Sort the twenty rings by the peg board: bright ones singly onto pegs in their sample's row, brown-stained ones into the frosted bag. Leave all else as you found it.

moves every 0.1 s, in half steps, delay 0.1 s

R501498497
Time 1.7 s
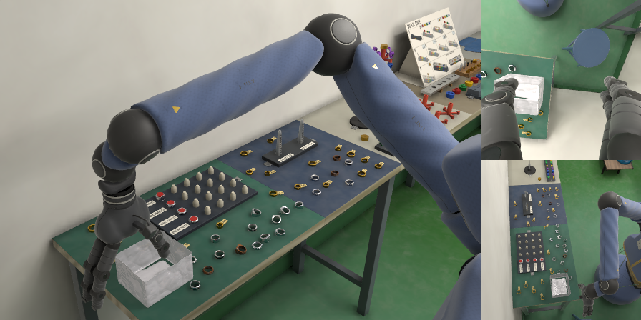C531 R444683451500600500434500425152t500408677i515590678m485590678e544578498

B503500495
B511499482
B522498465
B532496450
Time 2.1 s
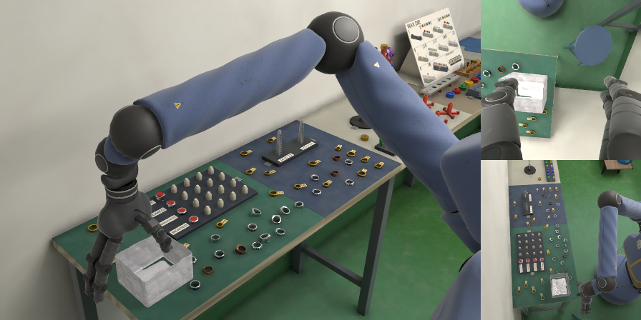C531 R444682458500600501431501427152t500408677i515590678m485590678e545578500

B538495439
B541494432
B541495433
B538495439
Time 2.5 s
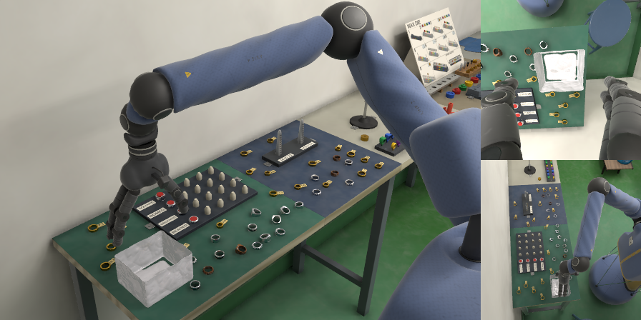C531 R449683500501600500419500441152t500408677i515590678m485590678e555578522

B532496449
B522497464
B511499482
hold
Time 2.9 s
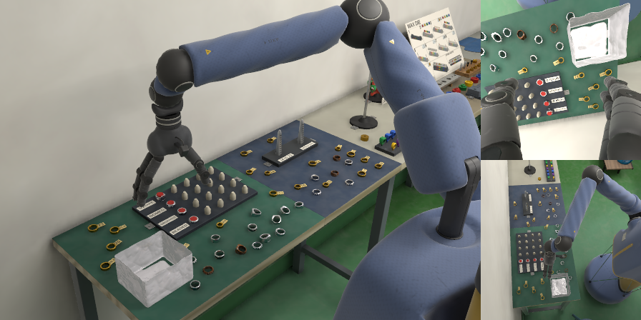C531 R458683530500600499412500452152t500408677i515590678m485590678e568578539

hold
hold
hold
hold
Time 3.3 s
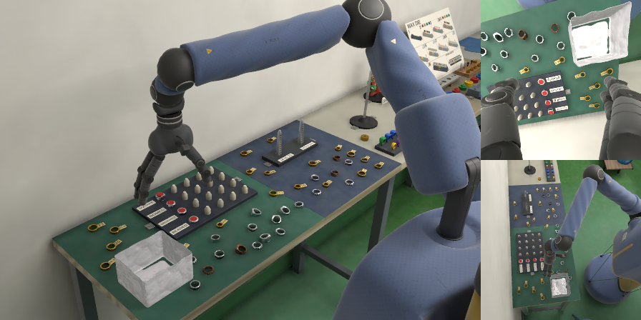C531 R458683529500600500412500452152t500408677i515590678m485590678e568578540

hold
hold
hold
hold
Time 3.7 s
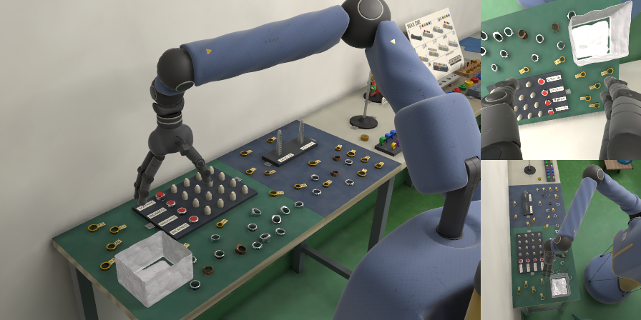C531 R458683529500600500412500452152t500408677i515590678m485590678e568578540

hold
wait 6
R512502504t500507500i500494500m500494500
R526508514500502500500t500512500i500488500m500488500
R545512526499502503500t500511500i500489500m500489500
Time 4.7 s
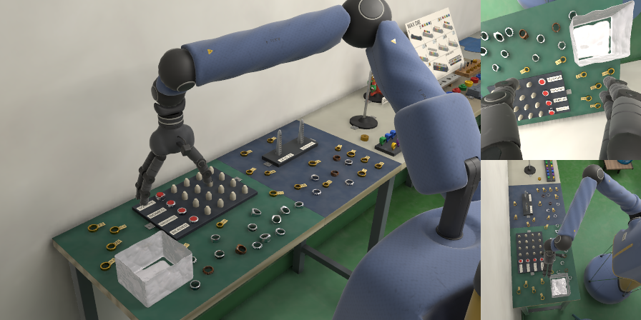C531 R460683530500600500412500452152t500412677i515587679m485587679e569578540

R559518534499502503500t500509499i500490499m500490499
R573520544499504503500t500507499i500489499m500489499e570510554
R583524549500504500500t500506500i500489500m500489500e576510554
R591528553500504500500t500506500i500488500m500488500e583514556
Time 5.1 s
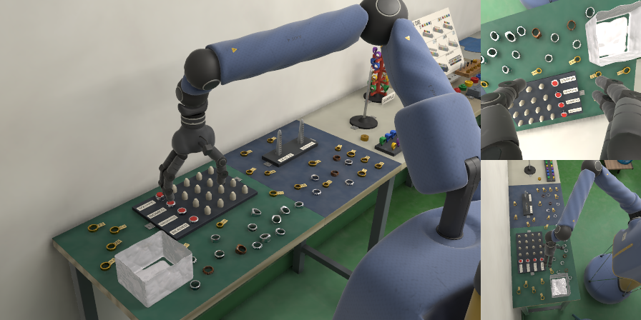C531 R473688539498600499411498454124t500425676i515571678m485571678e581580550

R593530554498506501500t500507500i500487500m500487500e587518554
R592530557498506501500t500508500i500488500m500488500e589520549
R592528557500504500500t500508500i500488500m500488500e590520545
R594528556500504500500t500508500i500488500m500488500e589520541
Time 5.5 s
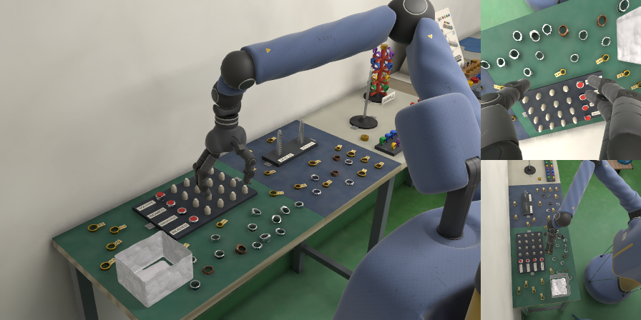C531 R493694551497600498410497457102t500433677i515557678m485557678e600583561

R594528556500506500500t500509500i500488496m500488496e592522538
R594530556500506500500t500509500i500488490m500488490e593524535
R594530556500504500500t500510500i500487484m500487484e592526531
R592528557500504500500t500510500i500488486m500488486e592526527
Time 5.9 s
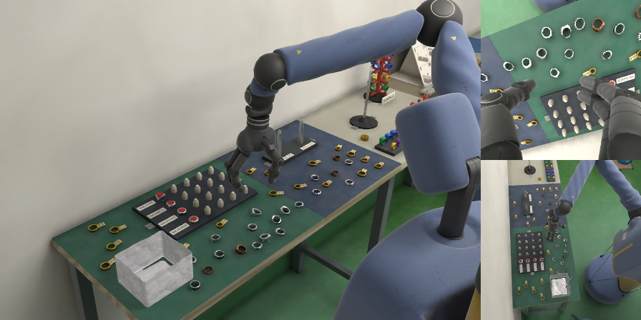C531 R513701563496600498408496461076t500443677i515541672m485541672e620587569

R593530554500506500500t500511494i500489491m500489491e593528523
R594530556t500512489i500496497m500496497e593528518
R594528556500504500500t500512484i500496499m500496499e592530514
R591528555500504500500t500513487i500497500m500497500e589530511
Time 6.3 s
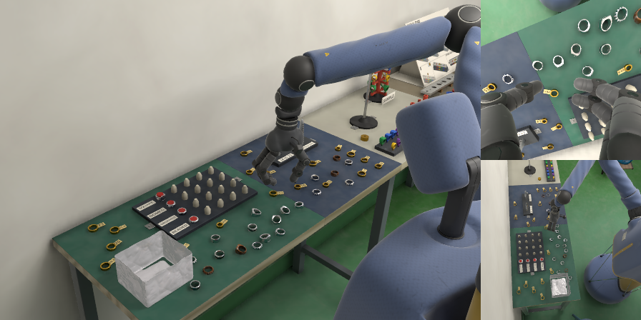C531 R533708575495600498407495464050t500458669i515530660m485530660e641593574

R591528553500506500500t500510492e587530507
R586526550t500507497e582530505
R579524549503504501500t500496504i500498499m500498499e575530503
R565520539503504501500t500499502i500494498m500494498e562526502
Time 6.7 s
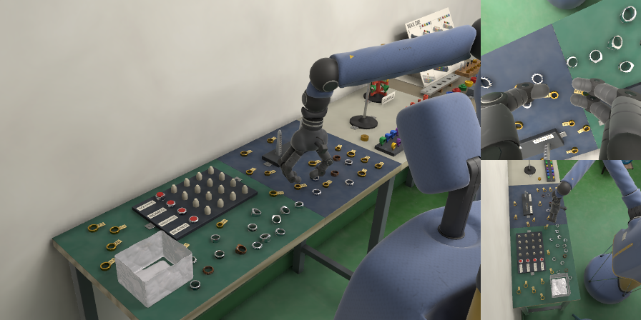C531 R552714587494600497406493467035t500470658i515527660m485527660e660599575

R548512528t500501499i500499500m500499500
R529506515500502500500t500505497i500501501m500501501
R513502508
R504500501
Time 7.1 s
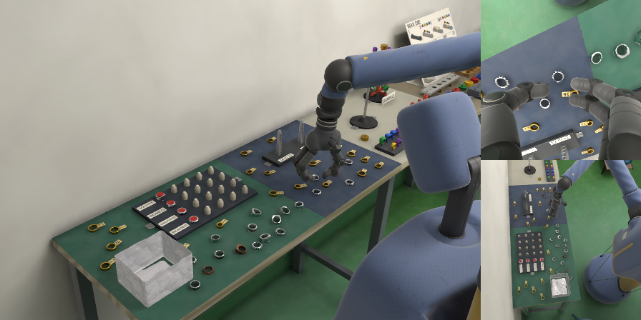C531 R561717593493600498405492469033t500470659i515526660m485526660e671603575

hold
hold
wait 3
R499494496
hold
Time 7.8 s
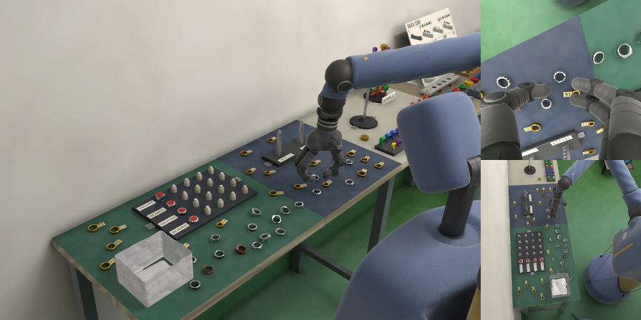C531 R561718593493600498405493469033t500471658i515527660m485527660e671603575

R499494496
hold
hold
R500516494
R501536491
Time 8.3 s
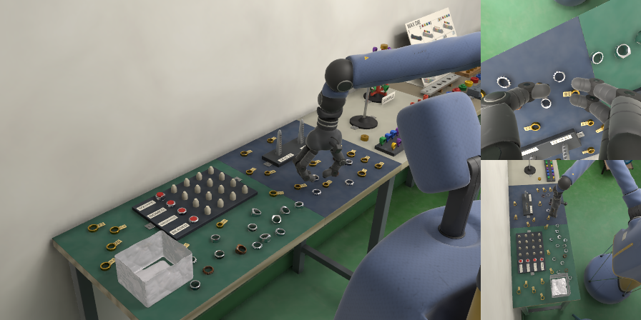C531 R561717593493600498405493469033t500471658i515527660m485527660e671603575

R502556493e495528515
R502562493t500504500i500496500m500496500
R502546493t500512500i500488500m500488500
R501524497i500488500m500488500
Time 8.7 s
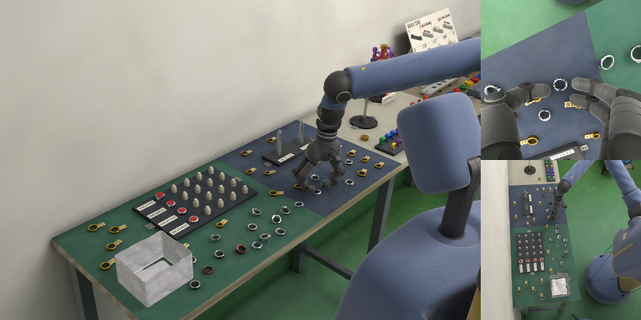C531 R561728591493600498405493469032t500472658i515526660m485526660e670608578

R499508498t500510500i500493500m500493500
Rt500497500i500499499m500498499
R499504498t500500498i500496497m500496497
Rt500503496i500493495m500493495
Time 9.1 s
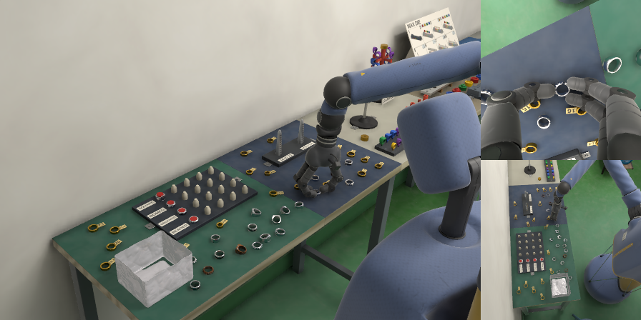C531 R562730591493600498405493469018t500479659i515519661m485519662e670609579

R499498498i500494497
R497484499t500503499i500496498m500496498
R489468498500502500500t500502500i500497499
R463460496500506500500m500497499
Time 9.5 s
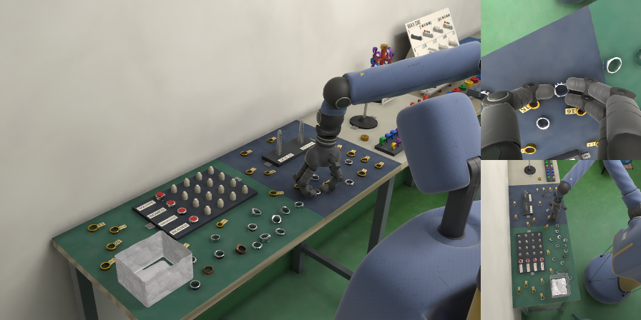C531 R561730591493600498405493469018t500478657i515518660m485518660e670609579

R432462494500510500500i500498499e437478503
R401472495499514498500t500502499m500498499e405476508
R379478494500518500500e386488513
R370482493500520500500t500501499e379496513
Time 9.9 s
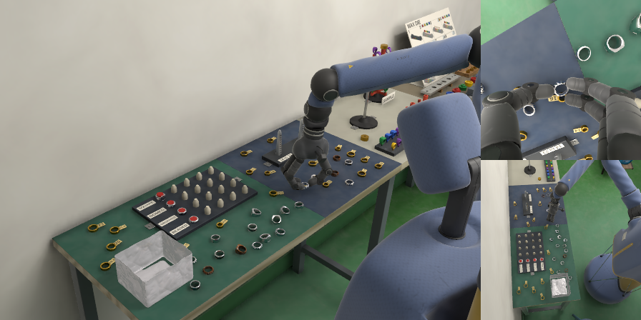C531 R548723591493600498403493475018t500477658i515518660m485518660e658604579

R368482493501522502500e379498506
R370482493503522501500t500501500m500499499e382502501
R380484491503518501500t500503500i500497499m500497499e389506497
R402488492501514502500e409508496
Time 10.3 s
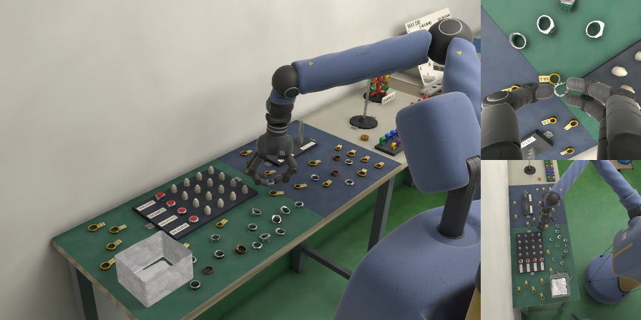C531 R521720590494600499401494491018t500477657i515518660m485518660e632603580

R426490494501512502500e433506496
R457492498
R480496497
R495498498
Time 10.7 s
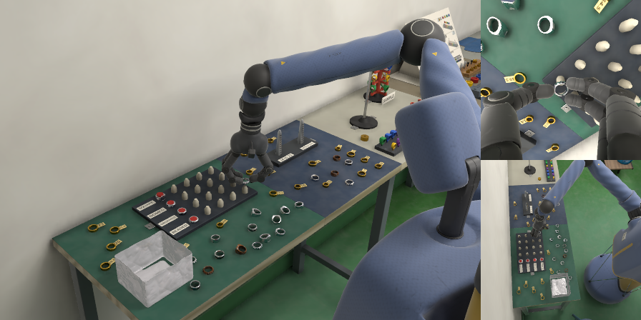C531 R505718589494600500400494499018t500478658i515518660m485518660e616603578

R499498498501500502500
hold
hold
R502508493
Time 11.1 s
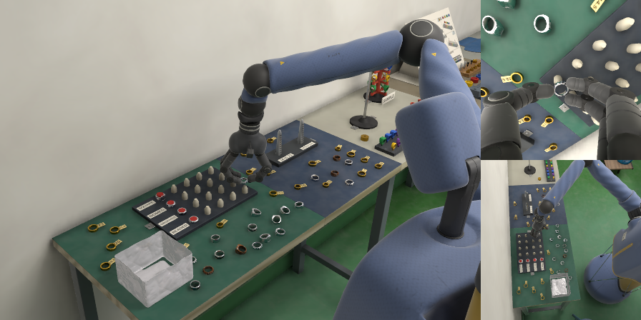C531 R504718590493600500400493499018t500478658i515518660m485518660e616603579

R506522492
R506534494
R503538497t500502499m500498499
R501528497t500501500i500499500m500499500
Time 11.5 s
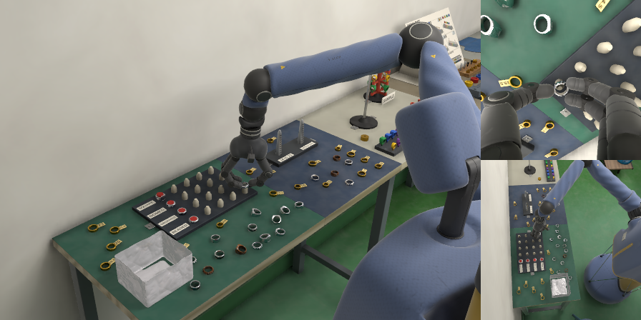C531 R505723589493600500400493499018t500478658i515518660m485518660e616606580

R501512497t500499500i500501500m500501500
R499500498t500498500i500502500m500502500
Rt500496500i500504500m500504500
Rt500496500i500505500m500505500
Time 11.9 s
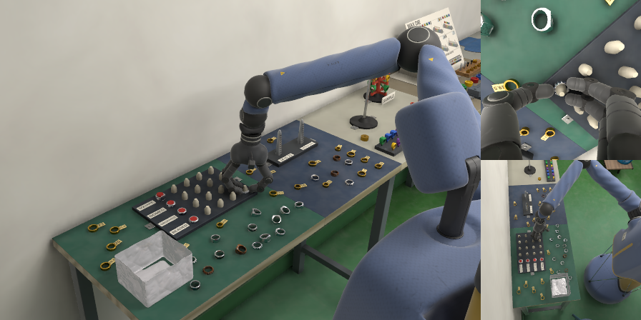C531 R505727589493600500400493499020t500477658i515519660m485519660e616609581

Rt500499500
hold
R501494497
R501480496501502497500
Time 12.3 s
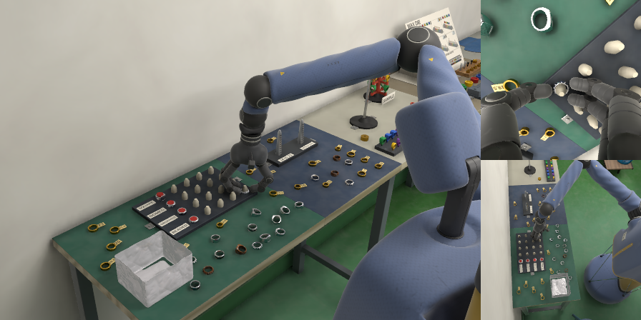C531 R505727589493600500400493499027t500474658i515523660m485523660e616609581

R506464494501504496500e496478489
R525456487501508496500e515472488
R550460480499514496500t500497501i500503500m500503500e540478494
R585476470499522496500e571490503
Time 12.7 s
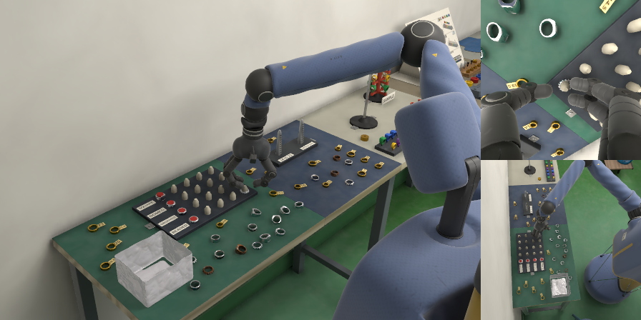C531 R509720587495600501400495504027t500475658i515524660m485524661e617604579

R609494462498528494500t500497500e592500508
R620500456498532494500e600506507
R616502455498532494500e599508503
R597502464498528494500e581508501
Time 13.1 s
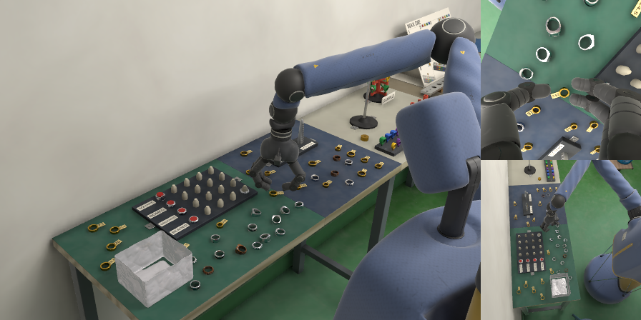C531 R531719580498600501403497524033t500471659i515526661m485526661e636602580

R573502472498520494500e558508501
R543500483499512496500e532506499
R518500491499506496500
R505498496
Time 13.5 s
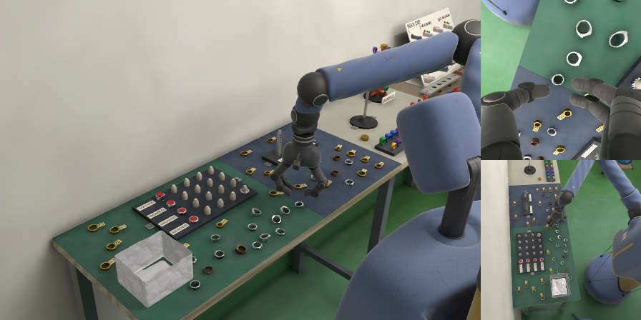C531 R545720575499600500407499536033t500471658i515526661m485526661e649603580

hold
hold
R500512494
R501526491
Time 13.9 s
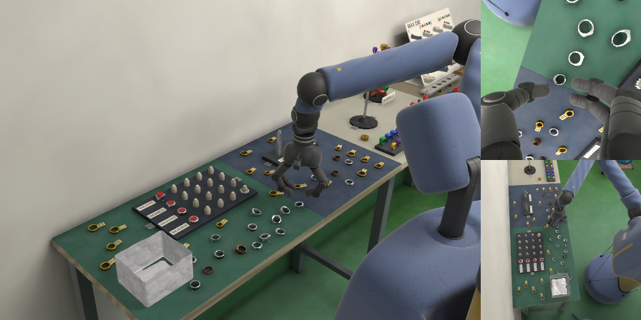C531 R545720575501600500407501537033t500471658i515526661m485526661e650603579

R504544492
R502548495t500506500i500495499m500495499
R501540496t500514500i500487499m500487499e498524513
R499522496e498512507
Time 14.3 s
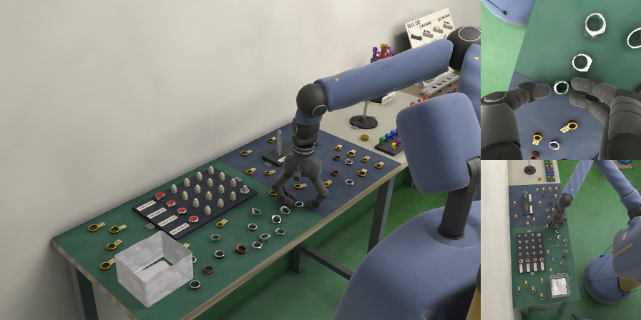C531 R546729574501600500407501537028t500474658i515524660m485524660e648608582

R499506496t500499500i500500499m500500499
Rt500499498i500501498m500500498
Rt500502497i500498497m500498497
Rt500504497
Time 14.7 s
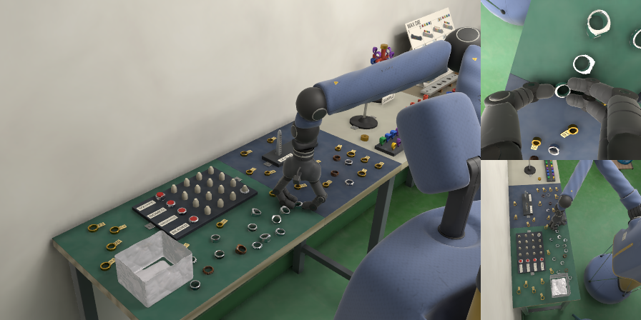C531 R546731574501600500407501537020t500478658i515520659m485520659e648609583

Rt500505498i500496499m500496499
R497484497t500503499i500497500
R491470499500498500500t500502500i500498500m500497500
R469460502500496500500
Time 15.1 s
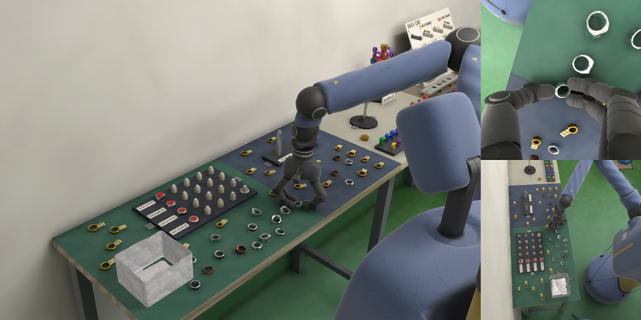C531 R546729574501600500407501537018t500479657i515519659m485520659e648609583

R444460509500492500500
R414466515500488500500e423480493
R392472519500486500500e402482492
R381476518502484499500i500498500e390488490
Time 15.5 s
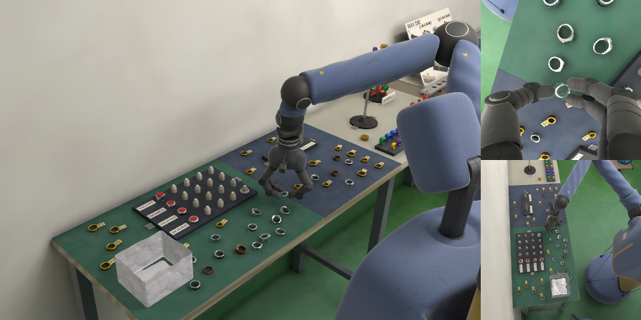C531 R532722576501600499405501530018t500479658i515519659m485520660e638605581

R379478519503482501500t500502500e390494488
R378482522503482501500e388498484
R376488522501482502500e385504481
R376496522501482502500e381510476
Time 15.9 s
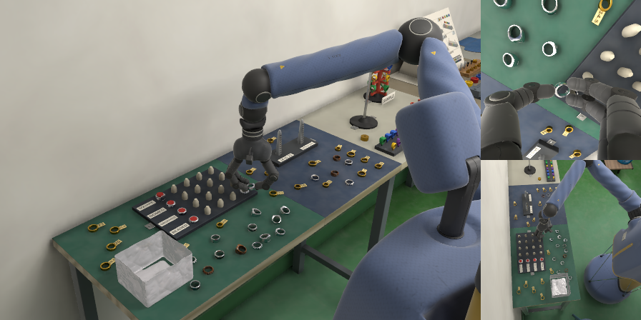C531 R506719581501600500402501518018t500479658i515519660m485520660e614602578

R378498522501484502500e382514472
R382496520503484501500
R390496520503484503500
R410498515503486503500
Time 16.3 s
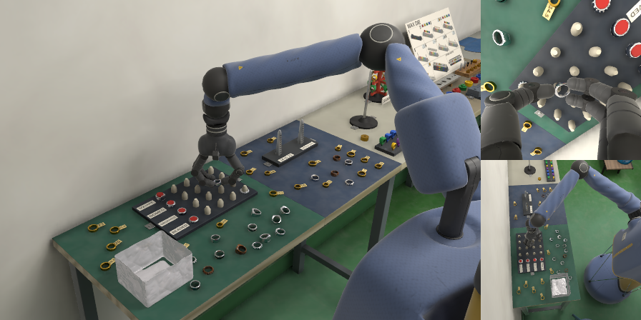C531 R481718586501600499400501506018t500479658i515519660m485520660e589604571

R434498511503490501500
R461496505
R482496502
R496498501501500502500
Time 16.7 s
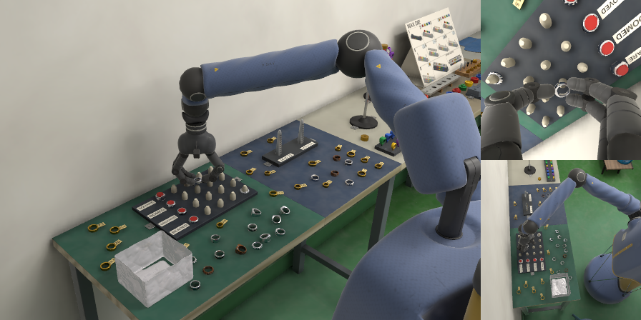C531 R469718589501600500400501500018t500479658i515519660m485520660e574606566

hold
hold
hold
R501512497
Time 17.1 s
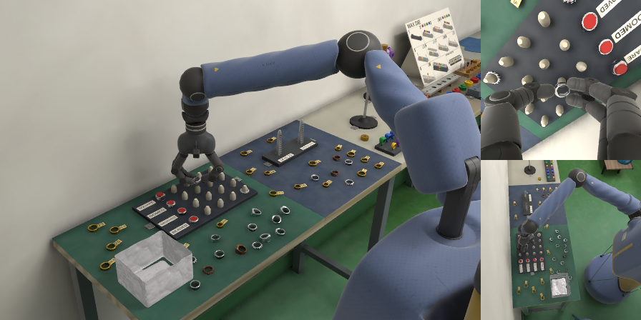C531 R469719589500600500400500500018t500479658i515519660m485520660e574607566

R503526497e496514506
R502538499
R501538497t500501499m500498499
R499528498t500501500i500499500m500499500
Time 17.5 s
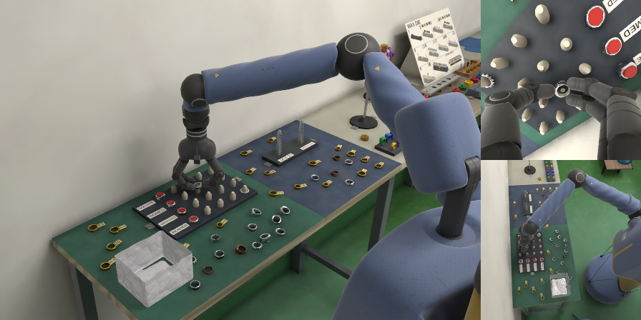C531 R469725589501600500400501500018t500479658i515519660m485520660e574609567

R499512498t500499500i500501500m500501500
Rt500498500i500503500m500502500
Rt500496500i500504500m500504500
hold
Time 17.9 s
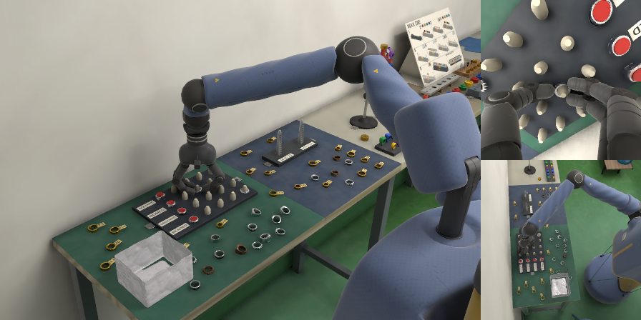C531 R469728589500600500400500500021t500477658i515521660m485521660e574611568

Ri500503500
R499496498
R501484497i500501500
R502468495
R508454487
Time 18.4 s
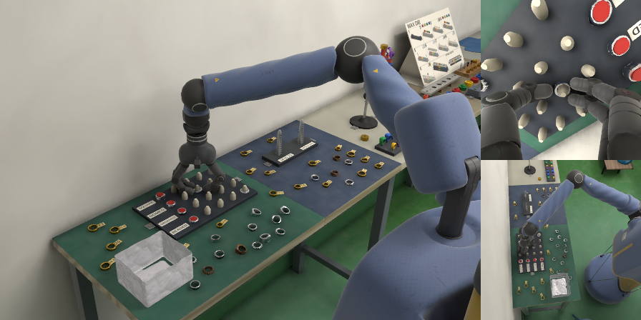C531 R469727589500600500400500500027t500475658i515524660m485524660e574611568

R519450476t500497500i500503500m500503500
R538462457500498500500e539470503
R557480438m500503500e555474512
R574494421499496498500e567482521
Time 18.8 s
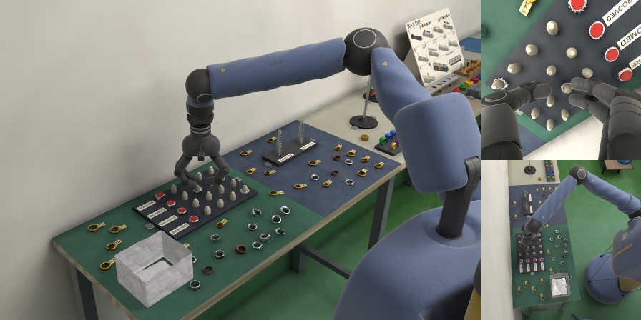C531 R473718584500600500400500499031t500473658i515526660m485526660e580604568

R582500414499496498500e572488523
R585502409e571488520
R584504407499498498500e566494519
R581506410497496499500e559498517
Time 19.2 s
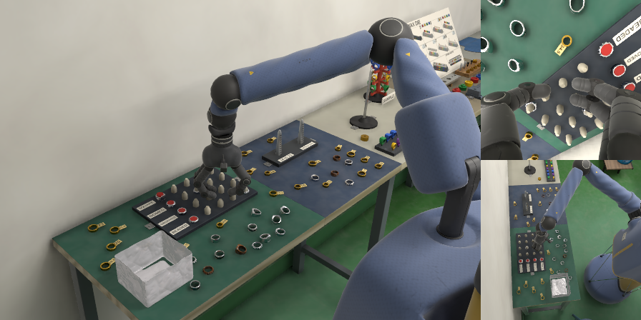C531 R490718567500600501400500497033t500472658i515527660m485527660e596600572

R575506418497496499500e551500514
R562506434e539500509
R544504451497498499500
R525502468
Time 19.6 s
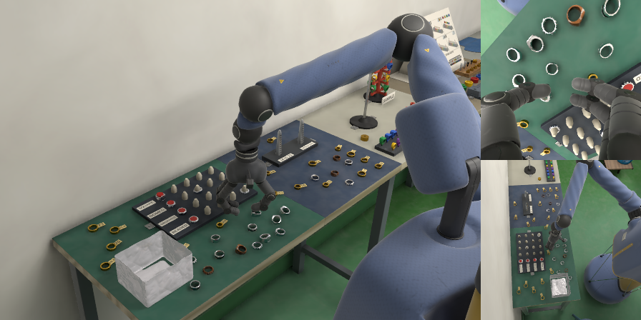C531 R506719551499600501400499495033t500472658i515527660m485527660e607598574

R513500483
R504500492499500498500
hold
R499498498
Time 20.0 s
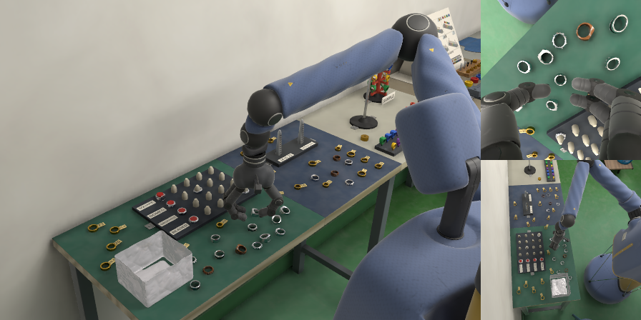C531 R510720547500600500400500494033t500472658i515527660m485527660e609598575

hold
hold
hold
R499512496
R501526496
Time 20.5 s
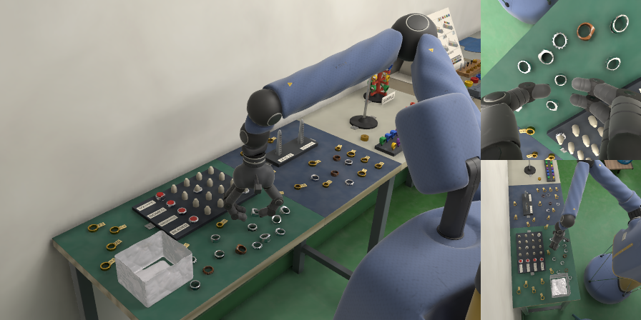C531 R510720547500600500400500494033t500472658i515527660m485527660e609598575

R502544495
R501550497t500506500i500495500m500496500e488530515
R501540497t500513500i500488500m500488500
R499520496i500488500m500488500
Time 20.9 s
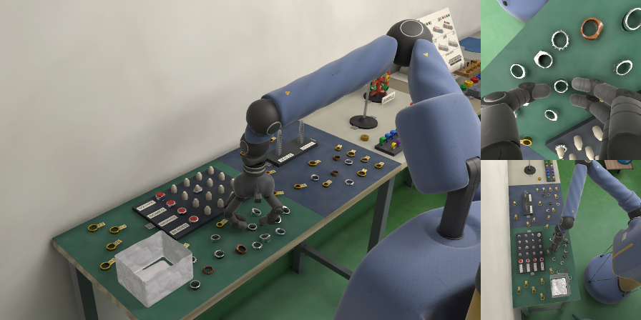C531 R510728546500600500400500494031t500473658i515526660m485527660e607603577

R501508496t500499500i500499500m500499500
Rt500498499i500500499m500502499
Rt500501498i500498498m500501498
Rt500504497i500497498m500498498
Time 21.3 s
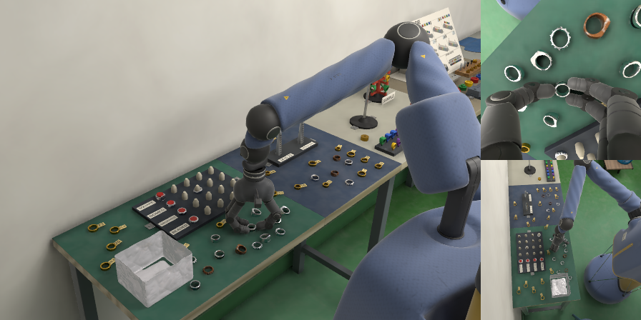C531 R510731546500600500400500494019t500478658i515520660m485520660e607605578

R499498498t500503498m500499499
R500486500t500503499i500496500m500497500
R498470507i500497500m500498500
R491458529t500502500
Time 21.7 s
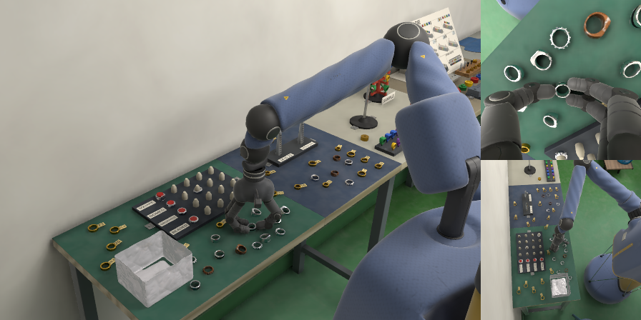C531 R510730547500600500400500494017t500480657i515520659m485520659e607605578

R483456555500502500500i500497499e510482492
R476460583e506486494
R471466604500504500500e499494496
R468476615502504499500e489504500
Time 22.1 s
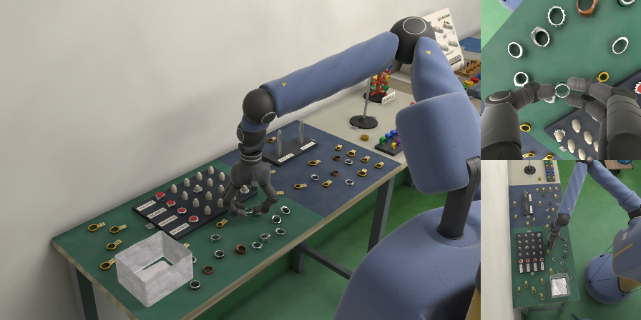C531 R507722558500600500400500495017t500480658i515519660m485519659e609601576

R466482620502504499500m500499500e478508499
R468488615502504499500e472510499
R470494608e468514499
R475498587503502501500e470514500
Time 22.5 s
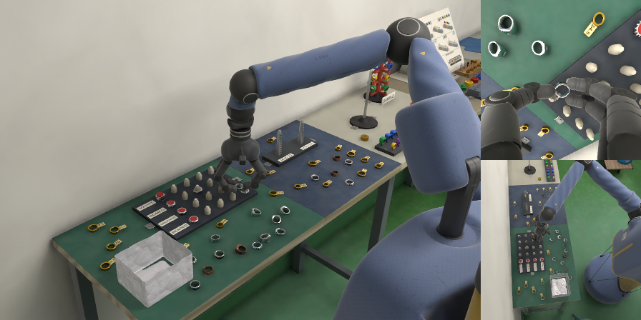C531 R500719583501600499400501498017t500480658i515519660m485519660e605601575

R482498564503502501500
R489496536
R495498515
hold
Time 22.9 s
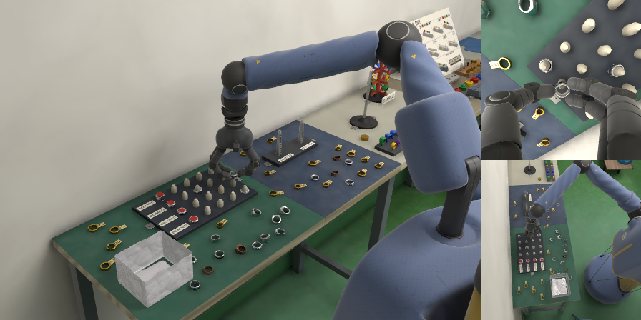C531 R496719597500600499400500499017t500480658i515519660m485519660e601603575

hold
hold
R499510498
R502526499
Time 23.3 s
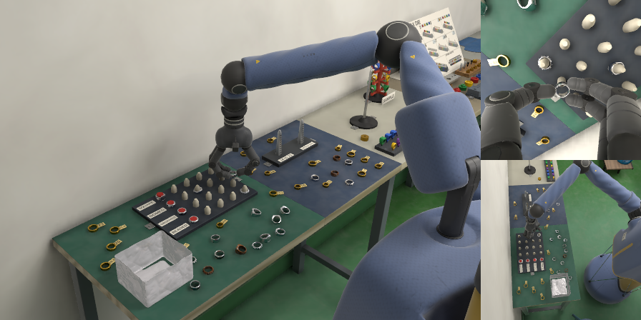C531 R496719598500600500400500499017t500480658i515519660m485519660e600603575

R502538499
R500540500t500502500i500498499
R499528498t500501500i500499500m500499500
R499512496t500499500i500501500m500501500
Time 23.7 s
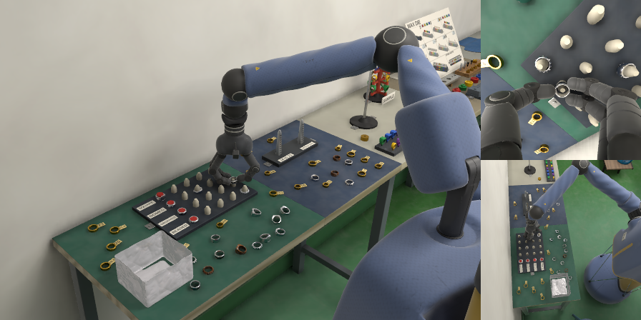C531 R496726599500600500400500499017t500480658i515519660m485519660e600608577

Rt500498500i500502500m500502500
Rt500496500i500504500m500504500
hold
hold
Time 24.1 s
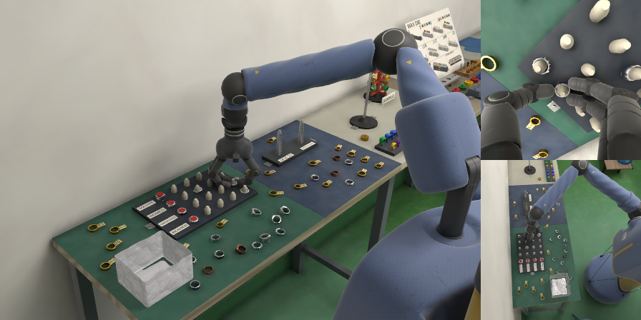C531 R496728598500600500400500499021t500477658i515521660m485521660e600609578

R501482497
R506464500t500499500m500501500e503480490
R522454503500492500500
R545456507500484500500t500497500i500503499m500503500
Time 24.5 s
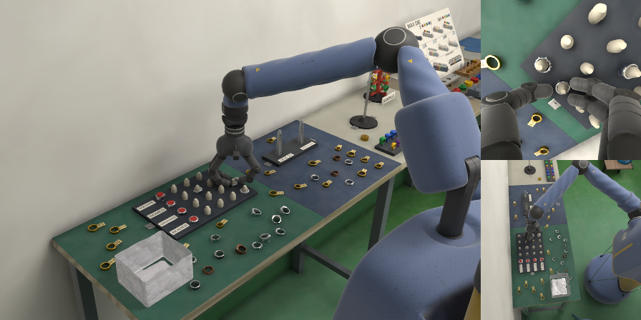C531 R497725599500600500400500499026t500475658i515524660m485523660e601607577

R579472515500474500500t500497501i500503500m500503500
R607488522502466499500i500503500m500503500e592480508
R623498525500462500500e604480506
R625498524500460500500t500499500
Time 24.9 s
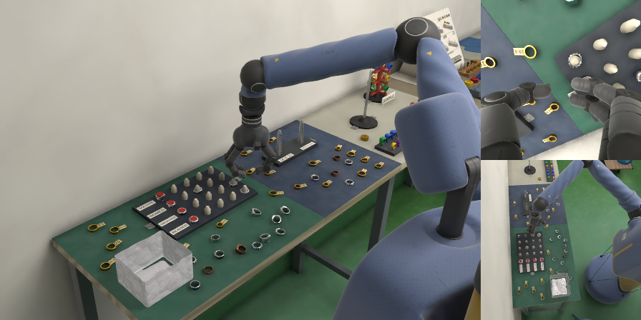C531 R512719602500600500402500481031t500472659i515526660m485526660e616601577

R628498525499458498500
R630500526499458498500e605492497
R626500526499460498500e601492492
R618500522501462497500
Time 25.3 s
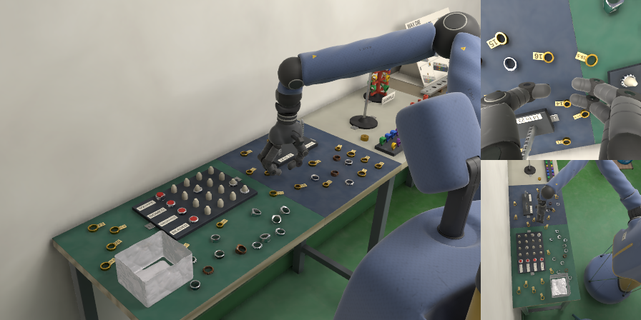C531 R539719608500600500412500453033t500472659i515527660m485527660e640597577

R593498518501468497500e585522502
R568498512499476498500e567532508
R541498507499486498500
R518498502
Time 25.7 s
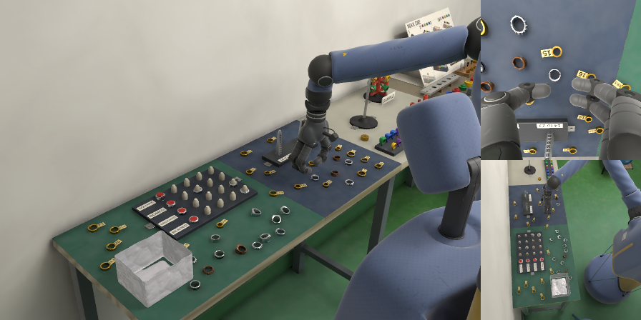C531 R560720612499600500426500433033t500472659i515527660m485527660e659600576

R504496499
hold
hold
hold
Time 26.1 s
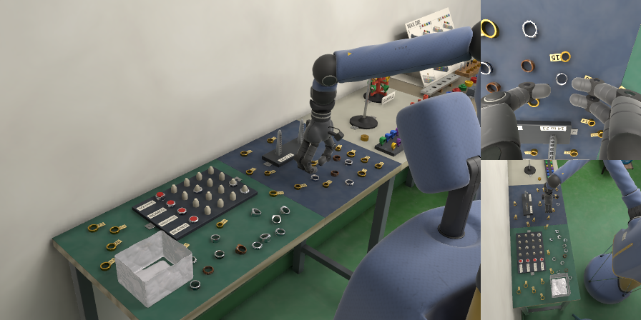C531 R563720613500600500427500432033t500472659i515527660m485527660e661600576

R501512496
R501528491
R501544491
R500550494t500505500i500496500m500496500
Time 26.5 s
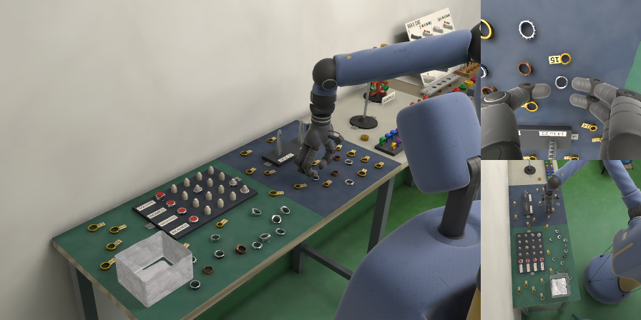C531 R563724612500600500427500432033t500472659i515527660m485527660e661602577

R501538496t500513500i500488500m500488500
R501522497i500488500m500488500e505528513
R499506498t500509500i500490500m500490500e505520509
Rt500497499i500501499m500500499
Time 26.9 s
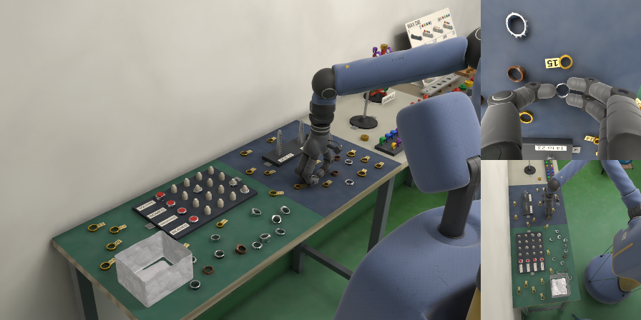C531 R563731611500600500427500432017t500480659i515519661m485520661e661607580

Rt500500497i500499497m500499497
Rt500502496i500498497m500497497
R499500498i500498499m500498499
R497484497t500503499i500497500m500496500
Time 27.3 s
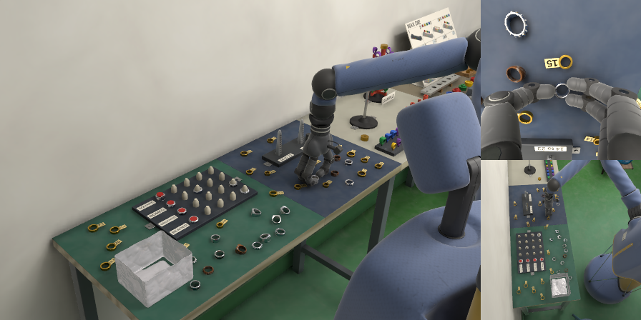C531 R563731611500600500427500432017t500479657i515519659m485519659e661608580

R486468496500504500500t500502500m500497500
R458460496500512500500
R426464494502520499500
R393472491502528499500e401492509
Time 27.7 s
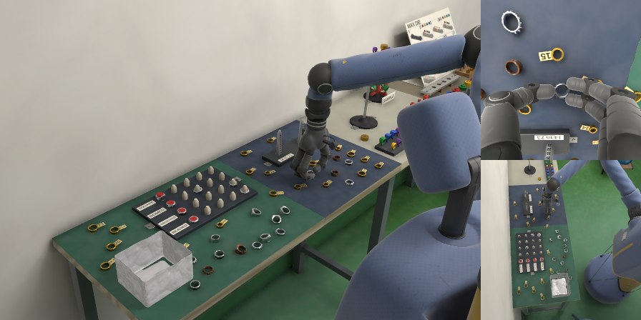C531 R557726611500600500423500436017t500479657i515518660m485519660e659606580

R371480490500536500500e383498510
R361484490500538500500t500502500e374508508
R361484490500540500500e372514505
R361484490501540502500e370516499
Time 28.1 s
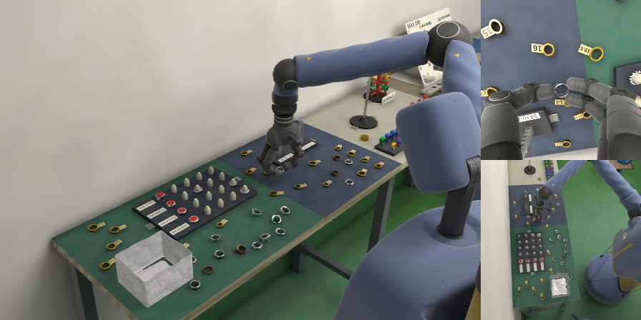C531 R531722610501600500409501458017t500479658i515518660m485519660e635605581

R361484490501540502500e372518492
R367486490501538502500e373522488
R371486490503536501500e377522482
R395490490503528501500e393504472
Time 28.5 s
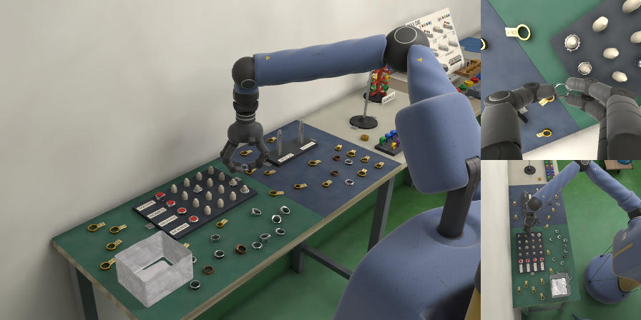C531 R502720608501600499401501485017t500479658i515518660m485519660e608608579

R423494493503522501500e417494470
R456494496501512502500
R480494498501506502500
R496496499
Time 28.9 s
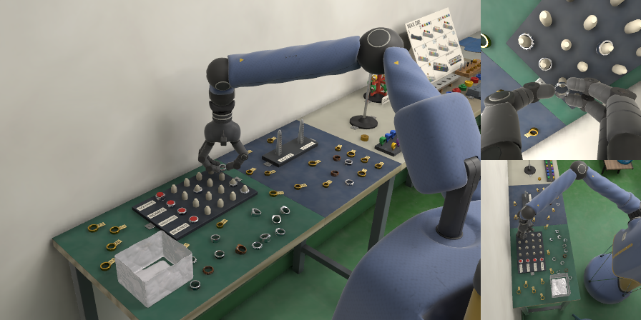C531 R487719607501600500400501499017t500479658i515518660m485519660e590607573

hold
hold
R499512498
R500526500
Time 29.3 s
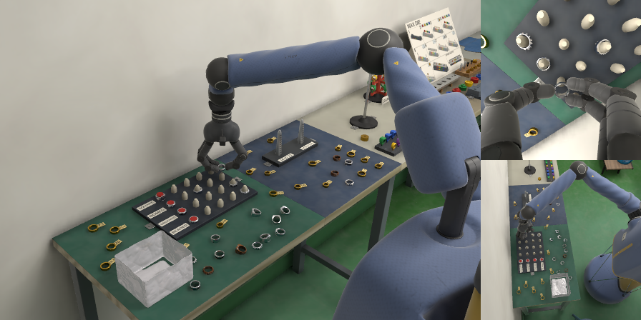C531 R487719607500600500400500500017t500479658i515518660m485519660e589607573

R502538499
R501540497i500499499m500498499
R499528498t500501500i500499500m500499500
R499512496t500499500i500501500m500501500
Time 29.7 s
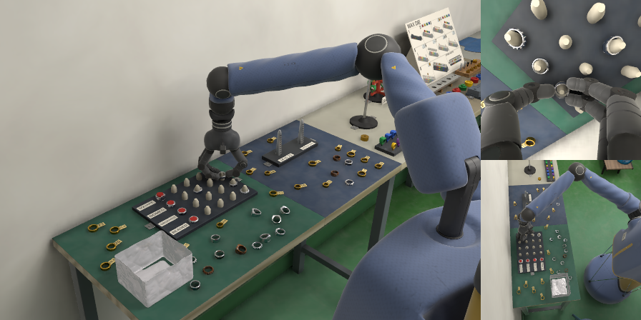C531 R487727608500600500400500500017t500479658i515519660m485519660e589612576

Rt500498500i500502500m500502500
Rt500496500i500504500m500504500
Rm500504500
Ri500503500
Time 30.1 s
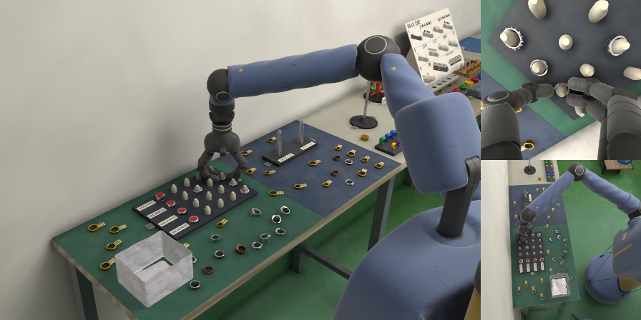C531 R487728607500600500400500500023t500476658i515521660m485521660e589613576

R499496498i500502500m500502500
R501482497
R506468498501500502500
R520458497e525478500
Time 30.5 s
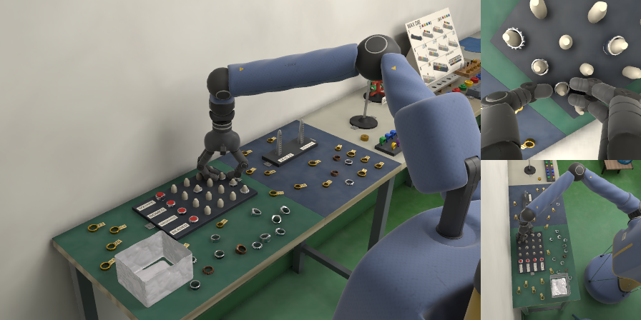C531 R487726608500600500400500500027t500475658i515523660m485524660e590612576

R542458498501500502500t500497500i500503500m500503500e544474504
R571470496e575480514
R599488497499502503500i500503500e601490522
R616496497e616494523
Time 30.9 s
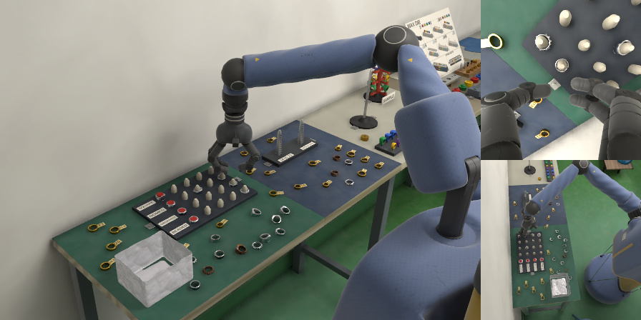C531 R499720607499600501400499500031t500472658i515526660m485526660e600607577

R624498497e622498521
R626498496500500500500e624500516
R626498496498502501500e624502509
R626498496498502501500e624504503
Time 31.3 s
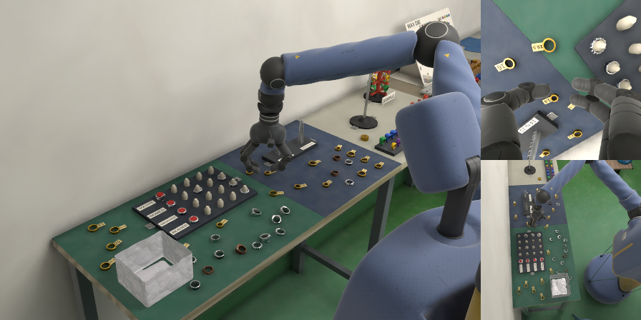C531 R524720607497600501400497500033t500472658i515527660m485527660e627605581

R626498498e624506497
R626498496500500500500e623510493
R624498497500502500500e623514488
R624498497498502501500e621516483
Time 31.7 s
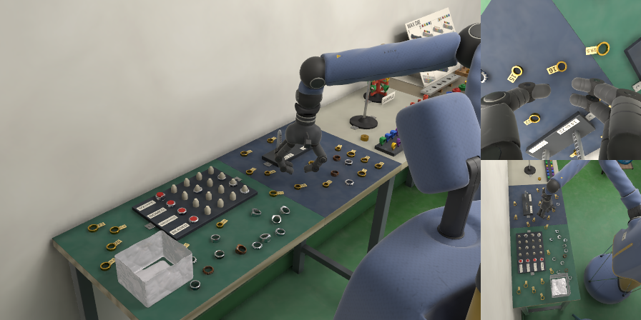C531 R551720607495600501400495501033t500472658i515527660m485527660e655606580

R624500497e619520477
R620498498500500500500e616524474
R611498497500502500500e606524471
R590498496500502500500e586522474
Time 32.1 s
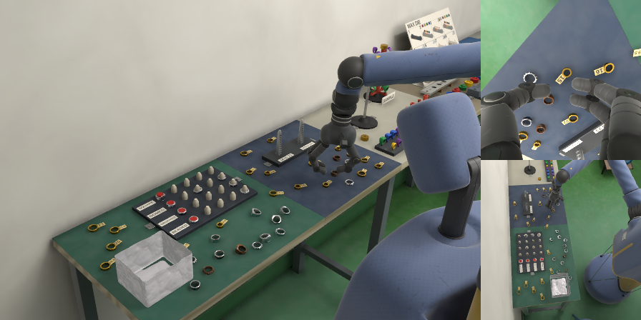C531 R577720607493600500400493502033t500472658i515527660m485527660e681609575

R567496498500500500500e563520480
R537498497e535514490
R516498498e516508497
R504498499e503504501
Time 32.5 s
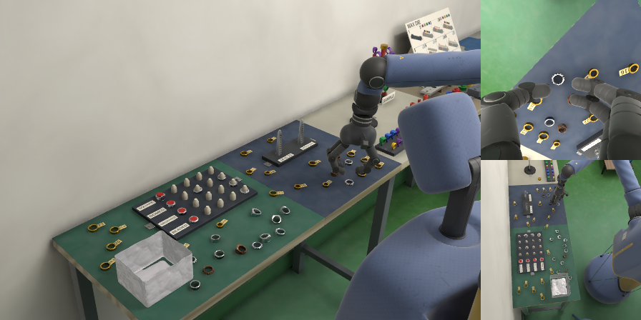C531 R589720606492600500400492502033t500472658i515527660m485527660e696613570

Re501504502
hold
hold
R501508496
R502524493
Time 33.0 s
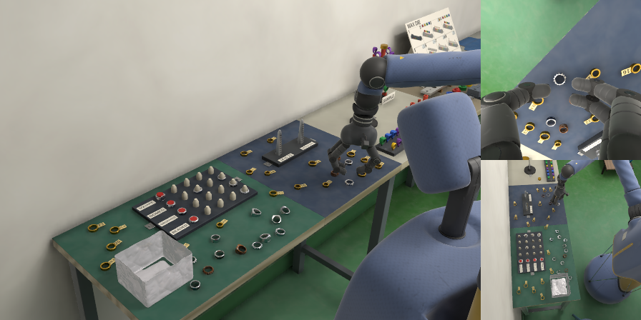C531 R590720606493600500400493503033t500472658i515527660m485527660e696613570

R502542493
R500548494t500506500i500496500m500496500e500524511
R501538496t500513500i500488500m500488500e501518508
R499520496i500488500m500488500e502514506
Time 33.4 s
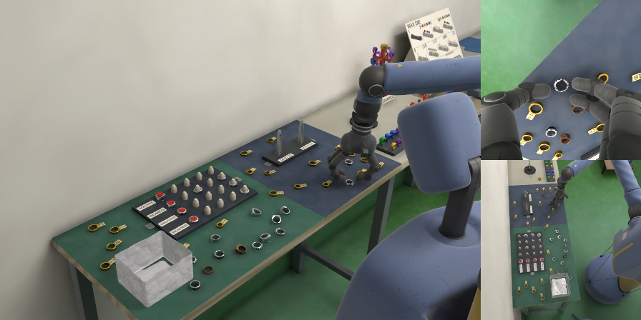C531 R590728606493600500400493503031t500473658i515526660m485526660e696617572

R501508496t500499500i500500499m500500499e503510503
Rt500499499i500500498m500500498e503508501
Rt500500498i500499497m500499497
Rt500501500i500497499m500497499
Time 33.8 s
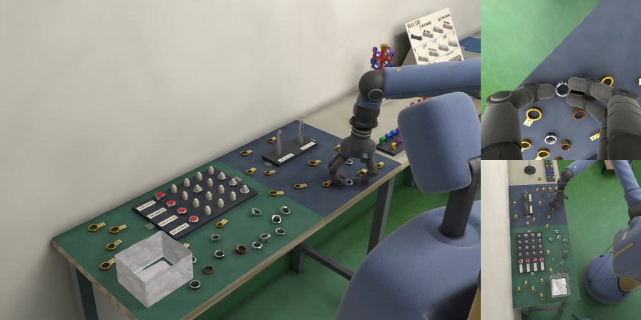C531 R590731605493600500400493503019t500479657i515521660m485521660e696618572

hold
Rt500502500i500496499
Rt500503500m500496499
Ri500496499
Rt500504500i500495499
Rt500504499i500495498m500495498
R499502498
R499500498t500505499i500493498m500494498
R497486497t500504499i500494498m500495498
R490472495t500503499i500495498
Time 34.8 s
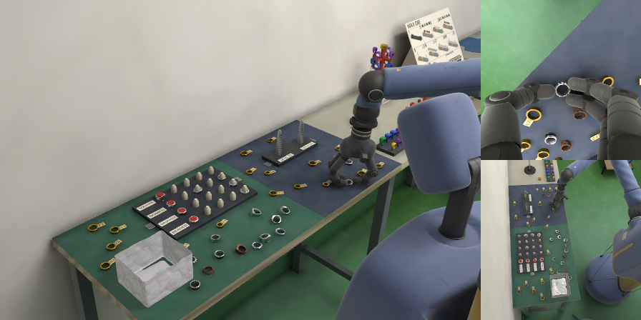C531 R590731605493600500400493503018t500480657i515520660m485520660e696618572

R466464489t500503499i500496498m500497499
R438464480i500497498e452474513
R405474472t500503499e423468521
R387482468m500498499e403472526
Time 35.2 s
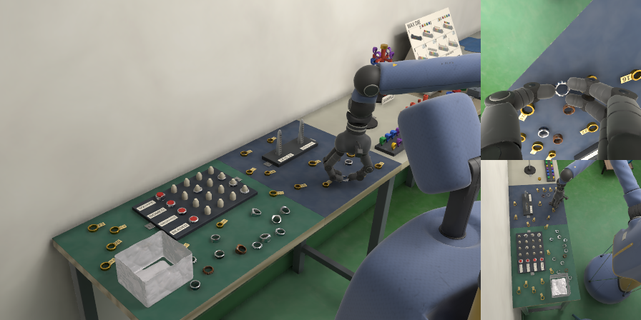C531 R583725604493600500400493503018t500479658i515520660m485519660e691614573

R375488465500498500500t500502499e391478528
R373486464e390482526
R372486462e386484521
R374488462i500498499e387488516
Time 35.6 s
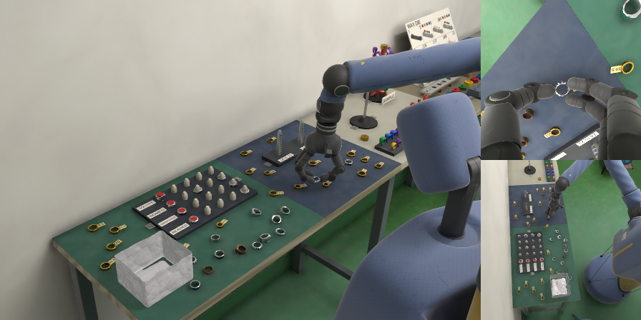C531 R558722597494600500400494502018t500479658i515520660m485519660e667607578

R372486462501498502500e388492512
R372486462e386494508
R372486462e384496503
R375488463501498502500e387498497
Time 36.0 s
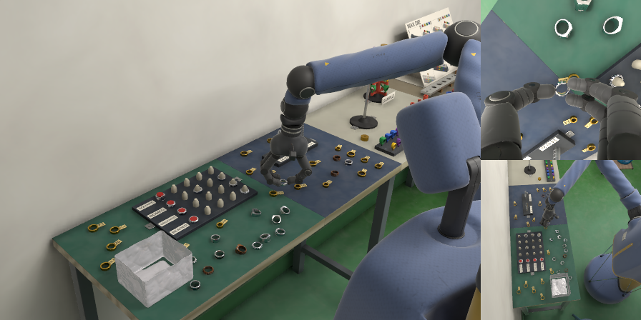C531 R532720590494600500400494501018t500479658i515520660m485519660e642604581

R380490466e389502492
R387490468e395504490
R405492472e414506490
R431496478e438506492
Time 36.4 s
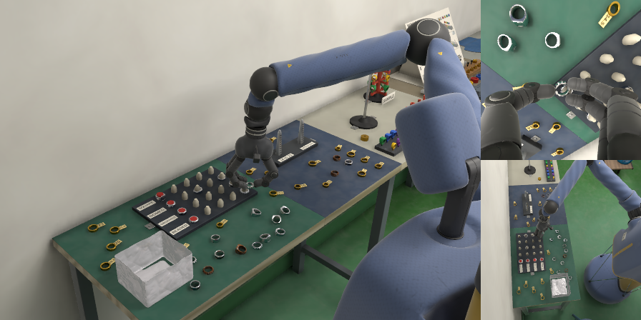C531 R506719583494600500400494500018t500479658i515520660m485519660e617603578

R459498487
R481496494
R495496498
hold
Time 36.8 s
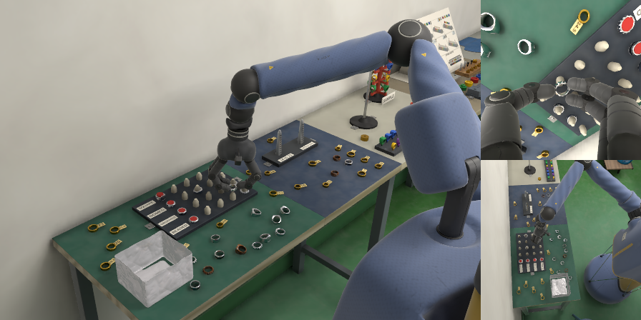C531 R496718580494600500400494500018t500479658i515520660m485519660e608603577

hold
hold
R501510496
R502524495
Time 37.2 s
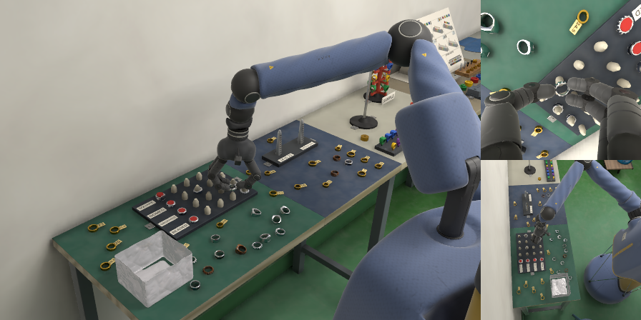C531 R496718580493600500400493500018t500479658i515520660m485519660e608603577

R503536497
R501536497m500499499
R501526497t500501500i500499500m500499500
R501512497t500499500i500501500m500501500
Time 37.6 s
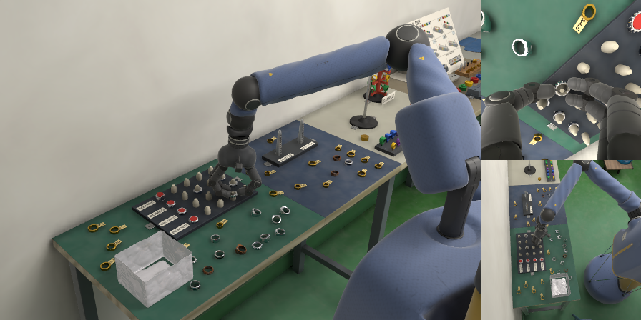C531 R496725579493600500400493500018t500479658i515520660m485519660e607607579

Rt500497500i500502500m500502500
Rt500496500i500504500m500504500
Ri500503500
Rm500503500
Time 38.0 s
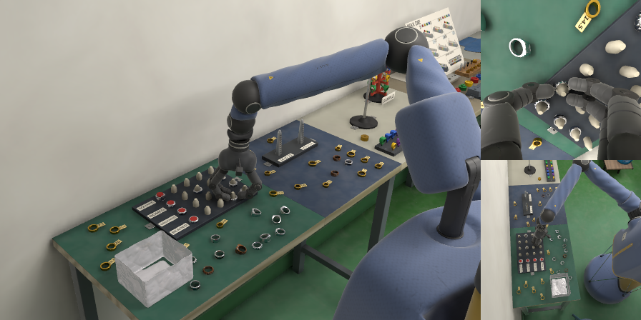C531 R496727579493600500400493500022t500477658i515522660m485521660e607608580

R499496496
R501482496499498498500t500499501e495488493
R504466492
R517458483501494496500
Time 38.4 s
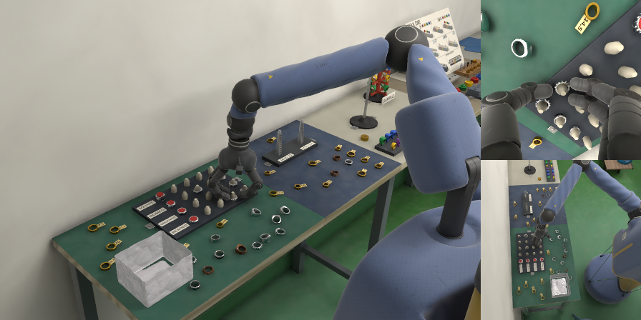C531 R497725579494600500400494499027t500475658i515524660m485524660e607607579

R537462468501488496500t500497500i500503500m500503500
R561476449501482496500e543476496
R582490433501476496500i500503500e557480499
R592502425501472496500e564484501
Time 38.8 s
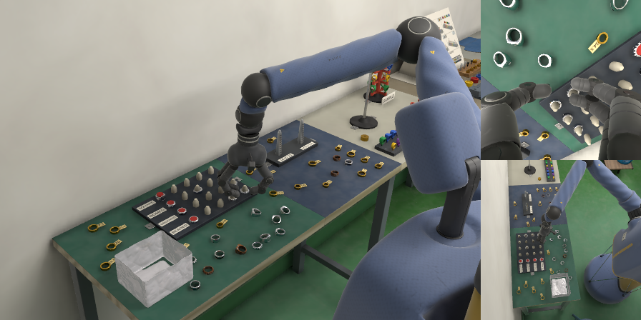C531 R506719571496600500401496490031t500472659i515526660m485526660e613601577

R591502426499472496500e559488500
R575502436498478494500e547492500
R555500451498484494500e529494498
R532502470499490496500
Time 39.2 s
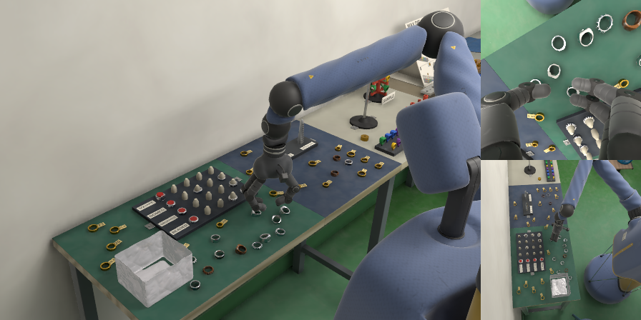C531 R524719558498600500404498472033t500472659i515527660m485527660e626597577

R514500486499494496500
R504500494
hold
hold
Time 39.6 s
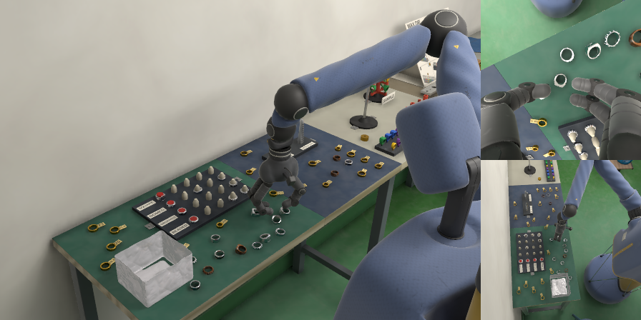C531 R527720555500600500405500468033t500472659i515527660m485527660e628596576

hold
R501510496
R502526495
R502542495
R501548496t500506500i500496500m500496500
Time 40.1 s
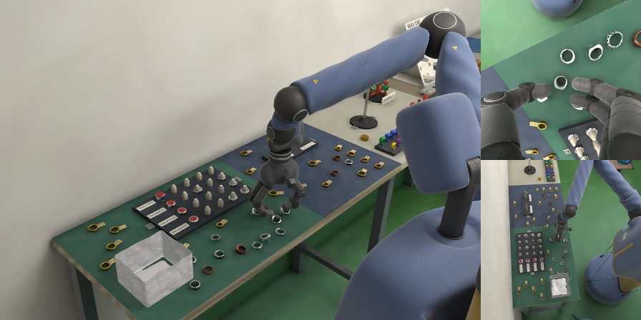C531 R528723555501600499405500468033t500472659i515527660m485527660e627598577

R501538496t500513500i500488500m500488500
R499522498t500513500i500488500m500488500e496514508
R499508498t500499500i500500499m500500499
Rt500499498i500501498m500500498
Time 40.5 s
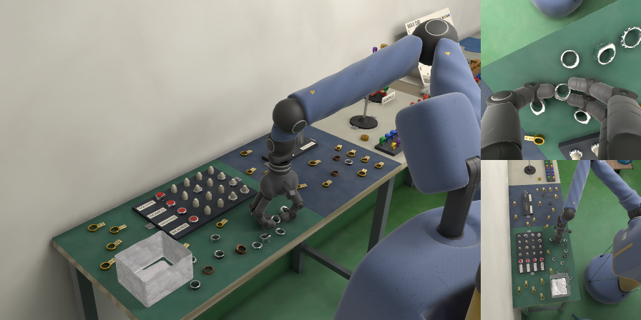C531 R528731554500600499405500468018t500480659i515519661m485521661e625603580

Rt500502496i500500497m500498497
Rt500504497i500497498m500496498
R499496498t500503499i500498500
R498484501t500503500i500498500m500496500
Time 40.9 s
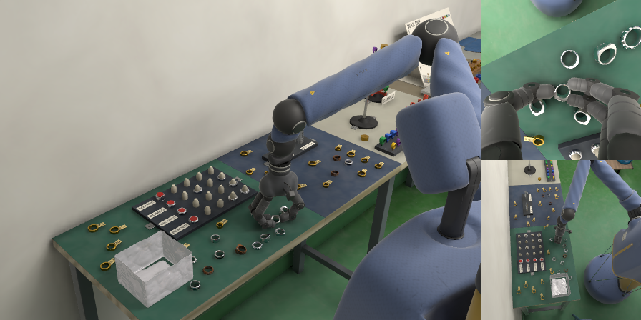C531 R528731554500600499405500468019t500479657i515520658m485521659e625603580

R494468506500496500500m500497500
R479458524500484500500i500498500
R461458546500472500500m500496499e483478487
R441466567500462500500e463480485
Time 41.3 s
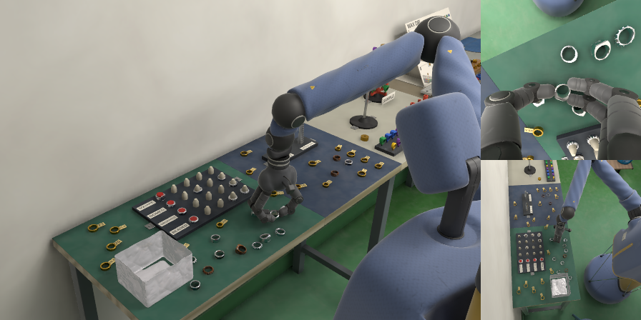C531 R526726557500600499407500464018t500479658i515520659m485521660e625601578

R428472585502452499500e448486484
R422476593503448501500e437490484
R422478593503446501500t500502499e432490482
R421484594503446501500e424496482
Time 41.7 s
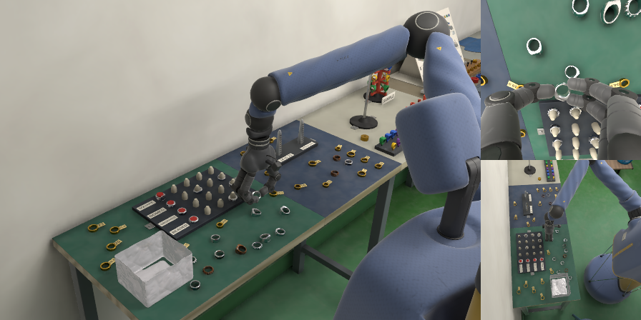C531 R512721574501600499423500436018t500479658i515519660m485521660e615597575

R421492594503446501500i500499500e415504481
R421496596503446501500e410510479
R421496596503446501500e404514474
R424496590503448501500e407530482
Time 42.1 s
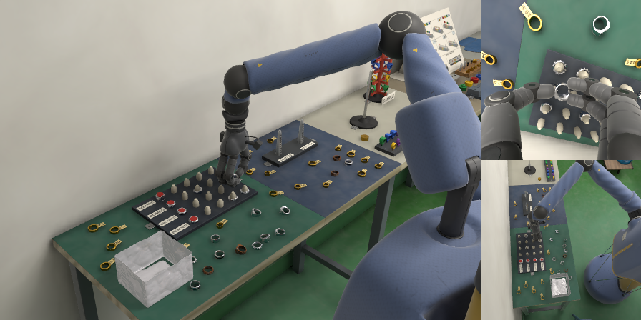C531 R495719594501600498454499411018t500479658i515519660m485521660e598596570

R428496585505452502500e412546491
R444500569505462502500e430554499
R458498551503472501500e442548497
R476498528503482501500
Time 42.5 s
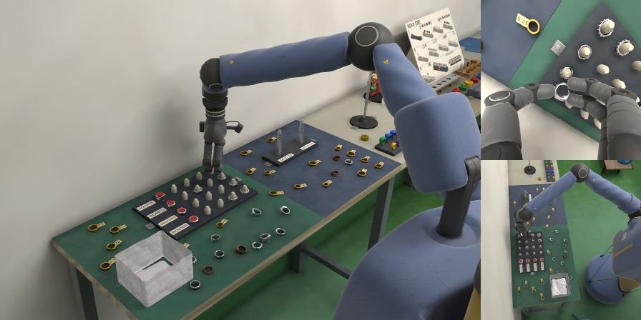C531 R481718612501600499486499401018t500479658i515519660m485521660e580603567

R487498511
R496498501503498501500
R499498498
hold
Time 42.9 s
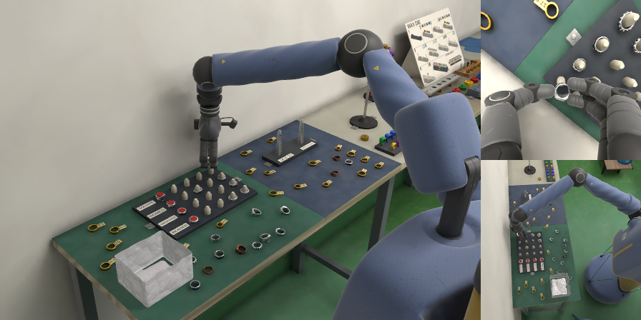C531 R477718617500600500495500400018t500479658i515519660m485521660e575606566

hold
hold
R500510500
R502524499
R502538499
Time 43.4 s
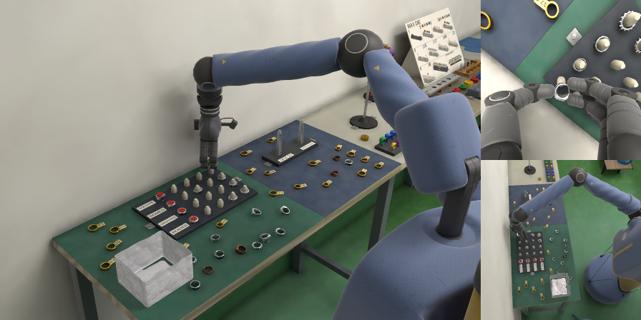C531 R477719617500600500495500400018t500479658i515519660m485521660e576607567

R499538498t500502500m500497499
R499526496t500501500i500499500m500499500
R499512496t500499500i500501500m500501500
Rt500498500i500502500m500502500
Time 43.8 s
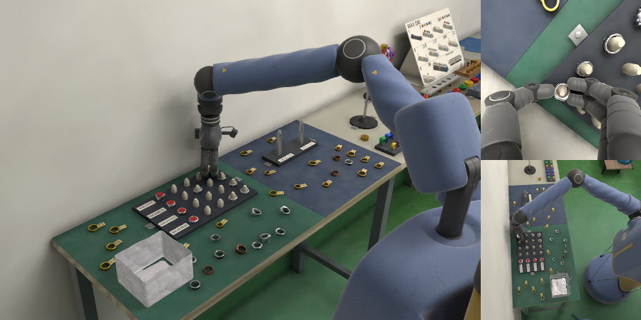C531 R478727617500600500495500400019t500479658i515519660m485521660e576611569

Rt500497500i500504500m500503500
Ri500503500
hold
R499494498t500499500i500501500
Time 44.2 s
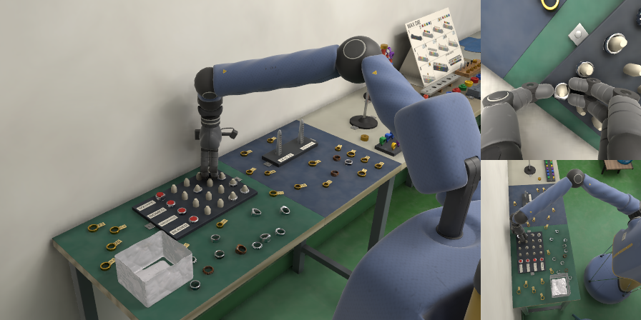C531 R478728617500600500495500400024t500476658i515522660m485524660e576611569

R501482497t500499500i500501500
R504466499500498500500
R516452498500492500500t500499500
R535450498500484500500t500496500i500503500m500503499
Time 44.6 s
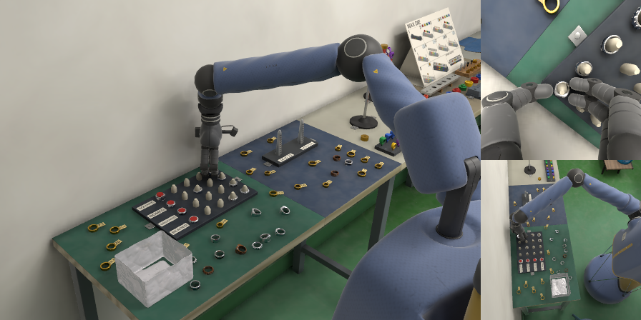C531 R478724617500600500495500400026t500475658i515524660m485524661e576610569

R568466500499472498500e557472512
R596484500499462498500i500503500e587482529
R613498503500452500500m500501500
R621500502500448500500
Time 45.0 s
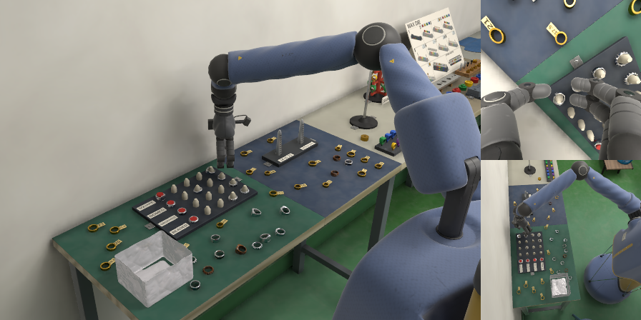C531 R491718617500600500514500401032t500472658i515526660m485527660e590603571

R627500500499446498500e616492527
R625498500499448498500
R628502502499448498500
R626500502499446498500
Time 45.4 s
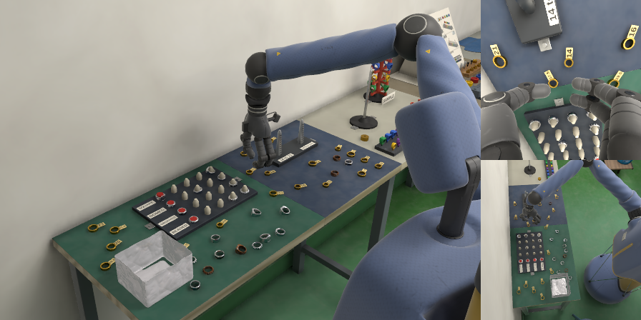C531 R517718618500600500551500414033t500471658i515527660m485527660e616598576

R626500502499446498500
R626500502500446500500e600480488
R625500500499448498500
R625500500499448498500
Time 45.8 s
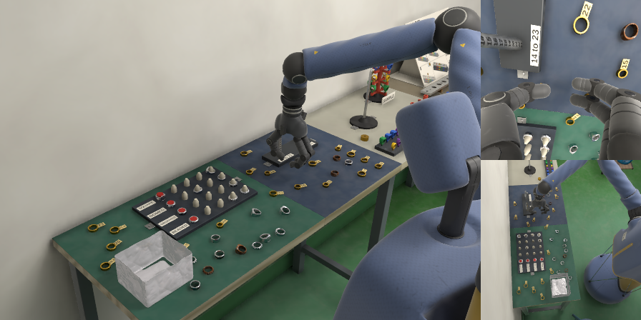C531 R544719619499600500580501440033t500471658i515527660m485527660e640593574

R619500501499448498500e610520499
R613502503499452498500e618554511
R594502501499462498500e605566516
R568500501499472498500e573550508
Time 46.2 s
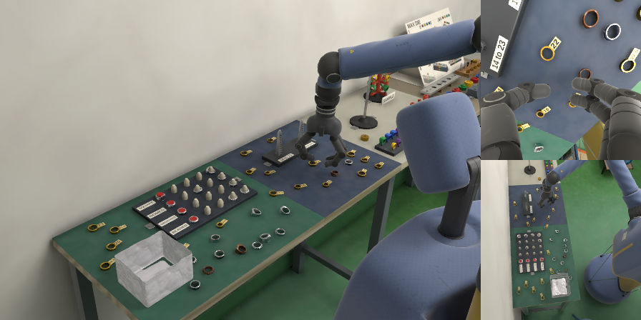C531 R570720620499600500596501474033t500471658i515527660m485527660e664596573

R538496499501482497500
R516496497
R505496496499498498500
hold
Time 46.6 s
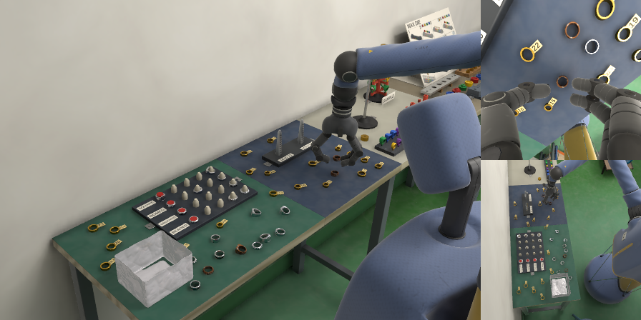C531 R580720620500600500599500488033t500471658i515527660m485527660e675602573

hold
hold
R499510498
R499526498
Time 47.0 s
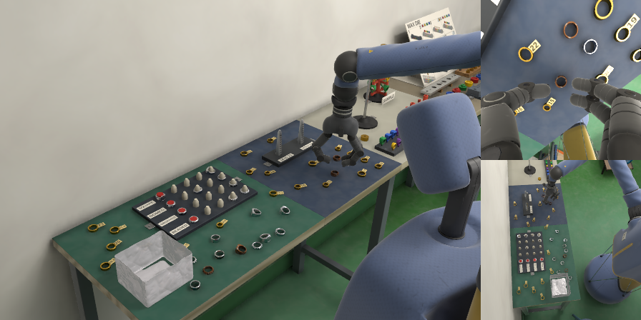C531 R580720620500600500599500488033t500471658i515527660m485527660e675602573

R499542498e500534519
R499548498t500505500i500496500m500496500e509556526
R501540496t500513500i500488500m500488500e508550523
R501522497i500488500e507530513
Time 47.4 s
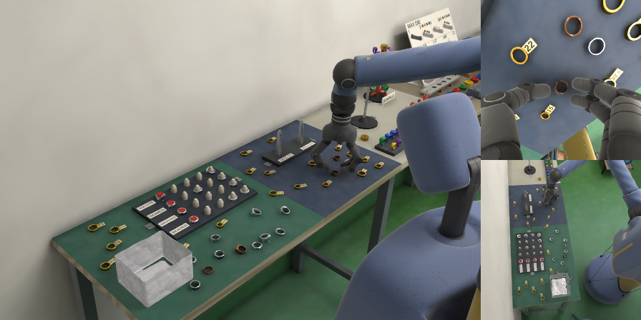C531 R580728620500600500599500488032t500472658i515527660m485526660e675608577

R497504497t500509500i500490500m500490500
Rt500496499i500502499m500500499
Rt500498497i500502498m500498497
Rt500501496i500500497m500496496
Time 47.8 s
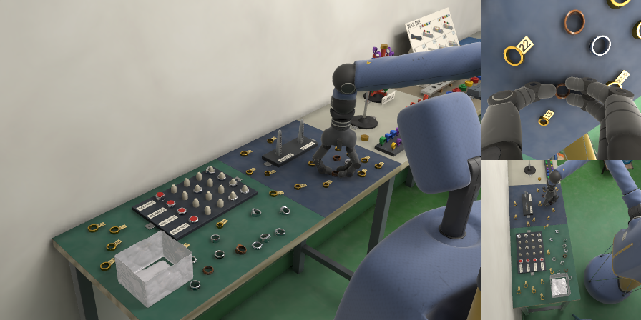C531 R580731620500600500599500488016t500480659i515517661m485521661e675611578

R499498498t500502498i500500499m500497499
R496482495t500504499i500498500m500496500
R490468489t500503500m500497500
R473460471502498499500t500502501
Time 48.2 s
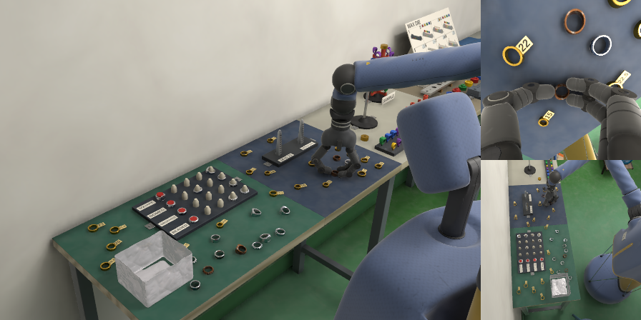C531 R580730620500600500599500488017t500479656i515518658m485520659e676611578

R454462453m500496499
R428470434500496500500i500499500e455478503
R410476419500494500500e440476504
R405480410500494500500e432482507
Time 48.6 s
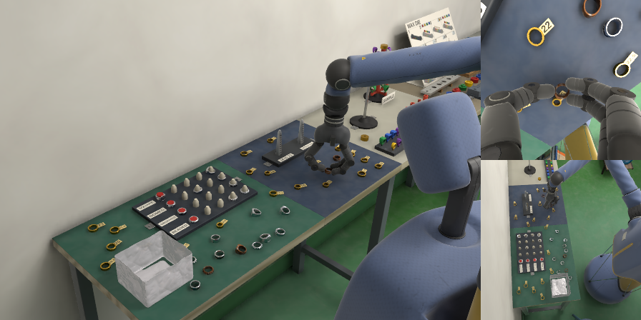C531 R571724611500600500599500490017t500479658i515517659m485520660e670606577

R404482407e426484507
R402482409498496501500e421482504
R402482409498494501500e417486504
R402482407498494501500e415486500
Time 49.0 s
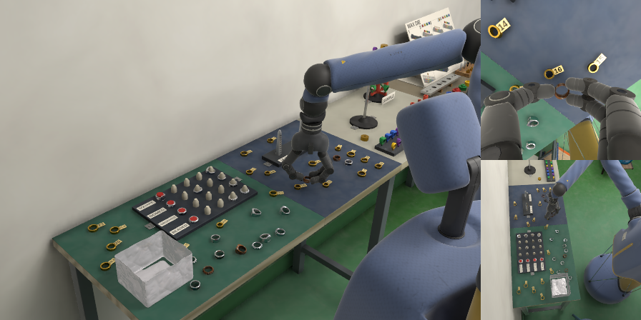C531 R551720593501600501600500493017t500479658i515517659m485520660e654601578

R402482407498494501500e412486497
R402482409e409486494
R402482409499496503500e408488492
R402482407499494503500
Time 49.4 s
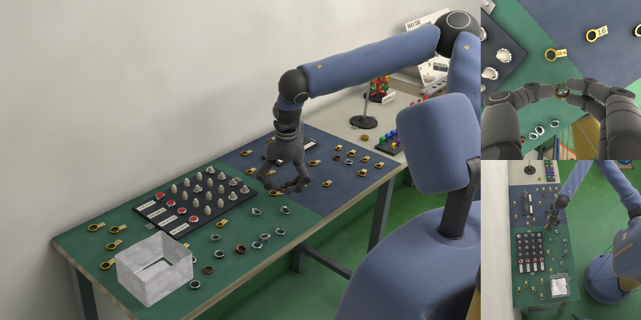C531 R530717574501600500600499497017t500479658i515517659m485520660e634597576

R402482407500494500500
R402482407500494500500
R402482407e402492473
R404482409499494503500e404490468
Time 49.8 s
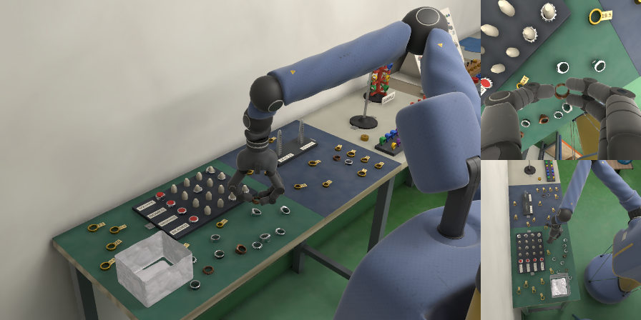C531 R510714555501600501600499501017t500479658i515517659m485520660e612594572

R404482409e403492464
R404482409498494501500
R404482409500494500500
R404482409500494500500
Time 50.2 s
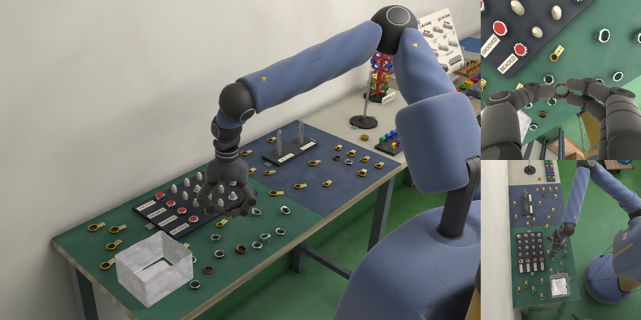C531 R489710536500600500600500505017t500479658i515517659m485520660e590591564

R404484409e404500445
R402486407499496503500e405502440
R404488407499494503500e405504436
R405492410501494502500
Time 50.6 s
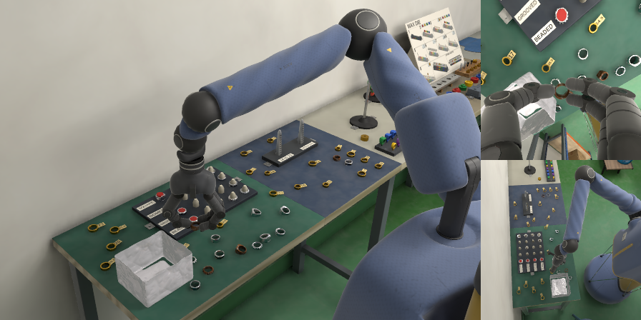C531 R469707517501600500600499508017t500479658i515517659m485520660e569590551

R413496416501496502500
R429498432501496502500
R449498450
R470498470
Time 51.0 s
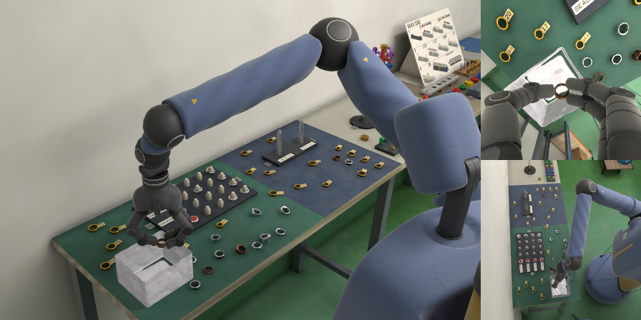C531 R451706500501600501599499512017t500479658i515517659m485520660e551592537

R486498486
hold
hold
hold
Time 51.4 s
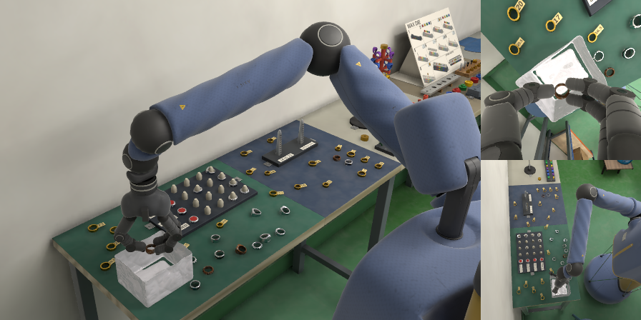C531 R446707496500600501599500512017t500479658i515517659m485520660e547592533

hold
hold
R502498499
hold
R502498499
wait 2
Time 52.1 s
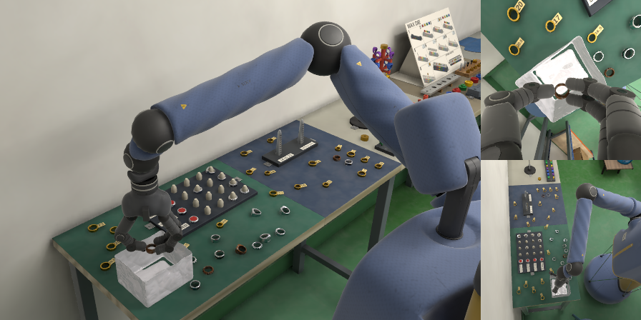C531 R446707496500600501599500512017t500479658i515517659m485520660e547592534

R502508499
R502520499
R499534498
R499544498
R501546497t500502500i500498499
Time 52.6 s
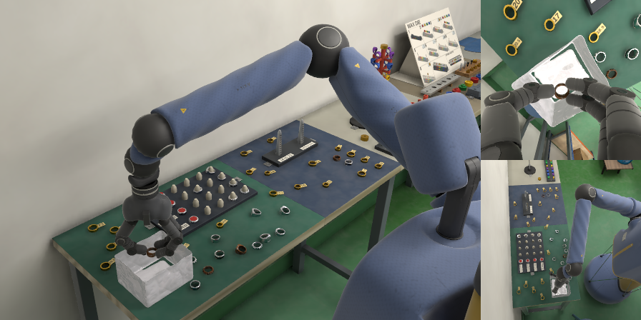C531 R446711496500600501599500512017t500479658i515517659m485520660e546595535

R502540499t500501500i500499499m500497499
R502526499i500499500m500499500
R501512497t500499499i500501500m500501500
R501502497t500498500i500503501m500502500
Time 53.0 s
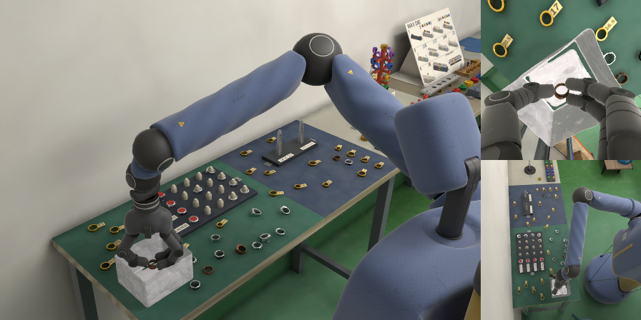C531 R447720496500600500599500512017t500479659i515516658m485520660e544600537

Rt500496500i500504500m500504500
R500498500i500504500
Ri500504500
Ri500504501
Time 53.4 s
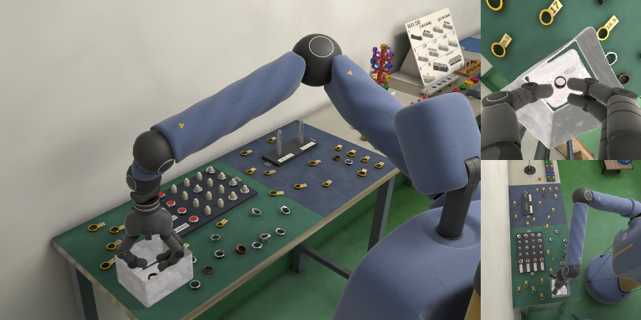C531 R446720496500600501599500512023t500475658i515519659m485523660e544600537

hold
R501498497i500502501
R501490497
R501476497499500498500
R502456499499502498500
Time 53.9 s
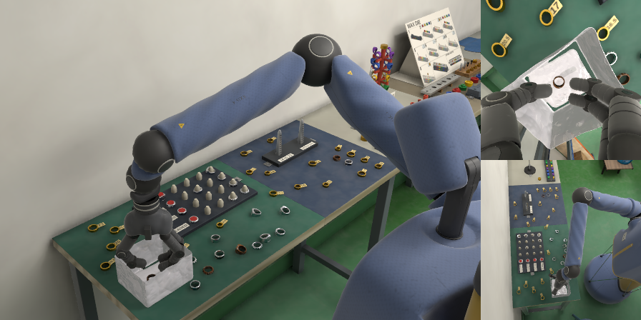C531 R446720496500600501599500512027t500474658i515523660m485524661e544600537

R506440500499506498500e514466486
R513440502499514498500t500497500i500504500m500503499e518468491
R522456503501524497500e519484506
R532476506501534497500e520500521
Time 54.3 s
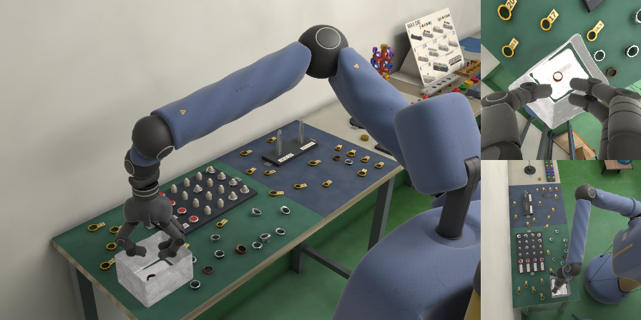C531 R448709496501600500600499507028t500474658i515524660m485524660e547594535

R539488508499544498500m500501500e527488518
R541492509499548498500e531482517
R543492508499550496500e531496527
R545496507499552496500e530510536
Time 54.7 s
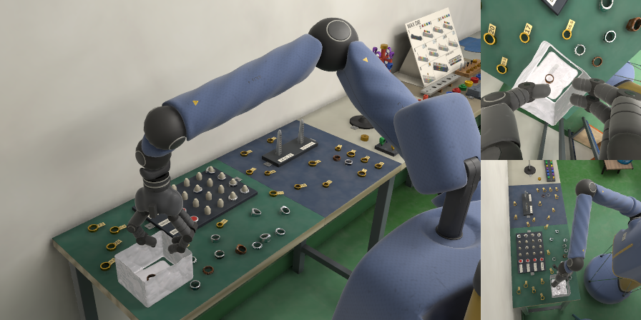C531 R455706498502600500597498478033t500471658i515527660m485527660e553591538

R544498510499552498500e535498528
R544498510499552498500e538488523
R545498507497552497500e536498530
R545504507497552497500e532518542
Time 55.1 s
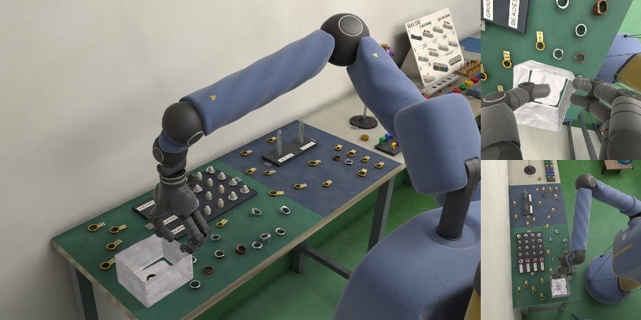C531 R464706500503600498582497443033t500471658i515527660m485527660e560590544

R544512510497550499500
R542524511499550498500
R541538507499548498500
R535550504497542499500
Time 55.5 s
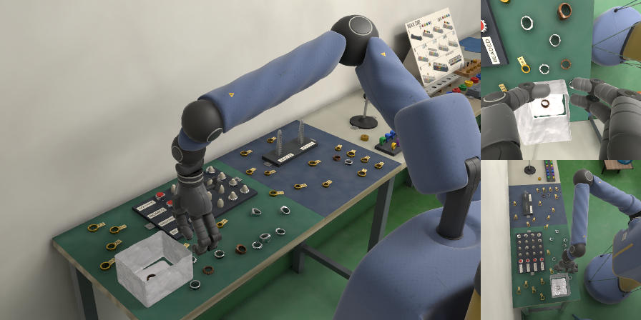C531 R474708503502600495555495417033t500471658i515527660m485527660e567595554

R527552503497532499500
R518542502497520499500
R508524499499510498500
R504508499
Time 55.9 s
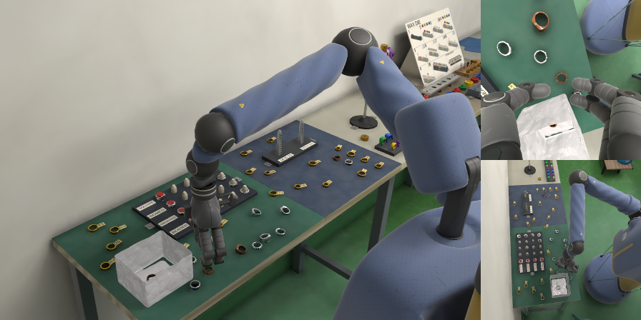C531 R480719504502600493533493406033t500471658i515527660m485527660e570604562

hold
R499498498500500500500
hold
hold
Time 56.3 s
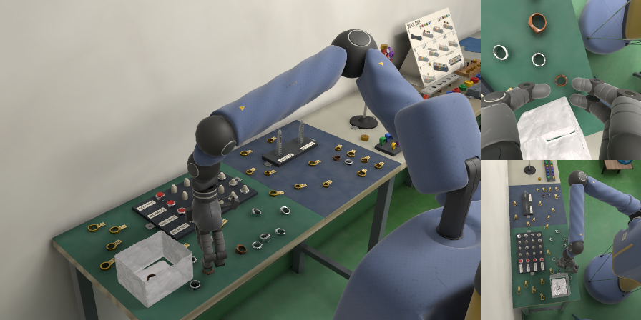C531 R480720504502600493532493405033t500471658i515527660m485527660e570605563

hold
hold
R497500497
hold
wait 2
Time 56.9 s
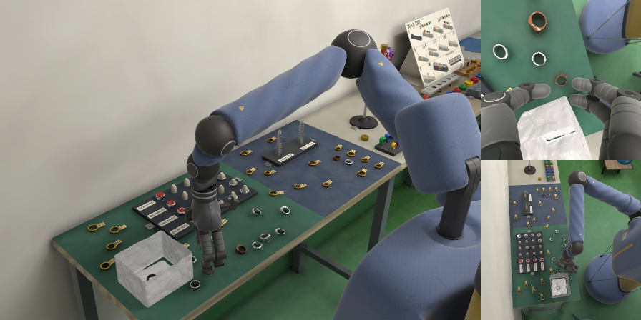C531 R480720504502600493532493405033t500471658i515527660m485527660e570606563

R501512496e496504499
R500526494
R499542496
R499550496t500505500i500496500m500496500
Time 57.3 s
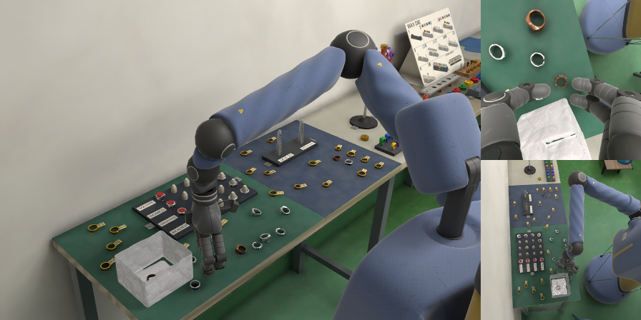C531 R480723504502600493532493405033t500471658i515527660m485527660e569606563

R499542496t500513500i500488500m500488500
R499524496
Rt500509500i500489500m500490500
R501506496t500497499i500499498m500502499
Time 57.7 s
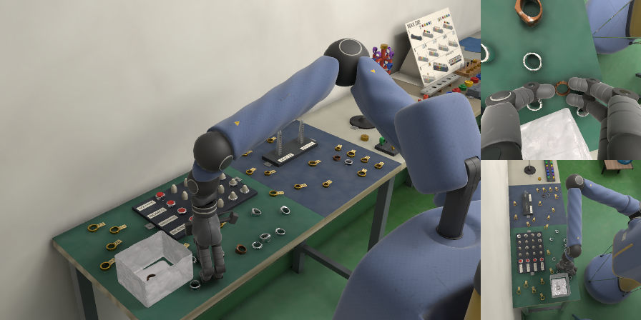C531 R480731504502600493532493405018t500480658i515521661m485519660e567612564

Rt500500497i500497496m500500497
Rt500504496i500495495m500497496
R501500497t500503499i500496498m500497499
R501484497t500504500i500495499
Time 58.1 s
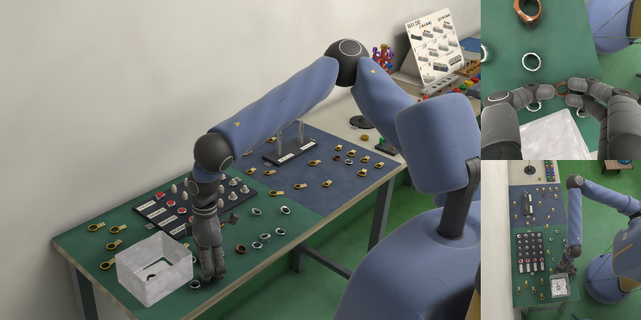C531 R480731503502600493532493405018t500479656i515520659m485519658e566612564

R499462498t500503500m500498500
R499428496t500503500m500498500e517458488
R496404495500502500500t500501500i500497499m500499500e521442480
R490396495500504500500
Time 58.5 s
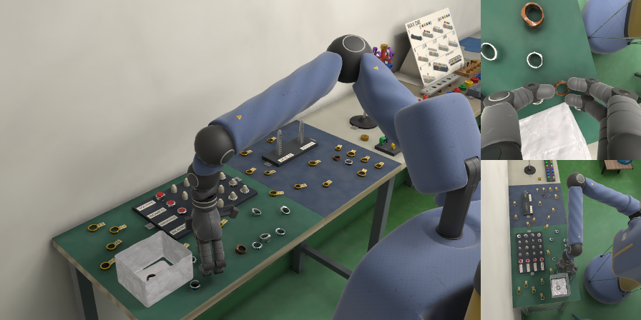C531 R480724503502600493532493405018t500479657i515520660m485518659e569607563

R479408495500508500500e506448470
R453440487499520498500e482446449
R423470480499532498500e452468443
R398494474502540499500i500497499e425504448
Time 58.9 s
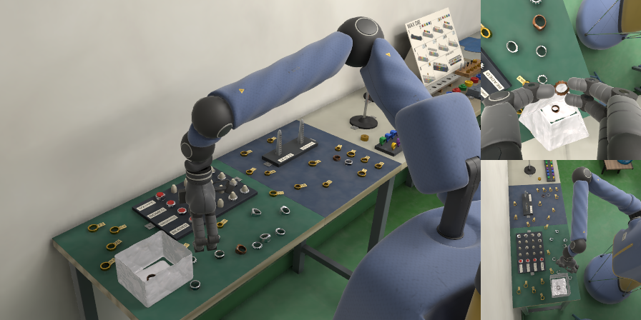C531 R475706502501600493524493403018t500479658i515520660m485518659e570595556

R387506474500544500500e414528454
R403510477500540500500e425532461
R428508481501530502500
R457502487501518504500
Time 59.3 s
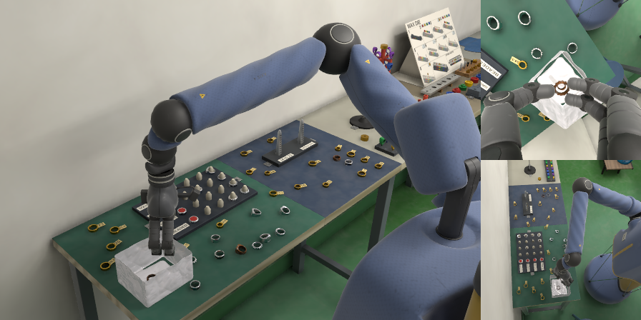C531 R453706498501600492495492400018t500479658i515520660m485518659e554597545

R481500494501508502500
hold
R499500498501500502500t500502499
hold
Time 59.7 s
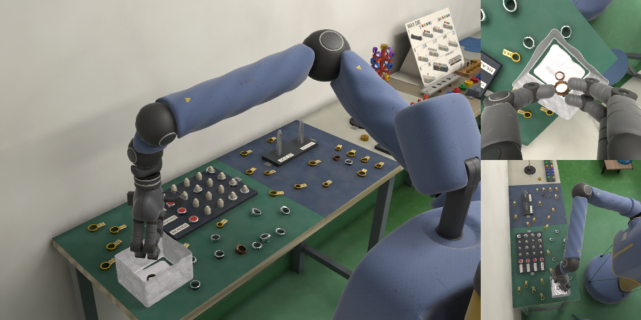C531 R447707496499600493487493401018t500479658i515520660m485518659e549599542

hold
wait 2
R504498499
hold
hold
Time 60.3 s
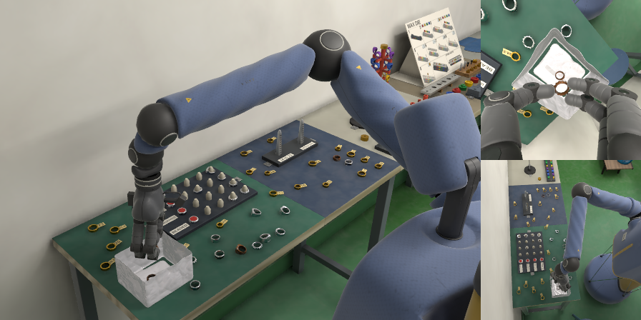C531 R447707496499600493487493401018t500479657i515520660m485518659e549599542

hold
R502508499
R502520499
R502536499
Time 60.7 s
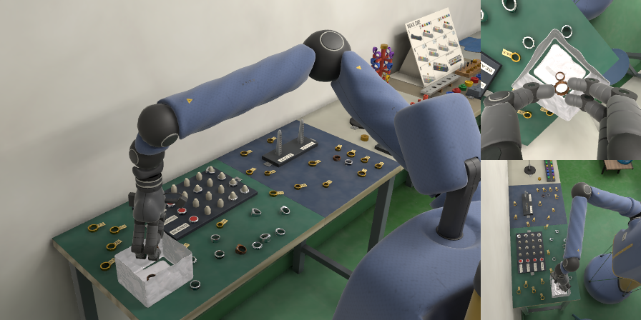C531 R448708496499600493487493401018t500479657i515520660m485518659e550600543

R499546498
R499548498
R501542497t500501500m500500501
R502526499i500499500m500500501
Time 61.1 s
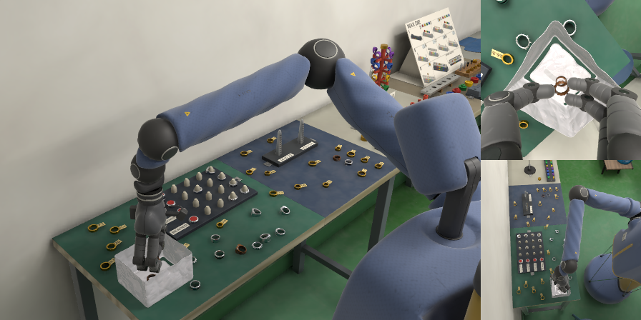C531 R448718496499600493487493401018t500479657i515520660m485518659e547606545

R502512499t500499500i500501500m500501500
Rt500498500i500503500m500502499
R501500497t500496500i500504500m500504499
Rm500505500
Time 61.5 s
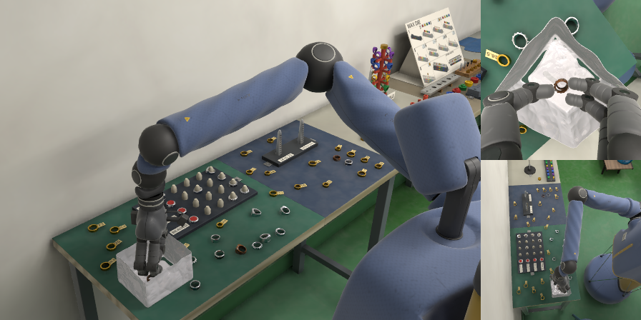C531 R448721496499600493487493401020t500478658i515521660m485519660e547608546

hold
Rt500499501
hold
R502496499
R502484499498500501500
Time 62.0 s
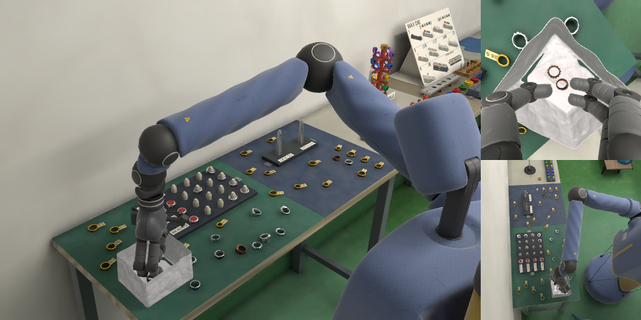C531 R448721496499600493487493401027t500474659i515524660m485524660e547608546

R500472500496502499500e509488501
R502458499496504499500
R504448501496506501500t500497500i500504500m500504500
R508442504494510502500t500489502i500512502m500512503
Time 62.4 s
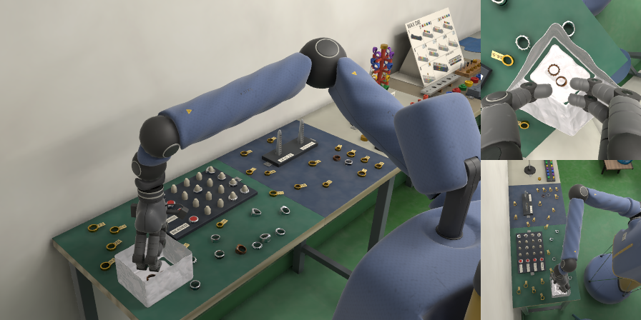C531 R448714496498600490485490402027t500474659i515524660m485524660e549605546

R510442509494514500500t500486508i500520514m500520515
R515452514494522500500t500477518i500519516m500519516
R521466516496528499500t500482515i500512512
R524486521496534501500i500507505m500508505
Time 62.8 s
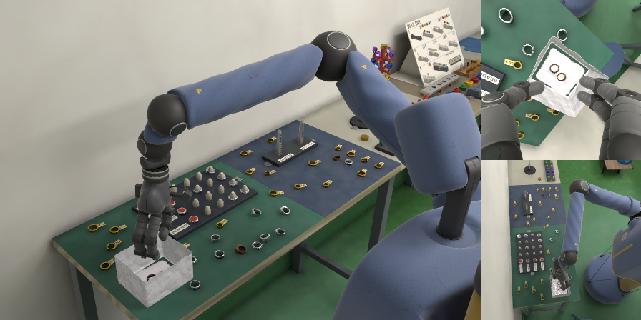C531 R450704499496599487472486405067t500455672i515545674m485544674e555602549

R524500519494536502500t500494503i500505503m500505503
R524514519494532502500t500499500
R521524516494528502500t500501499i500502501e529532541
R517532511496524501500
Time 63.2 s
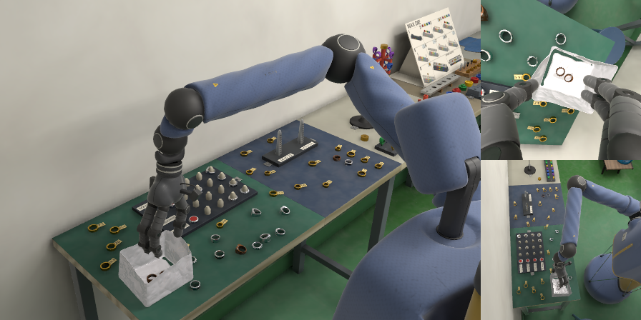C531 R455705503491598485451482415082t500447677i515551678m485551678e562607559

R512534509496518501500
R508528504496510501500
R503514501
hold
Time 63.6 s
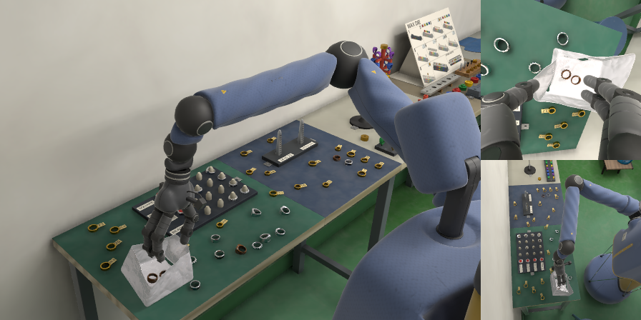C531 R457711505488598483442479422080t500449677i515551678m485551678e566613565

R499500496
hold
hold
hold
hold
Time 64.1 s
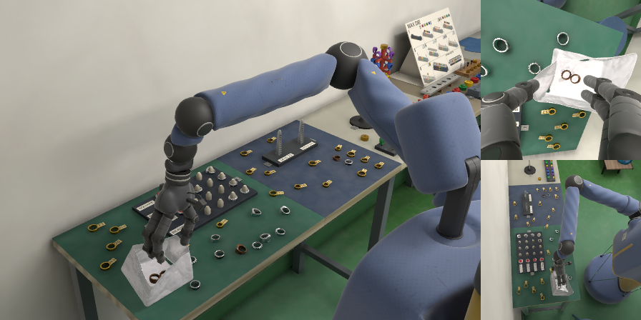C531 R457712505488598483442479421080t500449677i515551678m485551678e566614565

hold
R499498496
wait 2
R499498498
hold
R503502497
R506510494
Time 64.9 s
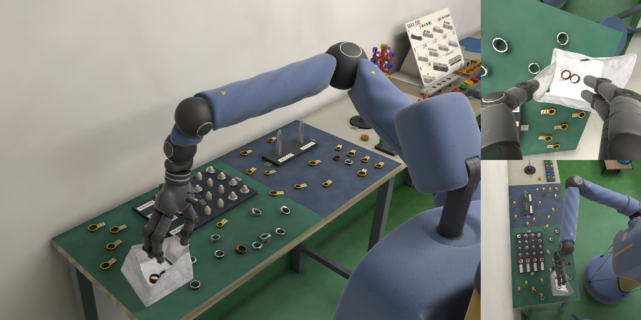C531 R457712505488598483442479421080t500449677i515551678m485551678e566614565

R513522489
R518534485
R517540488
R510540492
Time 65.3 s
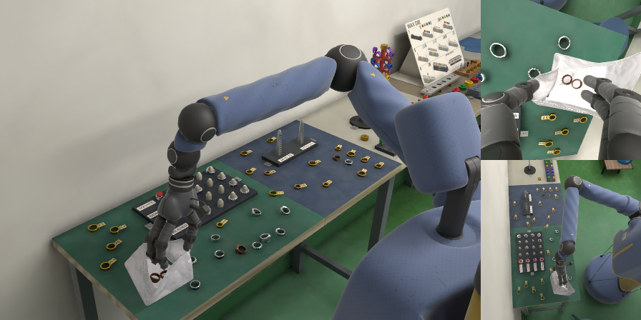C531 R460716503488598483442479421080t500449677i515551678m485551678e567617567

R502530495
R499516496t500499500
R501508502
R506502511
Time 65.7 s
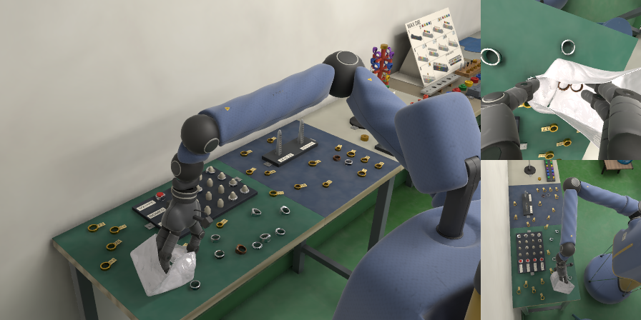C531 R461723502488598483442479421080t500449676i515551678m485551678e566621568

R512502521e520496510
R516502533e526498514
R517500536t500497501
R514500533
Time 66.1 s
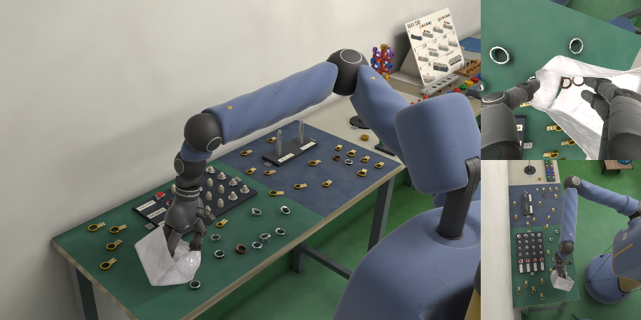C531 R463723507488598483442480421079t500450676i515551678m485551678e569620570

R509500525
R503500514t500496500
hold
hold
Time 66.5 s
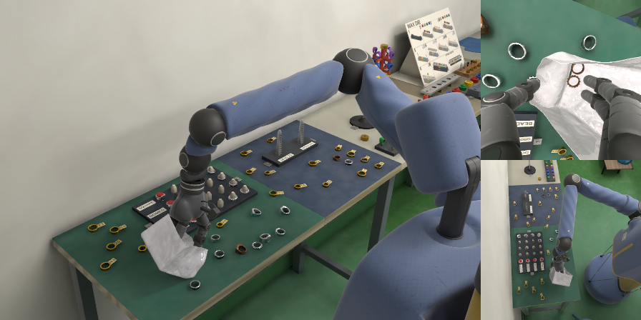C531 R465723512488598483442479421079t500449677i515551678m485551678e573620572

Rt500497500
hold
hold
R501486497502500499500
R501466497504500499500
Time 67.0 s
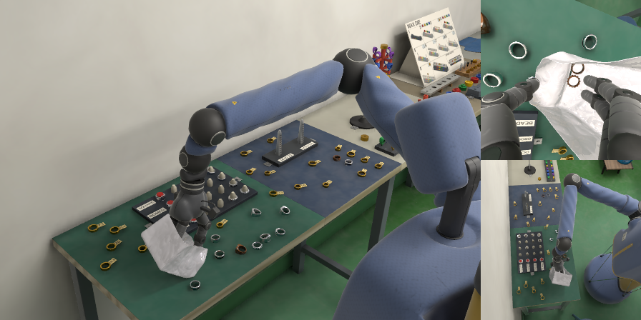C531 R465723512488598483442479421081t500448677i515551678m485551678e573620572

R501440497503498497500t500499500
R499422498503496497500t500503500i500498500m500498500e501444474
R503424501505488496500t500506500i500496500m500496500e507424466
R506436506506478498500t500507500i500496500m500496500e511416458
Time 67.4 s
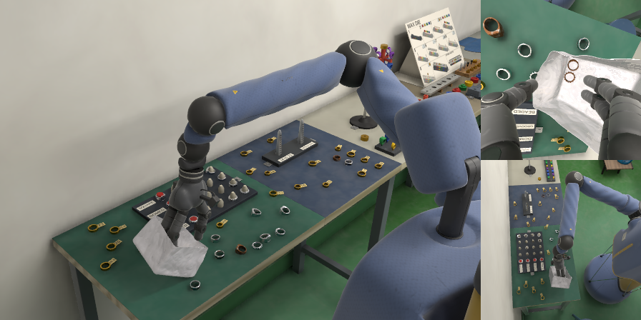C531 R465712513490598485442482420082t500446677i515551678m485551678e573612568

R508458512506466498500t500506499i500495499m500495499e509434465
R512476517504458499500t500506494i500494493m500494493e504458475
R514490521503452497500t500509489i500488483m500488483
R514500523506450498500t500510484i500489484m500489484
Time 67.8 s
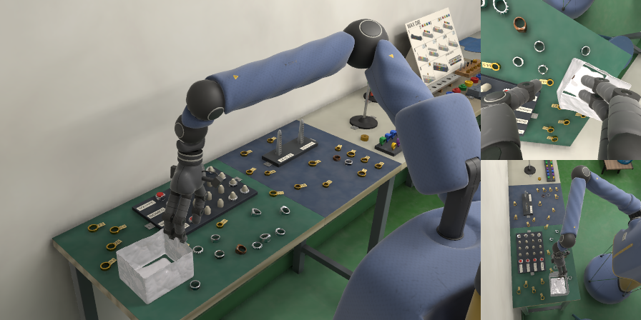C531 R467703515494599487462486409068t500454675i515545677m485544677e576598561

R516512520506450500500t500510487i500490489m500490489
R514522516506452500500t500507492i500492496m500492496
R512540515506460498500i500497499m500498499
R508556510504470501500t500503499i500496499m500496499e485510499
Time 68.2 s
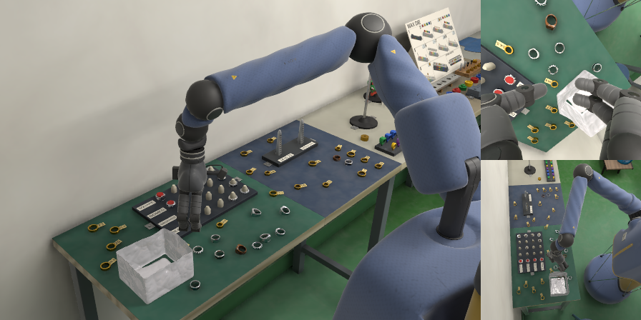C531 R471705520499599489497489401042t500467659i515531661m485531661e576594559

R506562506504480501500t500503500e484518503
R503556503504488501500t500494505i500497499
R502538499t500500499i500496499m500496499
R501518497503498501500t500502499i500499500m500499500
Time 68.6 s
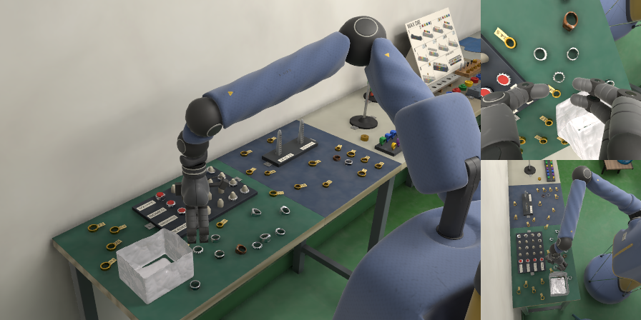C531 R472717522501600492514492401036t500469659i515528660m485528660e573597559

Rt500506497i500499500m500499500
Rt500503500i500501501m500501501
hold
hold
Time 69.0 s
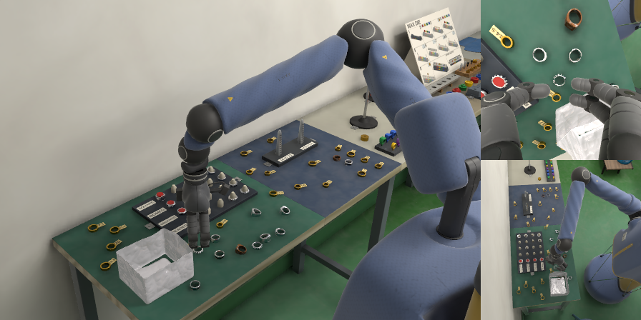C531 R473720522501600493515493401032t500471658i515526660m485526660e572598559

R498512501
R498528501
R500546500
R499550498t500504500i500496500m500495500
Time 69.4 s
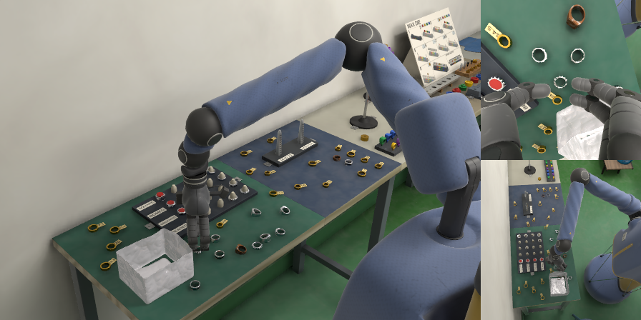C531 R472724523501600493515493401033t500471658i515526660m485527660e571600560

R499538498t500512500i500488500m500488500
R499522498i500488500m500488500
R499508498t500510500i500495500m500494500
R501506496t500497500i500499499m500499499
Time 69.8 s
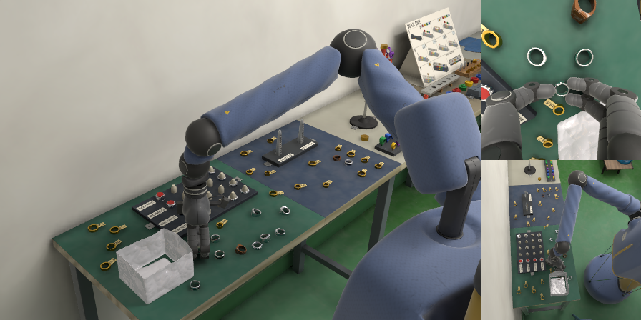C531 R472731523500600493515493401018t500479659i515519661m485519661e570605562

Rt500500498i500496497m500496497
Rt500503497i500493496m500493496
R499502498t500504498m500494497
R500488500t500503499i500496498m500496498
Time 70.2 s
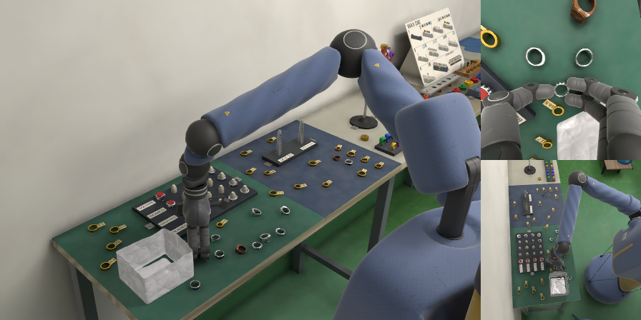C531 R472731523500600493515493401018t500478657i515519660m485518660e569605562

R501474508t500502499e509484495
R504458528500502500500t500501500i500497499m500497499e520474497
R507452550500504500500m500498499
R512458583500506500500t500504499i500496499m500496499
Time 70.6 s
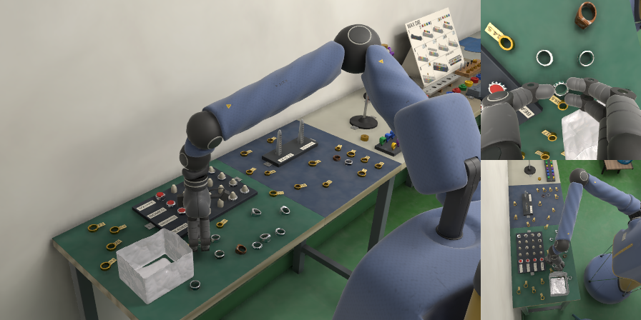C531 R473725527500600493514493401018t500477657i515518660m485517660e572602561

R515468603499508498500t500504499
R514476612500508500500
R514484605502508499500t500503499e527496512
R511490585502506499500
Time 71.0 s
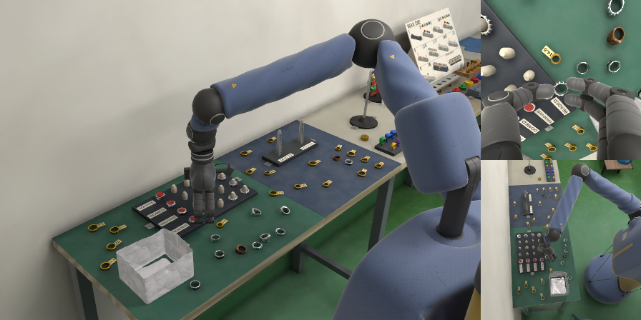C531 R476719549500600492509492401017t500478658i515518660m485517660e580600565

R507494561502504499500
R504498535m500497499
R502498516502502499500
R501498504
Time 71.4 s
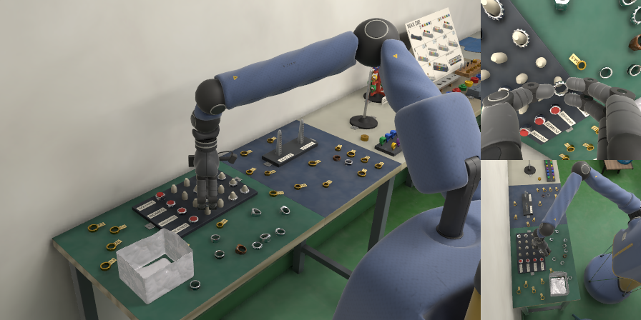C531 R477719561500600493506493400017t500478658i515518660m485517661e584599566

hold
hold
hold
R498510494
R495524493
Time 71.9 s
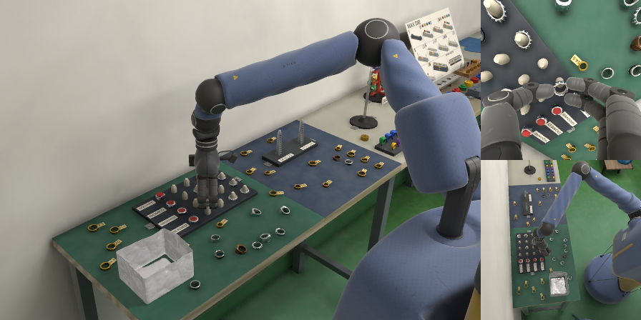C531 R478719561500600493505493400017t500478658i515518660m485517661e584599566

R496536495
R499538496t500502499i500498499m500498499
R501526497t500501500i500499500m500499500
R499512496t500499500i500501500m500501500
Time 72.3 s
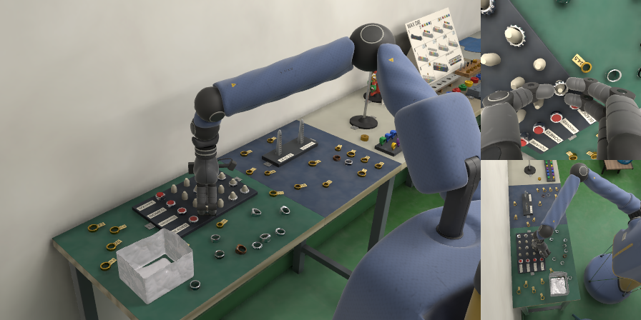C531 R477726561501600493505493400017t500477658i515518660m485517661e582604568

Rt500498500i500503500m500503500
Rt500496500i500504500m500504500
R499498498t500496500i500505500m500505500
hold
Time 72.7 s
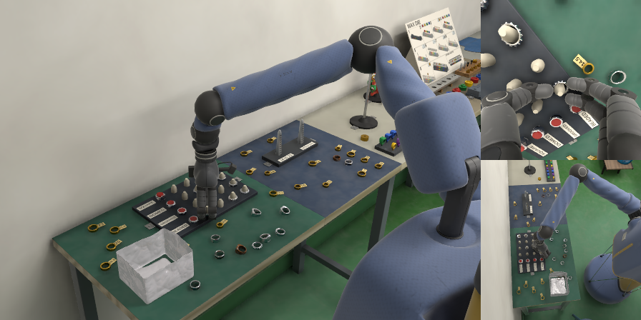C531 R477727561500600493505493400022t500475658i515520660m485519661e582605569

Rt500501500i500503500m500504500
R501494497
R501480496502502499500e504488494
R501466491503506501500m500500499e505480490
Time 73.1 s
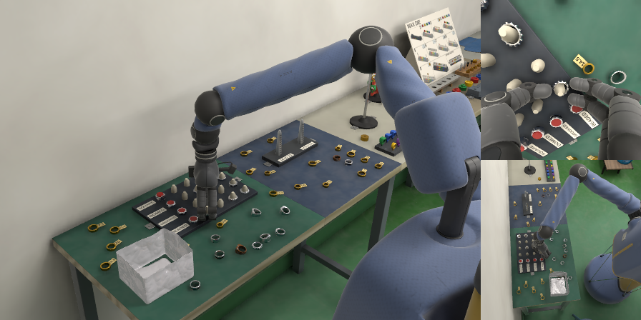C531 R477727561500600493505493400027t500474658i515524660m485524661e582605569

R502460482503516501500
R506464475502528499500t500497500i500503499m500503499
R509478465502540499500m500503500
R509488454502550499500
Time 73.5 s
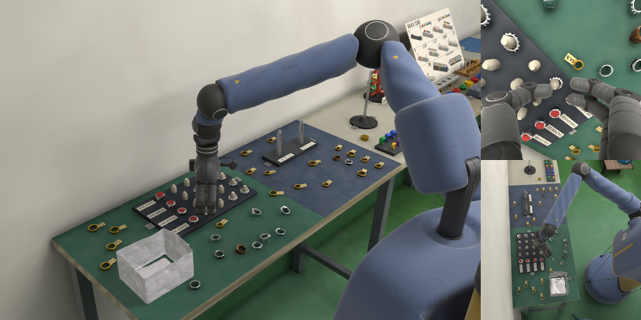C531 R478720558499600495494495400028t500474658i515525660m485524660e584601567

R510496450503554497500i500501500
R510498450503554497500e496512506
R511500447502556499500e496512506
R511500447502556499500
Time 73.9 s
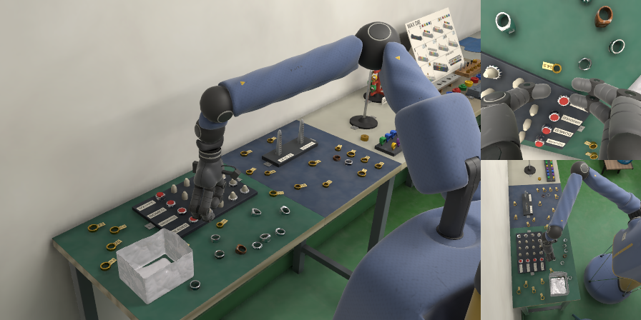C531 R480719549499600498457497410033t500472658i515527660m485526660e585602569

R511502452501554497500
R509502454501550497500e489498493
R506500464501542497500e489476481
R505496471501530497500e490478482
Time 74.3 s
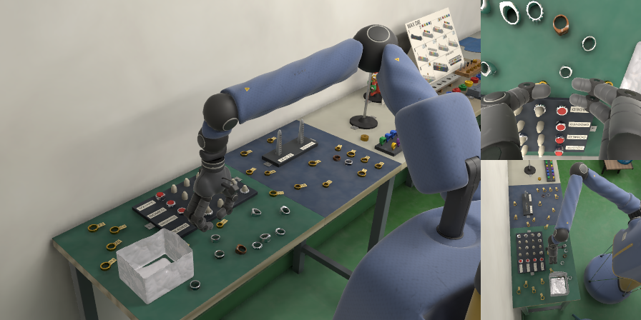C531 R482720539499600500426499433033t500472658i515527660m485526660e584604569

R504498482499516498500
R501500491499508498500
hold
R499498498500500500500
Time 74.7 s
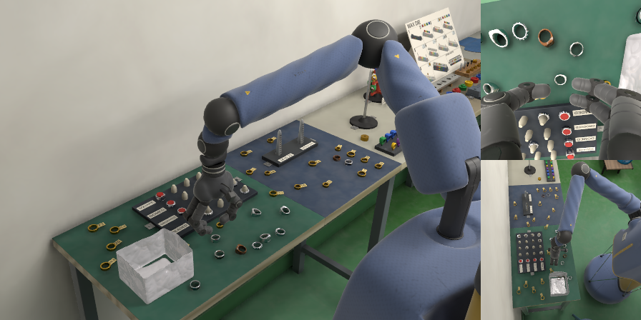C531 R483720535500600500417500445033t500472658i515527660m485526660e583601567

hold
hold
R501512497
R503526497
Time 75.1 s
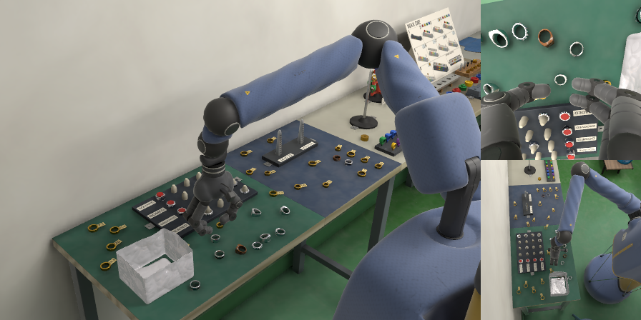C531 R483720535500600500417500445033t500472658i515527660m485526660e583601567

R503542497
R503550497t500505500i500496500m500496500
R501540497t500513500i500488500m500488500e491526510
R499522498e495512504
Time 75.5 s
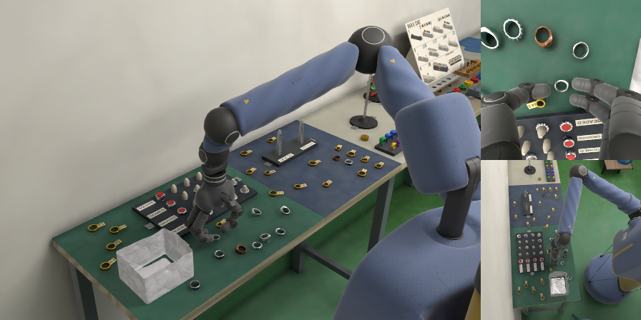C531 R484728535500600500417500445031t500472658i515526660m485526660e581606569

R501508496t500509500i500490500m500494500
Rt500497499i500499498m500502499
Rt500499498i500498497m500500498
Rt500502497i500496496m500497497
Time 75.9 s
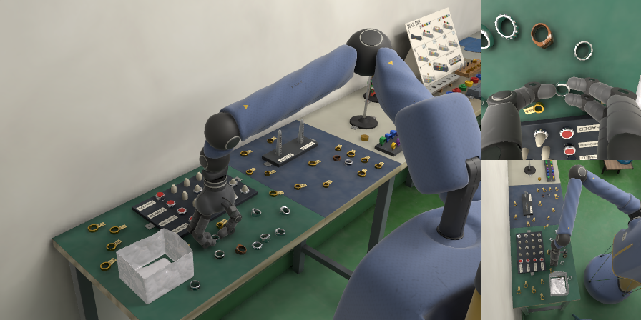C531 R484731535500600500416500445017t500480659i515520661m485519661e581607569

R499498498t500503498i500497498m500498498
R500486500t500504499i500496499m500497499
R496470506500504500500t500502500i500497500m500498500
R486456522500512500500t500501501i500498500m500499501
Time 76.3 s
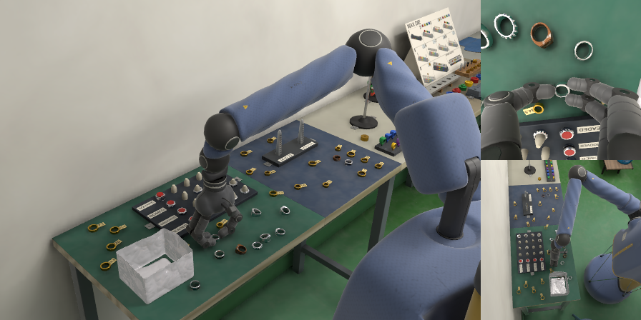C531 R484730535500600500417500445018t500479657i515520659m485519659e581607569

R475450545500518500500
R459456572500528500500e490492491
R447466591500538500500i500497499m500498499e478502491
R440480600502542499500e465492478
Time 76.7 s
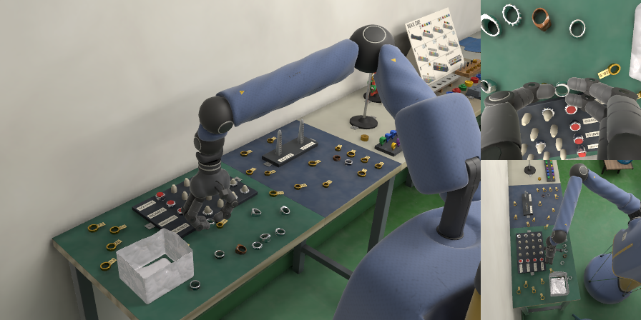C531 R479721544500600500410500456018t500479658i515520660m485519660e582604568

R439490604502544499500t500502499e457494473
R442492601503542501500e453512481
R448496593503538501500t500503499i500497499e454530489
R457498577503532501500e457530492
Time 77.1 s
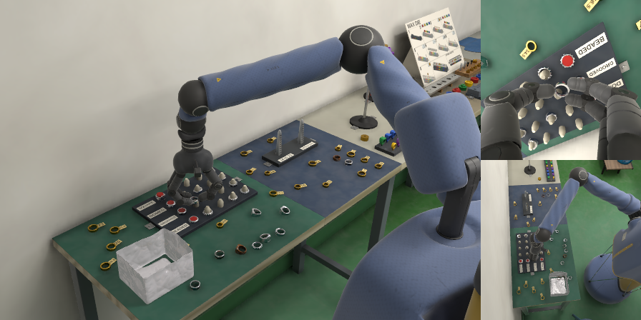C531 R467719566501600499401501486018t500479658i515520660m485519660e573604564

R466498554503524501500
R481496530503514501500
R491498512
R497498503503502501500t500502499
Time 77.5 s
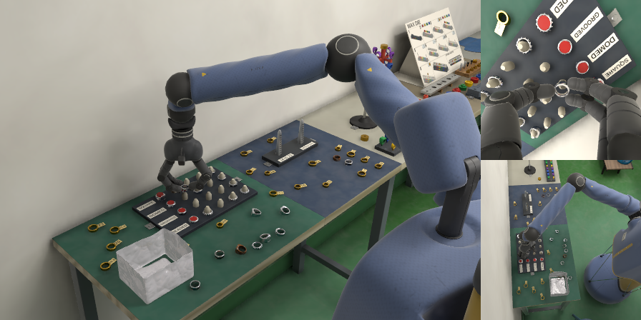C531 R460719579501600499400501504018t500479658i515520660m485519660e567608562

Rm500499500
hold
hold
R499510498
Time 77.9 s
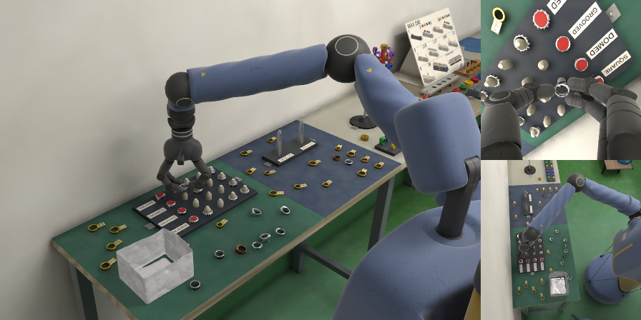C531 R459719580500600500400500505018t500479658i515520660m485519660e566608562

R499524498
R499534498
R499534498t500501500i500498499
R499526498i500499500
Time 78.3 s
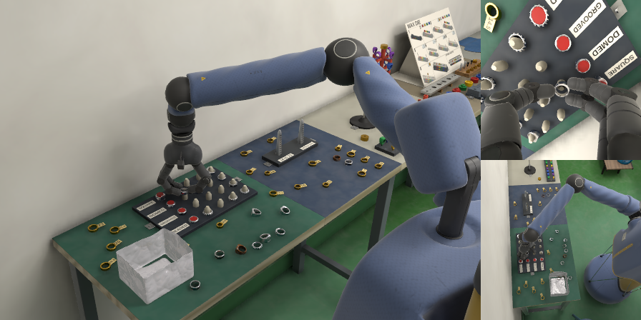C531 R459723580500600500400500505018t500479658i515520660m485519660e566611563

R499514498t500499500i500501500m500501500
Rt500498500i500502500m500503500
Rt500496500i500504500m500504500
Ri500504500m500505500
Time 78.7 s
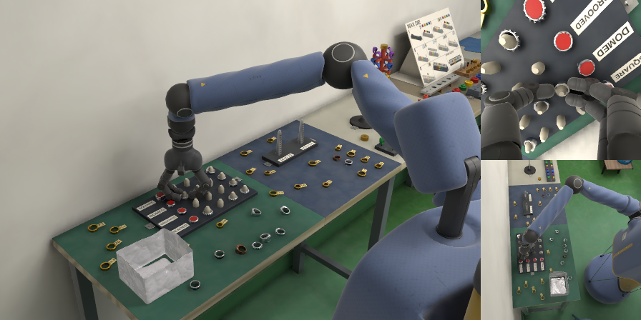C531 R459727580500600500400500505020t500478659i515520660m485520660e566614564

Rm500503500
R501494496
R501480496
R504464492500496500500e500476487
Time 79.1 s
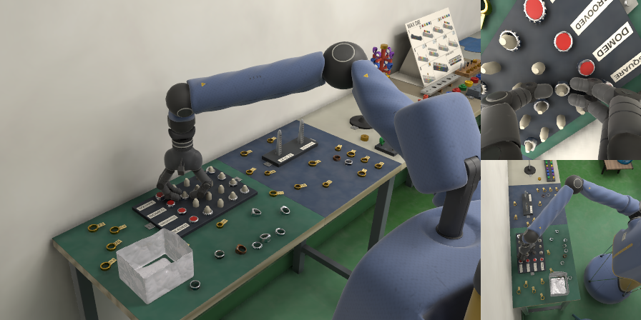C531 R459727580500600500400500505027t500475659i515524661m485524660e566613564

R515458478500486500500e511468490
R528464458500476500500t500497500i500503500m500503500e525468498
R544478438500464500500e538468506
R555490421499452498500
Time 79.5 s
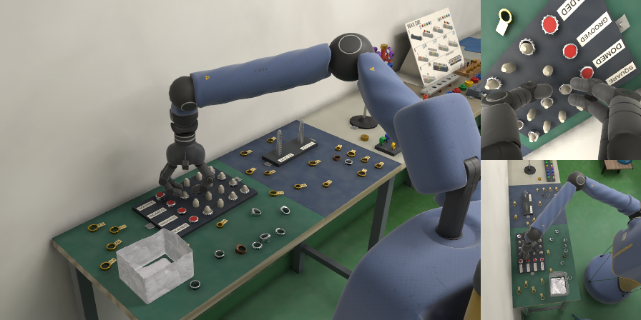C531 R462720576500600500400500496028t500474659i515525661m485524660e570607563

R564498412499446498500
R567502407499444498500e547470507
R567500407500444500500e543468502
R564500405499442498500e540470499
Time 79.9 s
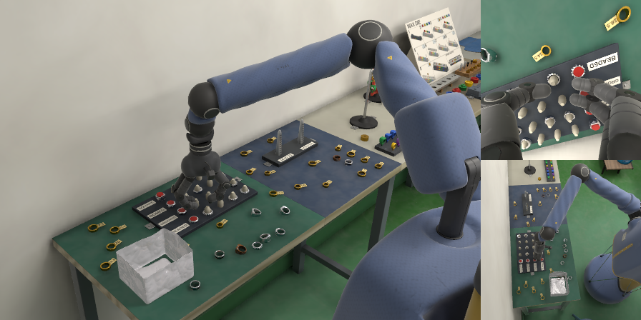C531 R475719558500600501408500460032t500472659i515527661m485527660e581599565

R566500405499442498500e535474498
R565502407497444499500e534476499
R564500410497446499500e529478498
R561502413499448498500e522480496
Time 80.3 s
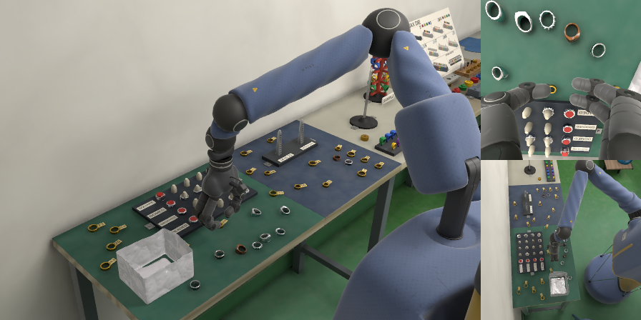C531 R489719539499600501433500426032t500472659i515527661m485527660e589592564

R549502428499456498500e515486495
R536500447497468499500e511490496
R521500469497480499500e506498500
R509498484
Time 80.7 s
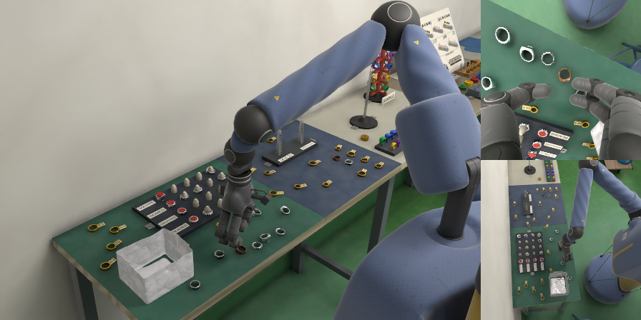C531 R500720524499600501459501409033t500472659i515527661m485527660e593587562

R502500493499498498500
hold
R499498496
hold
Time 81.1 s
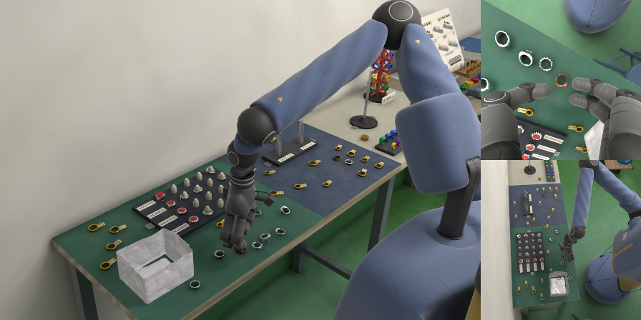C531 R501720523500600501463500407033t500472659i515527661m485527660e593587562

R499500498
R501512497
R503526497
R503540497
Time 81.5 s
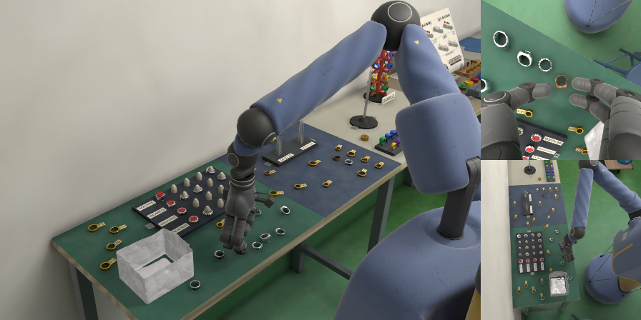C531 R502722522500600500463500407033t500472659i515527661m485527660e593588562

R503548497t500506500i500495500m500495500
R501540497t500514500i500487500m500487500
R501524497
R499508498t500499499i500499499m500499499
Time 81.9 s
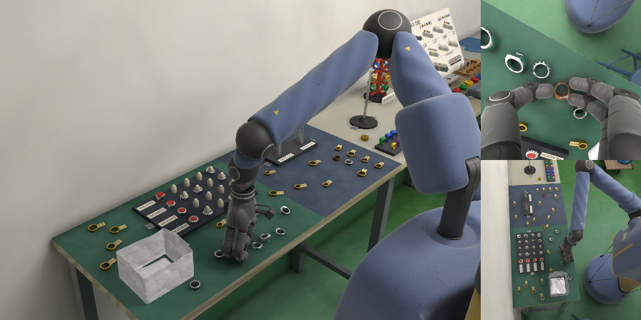C531 R502731522500600500463500407018t500480659i515520661m485520661e589594565

Rt500499497i500501498m500500498
Rt500502496i500499497m500498497
Rt500505497
R499498498t500505499i500497500m500496500
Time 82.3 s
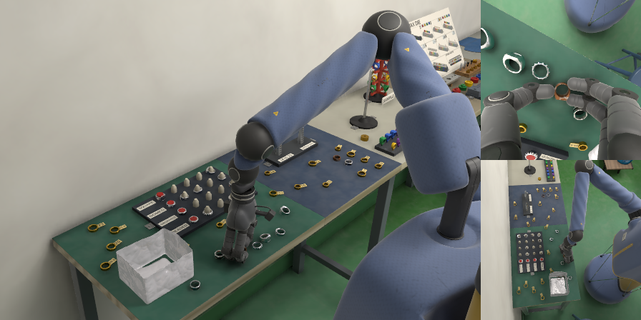C531 R502731522500600500463500407019t500479657i515520659m485520659e589594566

R499486498t500504500m500497500e504490494
R494470496500498500500t500503500i500498500e504480488
R476450487500496500500t500502500
R458438477500494500500t500501500i500499500m500498499
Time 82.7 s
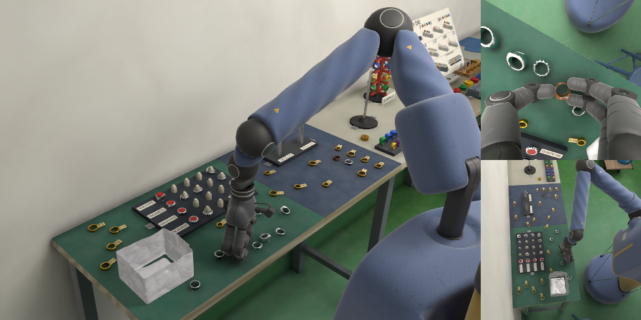C531 R501727522500600500464500407018t500480658i515520660m485520660e590592564

R433434466502492499500
R413432458500490500500t500501499e443468446
R404436455500488500500e435470440
R403440454500488500500i500499500e431478437
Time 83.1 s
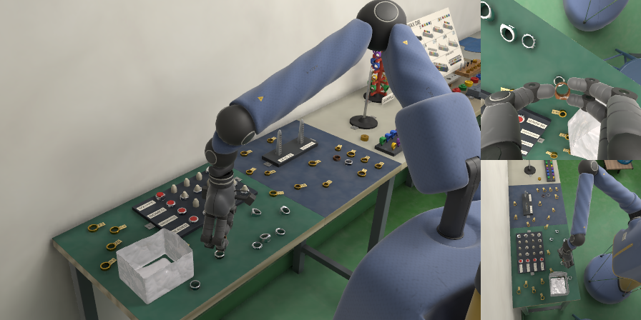C531 R486714515500600500470500405019t500479658i515520660m485520660e582585556

R398458451500488500500e421492439
R394476451501486502500e414502437
R395490450501486502500t500503499i500498499m500497499e412508438
R402498452501488502500e417514440
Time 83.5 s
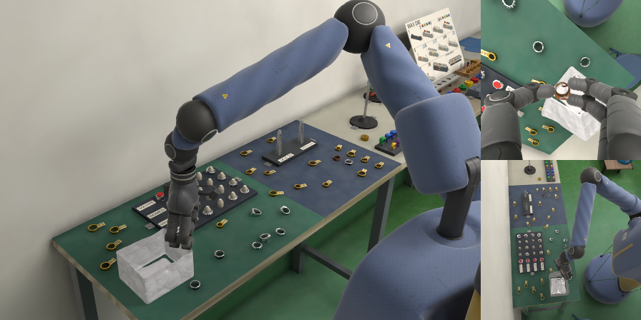C531 R464706505500600500479500402019t500479658i515520660m485520660e566582542

R420500460501490502500e434516451
R443500471501492502500e453514463
R467498484
R485498493501498502500t500502499
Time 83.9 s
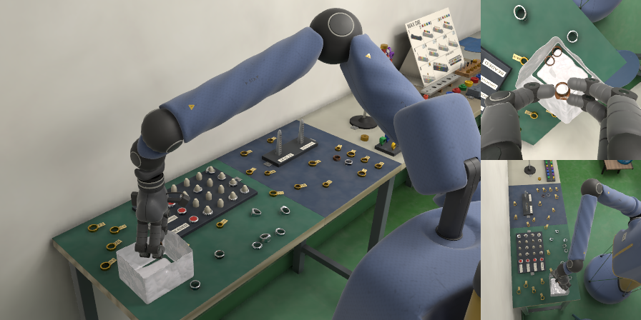C531 R449707498501600500486500401018t500479658i515520660m485520660e551584530

R497498497
hold
hold
hold
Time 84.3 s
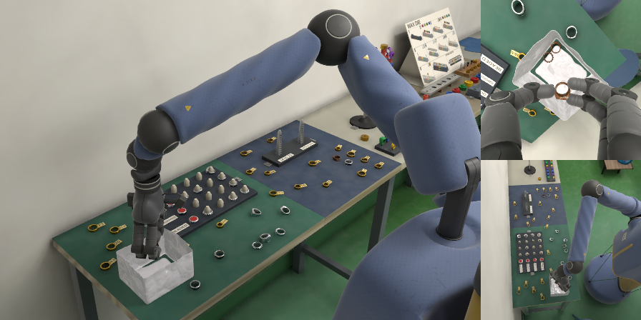C531 R448707498500600500486500401018t500479658i515520660m485520660e550585528

hold
R502498499
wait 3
R505506502
R508518510
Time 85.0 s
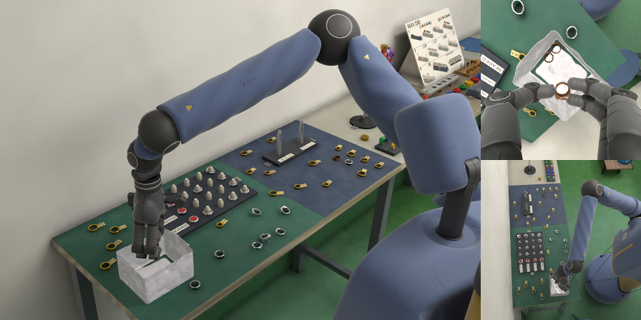C531 R448707498500600500486500401018t500479658i515520660m485520660e550585529

R510536518
R511546519
R511548513
R506542506t500501500i500499500m500498500e493524515
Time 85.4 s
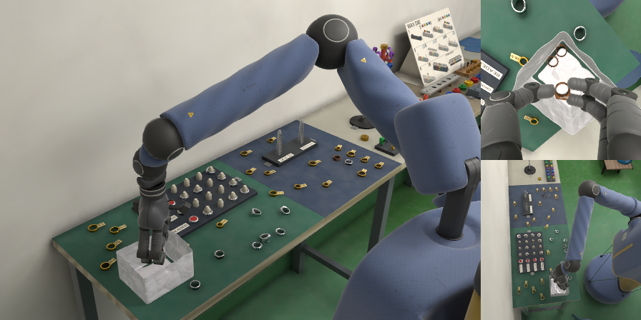C531 R450715502500600500486500401018t500479658i515520660m485520660e550588533

R502528499m500499500e492516507
R501514497t500499500i500501500m500501500e493510505
R501504497t500498500i500502500m500502500e497506503
Rt500496500i500504500m500504500e499504503
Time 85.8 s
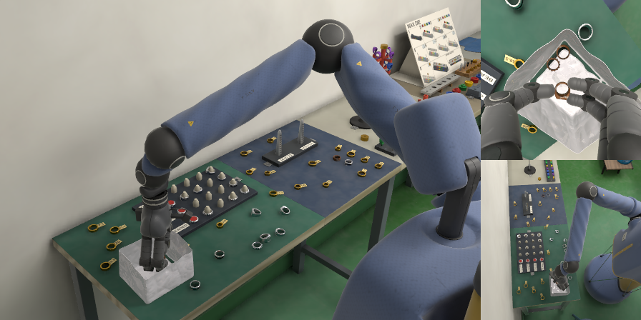C531 R451721502500600500486500401020t500478658i515520660m485521661e549592535

hold
hold
hold
hold
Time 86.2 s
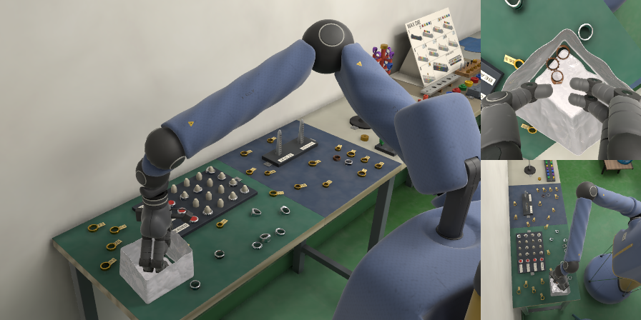C531 R451721502500600500486500401027t500475659i515524660m485524661e549592535

hold
R502482499m500500499
R502462499
R506438500
R517430505t500497500i500503500m500503500e532462493
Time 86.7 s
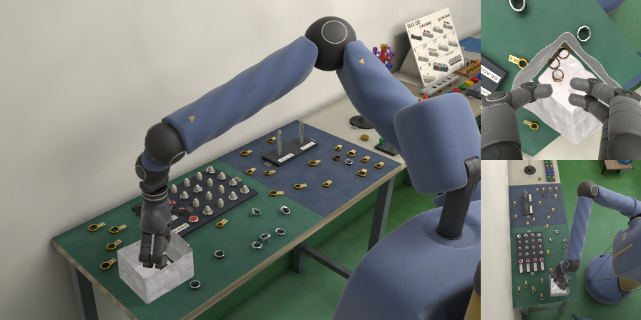C531 R451716502500600500486500401027t500475658i515524660m485524660e550590534

R539444516e548464511
R568468529e563474535
R597488542497498499500e583480556
R613500549
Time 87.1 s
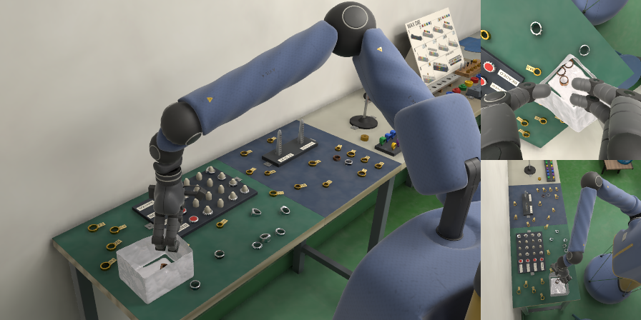C531 R461706506499600501486500401032t500472658i515527661m485527660e560582537

R610524548499498498500
R594548539
R567560527499498498500e535526545
R539556516
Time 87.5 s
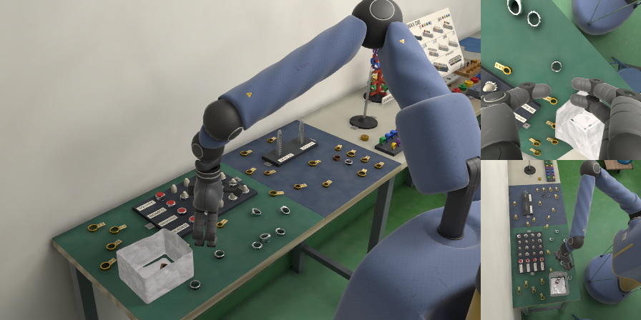C531 R483713516499600500488500401033t500472658i515527661m485527660e578582550

R520536508
R509516501
hold
hold
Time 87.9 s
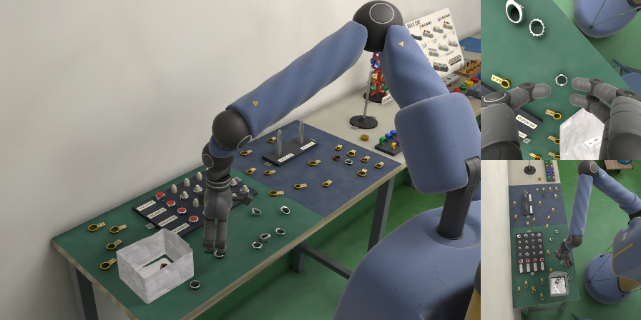C531 R487720518500600499488499401033t500472658i515527661m485527660e580586555

hold
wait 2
R497500497
hold
hold
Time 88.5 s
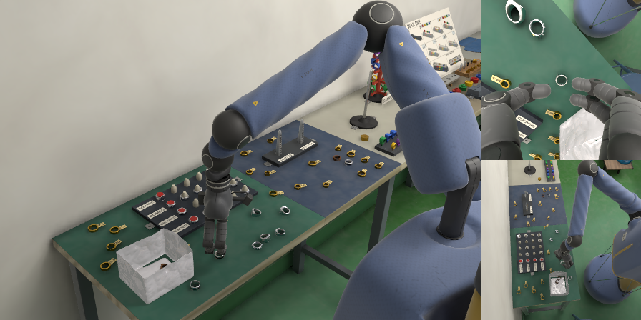C531 R487720518500600499488499401033t500472658i515527661m485527660e580586555

hold
R501510496
R501526496
R501544497
R501550497t500506500i500495499m500496500
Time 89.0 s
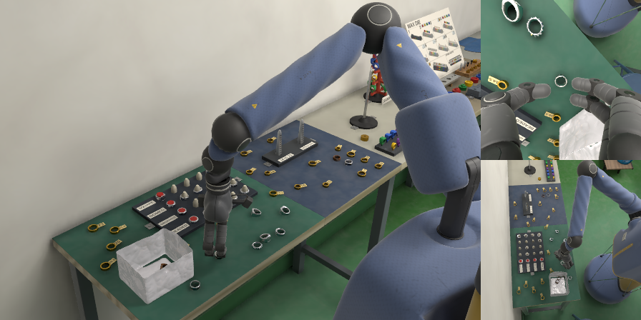C531 R487723518500600499488499401033t500472658i515527661m485527660e579588556

R501540497t500514500i500487499m500488500e483522506
R499522496m500488500e488512502
R499508496t500498500i500500499m500499500
Rt500497499i500500499m500502499
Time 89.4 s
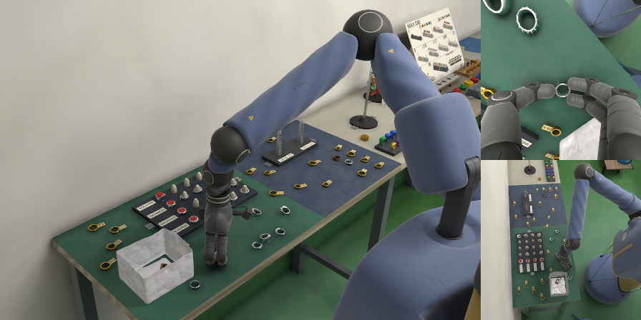C531 R487731518500600499488499401017t500481659i515520661m485519660e576592557

Rt500500497i500499498m500501498
Rt500503498i500497499m500499499
R499498498i500498499
R501486502t500503500i500497500m500498500
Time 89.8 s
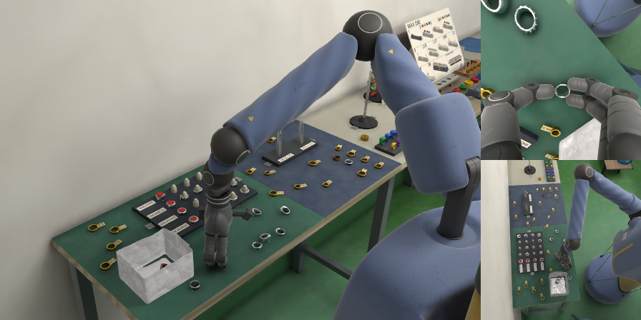C531 R487731518500600499488499401019t500479657i515520659m485520659e576592557

R498472507
R494462525502498499500t500502500
R491460548
R487466579500496500500i500497499e525488504
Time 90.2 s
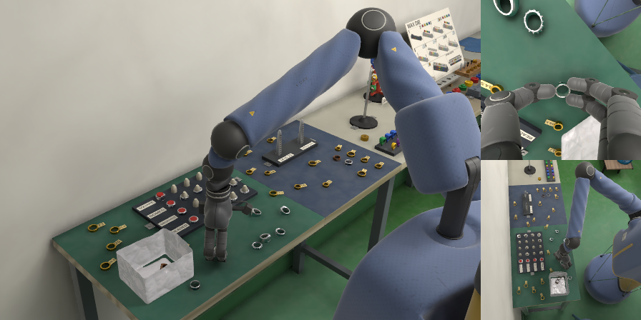C531 R486727520500600500489500401018t500480658i515520660m485520659e578590557

R483474601500494500500e524494508
R482480612500494500500e518500509
R481480615502494499500e511502507
R482482617503494501500t500502500e504504505
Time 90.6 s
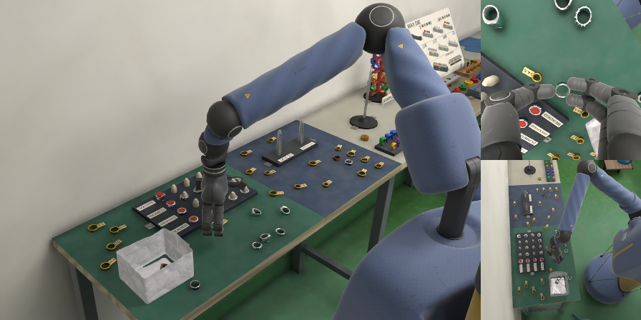C531 R483721540500600499493499400017t500480658i515520660m485520659e583588558

R482486617503494501500e498508505
R482490612502494499500m500499500e491512505
R483494603502494499500e485516505
R487496583e484516503
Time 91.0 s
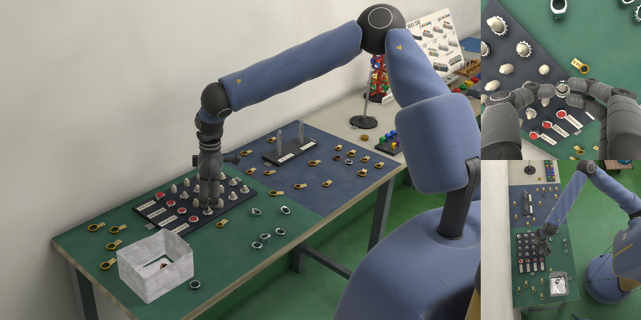C531 R480719565500600499497499400018t500480658i515520660m485520660e583589559

R490498561503496501500e485512501
R492498532
R496498514
hold
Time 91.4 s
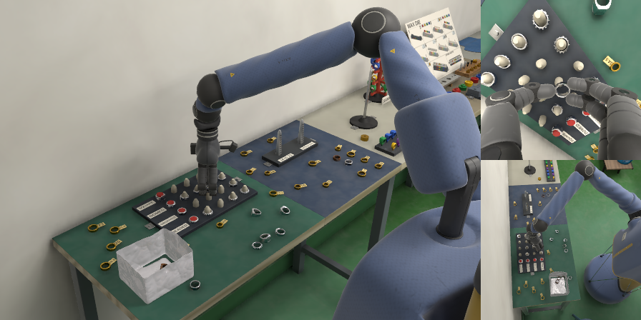C531 R477719579500600499500499400018t500480658i515520660m485520660e581591559

hold
hold
R498510501
R499524503
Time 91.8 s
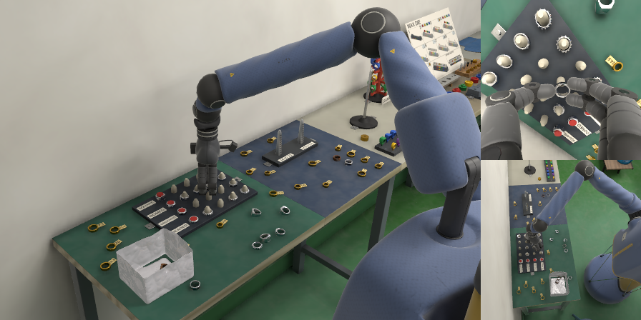C531 R477719580500600500500500400018t500480658i515520660m485520660e581591559

R498538501
R499540498
R501528497t500501500i500499500
R499512498t500499500i500501500m500501500
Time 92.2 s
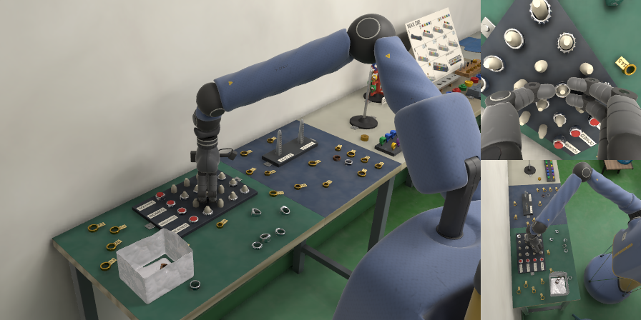C531 R477727580500600499500499400018t500480658i515520660m485520660e579596562

Rt500498500i500502500m500502500
Rt500496500i500504500m500504500
hold
Rt500497500
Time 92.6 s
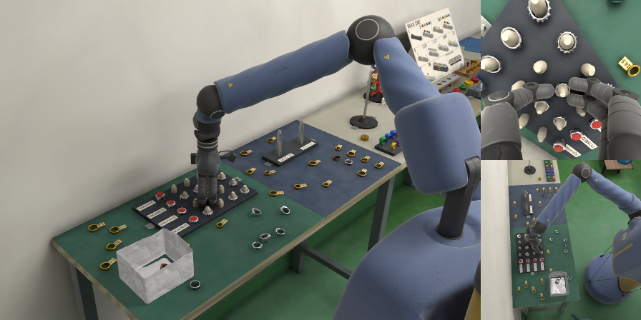C531 R477728581500600500500500400023t500477659i515522660m485522660e579597562

R501496497
R501484497
R503468497
R513454493
R528448490t500497500i500503500m500503500
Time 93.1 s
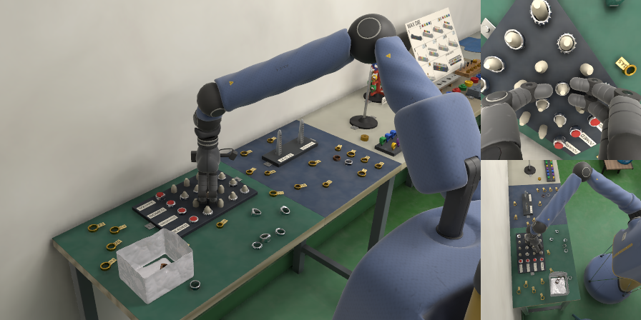C531 R478725581500600500500500400027t500475658i515524660m485524660e580595562

R556462485e549468502
R582482480500502500500t500497500e572472511
R603496472
R615502470499502498500
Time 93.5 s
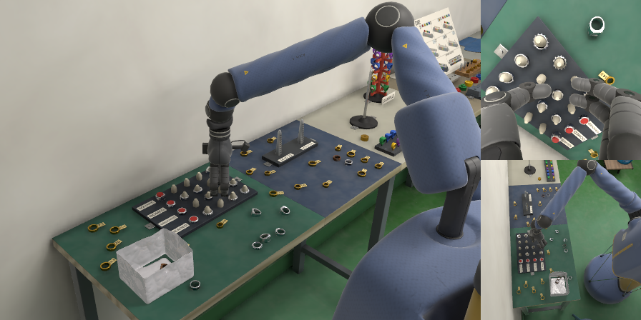C531 R489718578500600500499500400032t500472658i515527660m485526660e592588562

R620504468499502498500
R618504467e601488517
R614504468499502498500e597488510
R606504471e590494509
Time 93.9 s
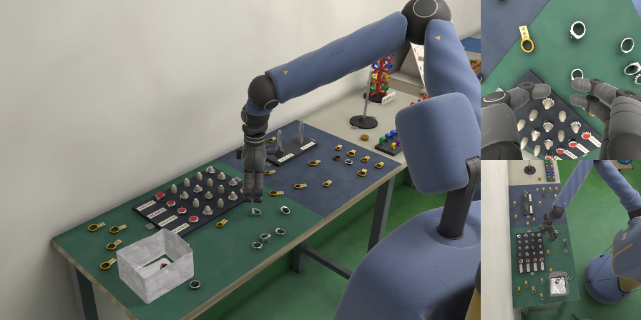C531 R513719572499600501498501400033t500472658i515527660m485527660e615584566

R585504476e572500506
R562502483e553502505
R535500490e531502504
R517498494e514502504
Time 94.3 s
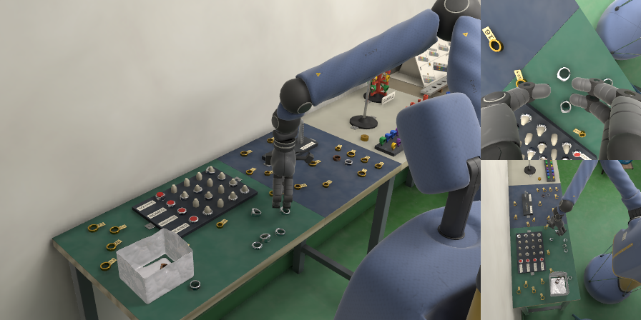C531 R532720567499600500498500400033t500472658i515527660m485527660e631583567

Re503502503
hold
hold
R502512495
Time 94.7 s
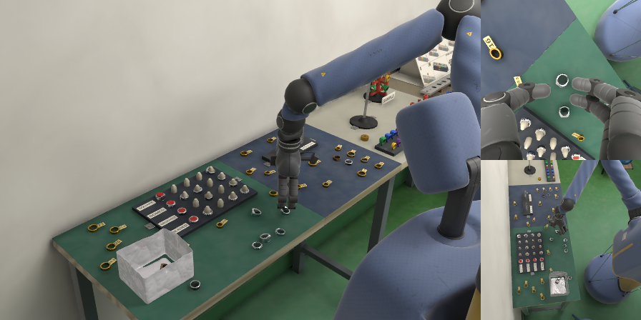C531 R534720566500600500498500400033t500472658i515527660m485527660e633583567

R504526494
R505542496e503552537
R503550497500502500500t500506500i500495500m500496500e503564544
R501542497t500514500i500488500m500488500e499548532
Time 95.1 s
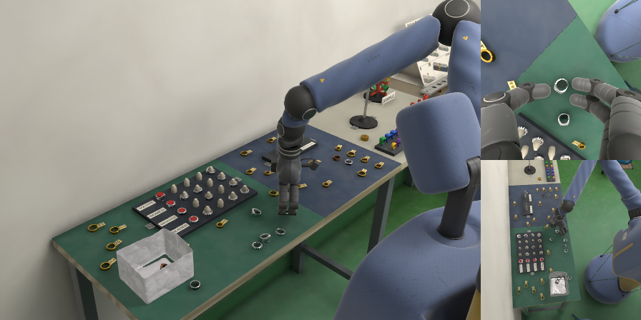C531 R535727566500600500497500400033t500472658i515527660m485527660e632587570

R499522496500500500500i500488500m500488500
Rt500499500i500499500m500500499
R501504496t500498498i500502498m500500498
Rt500501496i500500497m500499497
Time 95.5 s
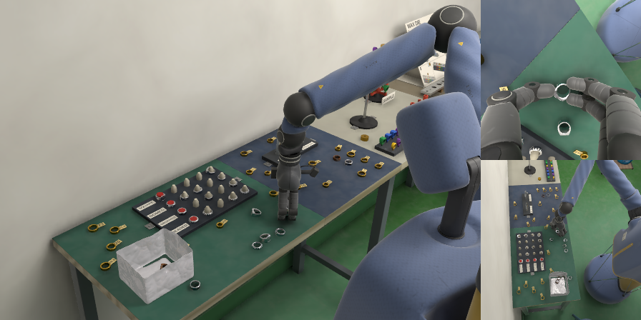C531 R535731566500600500497500400019t500478659i515519660m485521660e632593574

Rt500504497m500497498
R499498498t500503499i500499500
R496484501t500503500i500498501m500497500
R491470503
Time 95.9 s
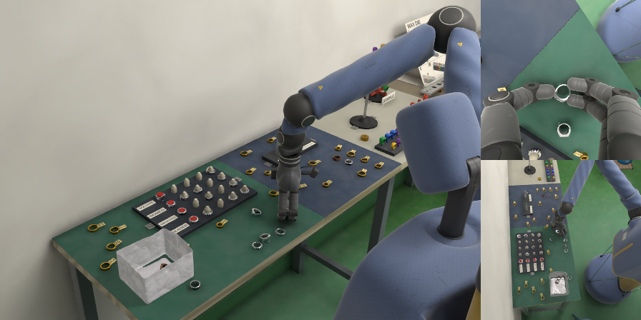C531 R535731566500600499497499400019t500479657i515520659m485521659e632593575

R473460514
R452458525
R426464543e441490489
R407470556e422496489
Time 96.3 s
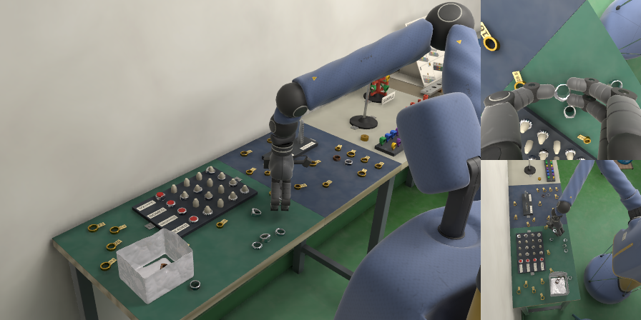C531 R528724570500600499497499400018t500479657i515519660m485521659e629591573

R399476561500502500500e410506491
R395478562e407512490
R395484562503502501500t500502500e403518490
R393490563e398524487
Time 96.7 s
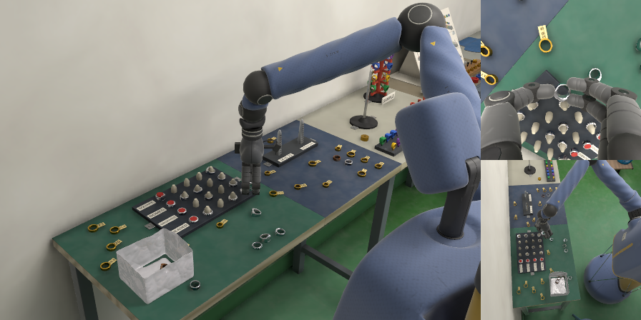C531 R507719584501600498496498400018t500479657i515519660m485521659e611591570

R393496563e394530487
R394498565e390536482
R399496561e393538478
R405496557503502501500
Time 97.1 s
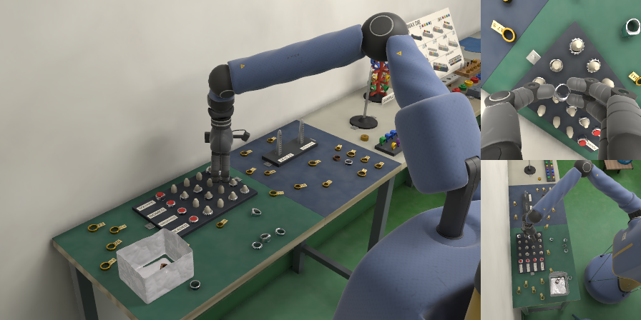C531 R484719598501600499496499400018t500479658i515519660m485521659e589596566

R423496546e416556489
R442498533e437556497
R467500520e463534496
R484498508
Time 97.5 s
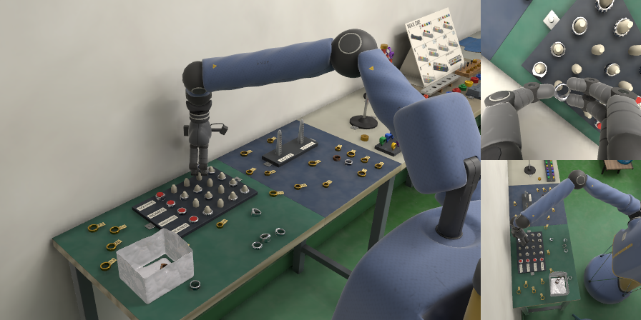C531 R469719607501600499495499400018t500479658i515519660m485521659e571605563

hold
R499496498503500501500
hold
hold
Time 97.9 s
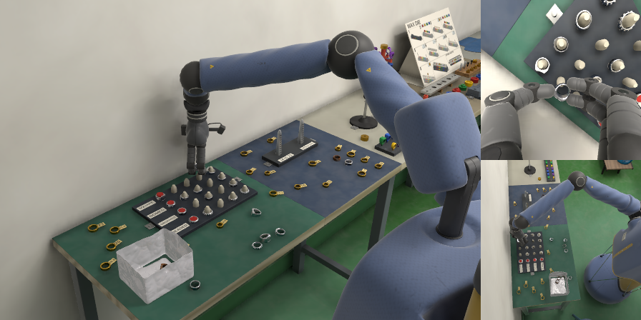C531 R468719608500600500495500400018t500479658i515519660m485521659e569606562

R500512500
R503526501
R503538501
R500538500i500499500m500498500
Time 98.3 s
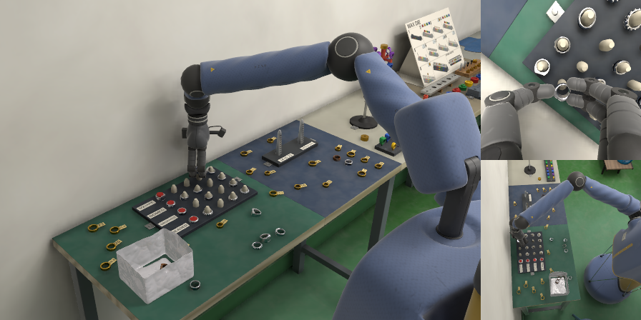C531 R469722608500600500495500400018t500479658i515519660m485521659e569608563

R499528496t500501500m500499500
R501514496t500499500i500501500m500501500
Rt500497500i500502500m500502500
Rt500497500i500504500m500503500
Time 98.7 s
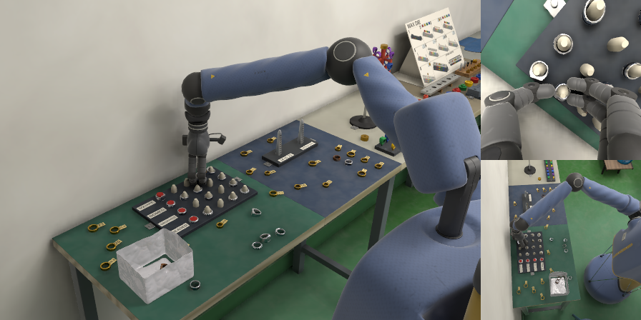C531 R469728608500600500495500400020t500478659i515520660m485522660e569611565

Ri500503500
Rt500498500i500503500m500501500
R499494498
R499480498
R504462499
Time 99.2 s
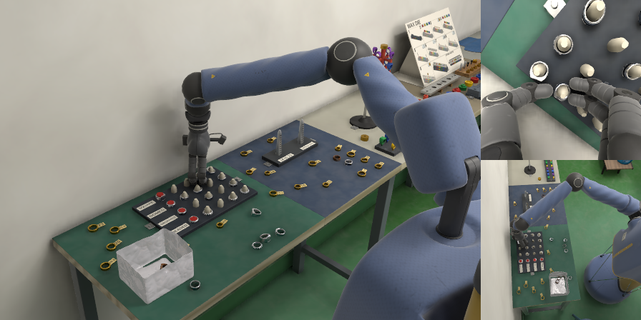C531 R469728608500600500495500400026t500475658i515523660m485524660e569611565

R520446503500502500500
R544440510500504500500t500497500i500503500m500503500
R578446521500506500500
R604456529500508500500e586464523
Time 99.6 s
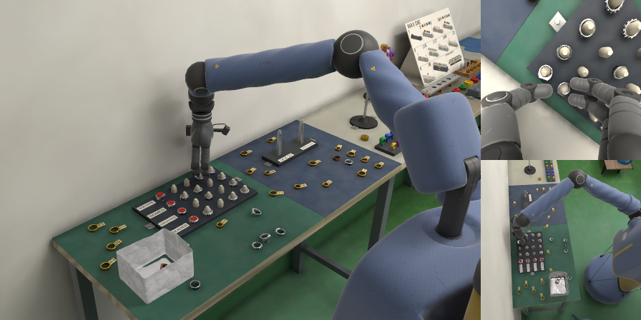C531 R473718610500600500493500400027t500474658i515524660m485524660e574605565

R621460536497510499500e600466524
R625460537497510499500e603470523
R627460536499510498500e604472519
R627462536499510498500e603476515
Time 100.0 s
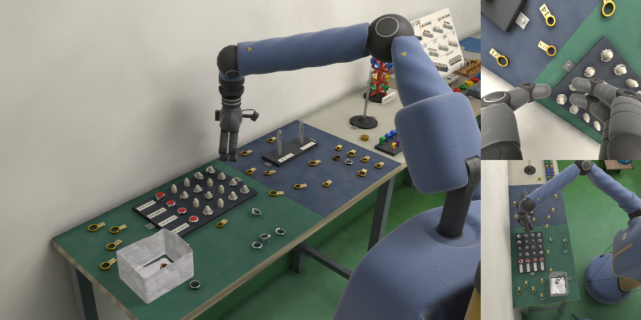C531 R497710617499600500487500401032t500472658i515527660m485527660e597597570

R625460537499510498500e601478509
R626462538499510498500e598482506
R628478538499510498500e598492506
R628496538499510498500e596502509
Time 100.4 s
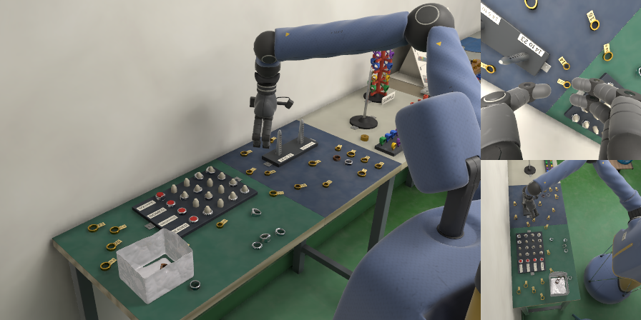C531 R524702625499600500480500402032t500472658i515527660m485527660e620591572

R627522536499510498500e594516514
R623536535499510498500e590526515
R623546535499510498500e588532516
R621546536501510497500e588538516
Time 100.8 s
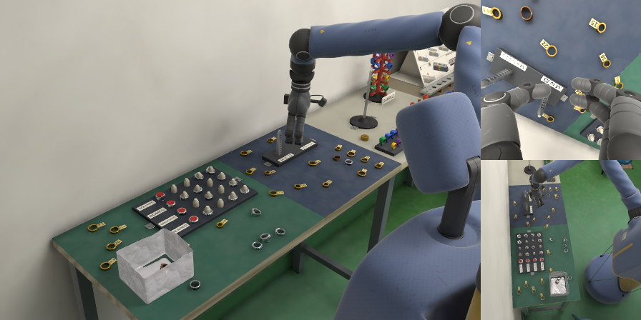C531 R551706633499600499473499404032t500472658i515527660m485527660e642592574

R618546533502510499500e592556521
R611544531502510499500e586556516
R592536527499508498500
R566522519499506498500
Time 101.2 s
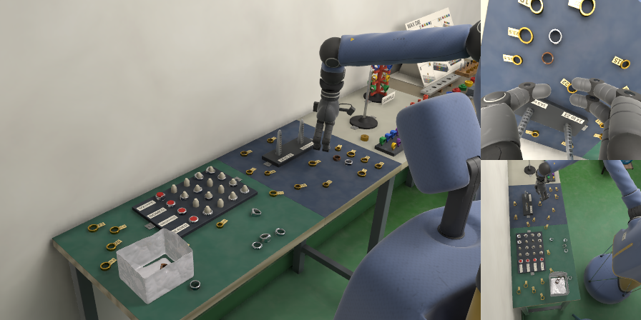C531 R576716641499600500466500406032t500472658i515527660m485527660e662602577

R537512508
R515504501
R504498499
hold
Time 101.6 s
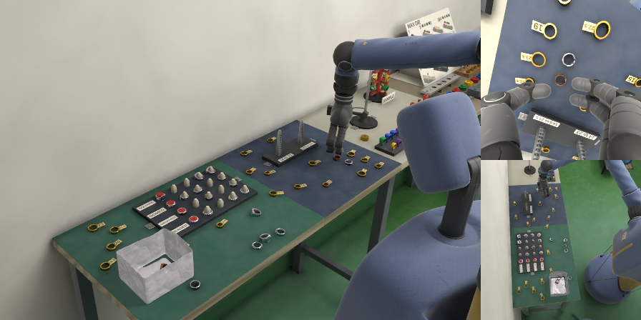C531 R586720644500600499463499407032t500472658i515527660m485527660e669605577

hold
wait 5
R501508497
R501524497
R501542497e507542519
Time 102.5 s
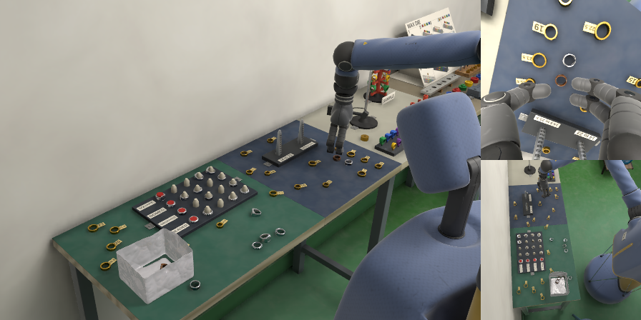C531 R586721644500600499463499407032t500472658i515527660m485527660e669605577

R499548498t500506500i500496500m500496500e510552522
R499538498t500514500i500488500m500488500e509544518
R499520496i500488500m500488500
R501506496t500499500i500500499m500500499
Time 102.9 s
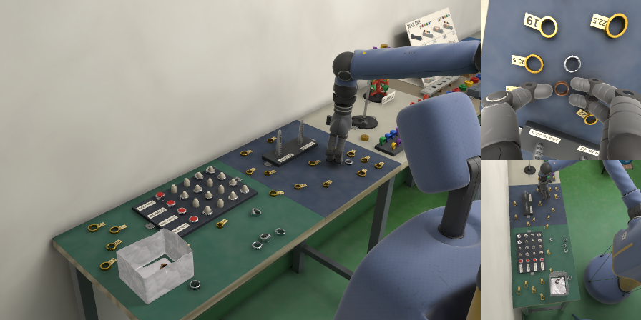C531 R586730644500600499463499407023t500477659i515523660m485523660e670613580

Rt500498498i500500498m500501498
Rt500501497i500499497m500499497
R499500498t500503498i500497499m500497499
R499496498i500498500
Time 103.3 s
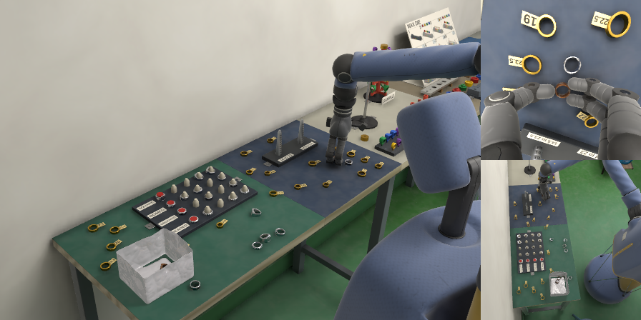C531 R586731644500600499463499407019t500479657i515520659m485521659e670614581

R496482495i500497500
R492468488t500502500
R475458471
R456462452502498499500
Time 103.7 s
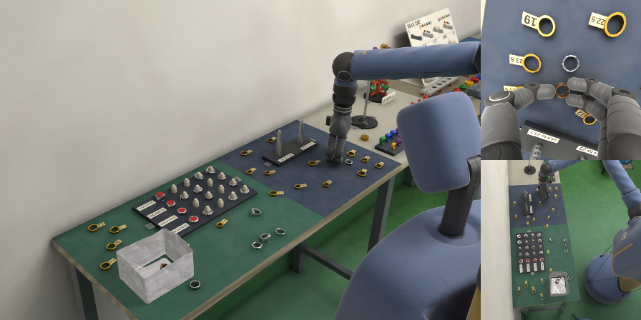C531 R585729643500600499463499407017t500480657i515520659m485520659e671613580

R433472430m500498500e472482499
R416478413500496500500i500498500e462482501
R409482405498496501500e455486503
R409482403498496501500e451488505
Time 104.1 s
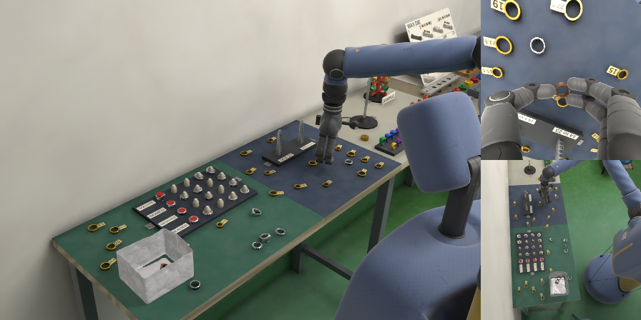C531 R573723630500600501465501406018t500480658i515520660m485520660e666608579

R408482401498496501500e444488505
R408482401498496501500e441486502
R406484402498496501500e435486502
R406482402498496501500e430488501
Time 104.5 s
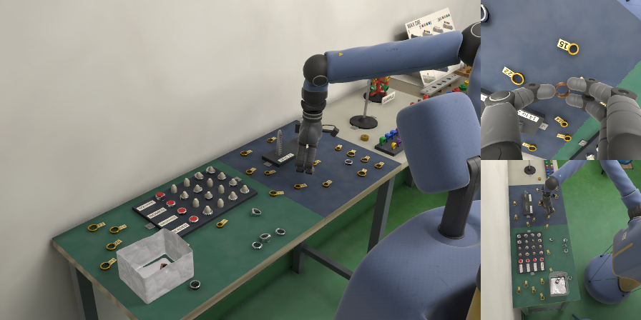C531 R554720610500600500467500405017t500480658i515519660m485519660e655604579

R409482403498496501500e428488500
R409484403498496501500e425490499
R409482403500496500500e422490496
R408482401500496500500e419490492
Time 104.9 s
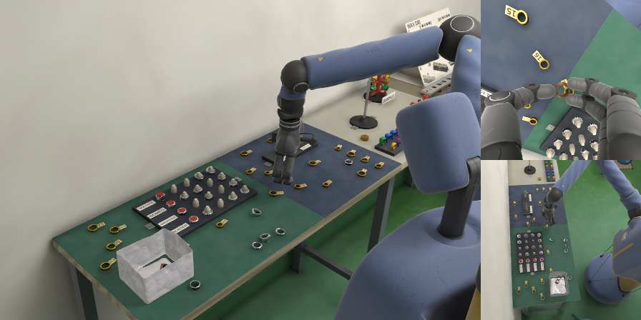C531 R534717590501600500470500405017t500480658i515519660m485519660e639600578

R408484401498494501500e416490489
R409484403e415492487
R409484403499496503500e411492482
R409482403499496503500e410492479
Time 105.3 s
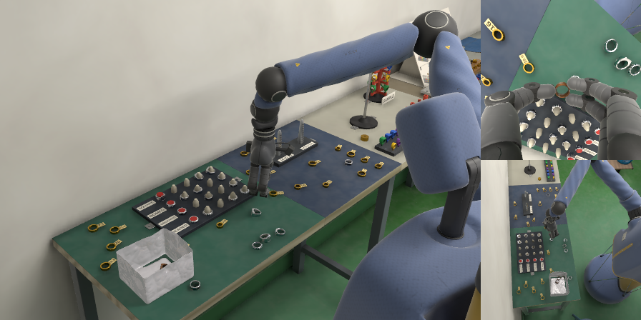C531 R515714569501600500473500404017t500480658i515519660m485519660e620596575

R409482403498496501500e407494476
R409484403500496500500e403496471
R409484403500496500500e403498466
R410484400500496500500e406498461
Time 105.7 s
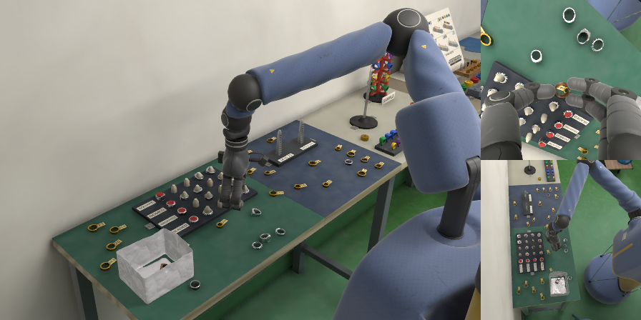C531 R496710549501600500476500403017t500480658i515519660m485519660e599594569

R409484403499496503500e406498457
R408484401499496503500e406498450
R409484403501496502500
R410488402500496500500
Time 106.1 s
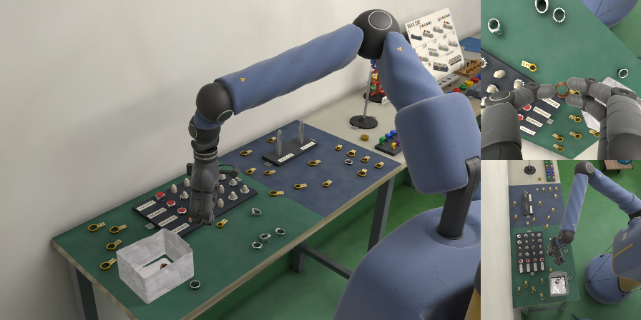C531 R476707529500600500479500402017t500480658i515519660m485519660e578592559

R412494406498496501500
R416498411499496503500e416510441
R432498426501496502500
R451498445
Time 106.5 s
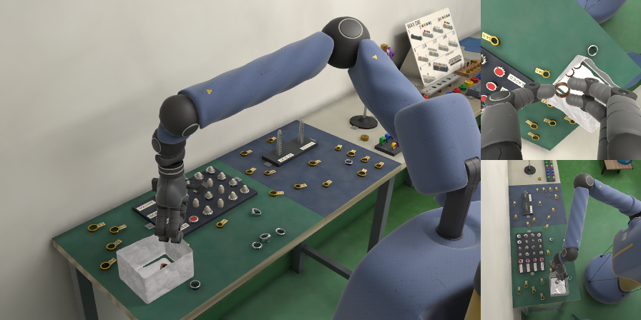C531 R458706510501600500481500402017t500480658i515519660m485519660e558593546

R472498469
R488498485
R498498494
hold
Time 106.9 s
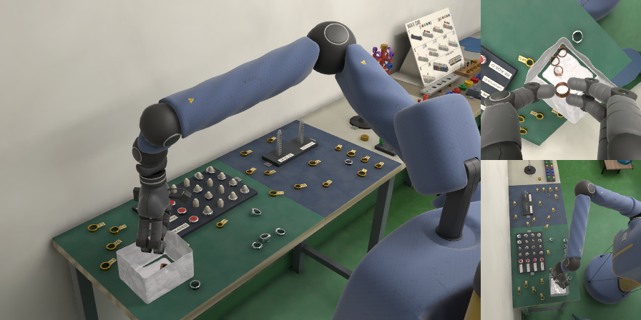C531 R450706502501600500482500402017t500480658i515519660m485519660e551594539

hold
hold
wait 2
R502498499
hold
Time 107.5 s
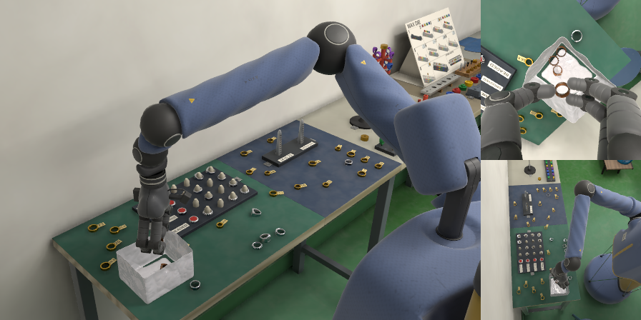C531 R450706502500600500483500402017t500480658i515519660m485519660e551594539

R502498499
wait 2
R501510497
R501522497
R499538498
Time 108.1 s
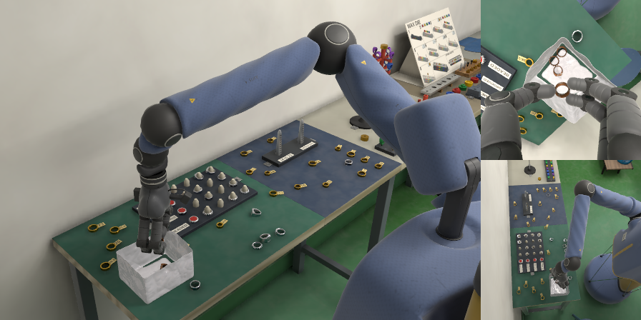C531 R451707502500600500482500402017t500480658i515519660m485519660e551595540

R500546500t500502500i500497498
R500550500
R501542497t500501500i500498499e488522508
R501528497i500499500m500499500
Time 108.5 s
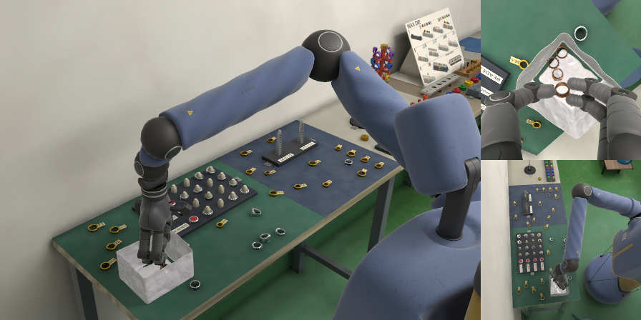C531 R450716502500600500482500402017t500479658i515519660m485519660e549600542

R501512497t500500499i500501500m500501500
Rt500498499i500503500m500503500
R500498500t500496500i500504500m500504500
Rt500497500
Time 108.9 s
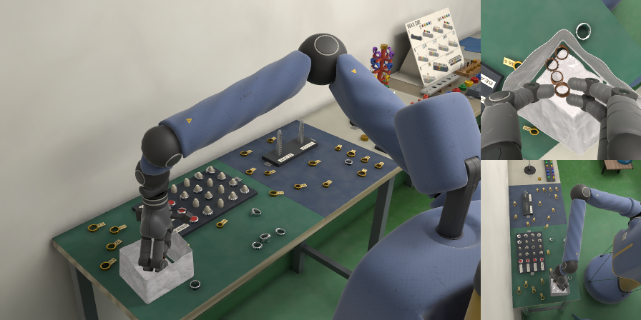C531 R451721502500600500483500402019t500479658i515520660m485521660e548602543

hold
Rt500499500i500501500m500501500
hold
Rt500499501
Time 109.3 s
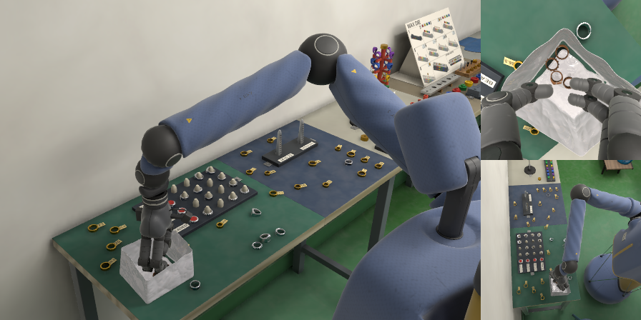C531 R450721502500600500483500402025t500476658i515523660m485523660e548602543

hold
R501488497
R501472497
R503450497
R507432495500502500500t500499500i500501500m500501500
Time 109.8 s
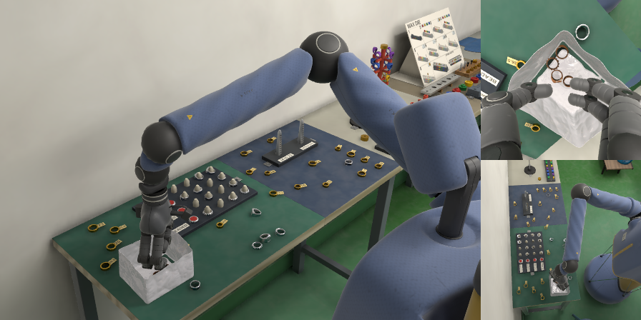C531 R451717502500600500482500402027t500475659i515524660m485524660e548601542

R521434486500512500500t500497500i500503500m500503500
R537448479500522500500e532466499
R555466470500534500500e540456499
R569474461499542498500e543466508
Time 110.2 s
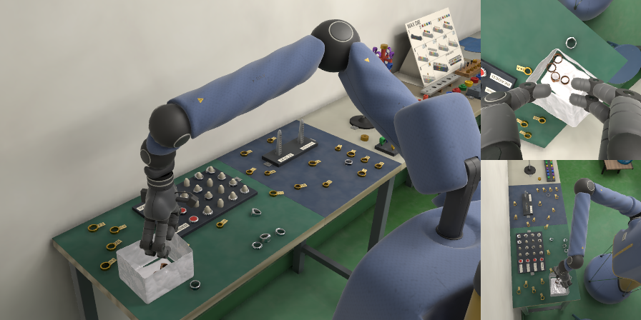C531 R456705499499600500472500404031t500472659i515526660m485526660e554593542

R571488460499540498500e534492524
R560504466499534498500e523512530
R544532474497526499500e506528530
R529560481499520498500e493542528
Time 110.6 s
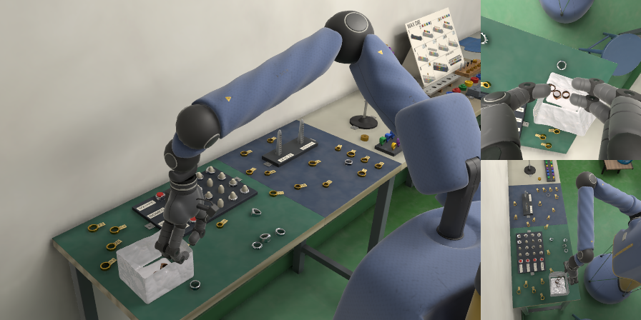C531 R469704492499600500447500416032t500472659i515527660m485527660e561589545

R517570488499512498500e483546523
R508564493e481542517
R503544497e488530513
R501522497500500500500
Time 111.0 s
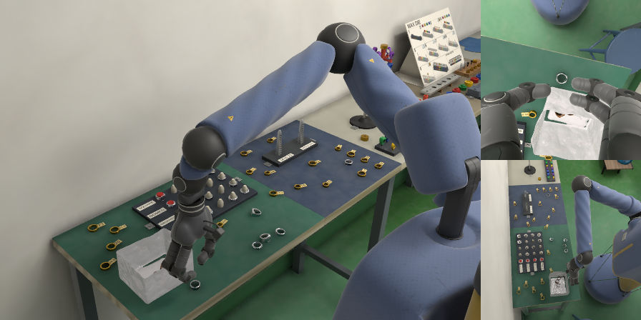C531 R473718490500600500440500420032t500472659i515527660m485527660e559597549

R501506497
hold
hold
R501512497
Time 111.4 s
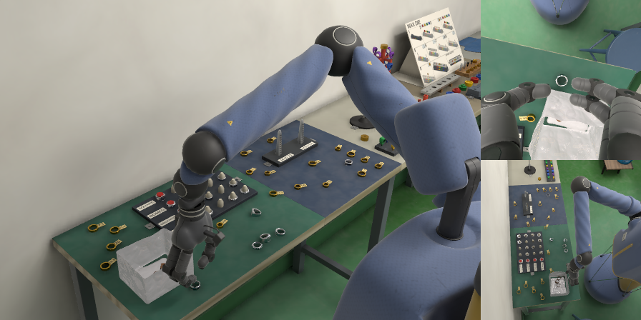C531 R473720490500600500440500420032t500472659i515527660m485527660e558599550

R502528495
R501546496
R501550497t500506500i500496500m500495500
R501540497t500514500i500488500m500488500
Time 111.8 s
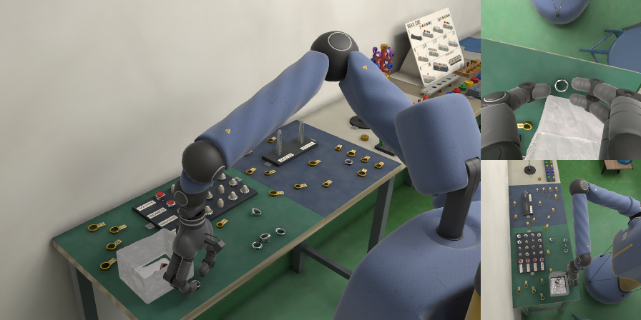C531 R473727489500600500440500420032t500472659i515527660m485527660e556603551

R499522498i500488500m500488500
R499508498t500500499i500499499m500499499
Rt500499498i500501498m500500498
Rt500501497i500500498m500498498
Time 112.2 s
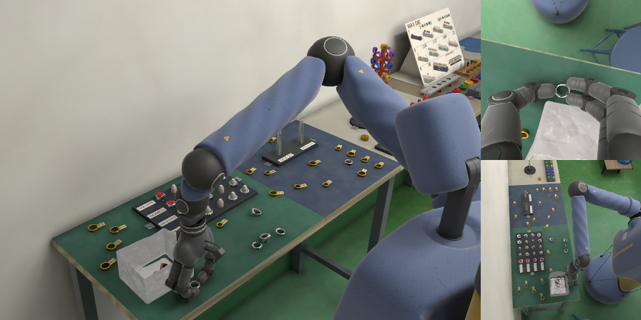C531 R473731489500600500440500420018t500479659i515520660m485520660e554607552

Rt500503498i500498499m500497499
R501500497t500504499i500497500
R501486497t500503500i500498500e505486496
R501466497
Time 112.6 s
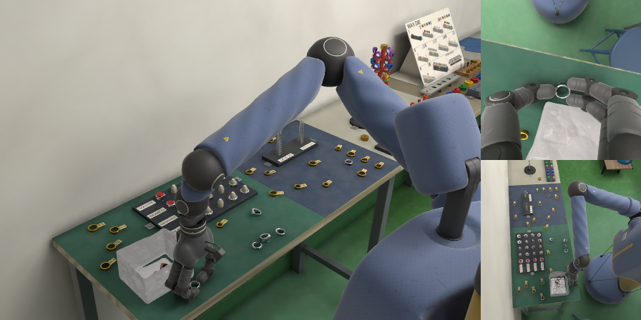C531 R473731489500600500440500420017t500480657i515520659m485520659e554607552

R499434498
R500410500
R499396504t500502499
R500400513500496500500e537442485
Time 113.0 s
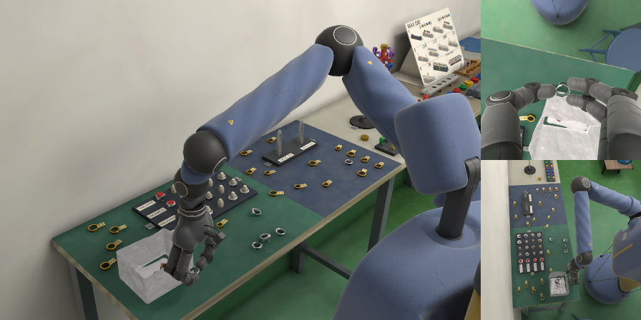C531 R473717490500600500440500420017t500480658i515520660m485520660e558599550

R499424532500490500500
R496452556500486500500
R493482589500480500500
R493500613500472500500e533498522
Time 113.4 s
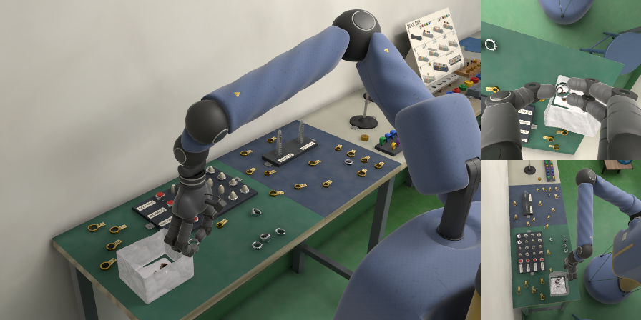C531 R473703499500600499447499415017t500480658i515520660m485520660e566590549

R493512623502470499500e531502523
R493518625502468499500e524506521
R493526623502468499500e519512523
R491530624503470501500e514516521
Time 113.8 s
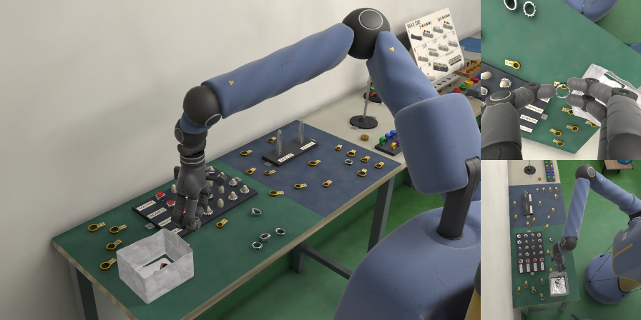C531 R471706525501600499467499405017t500480658i515520660m485520660e573590554

R491534624503470501500e509518518
R493534623503470501500e503520516
R492532617503470501500e496520514
R492530611503472501500e493522511
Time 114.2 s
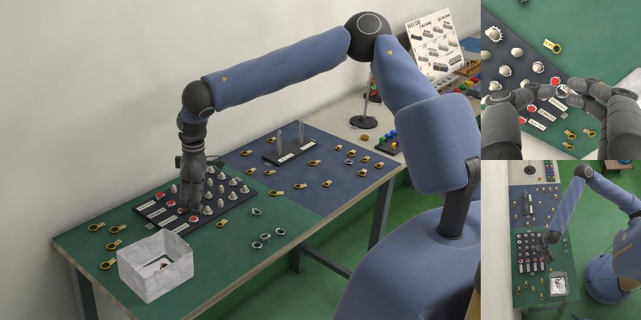C531 R470713552500600499489499401017t500480658i515520660m485520660e576593558

R494524591503478501500
R495518565503484501500
R496508537503490501500
R496504514
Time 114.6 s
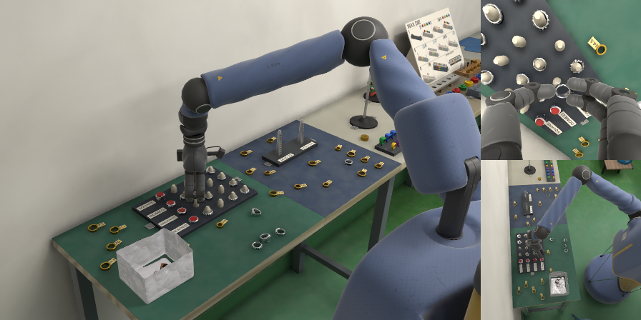C531 R469718570500600499504499400017t500480658i515520660m485520660e575597560

R499500503
R499498498502500499500
hold
hold
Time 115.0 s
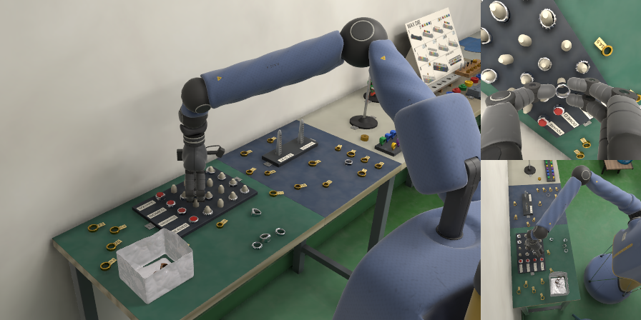C531 R468719571500600499505499400017t500480658i515520660m485520660e574597560

hold
hold
hold
R499498496
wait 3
R499510498
R500522500
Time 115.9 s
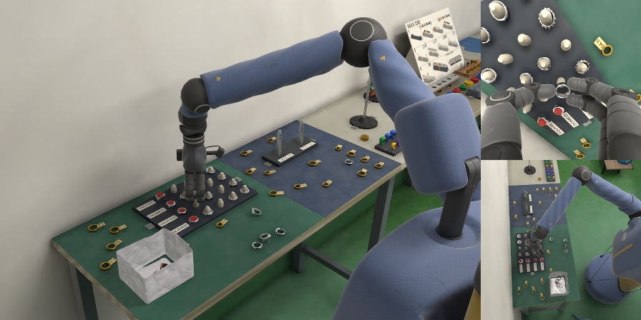C531 R468719571500600500505500400017t500480658i515520660m485520660e574597560

R500534500
R500534500t500501500m500498500
R499524498i500499500m500499500
R499512498t500499500i500501500m500501500
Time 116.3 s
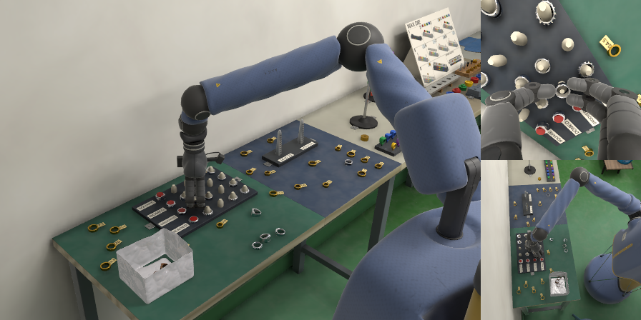C531 R468725571500600500505500400017t500480658i515520660m485520660e573601562

R499502496t500498500i500502500m500502500
Rt500496500i500504500m500504500
hold
Ri500502500m500502500
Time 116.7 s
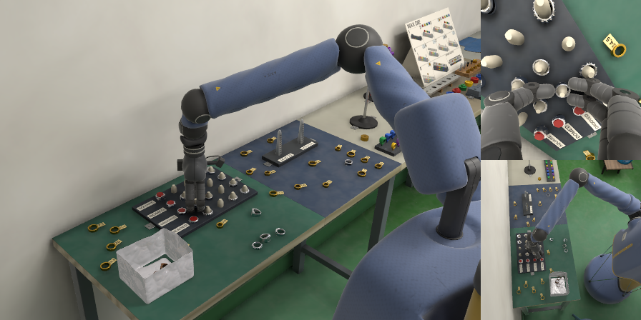C531 R468727571500600500505500400022t500478658i515522660m485522660e573602562

R499494498t500498500
R501482497
R504470494498498501500e504484494
R513462483
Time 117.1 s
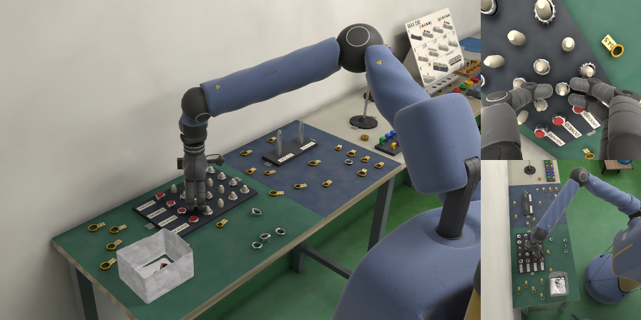C531 R468725571500600499505499400026t500475658i515523660m485524660e573601562

R527462469498496501500t500497500i500504500m500503500
R548474449497490499500
R565488433496488499500i500503500
R577498418496486499500e559484517
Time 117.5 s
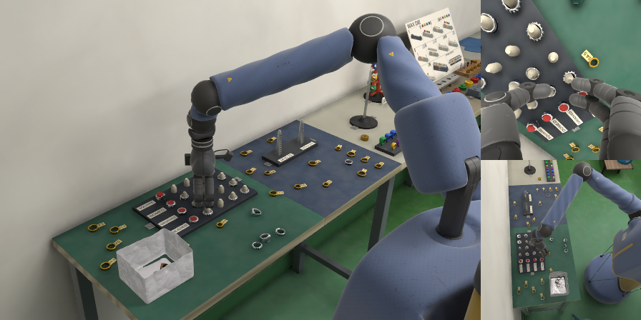C531 R476719563500600498510498401032t500472658i515527660m485526660e580595562

R586500413497484499500e562480514
R586500408497484499500e560482513
R588502407495486498500e555488512
R583502411495486498500
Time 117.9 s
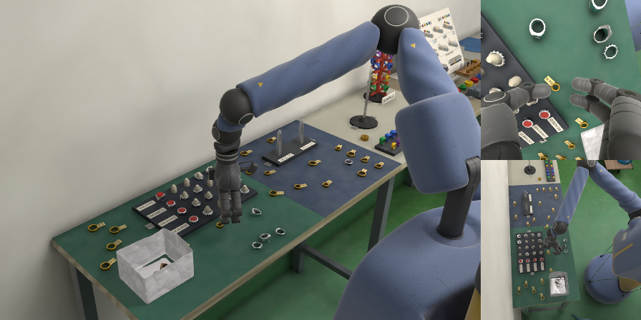C531 R494719545500600497521497402032t500472658i515527660m485527660e593591565

R577502418495486498500
R563500433495488498500
R546500450497490497500e523496505
R527500469e511496500
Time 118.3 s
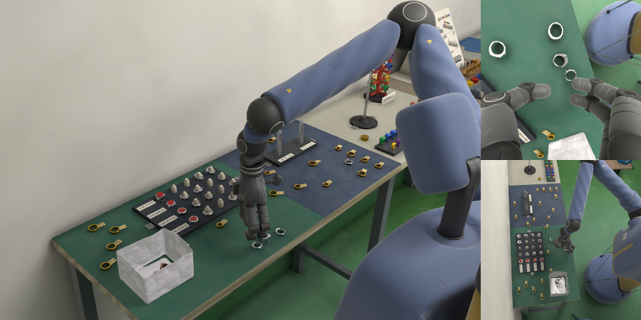C531 R509720530501600494530494405032t500472658i515527660m485527660e603589567

R513500483
hold
hold
hold
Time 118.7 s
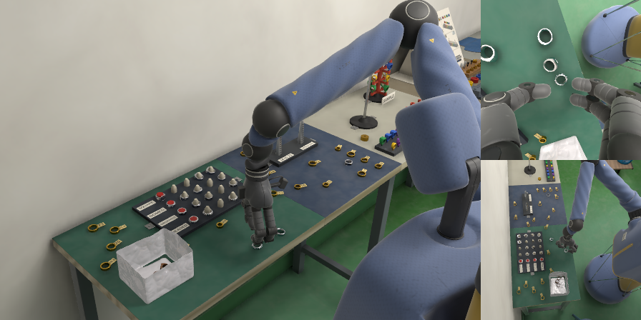C531 R512720528502600494531494405032t500472658i515527660m485527660e605588567

R501510497
R503526497
R503544497
R503552497t500505500i500496500m500496500
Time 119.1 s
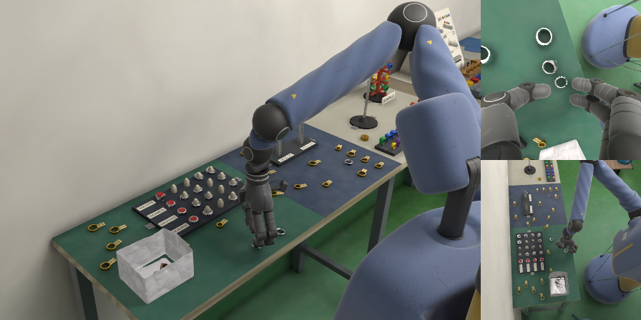C531 R512724527502600494531493405033t500472658i515527660m485527660e604590568

R501542497t500513500i500488500m500488500e486526514
R501524496i500488500m500488500e492514507
Rt500499501i500499500m500500499e499506504
Rt500498499i500501498m500499497
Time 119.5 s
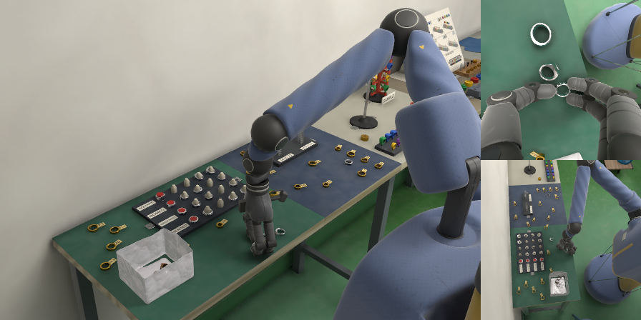C531 R513731527502600494531494405018t500480658i515519661m485520661e601594570

Rt500502497i500499497m500497496
R499504498t500505497i500496497m500495497
R499500498t500504500i500497499m500496499
R497488499
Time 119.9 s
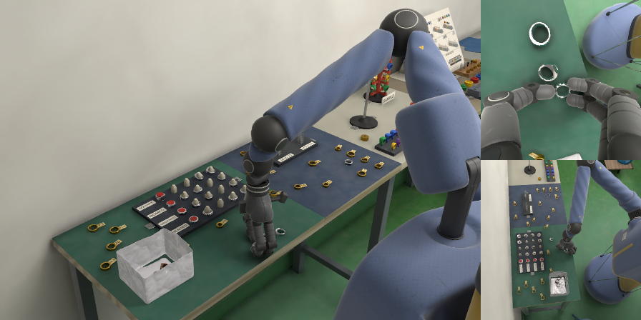C531 R513731527502600494531494405018t500479655i515520659m485521659e601594570

R495474504t500502501
R485462522498504501500i500498500
R472460542498510501500m500497499e511488496
R458466568500516500500i500499500e499494496
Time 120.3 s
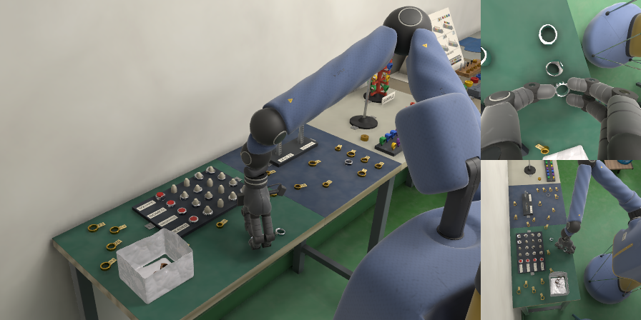C531 R510726531501600493529493405018t500479657i515520659m485520659e603593569

R446474587502520499500t500501499m500498499e487504498
R439480598502522499500t500503499i500498499m500497499e479512501
R438480600500522500500e472512499
R440480595501520502500e468512499
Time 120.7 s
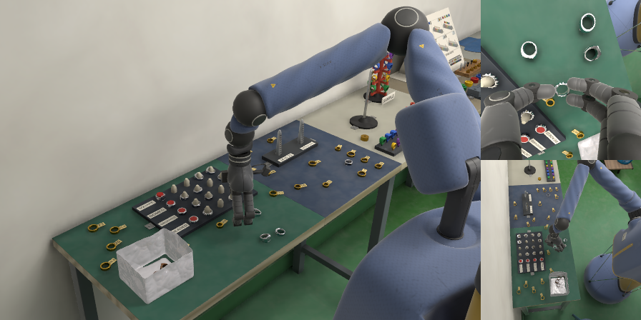C531 R499721550501600493515492401018t500480657i515520659m485520660e601593569

R446484589503518501500
R455490571503516501500t500502499
R465494552503512501500m500497499
R479496531502508499500
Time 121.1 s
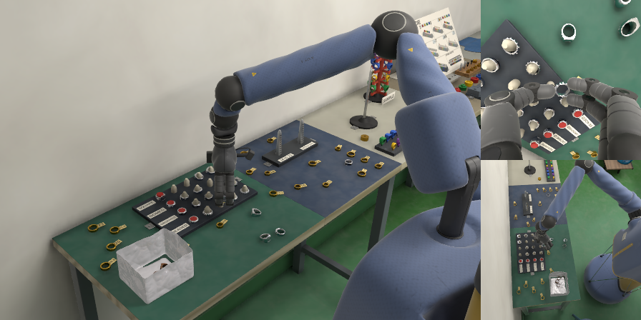C531 R488719567500600492503492400018t500480658i515520659m485520660e595595568

R490498514
hold
R499498498503500501500
hold
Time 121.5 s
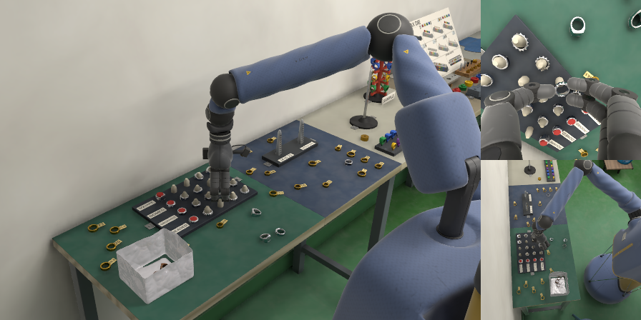C531 R487719570500600492500492400018t500480658i515520659m485520660e592596568

hold
R501510497
R504524501
R503534501
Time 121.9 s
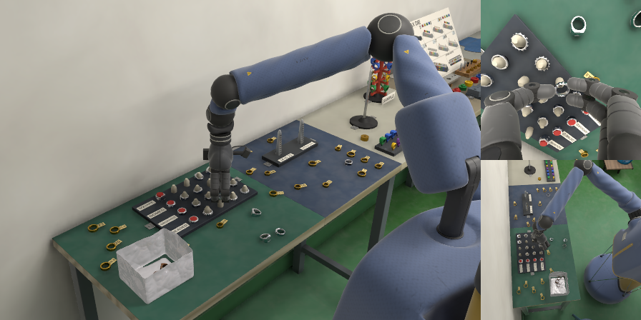C531 R487720570500600493500493400018t500480658i515520659m485520660e592597569

R500536500i500499500m500498500e491522510
R499524498t500501500m500499500
R501510496t500499500i500501500m500501500
R501502497t500497500i500502500m500502500
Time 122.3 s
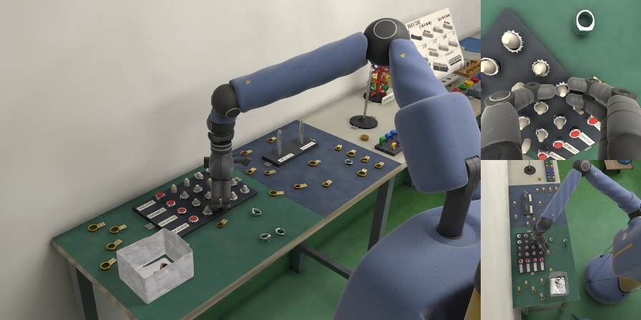C531 R487727571500600493500493400018t500480658i515520660m485520660e591600570

Rt500496500i500504500m500504500
Ri500503500
hold
R499494498t500499501i500501500
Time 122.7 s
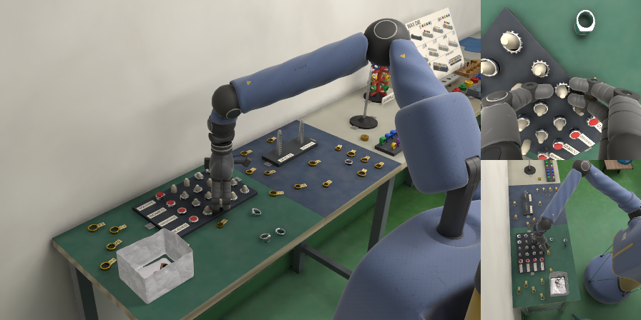C531 R487727571500600493500493400025t500476658i515523660m485524660e592601571

R501482497502500499500t500499501
R504468494502498499500
R517460483504494501500
R534462471504488501500t500497500i500504500m500503500
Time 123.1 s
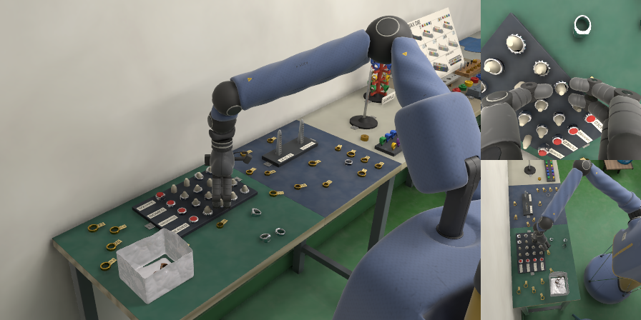C531 R488723570500600494501494400027t500475658i515523660m485524660e592599570

R560474453504480499500e547466494
R581490440502472499500t500497500i500503500e561468498
R596498430502466499500e573472502
R603500426502464499500e575476503
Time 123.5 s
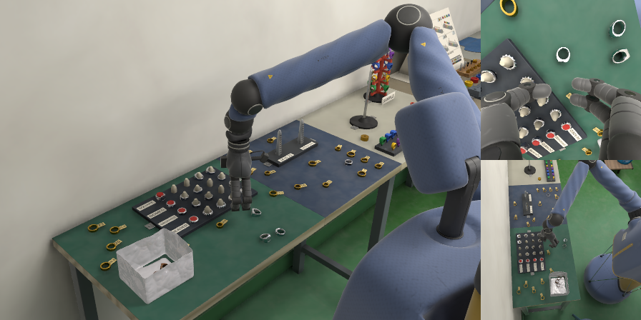C531 R502719561500600497517497402032t500472658i515527660m485527661e603591568

R601502426502466499500e572480500
R592502431502468499500e565482498
R578502443502474499500
R557498457502480499500
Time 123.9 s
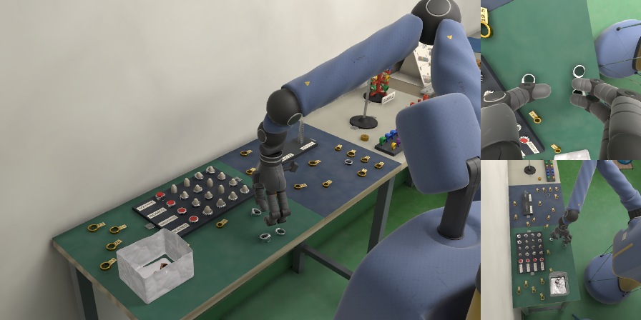C531 R523720546500600500541500409033t500472658i515527660m485527661e618586568

R533500474499488498500
R514498486499494498500
hold
hold
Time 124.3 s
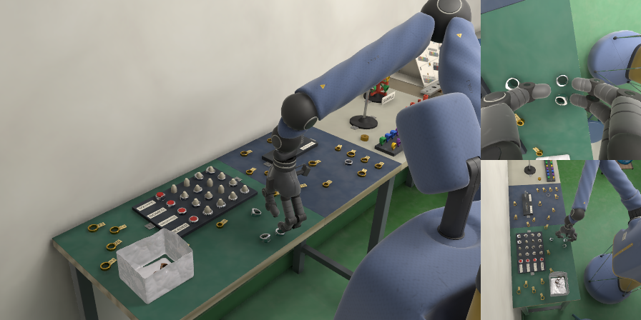C531 R529720542500600500548501412033t500472658i515527660m485527661e624584568

hold
R501512497
R503528497
R503544497e485526518
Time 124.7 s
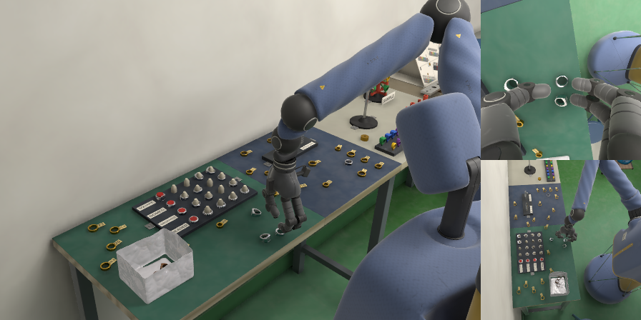C531 R529722542500600500547500412033t500472658i515527660m485527661e624585568

R501552497t500506500i500496500m500495499e481528517
R501540497t500514500i500488500m500487499
R499522496
R501508496t500499500i500499500m500500499
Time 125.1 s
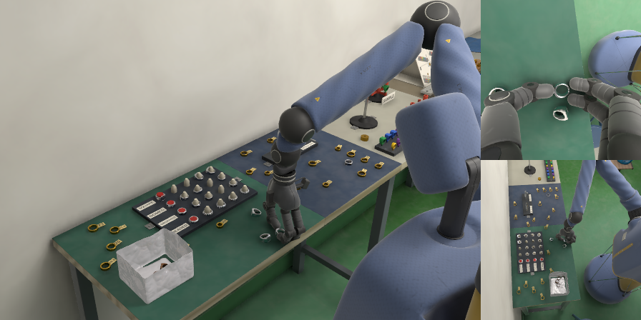C531 R530731542500600500547500412018t500480659i515521660m485521660e620590571

Rt500498499m500500499
Rt500501497i500501498m500499498
Rt500504498i500499499m500497499
R499500498t500503499
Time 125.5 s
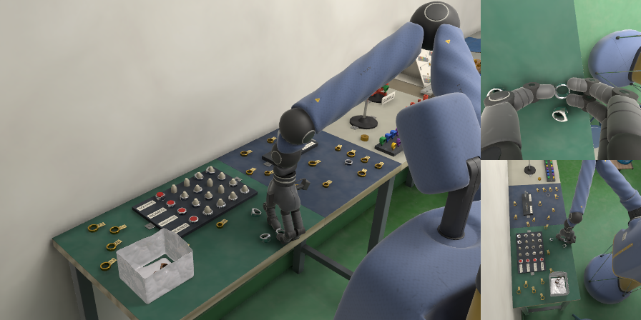C531 R530731541500600500547500412018t500479657i515520658m485520659e620590571

R496484501500498500500i500498501m500496500
R491468510500494500500t500502500i500499501m500497500
R470458530502484499500
R448460552502472499500i500499500m500497499e480484486
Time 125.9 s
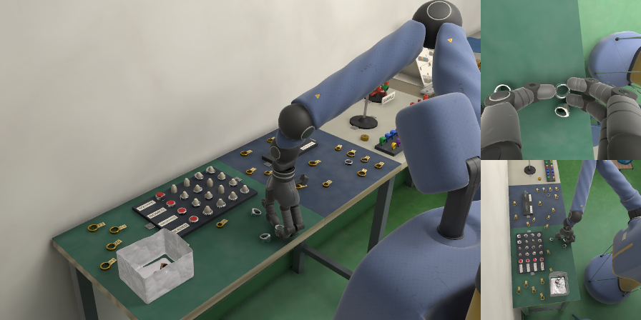C531 R528727543500600500550500414018t500480657i515519660m485520660e621589571

R425468575500460500500e461488486
R411476591500452500500e447494487
R405478599503448501500t500502500e433498485
R406478601503446501500e426500482
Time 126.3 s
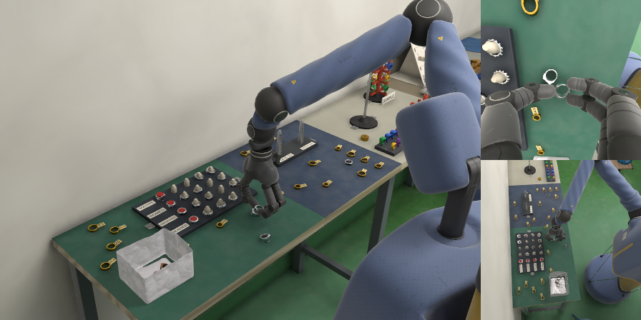C531 R512722560500600499574499433018t500480658i515519660m485520660e613586567

R406482601503446501500e419504480
R404488602503446501500e411516482
R405494599503448501500e414540496
R410496593503450501500e419556505
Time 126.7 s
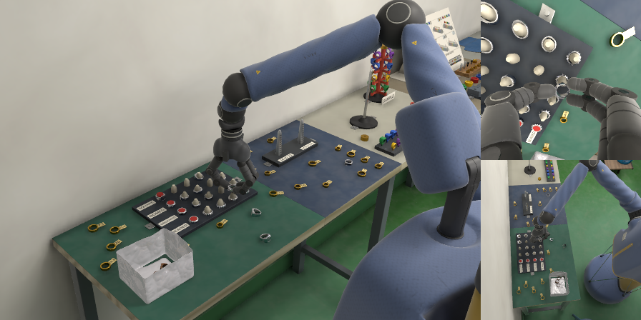C531 R492719582501600499594499466018t500480658i515519660m485520660e596587563

R427498576503460503500e433556509
R445498555503470503500
R468498530503482501500
R486496514503490501500
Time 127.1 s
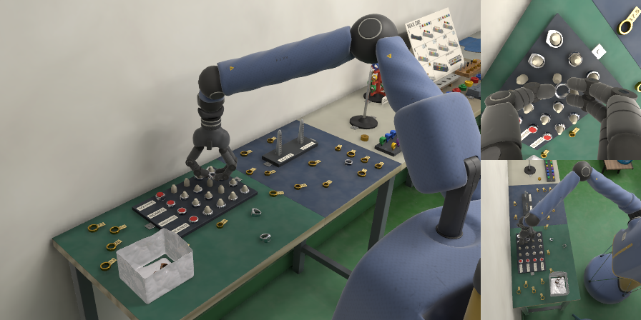C531 R478719597500600499600500493018t500480658i515519660m485520660e581596563

R496498501
R500498500503500501500
hold
hold
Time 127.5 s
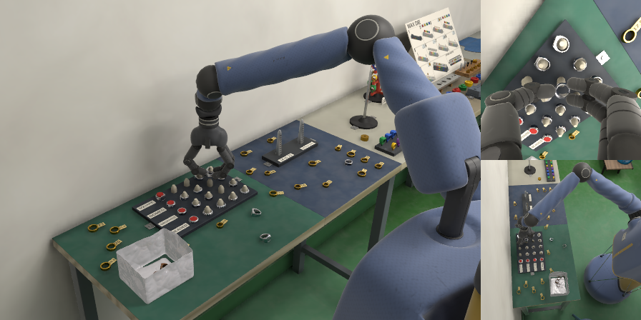C531 R477719598500600500600500495018t500480658i515519660m485520660e579596562

R497512497
R496524499
R497536499e490540520
R499538498t500501499m500497499e495550529
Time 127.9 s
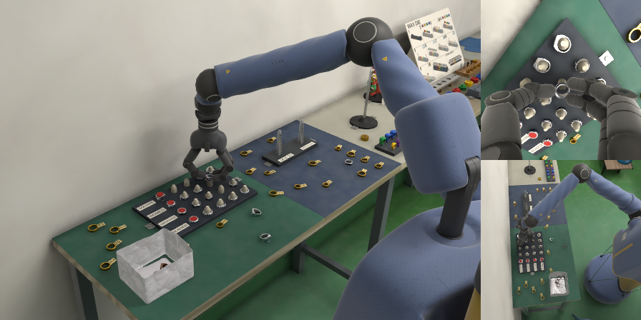C531 R477722598500600500600500495018t500480658i515519660m485520660e579598563

R499528498t500501500m500499500e497540522
R499512498t500499500i500501500m500501500e495522510
Rt500498500i500503500m500502500
Rt500496500i500504500m500504500
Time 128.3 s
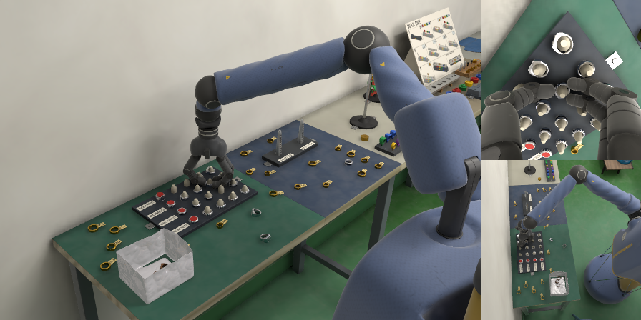C531 R477728598500600500600500495019t500479658i515520660m485521660e579604567

hold
Rm500502500
R499496498i500501500
R501482497t500499500i500501500
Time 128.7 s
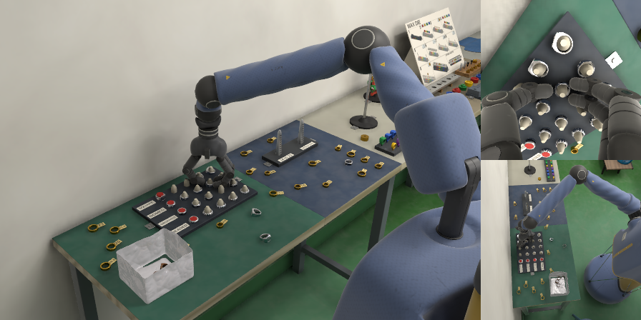C531 R477728598500600500600500495026t500475658i515523660m485524660e579604567

R506466500
R523456505500502500500
R546458511500506500500t500497500i500503500m500503500
R578472523500508500500
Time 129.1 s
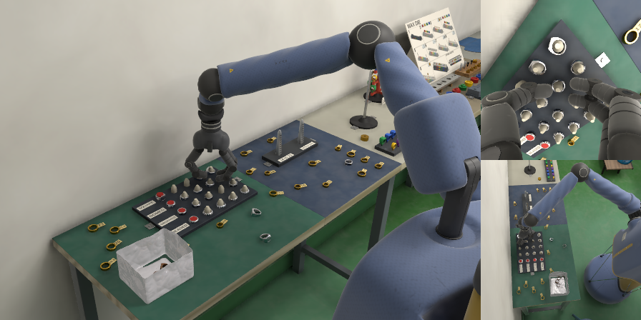C531 R480721600499600500600501494027t500475658i515524660m485524660e582601566

R602488532499510498500
R619496537499512498500
R623500537499512498500e604496529
R624498539500512500500e605494522
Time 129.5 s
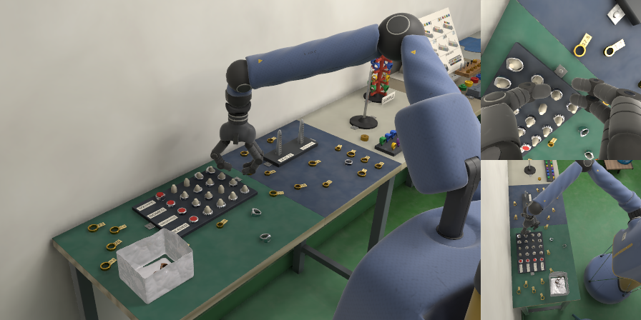C531 R502719607500600500599501486032t500472658i515526660m485527660e600597572

R624498539500514500500e604496519
R626498538499514498500
R625498541499512498500
R624500539499512498500
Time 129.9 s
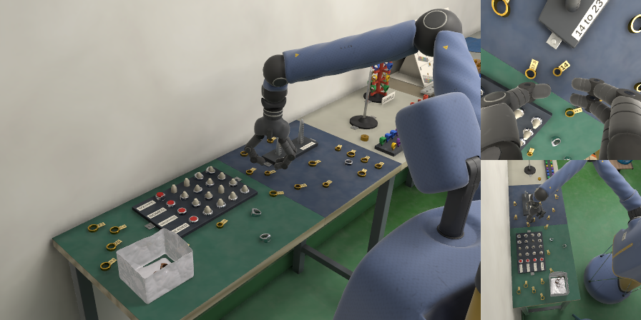C531 R529719615499600500597501477032t500472658i515527660m485527660e624596575

R626500538499512498500e599506503
R626498538499514498500e595504498
R626496538499514498500e594506495
R626498538501512497500e591512493
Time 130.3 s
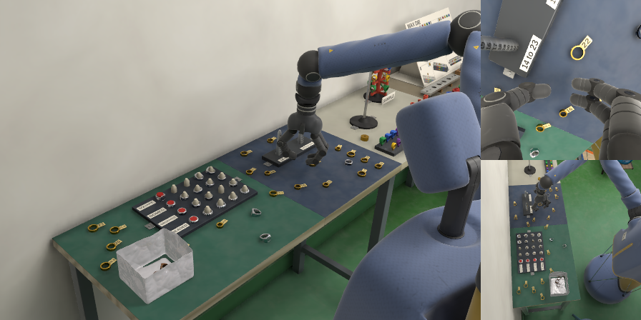C531 R556720624499600500595501468032t500472658i515527660m485527660e647596576

R624498539501512497500e592520495
R619500537499512498500e596542502
R612498535499512498500
R593500529501510497500
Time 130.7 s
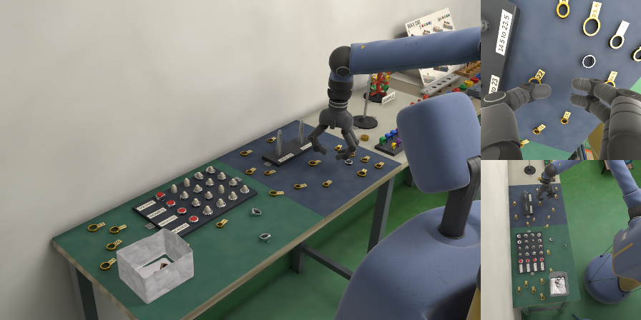C531 R582720633499600500591501459032t500472658i515527660m485527660e668601575

R566496519502508499500
R537496510
R518496504
hold
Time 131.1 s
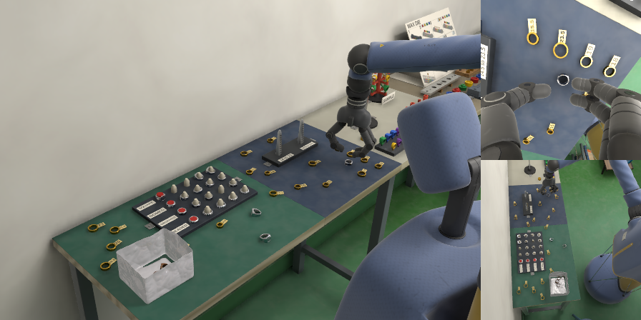C531 R594720637499600500589501455032t500472658i515527660m485527660e680604573

hold
hold
R499510498e500522513
R501526497e507542519
R504544499e505548521
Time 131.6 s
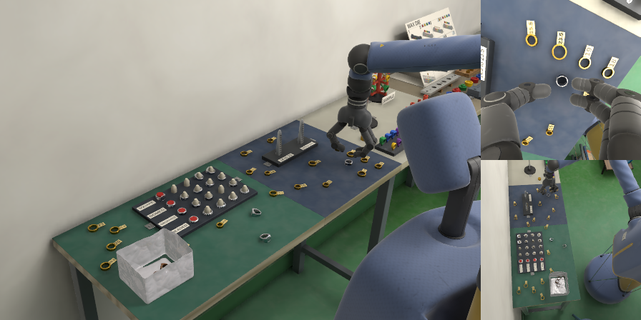C531 R595721637499600500589501455032t500472658i515527660m485527660e681605573

R502550499t500506500i500496500m500496500
R499538498500500500500t500513500i500488500m500488500
R499520496i500488500m500488500
R499504496t500499500i500500499m500500499
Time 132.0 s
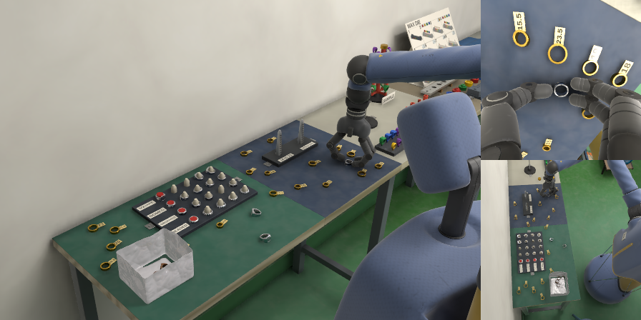C531 R595731637500600500589500455024t500477658i515523660m485523660e682613576

Rt500498498i500503499m500500498
Rt500501497i500501498m500498498
Rt500503498i500499499
R499496498t500502499i500499500
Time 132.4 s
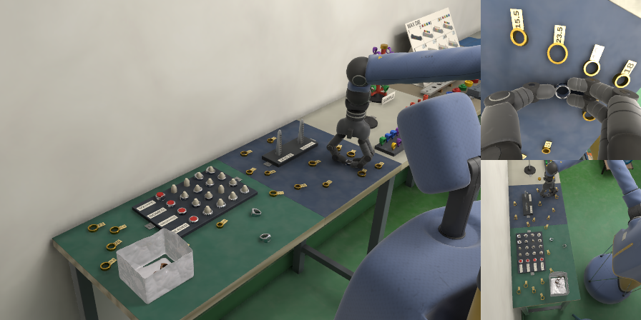C531 R595731637500600500589500455019t500479657i515520659m485521659e682613577

R494482496t500503500i500498501m500497500
R487468492t500502500
R462460482502496499500
R436466469500492500500m500496499
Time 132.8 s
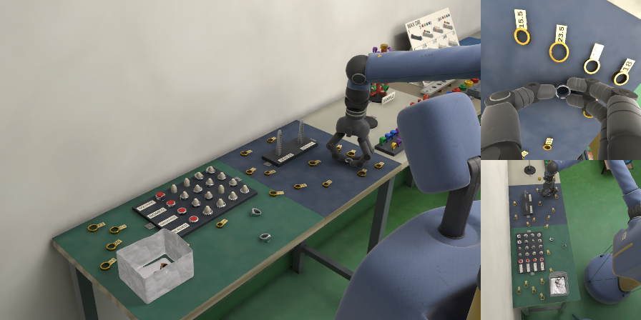C531 R594729636500600500589500455017t500480657i515519659m485521660e681612576

R404476455500488500500e434480512
R384486448500486500500t500502500e416480515
R374488443500484500500e408482515
R374488443500484500500e405488514
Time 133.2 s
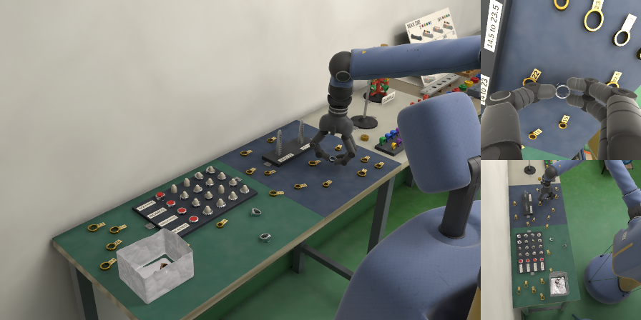C531 R576724629500600500593500462017t500480658i515519660m485520660e669607578

R373486441500484500500e404488510
R373488441498484501500e401492509
R374488443499484503500e400494505
R374488443501484502500e397496502
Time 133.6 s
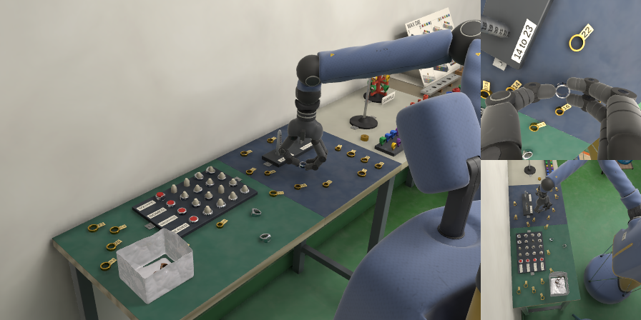C531 R549722617501600500596499474017t500480658i515519660m485520660e647603580

R375490440501486502500e393498497
R373488441501484502500
R374488443501484502500
R374488443500484500500
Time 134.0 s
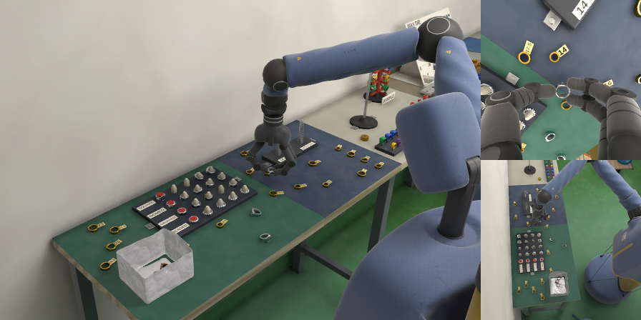C531 R522720605500600500599500485017t500480658i515519660m485520660e625601579

R376492444500486500500e386504478
R383494446499486503500e396504475
R406494455501488502500
R430496465501492502500
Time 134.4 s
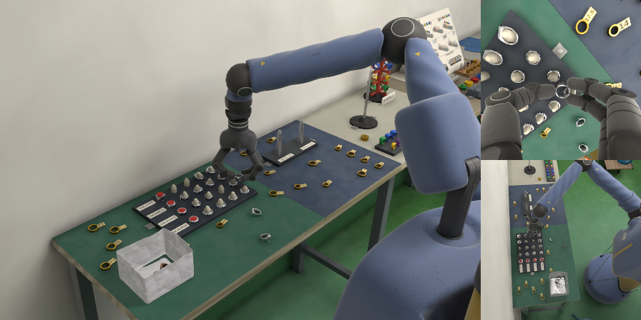C531 R497719594500600500600500496017t500480658i515519660m485520660e601601574

R459496480501496502500
R482498491
hold
R499498496
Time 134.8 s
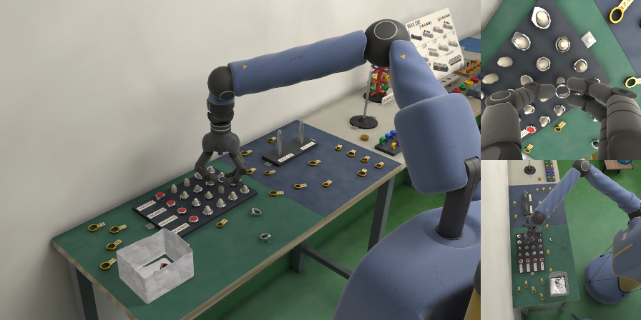C531 R486719589500600500600500499017t500480658i515519660m485520660e592601571

hold
R499498498500498500500
hold
hold
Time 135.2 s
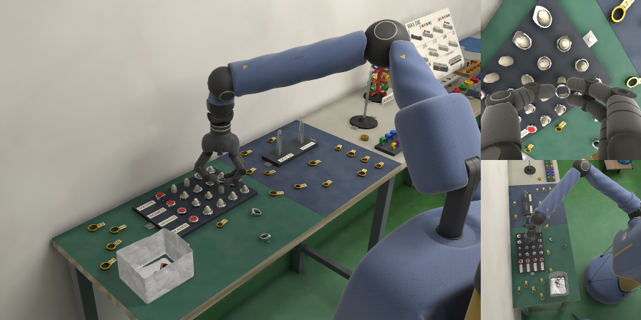C531 R486719589500600500600500500017t500480658i515519660m485520660e592601571

R499508498
R497522499
R498534501
R498534501t500502499m500497499
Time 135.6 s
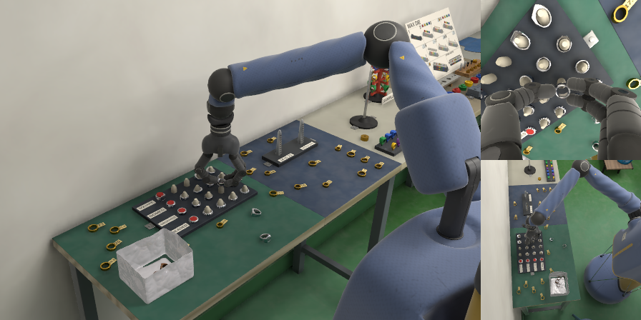C531 R486721589500600500600500500017t500480658i515519660m485520660e591603572

R499524498t500501500m500499500
R499512496t500499500i500501500m500501500
Rt500498500i500502500m500502500
Rt500496500i500504500m500504500
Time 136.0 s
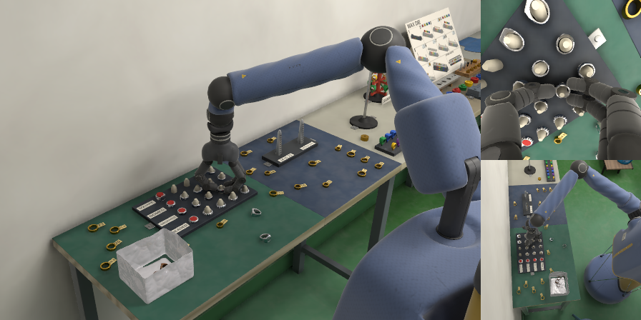C531 R486727589500600500600500500018t500479658i515519660m485521660e591606573

hold
Rt500497500i500503500m500502500
R501494497i500502500
R501482497
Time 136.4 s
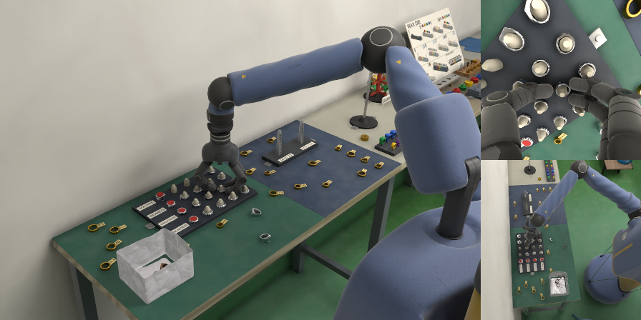C531 R486727589500600500600500500026t500475658i515523660m485524660e591606573

R504468494500502500500
R515460482500508500500
R531462468500516500500t500497500i500503500m500503499
R554474447500528500500
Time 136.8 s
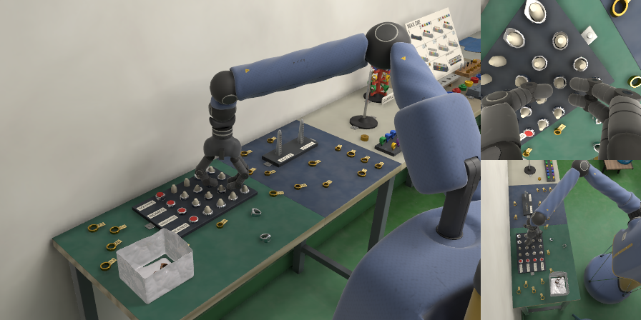C531 R488721587499600500600501496027t500475658i515524660m485524660e593603573

R571488431500536500500t500497500i500503500m500502500e565494517
R580500421499540498500e571498520
R580502419499540498500e566504519
R566504434497534499500e555510517
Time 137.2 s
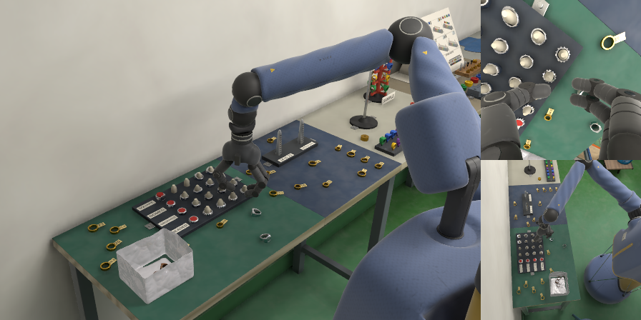C531 R503719573499600501596501471032t500472658i515527660m485527660e607601576

R550504450497526499500
R529502469497516499500
R513500483
R504498492499502498500
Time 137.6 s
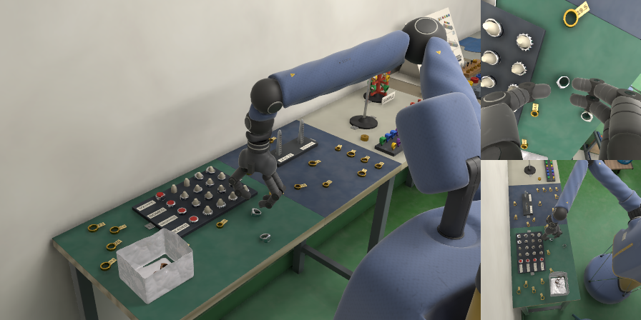C531 R512720564499600501590501456033t500472658i515527660m485527660e617602578

hold
hold
R499498498
R499502498
R499512498
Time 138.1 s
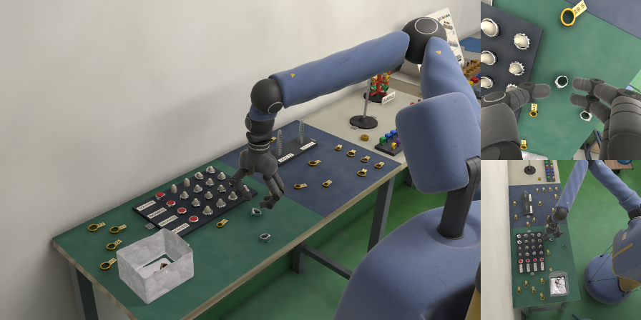C531 R513720564500600500589501455033t500472658i515527660m485527660e617602578

R499526498
R499542498
R499552498t500506500i500496500m500496500
R501540497t500513500i500488500m500488500
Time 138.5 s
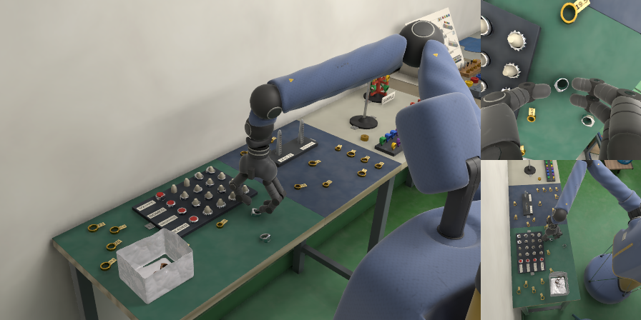C531 R513725564500600500589500455033t500472658i515527660m485527660e616605580

R501522497500500500500m500488500
R499506496t500499500i500499500m500500499
Rt500499498i500502499m500500499
Rt500502497i500500498m500499498
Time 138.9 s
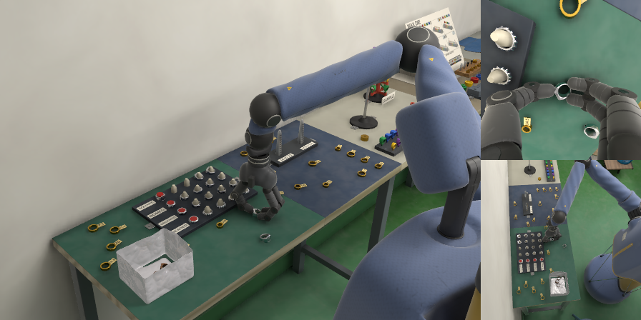C531 R513731564500600500589500455020t500478660i515520661m485521661e615609581

Rt500504497m500497498
R499500498t500503498m500497499
R497486499500502500500t500504499i500497500m500496500e501490496
R492470503500504500500t500503499
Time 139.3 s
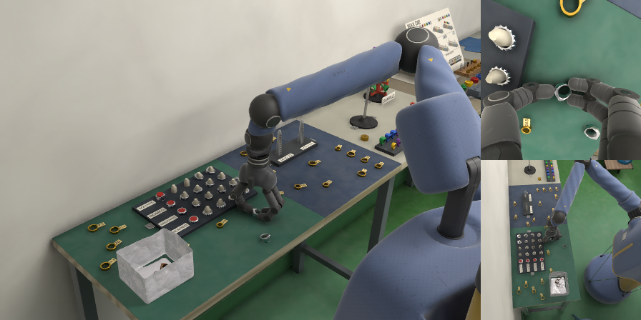C531 R513731564500600500589500455021t500478657i515521659m485521659e615609581

R475452513500514500500t500502500i500498500m500497500
R457444523500526500500t500501500i500499500m500498500
R437452537500538500500e454488484
R421468547502546499500e432476471
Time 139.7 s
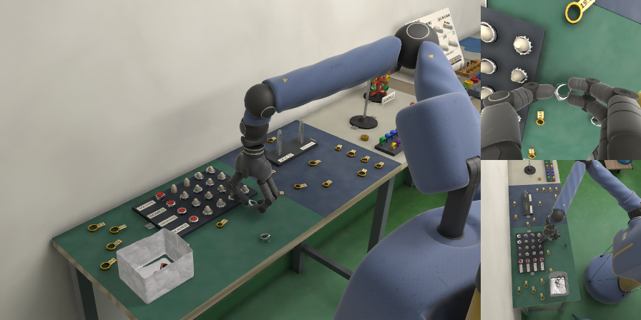C531 R508723567500600500584500446021t500478658i515521660m485521660e612605579

R416482551502550499500m500498499e422486472
R414488551503552501500t500503499i500498500m500497499e422510483
R417496553501554502500i500498499e423530491
R417498553501552502500e419530486
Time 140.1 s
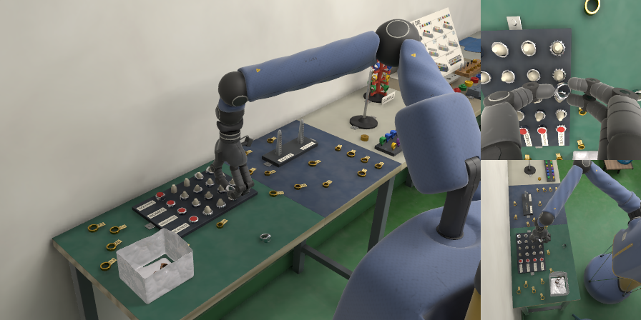C531 R491719578501600500560499420021t500478658i515521660m485521660e597603574

R416498551503552501500t500503499m500496499e411514470
R416498551503552501500e408516467
R419496548503548501500
R427498545503544501500
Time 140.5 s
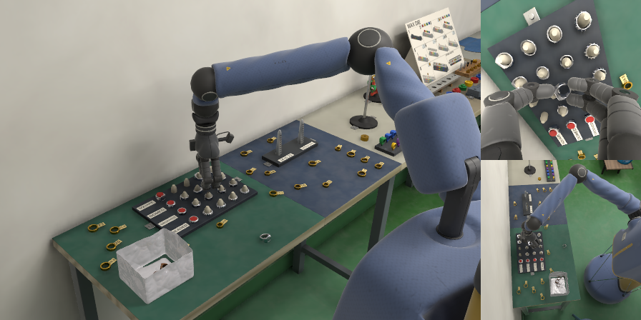C531 R474719589500600499526499403020t500478658i515520660m485521660e579606568

R440498536503538501500
R456498526503528501500e440520474
R476498515502516499500e462504475
R487496505503508501500e478498485
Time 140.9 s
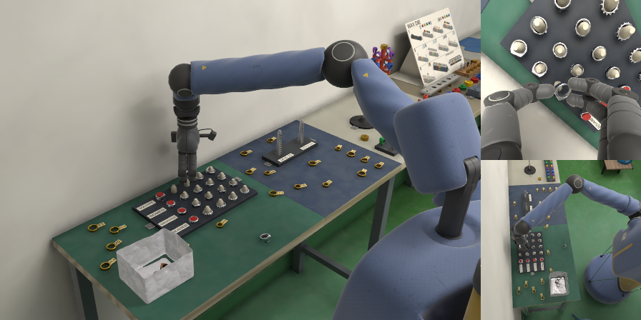C531 R461719598500600499498499400020t500478658i515520660m485521660e565612563

hold
hold
hold
hold
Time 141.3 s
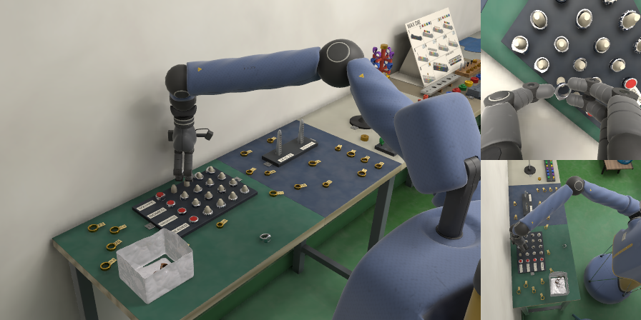C531 R459719598500600500495500400020t500478658i515520660m485521660e563611561

R500510500
R501524502
R501536502
R500538500i500499500m500498499
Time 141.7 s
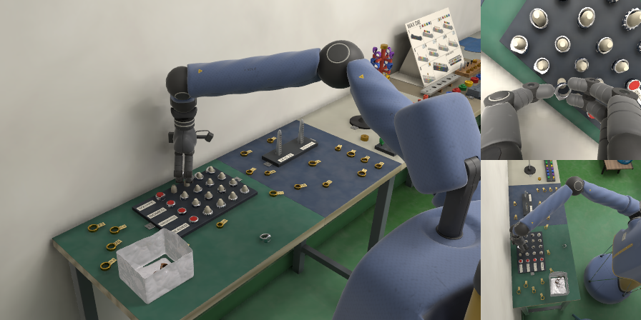C531 R459721599500600500495500400020t500478658i515520660m485521660e563613562

R499528498t500501500m500499500
R499512496t500499500i500501500m500501500
Rt500498500i500502500m500502500
Rt500497500i500503500m500503500
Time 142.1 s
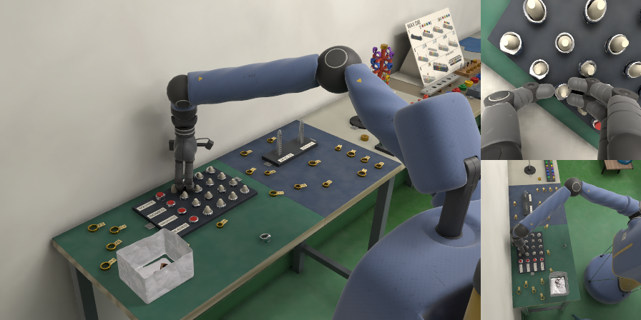C531 R459727599500600500495500400021t500477659i515521660m485521661e563616564

R501498497
hold
hold
Rm500500499
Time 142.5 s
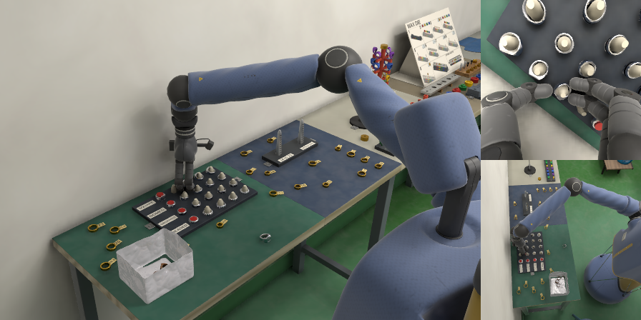C531 R459728599500600500495500400027t500475659i515524660m485524661e563616564

R499490496
R499476496
R506460492
R515450482499502498500
R530454464499506498500t500497500i500503500m500503500
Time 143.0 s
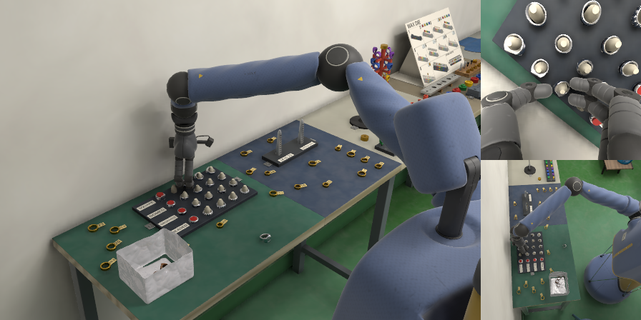C531 R460724599500600500495500400027t500474659i515524660m485524660e564614563

R550474442500512500500e556472521
R568490427500514500500i500503500e577476532
R580498415500516500500e582484535
R584500407497518499500e582490535
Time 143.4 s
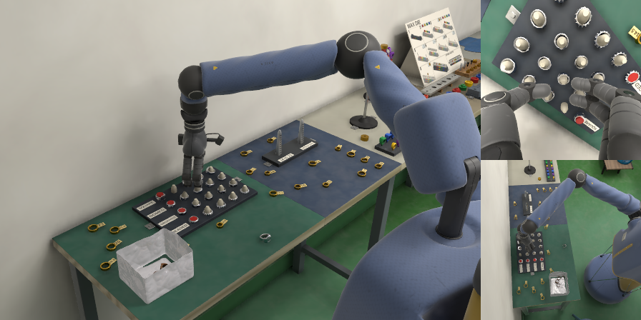C531 R469718588500600501488501401032t500472659i515526660m485526660e576606567

R585500404497518499500e576480522
R583500405497516499500e568466508
R585504404497516499500e565476509
R585504404497518499500e563492516
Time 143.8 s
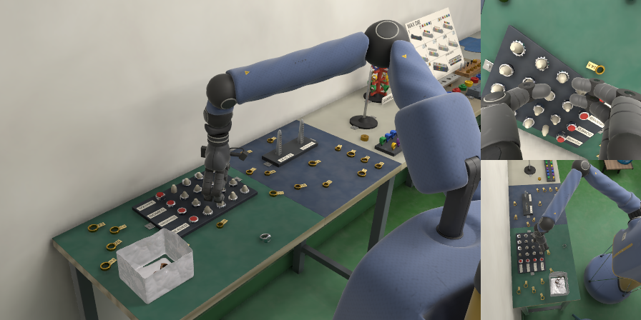C531 R487718569499600501476501403033t500472659i515527660m485527660e593601571

R586504406497518499500e558502520
R582504408497518497500e552502516
R579504411497516497500e547502513
R568504421497514499500e537504510
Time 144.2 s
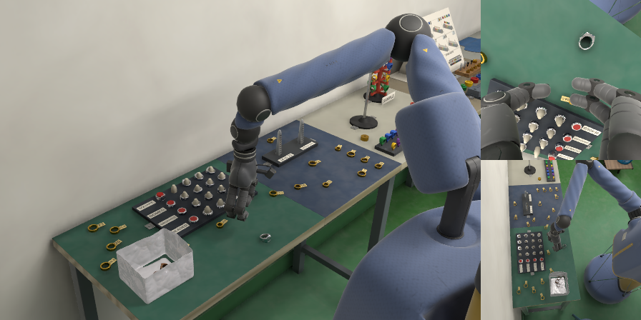C531 R505719550499600501463501407033t500471659i515527660m485527660e606598574

R554502436497512499500e529502509
R536502458
R517500477497504499500
R505500490
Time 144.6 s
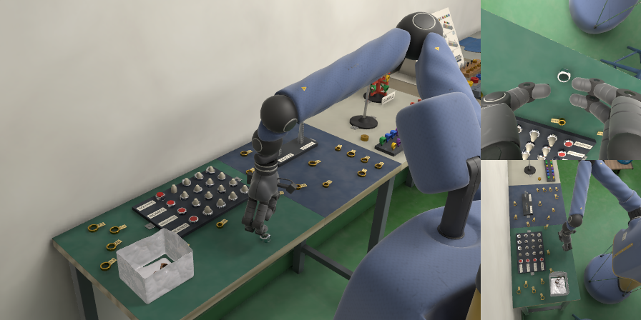C531 R517720537499600501456501410033t500471659i515527660m485527660e613598575

R501498496
R501498496499500498500
hold
hold
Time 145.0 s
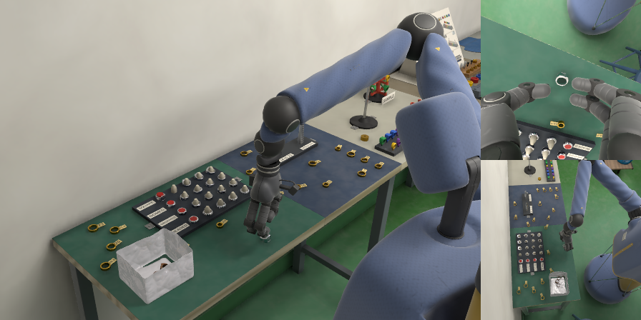C531 R518720536500600500455500411033t500471659i515527660m485527660e613598575

R499512498
R499528498
R501544497
R501548496t500506500i500496500m500496500
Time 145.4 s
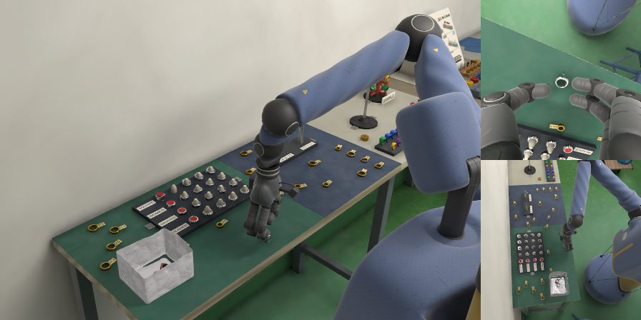C531 R518723536500600500455500411033t500471659i515527660m485527660e612600576

R501540496t500514500i500488500m500488500
R499522498i500488500m500488500
R501508497t500499500i500500499m500500499
Rt500498498i500499498m500502498
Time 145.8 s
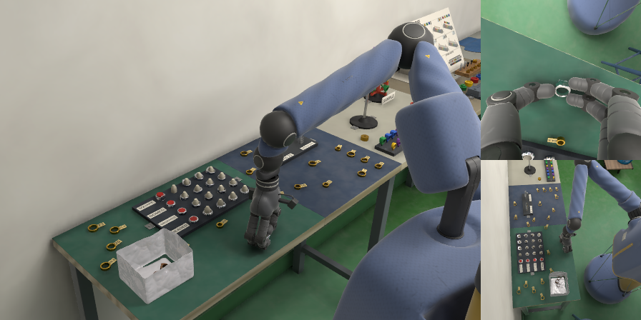C531 R518731535500600500455500411018t500480659i515521661m485519661e610605579

Rt500502496i500497497m500500497
R499502498t500504497m500497498
R499498498t500503499m500498500
R496484501t500503500i500496500m500498500e504488494
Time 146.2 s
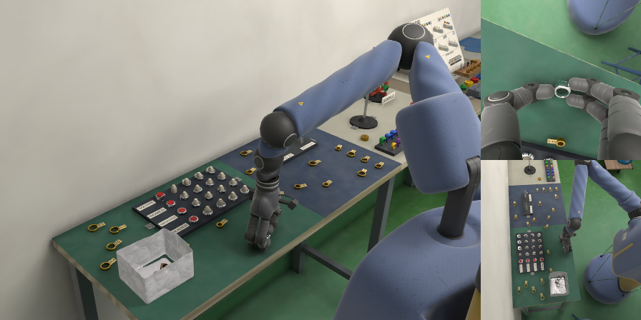C531 R518731535500600500455500411020t500479657i515521659m485520658e610606579

R489468506500498500500
R471460519500494500500m500498500
R447460538500490500500
R421468559502486499500e459488485
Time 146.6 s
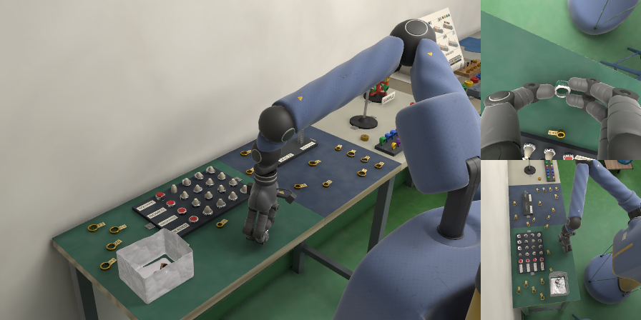C531 R516726538500600500457500410019t500479658i515521660m485520659e610602577

R405476574502484499500e442492480
R394478580502482499500t500502499e433496477
R394480580501482502500e428500477
R394482580501482502500m500499500e423504474
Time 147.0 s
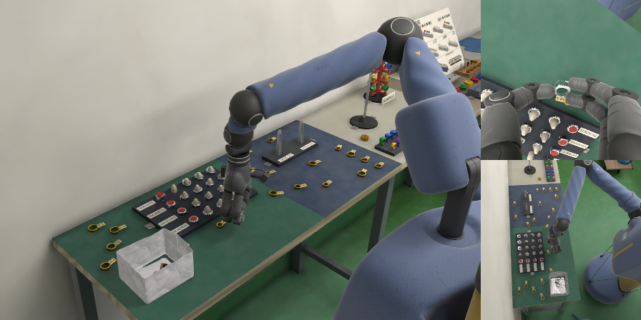C531 R497721552501600499467500406019t500479658i515521660m485520659e598600573

R395488581503482501500e413510471
R393494580503482501500i500497499e406518467
R391496581503482503500e402522462
R396498579503482503500e398526457
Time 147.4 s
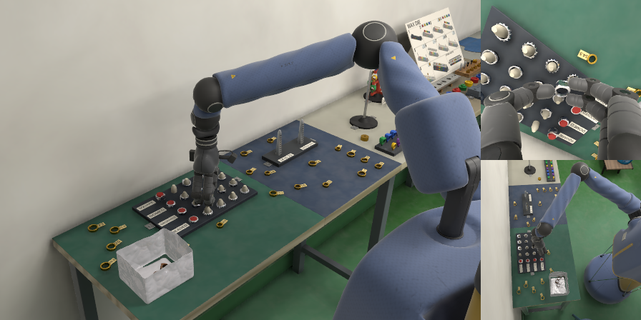C531 R475719570501600499480499402019t500479658i515521660m485520660e580602566

R403496574503482503500
R419496560505486502500
R441498544504490501500
R464498525503494501500
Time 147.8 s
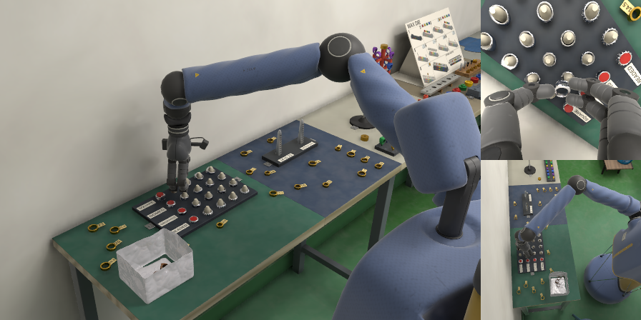C531 R455719585501600499492499400019t500479658i515521660m485520660e560607557

R483498512
hold
R499498498503500501500
hold
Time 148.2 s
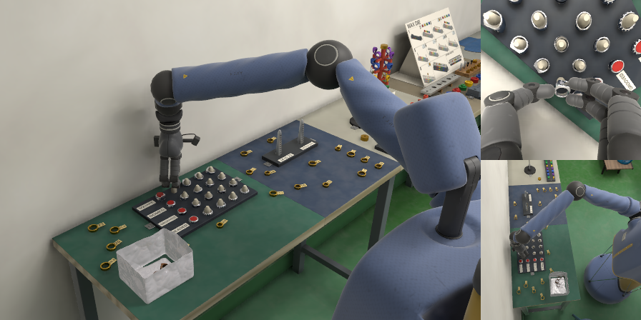C531 R450719589500600499495499400019t500479658i515521660m485520660e554609554

hold
R500506500
R500516500
R500524500
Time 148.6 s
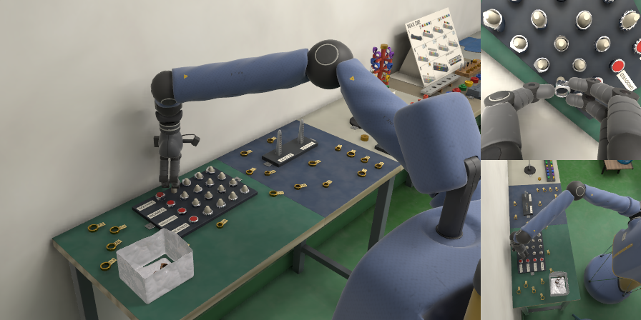C531 R450719589500600500495500400019t500479658i515521660m485520660e554609554

R501526497t500502500
R501518497t500501500i500499500m500499500
R501508497t500499500i500501500m500501500
R499500498t500498500i500502500m500502500
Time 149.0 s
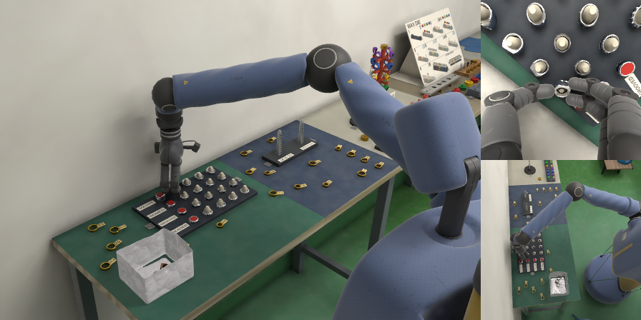C531 R450724590500600500495500400020t500478658i515521660m485520660e554612555

Rt500497500i500503500m500503500
R499498498
Ri500501500m500502500
Rt500499500
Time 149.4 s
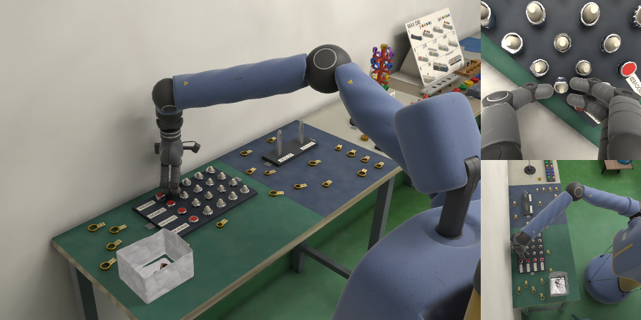C531 R450725590500600500495500400025t500476658i515524660m485522660e554613556

R501496497m500501500
R501482497
R501464496
R503440490
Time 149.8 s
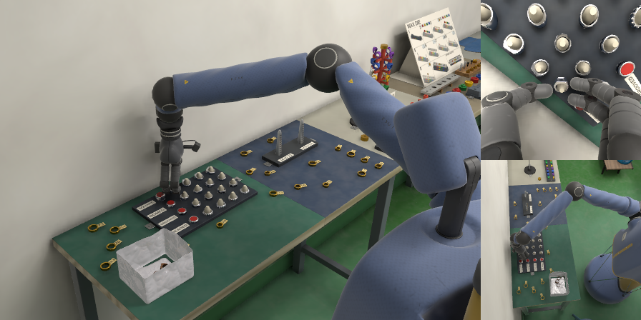C531 R450723590500600500495500400027t500475658i515524660m485524660e555612556

R512428481t500496500i500504499m500504500
R532434459t500488502i500512502m500513503e535450496
R551448435t500485509i500520515m500520515e558446507
R568456417t500479517i500521517m500522517
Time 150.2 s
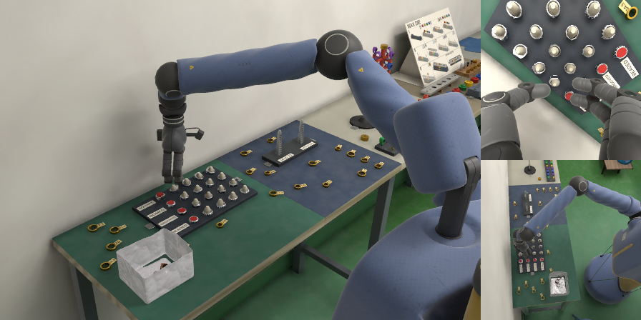C531 R455710584500600501495501400040t500468660i515531662m485531662e560603554

R575458406
R576460403i500507505m500508505
R571464407t500497503e566464513
R558472424m500501501
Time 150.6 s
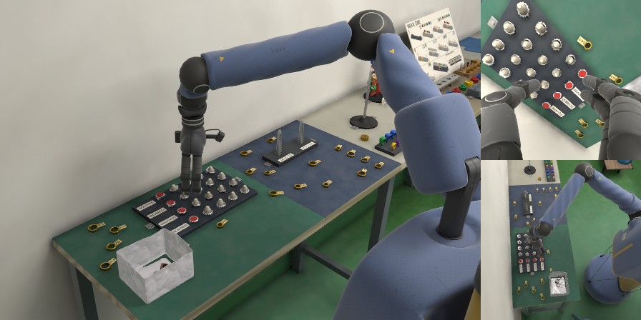C531 R470702565499600501495501400077t500450677i515550677m485550677e577592558

R543478442t500499500
R524488466t500498500
R511494483
Rt500499500
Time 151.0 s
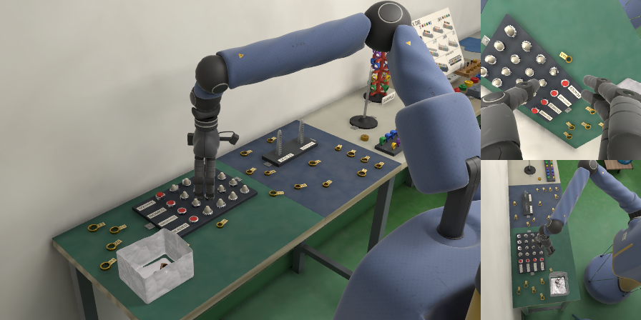C531 R478698555499600501495501400080t500449677i515550678m485551678e586587559

R501498496
hold
hold
hold
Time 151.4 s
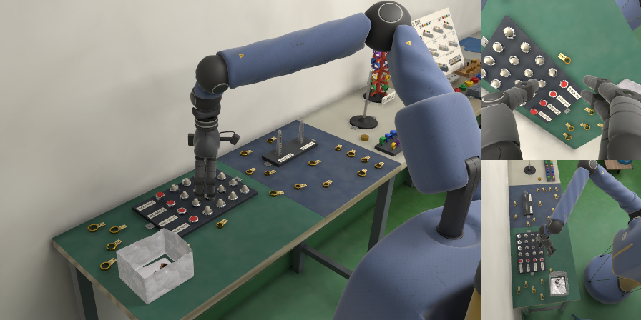C531 R478698555500600500495500400080t500448677i515550678m485551678e587587559

hold
hold
hold
hold
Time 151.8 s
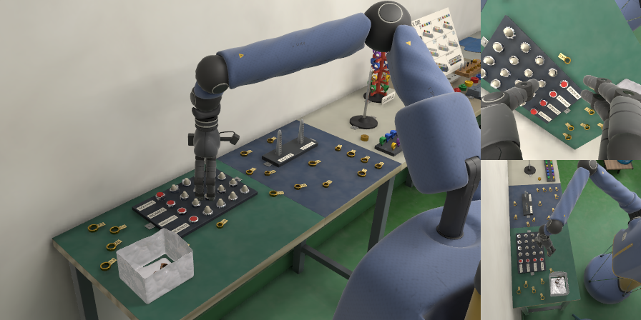C531 R478698555500600500495500400080t500448677i515550678m485551678e587587559

done
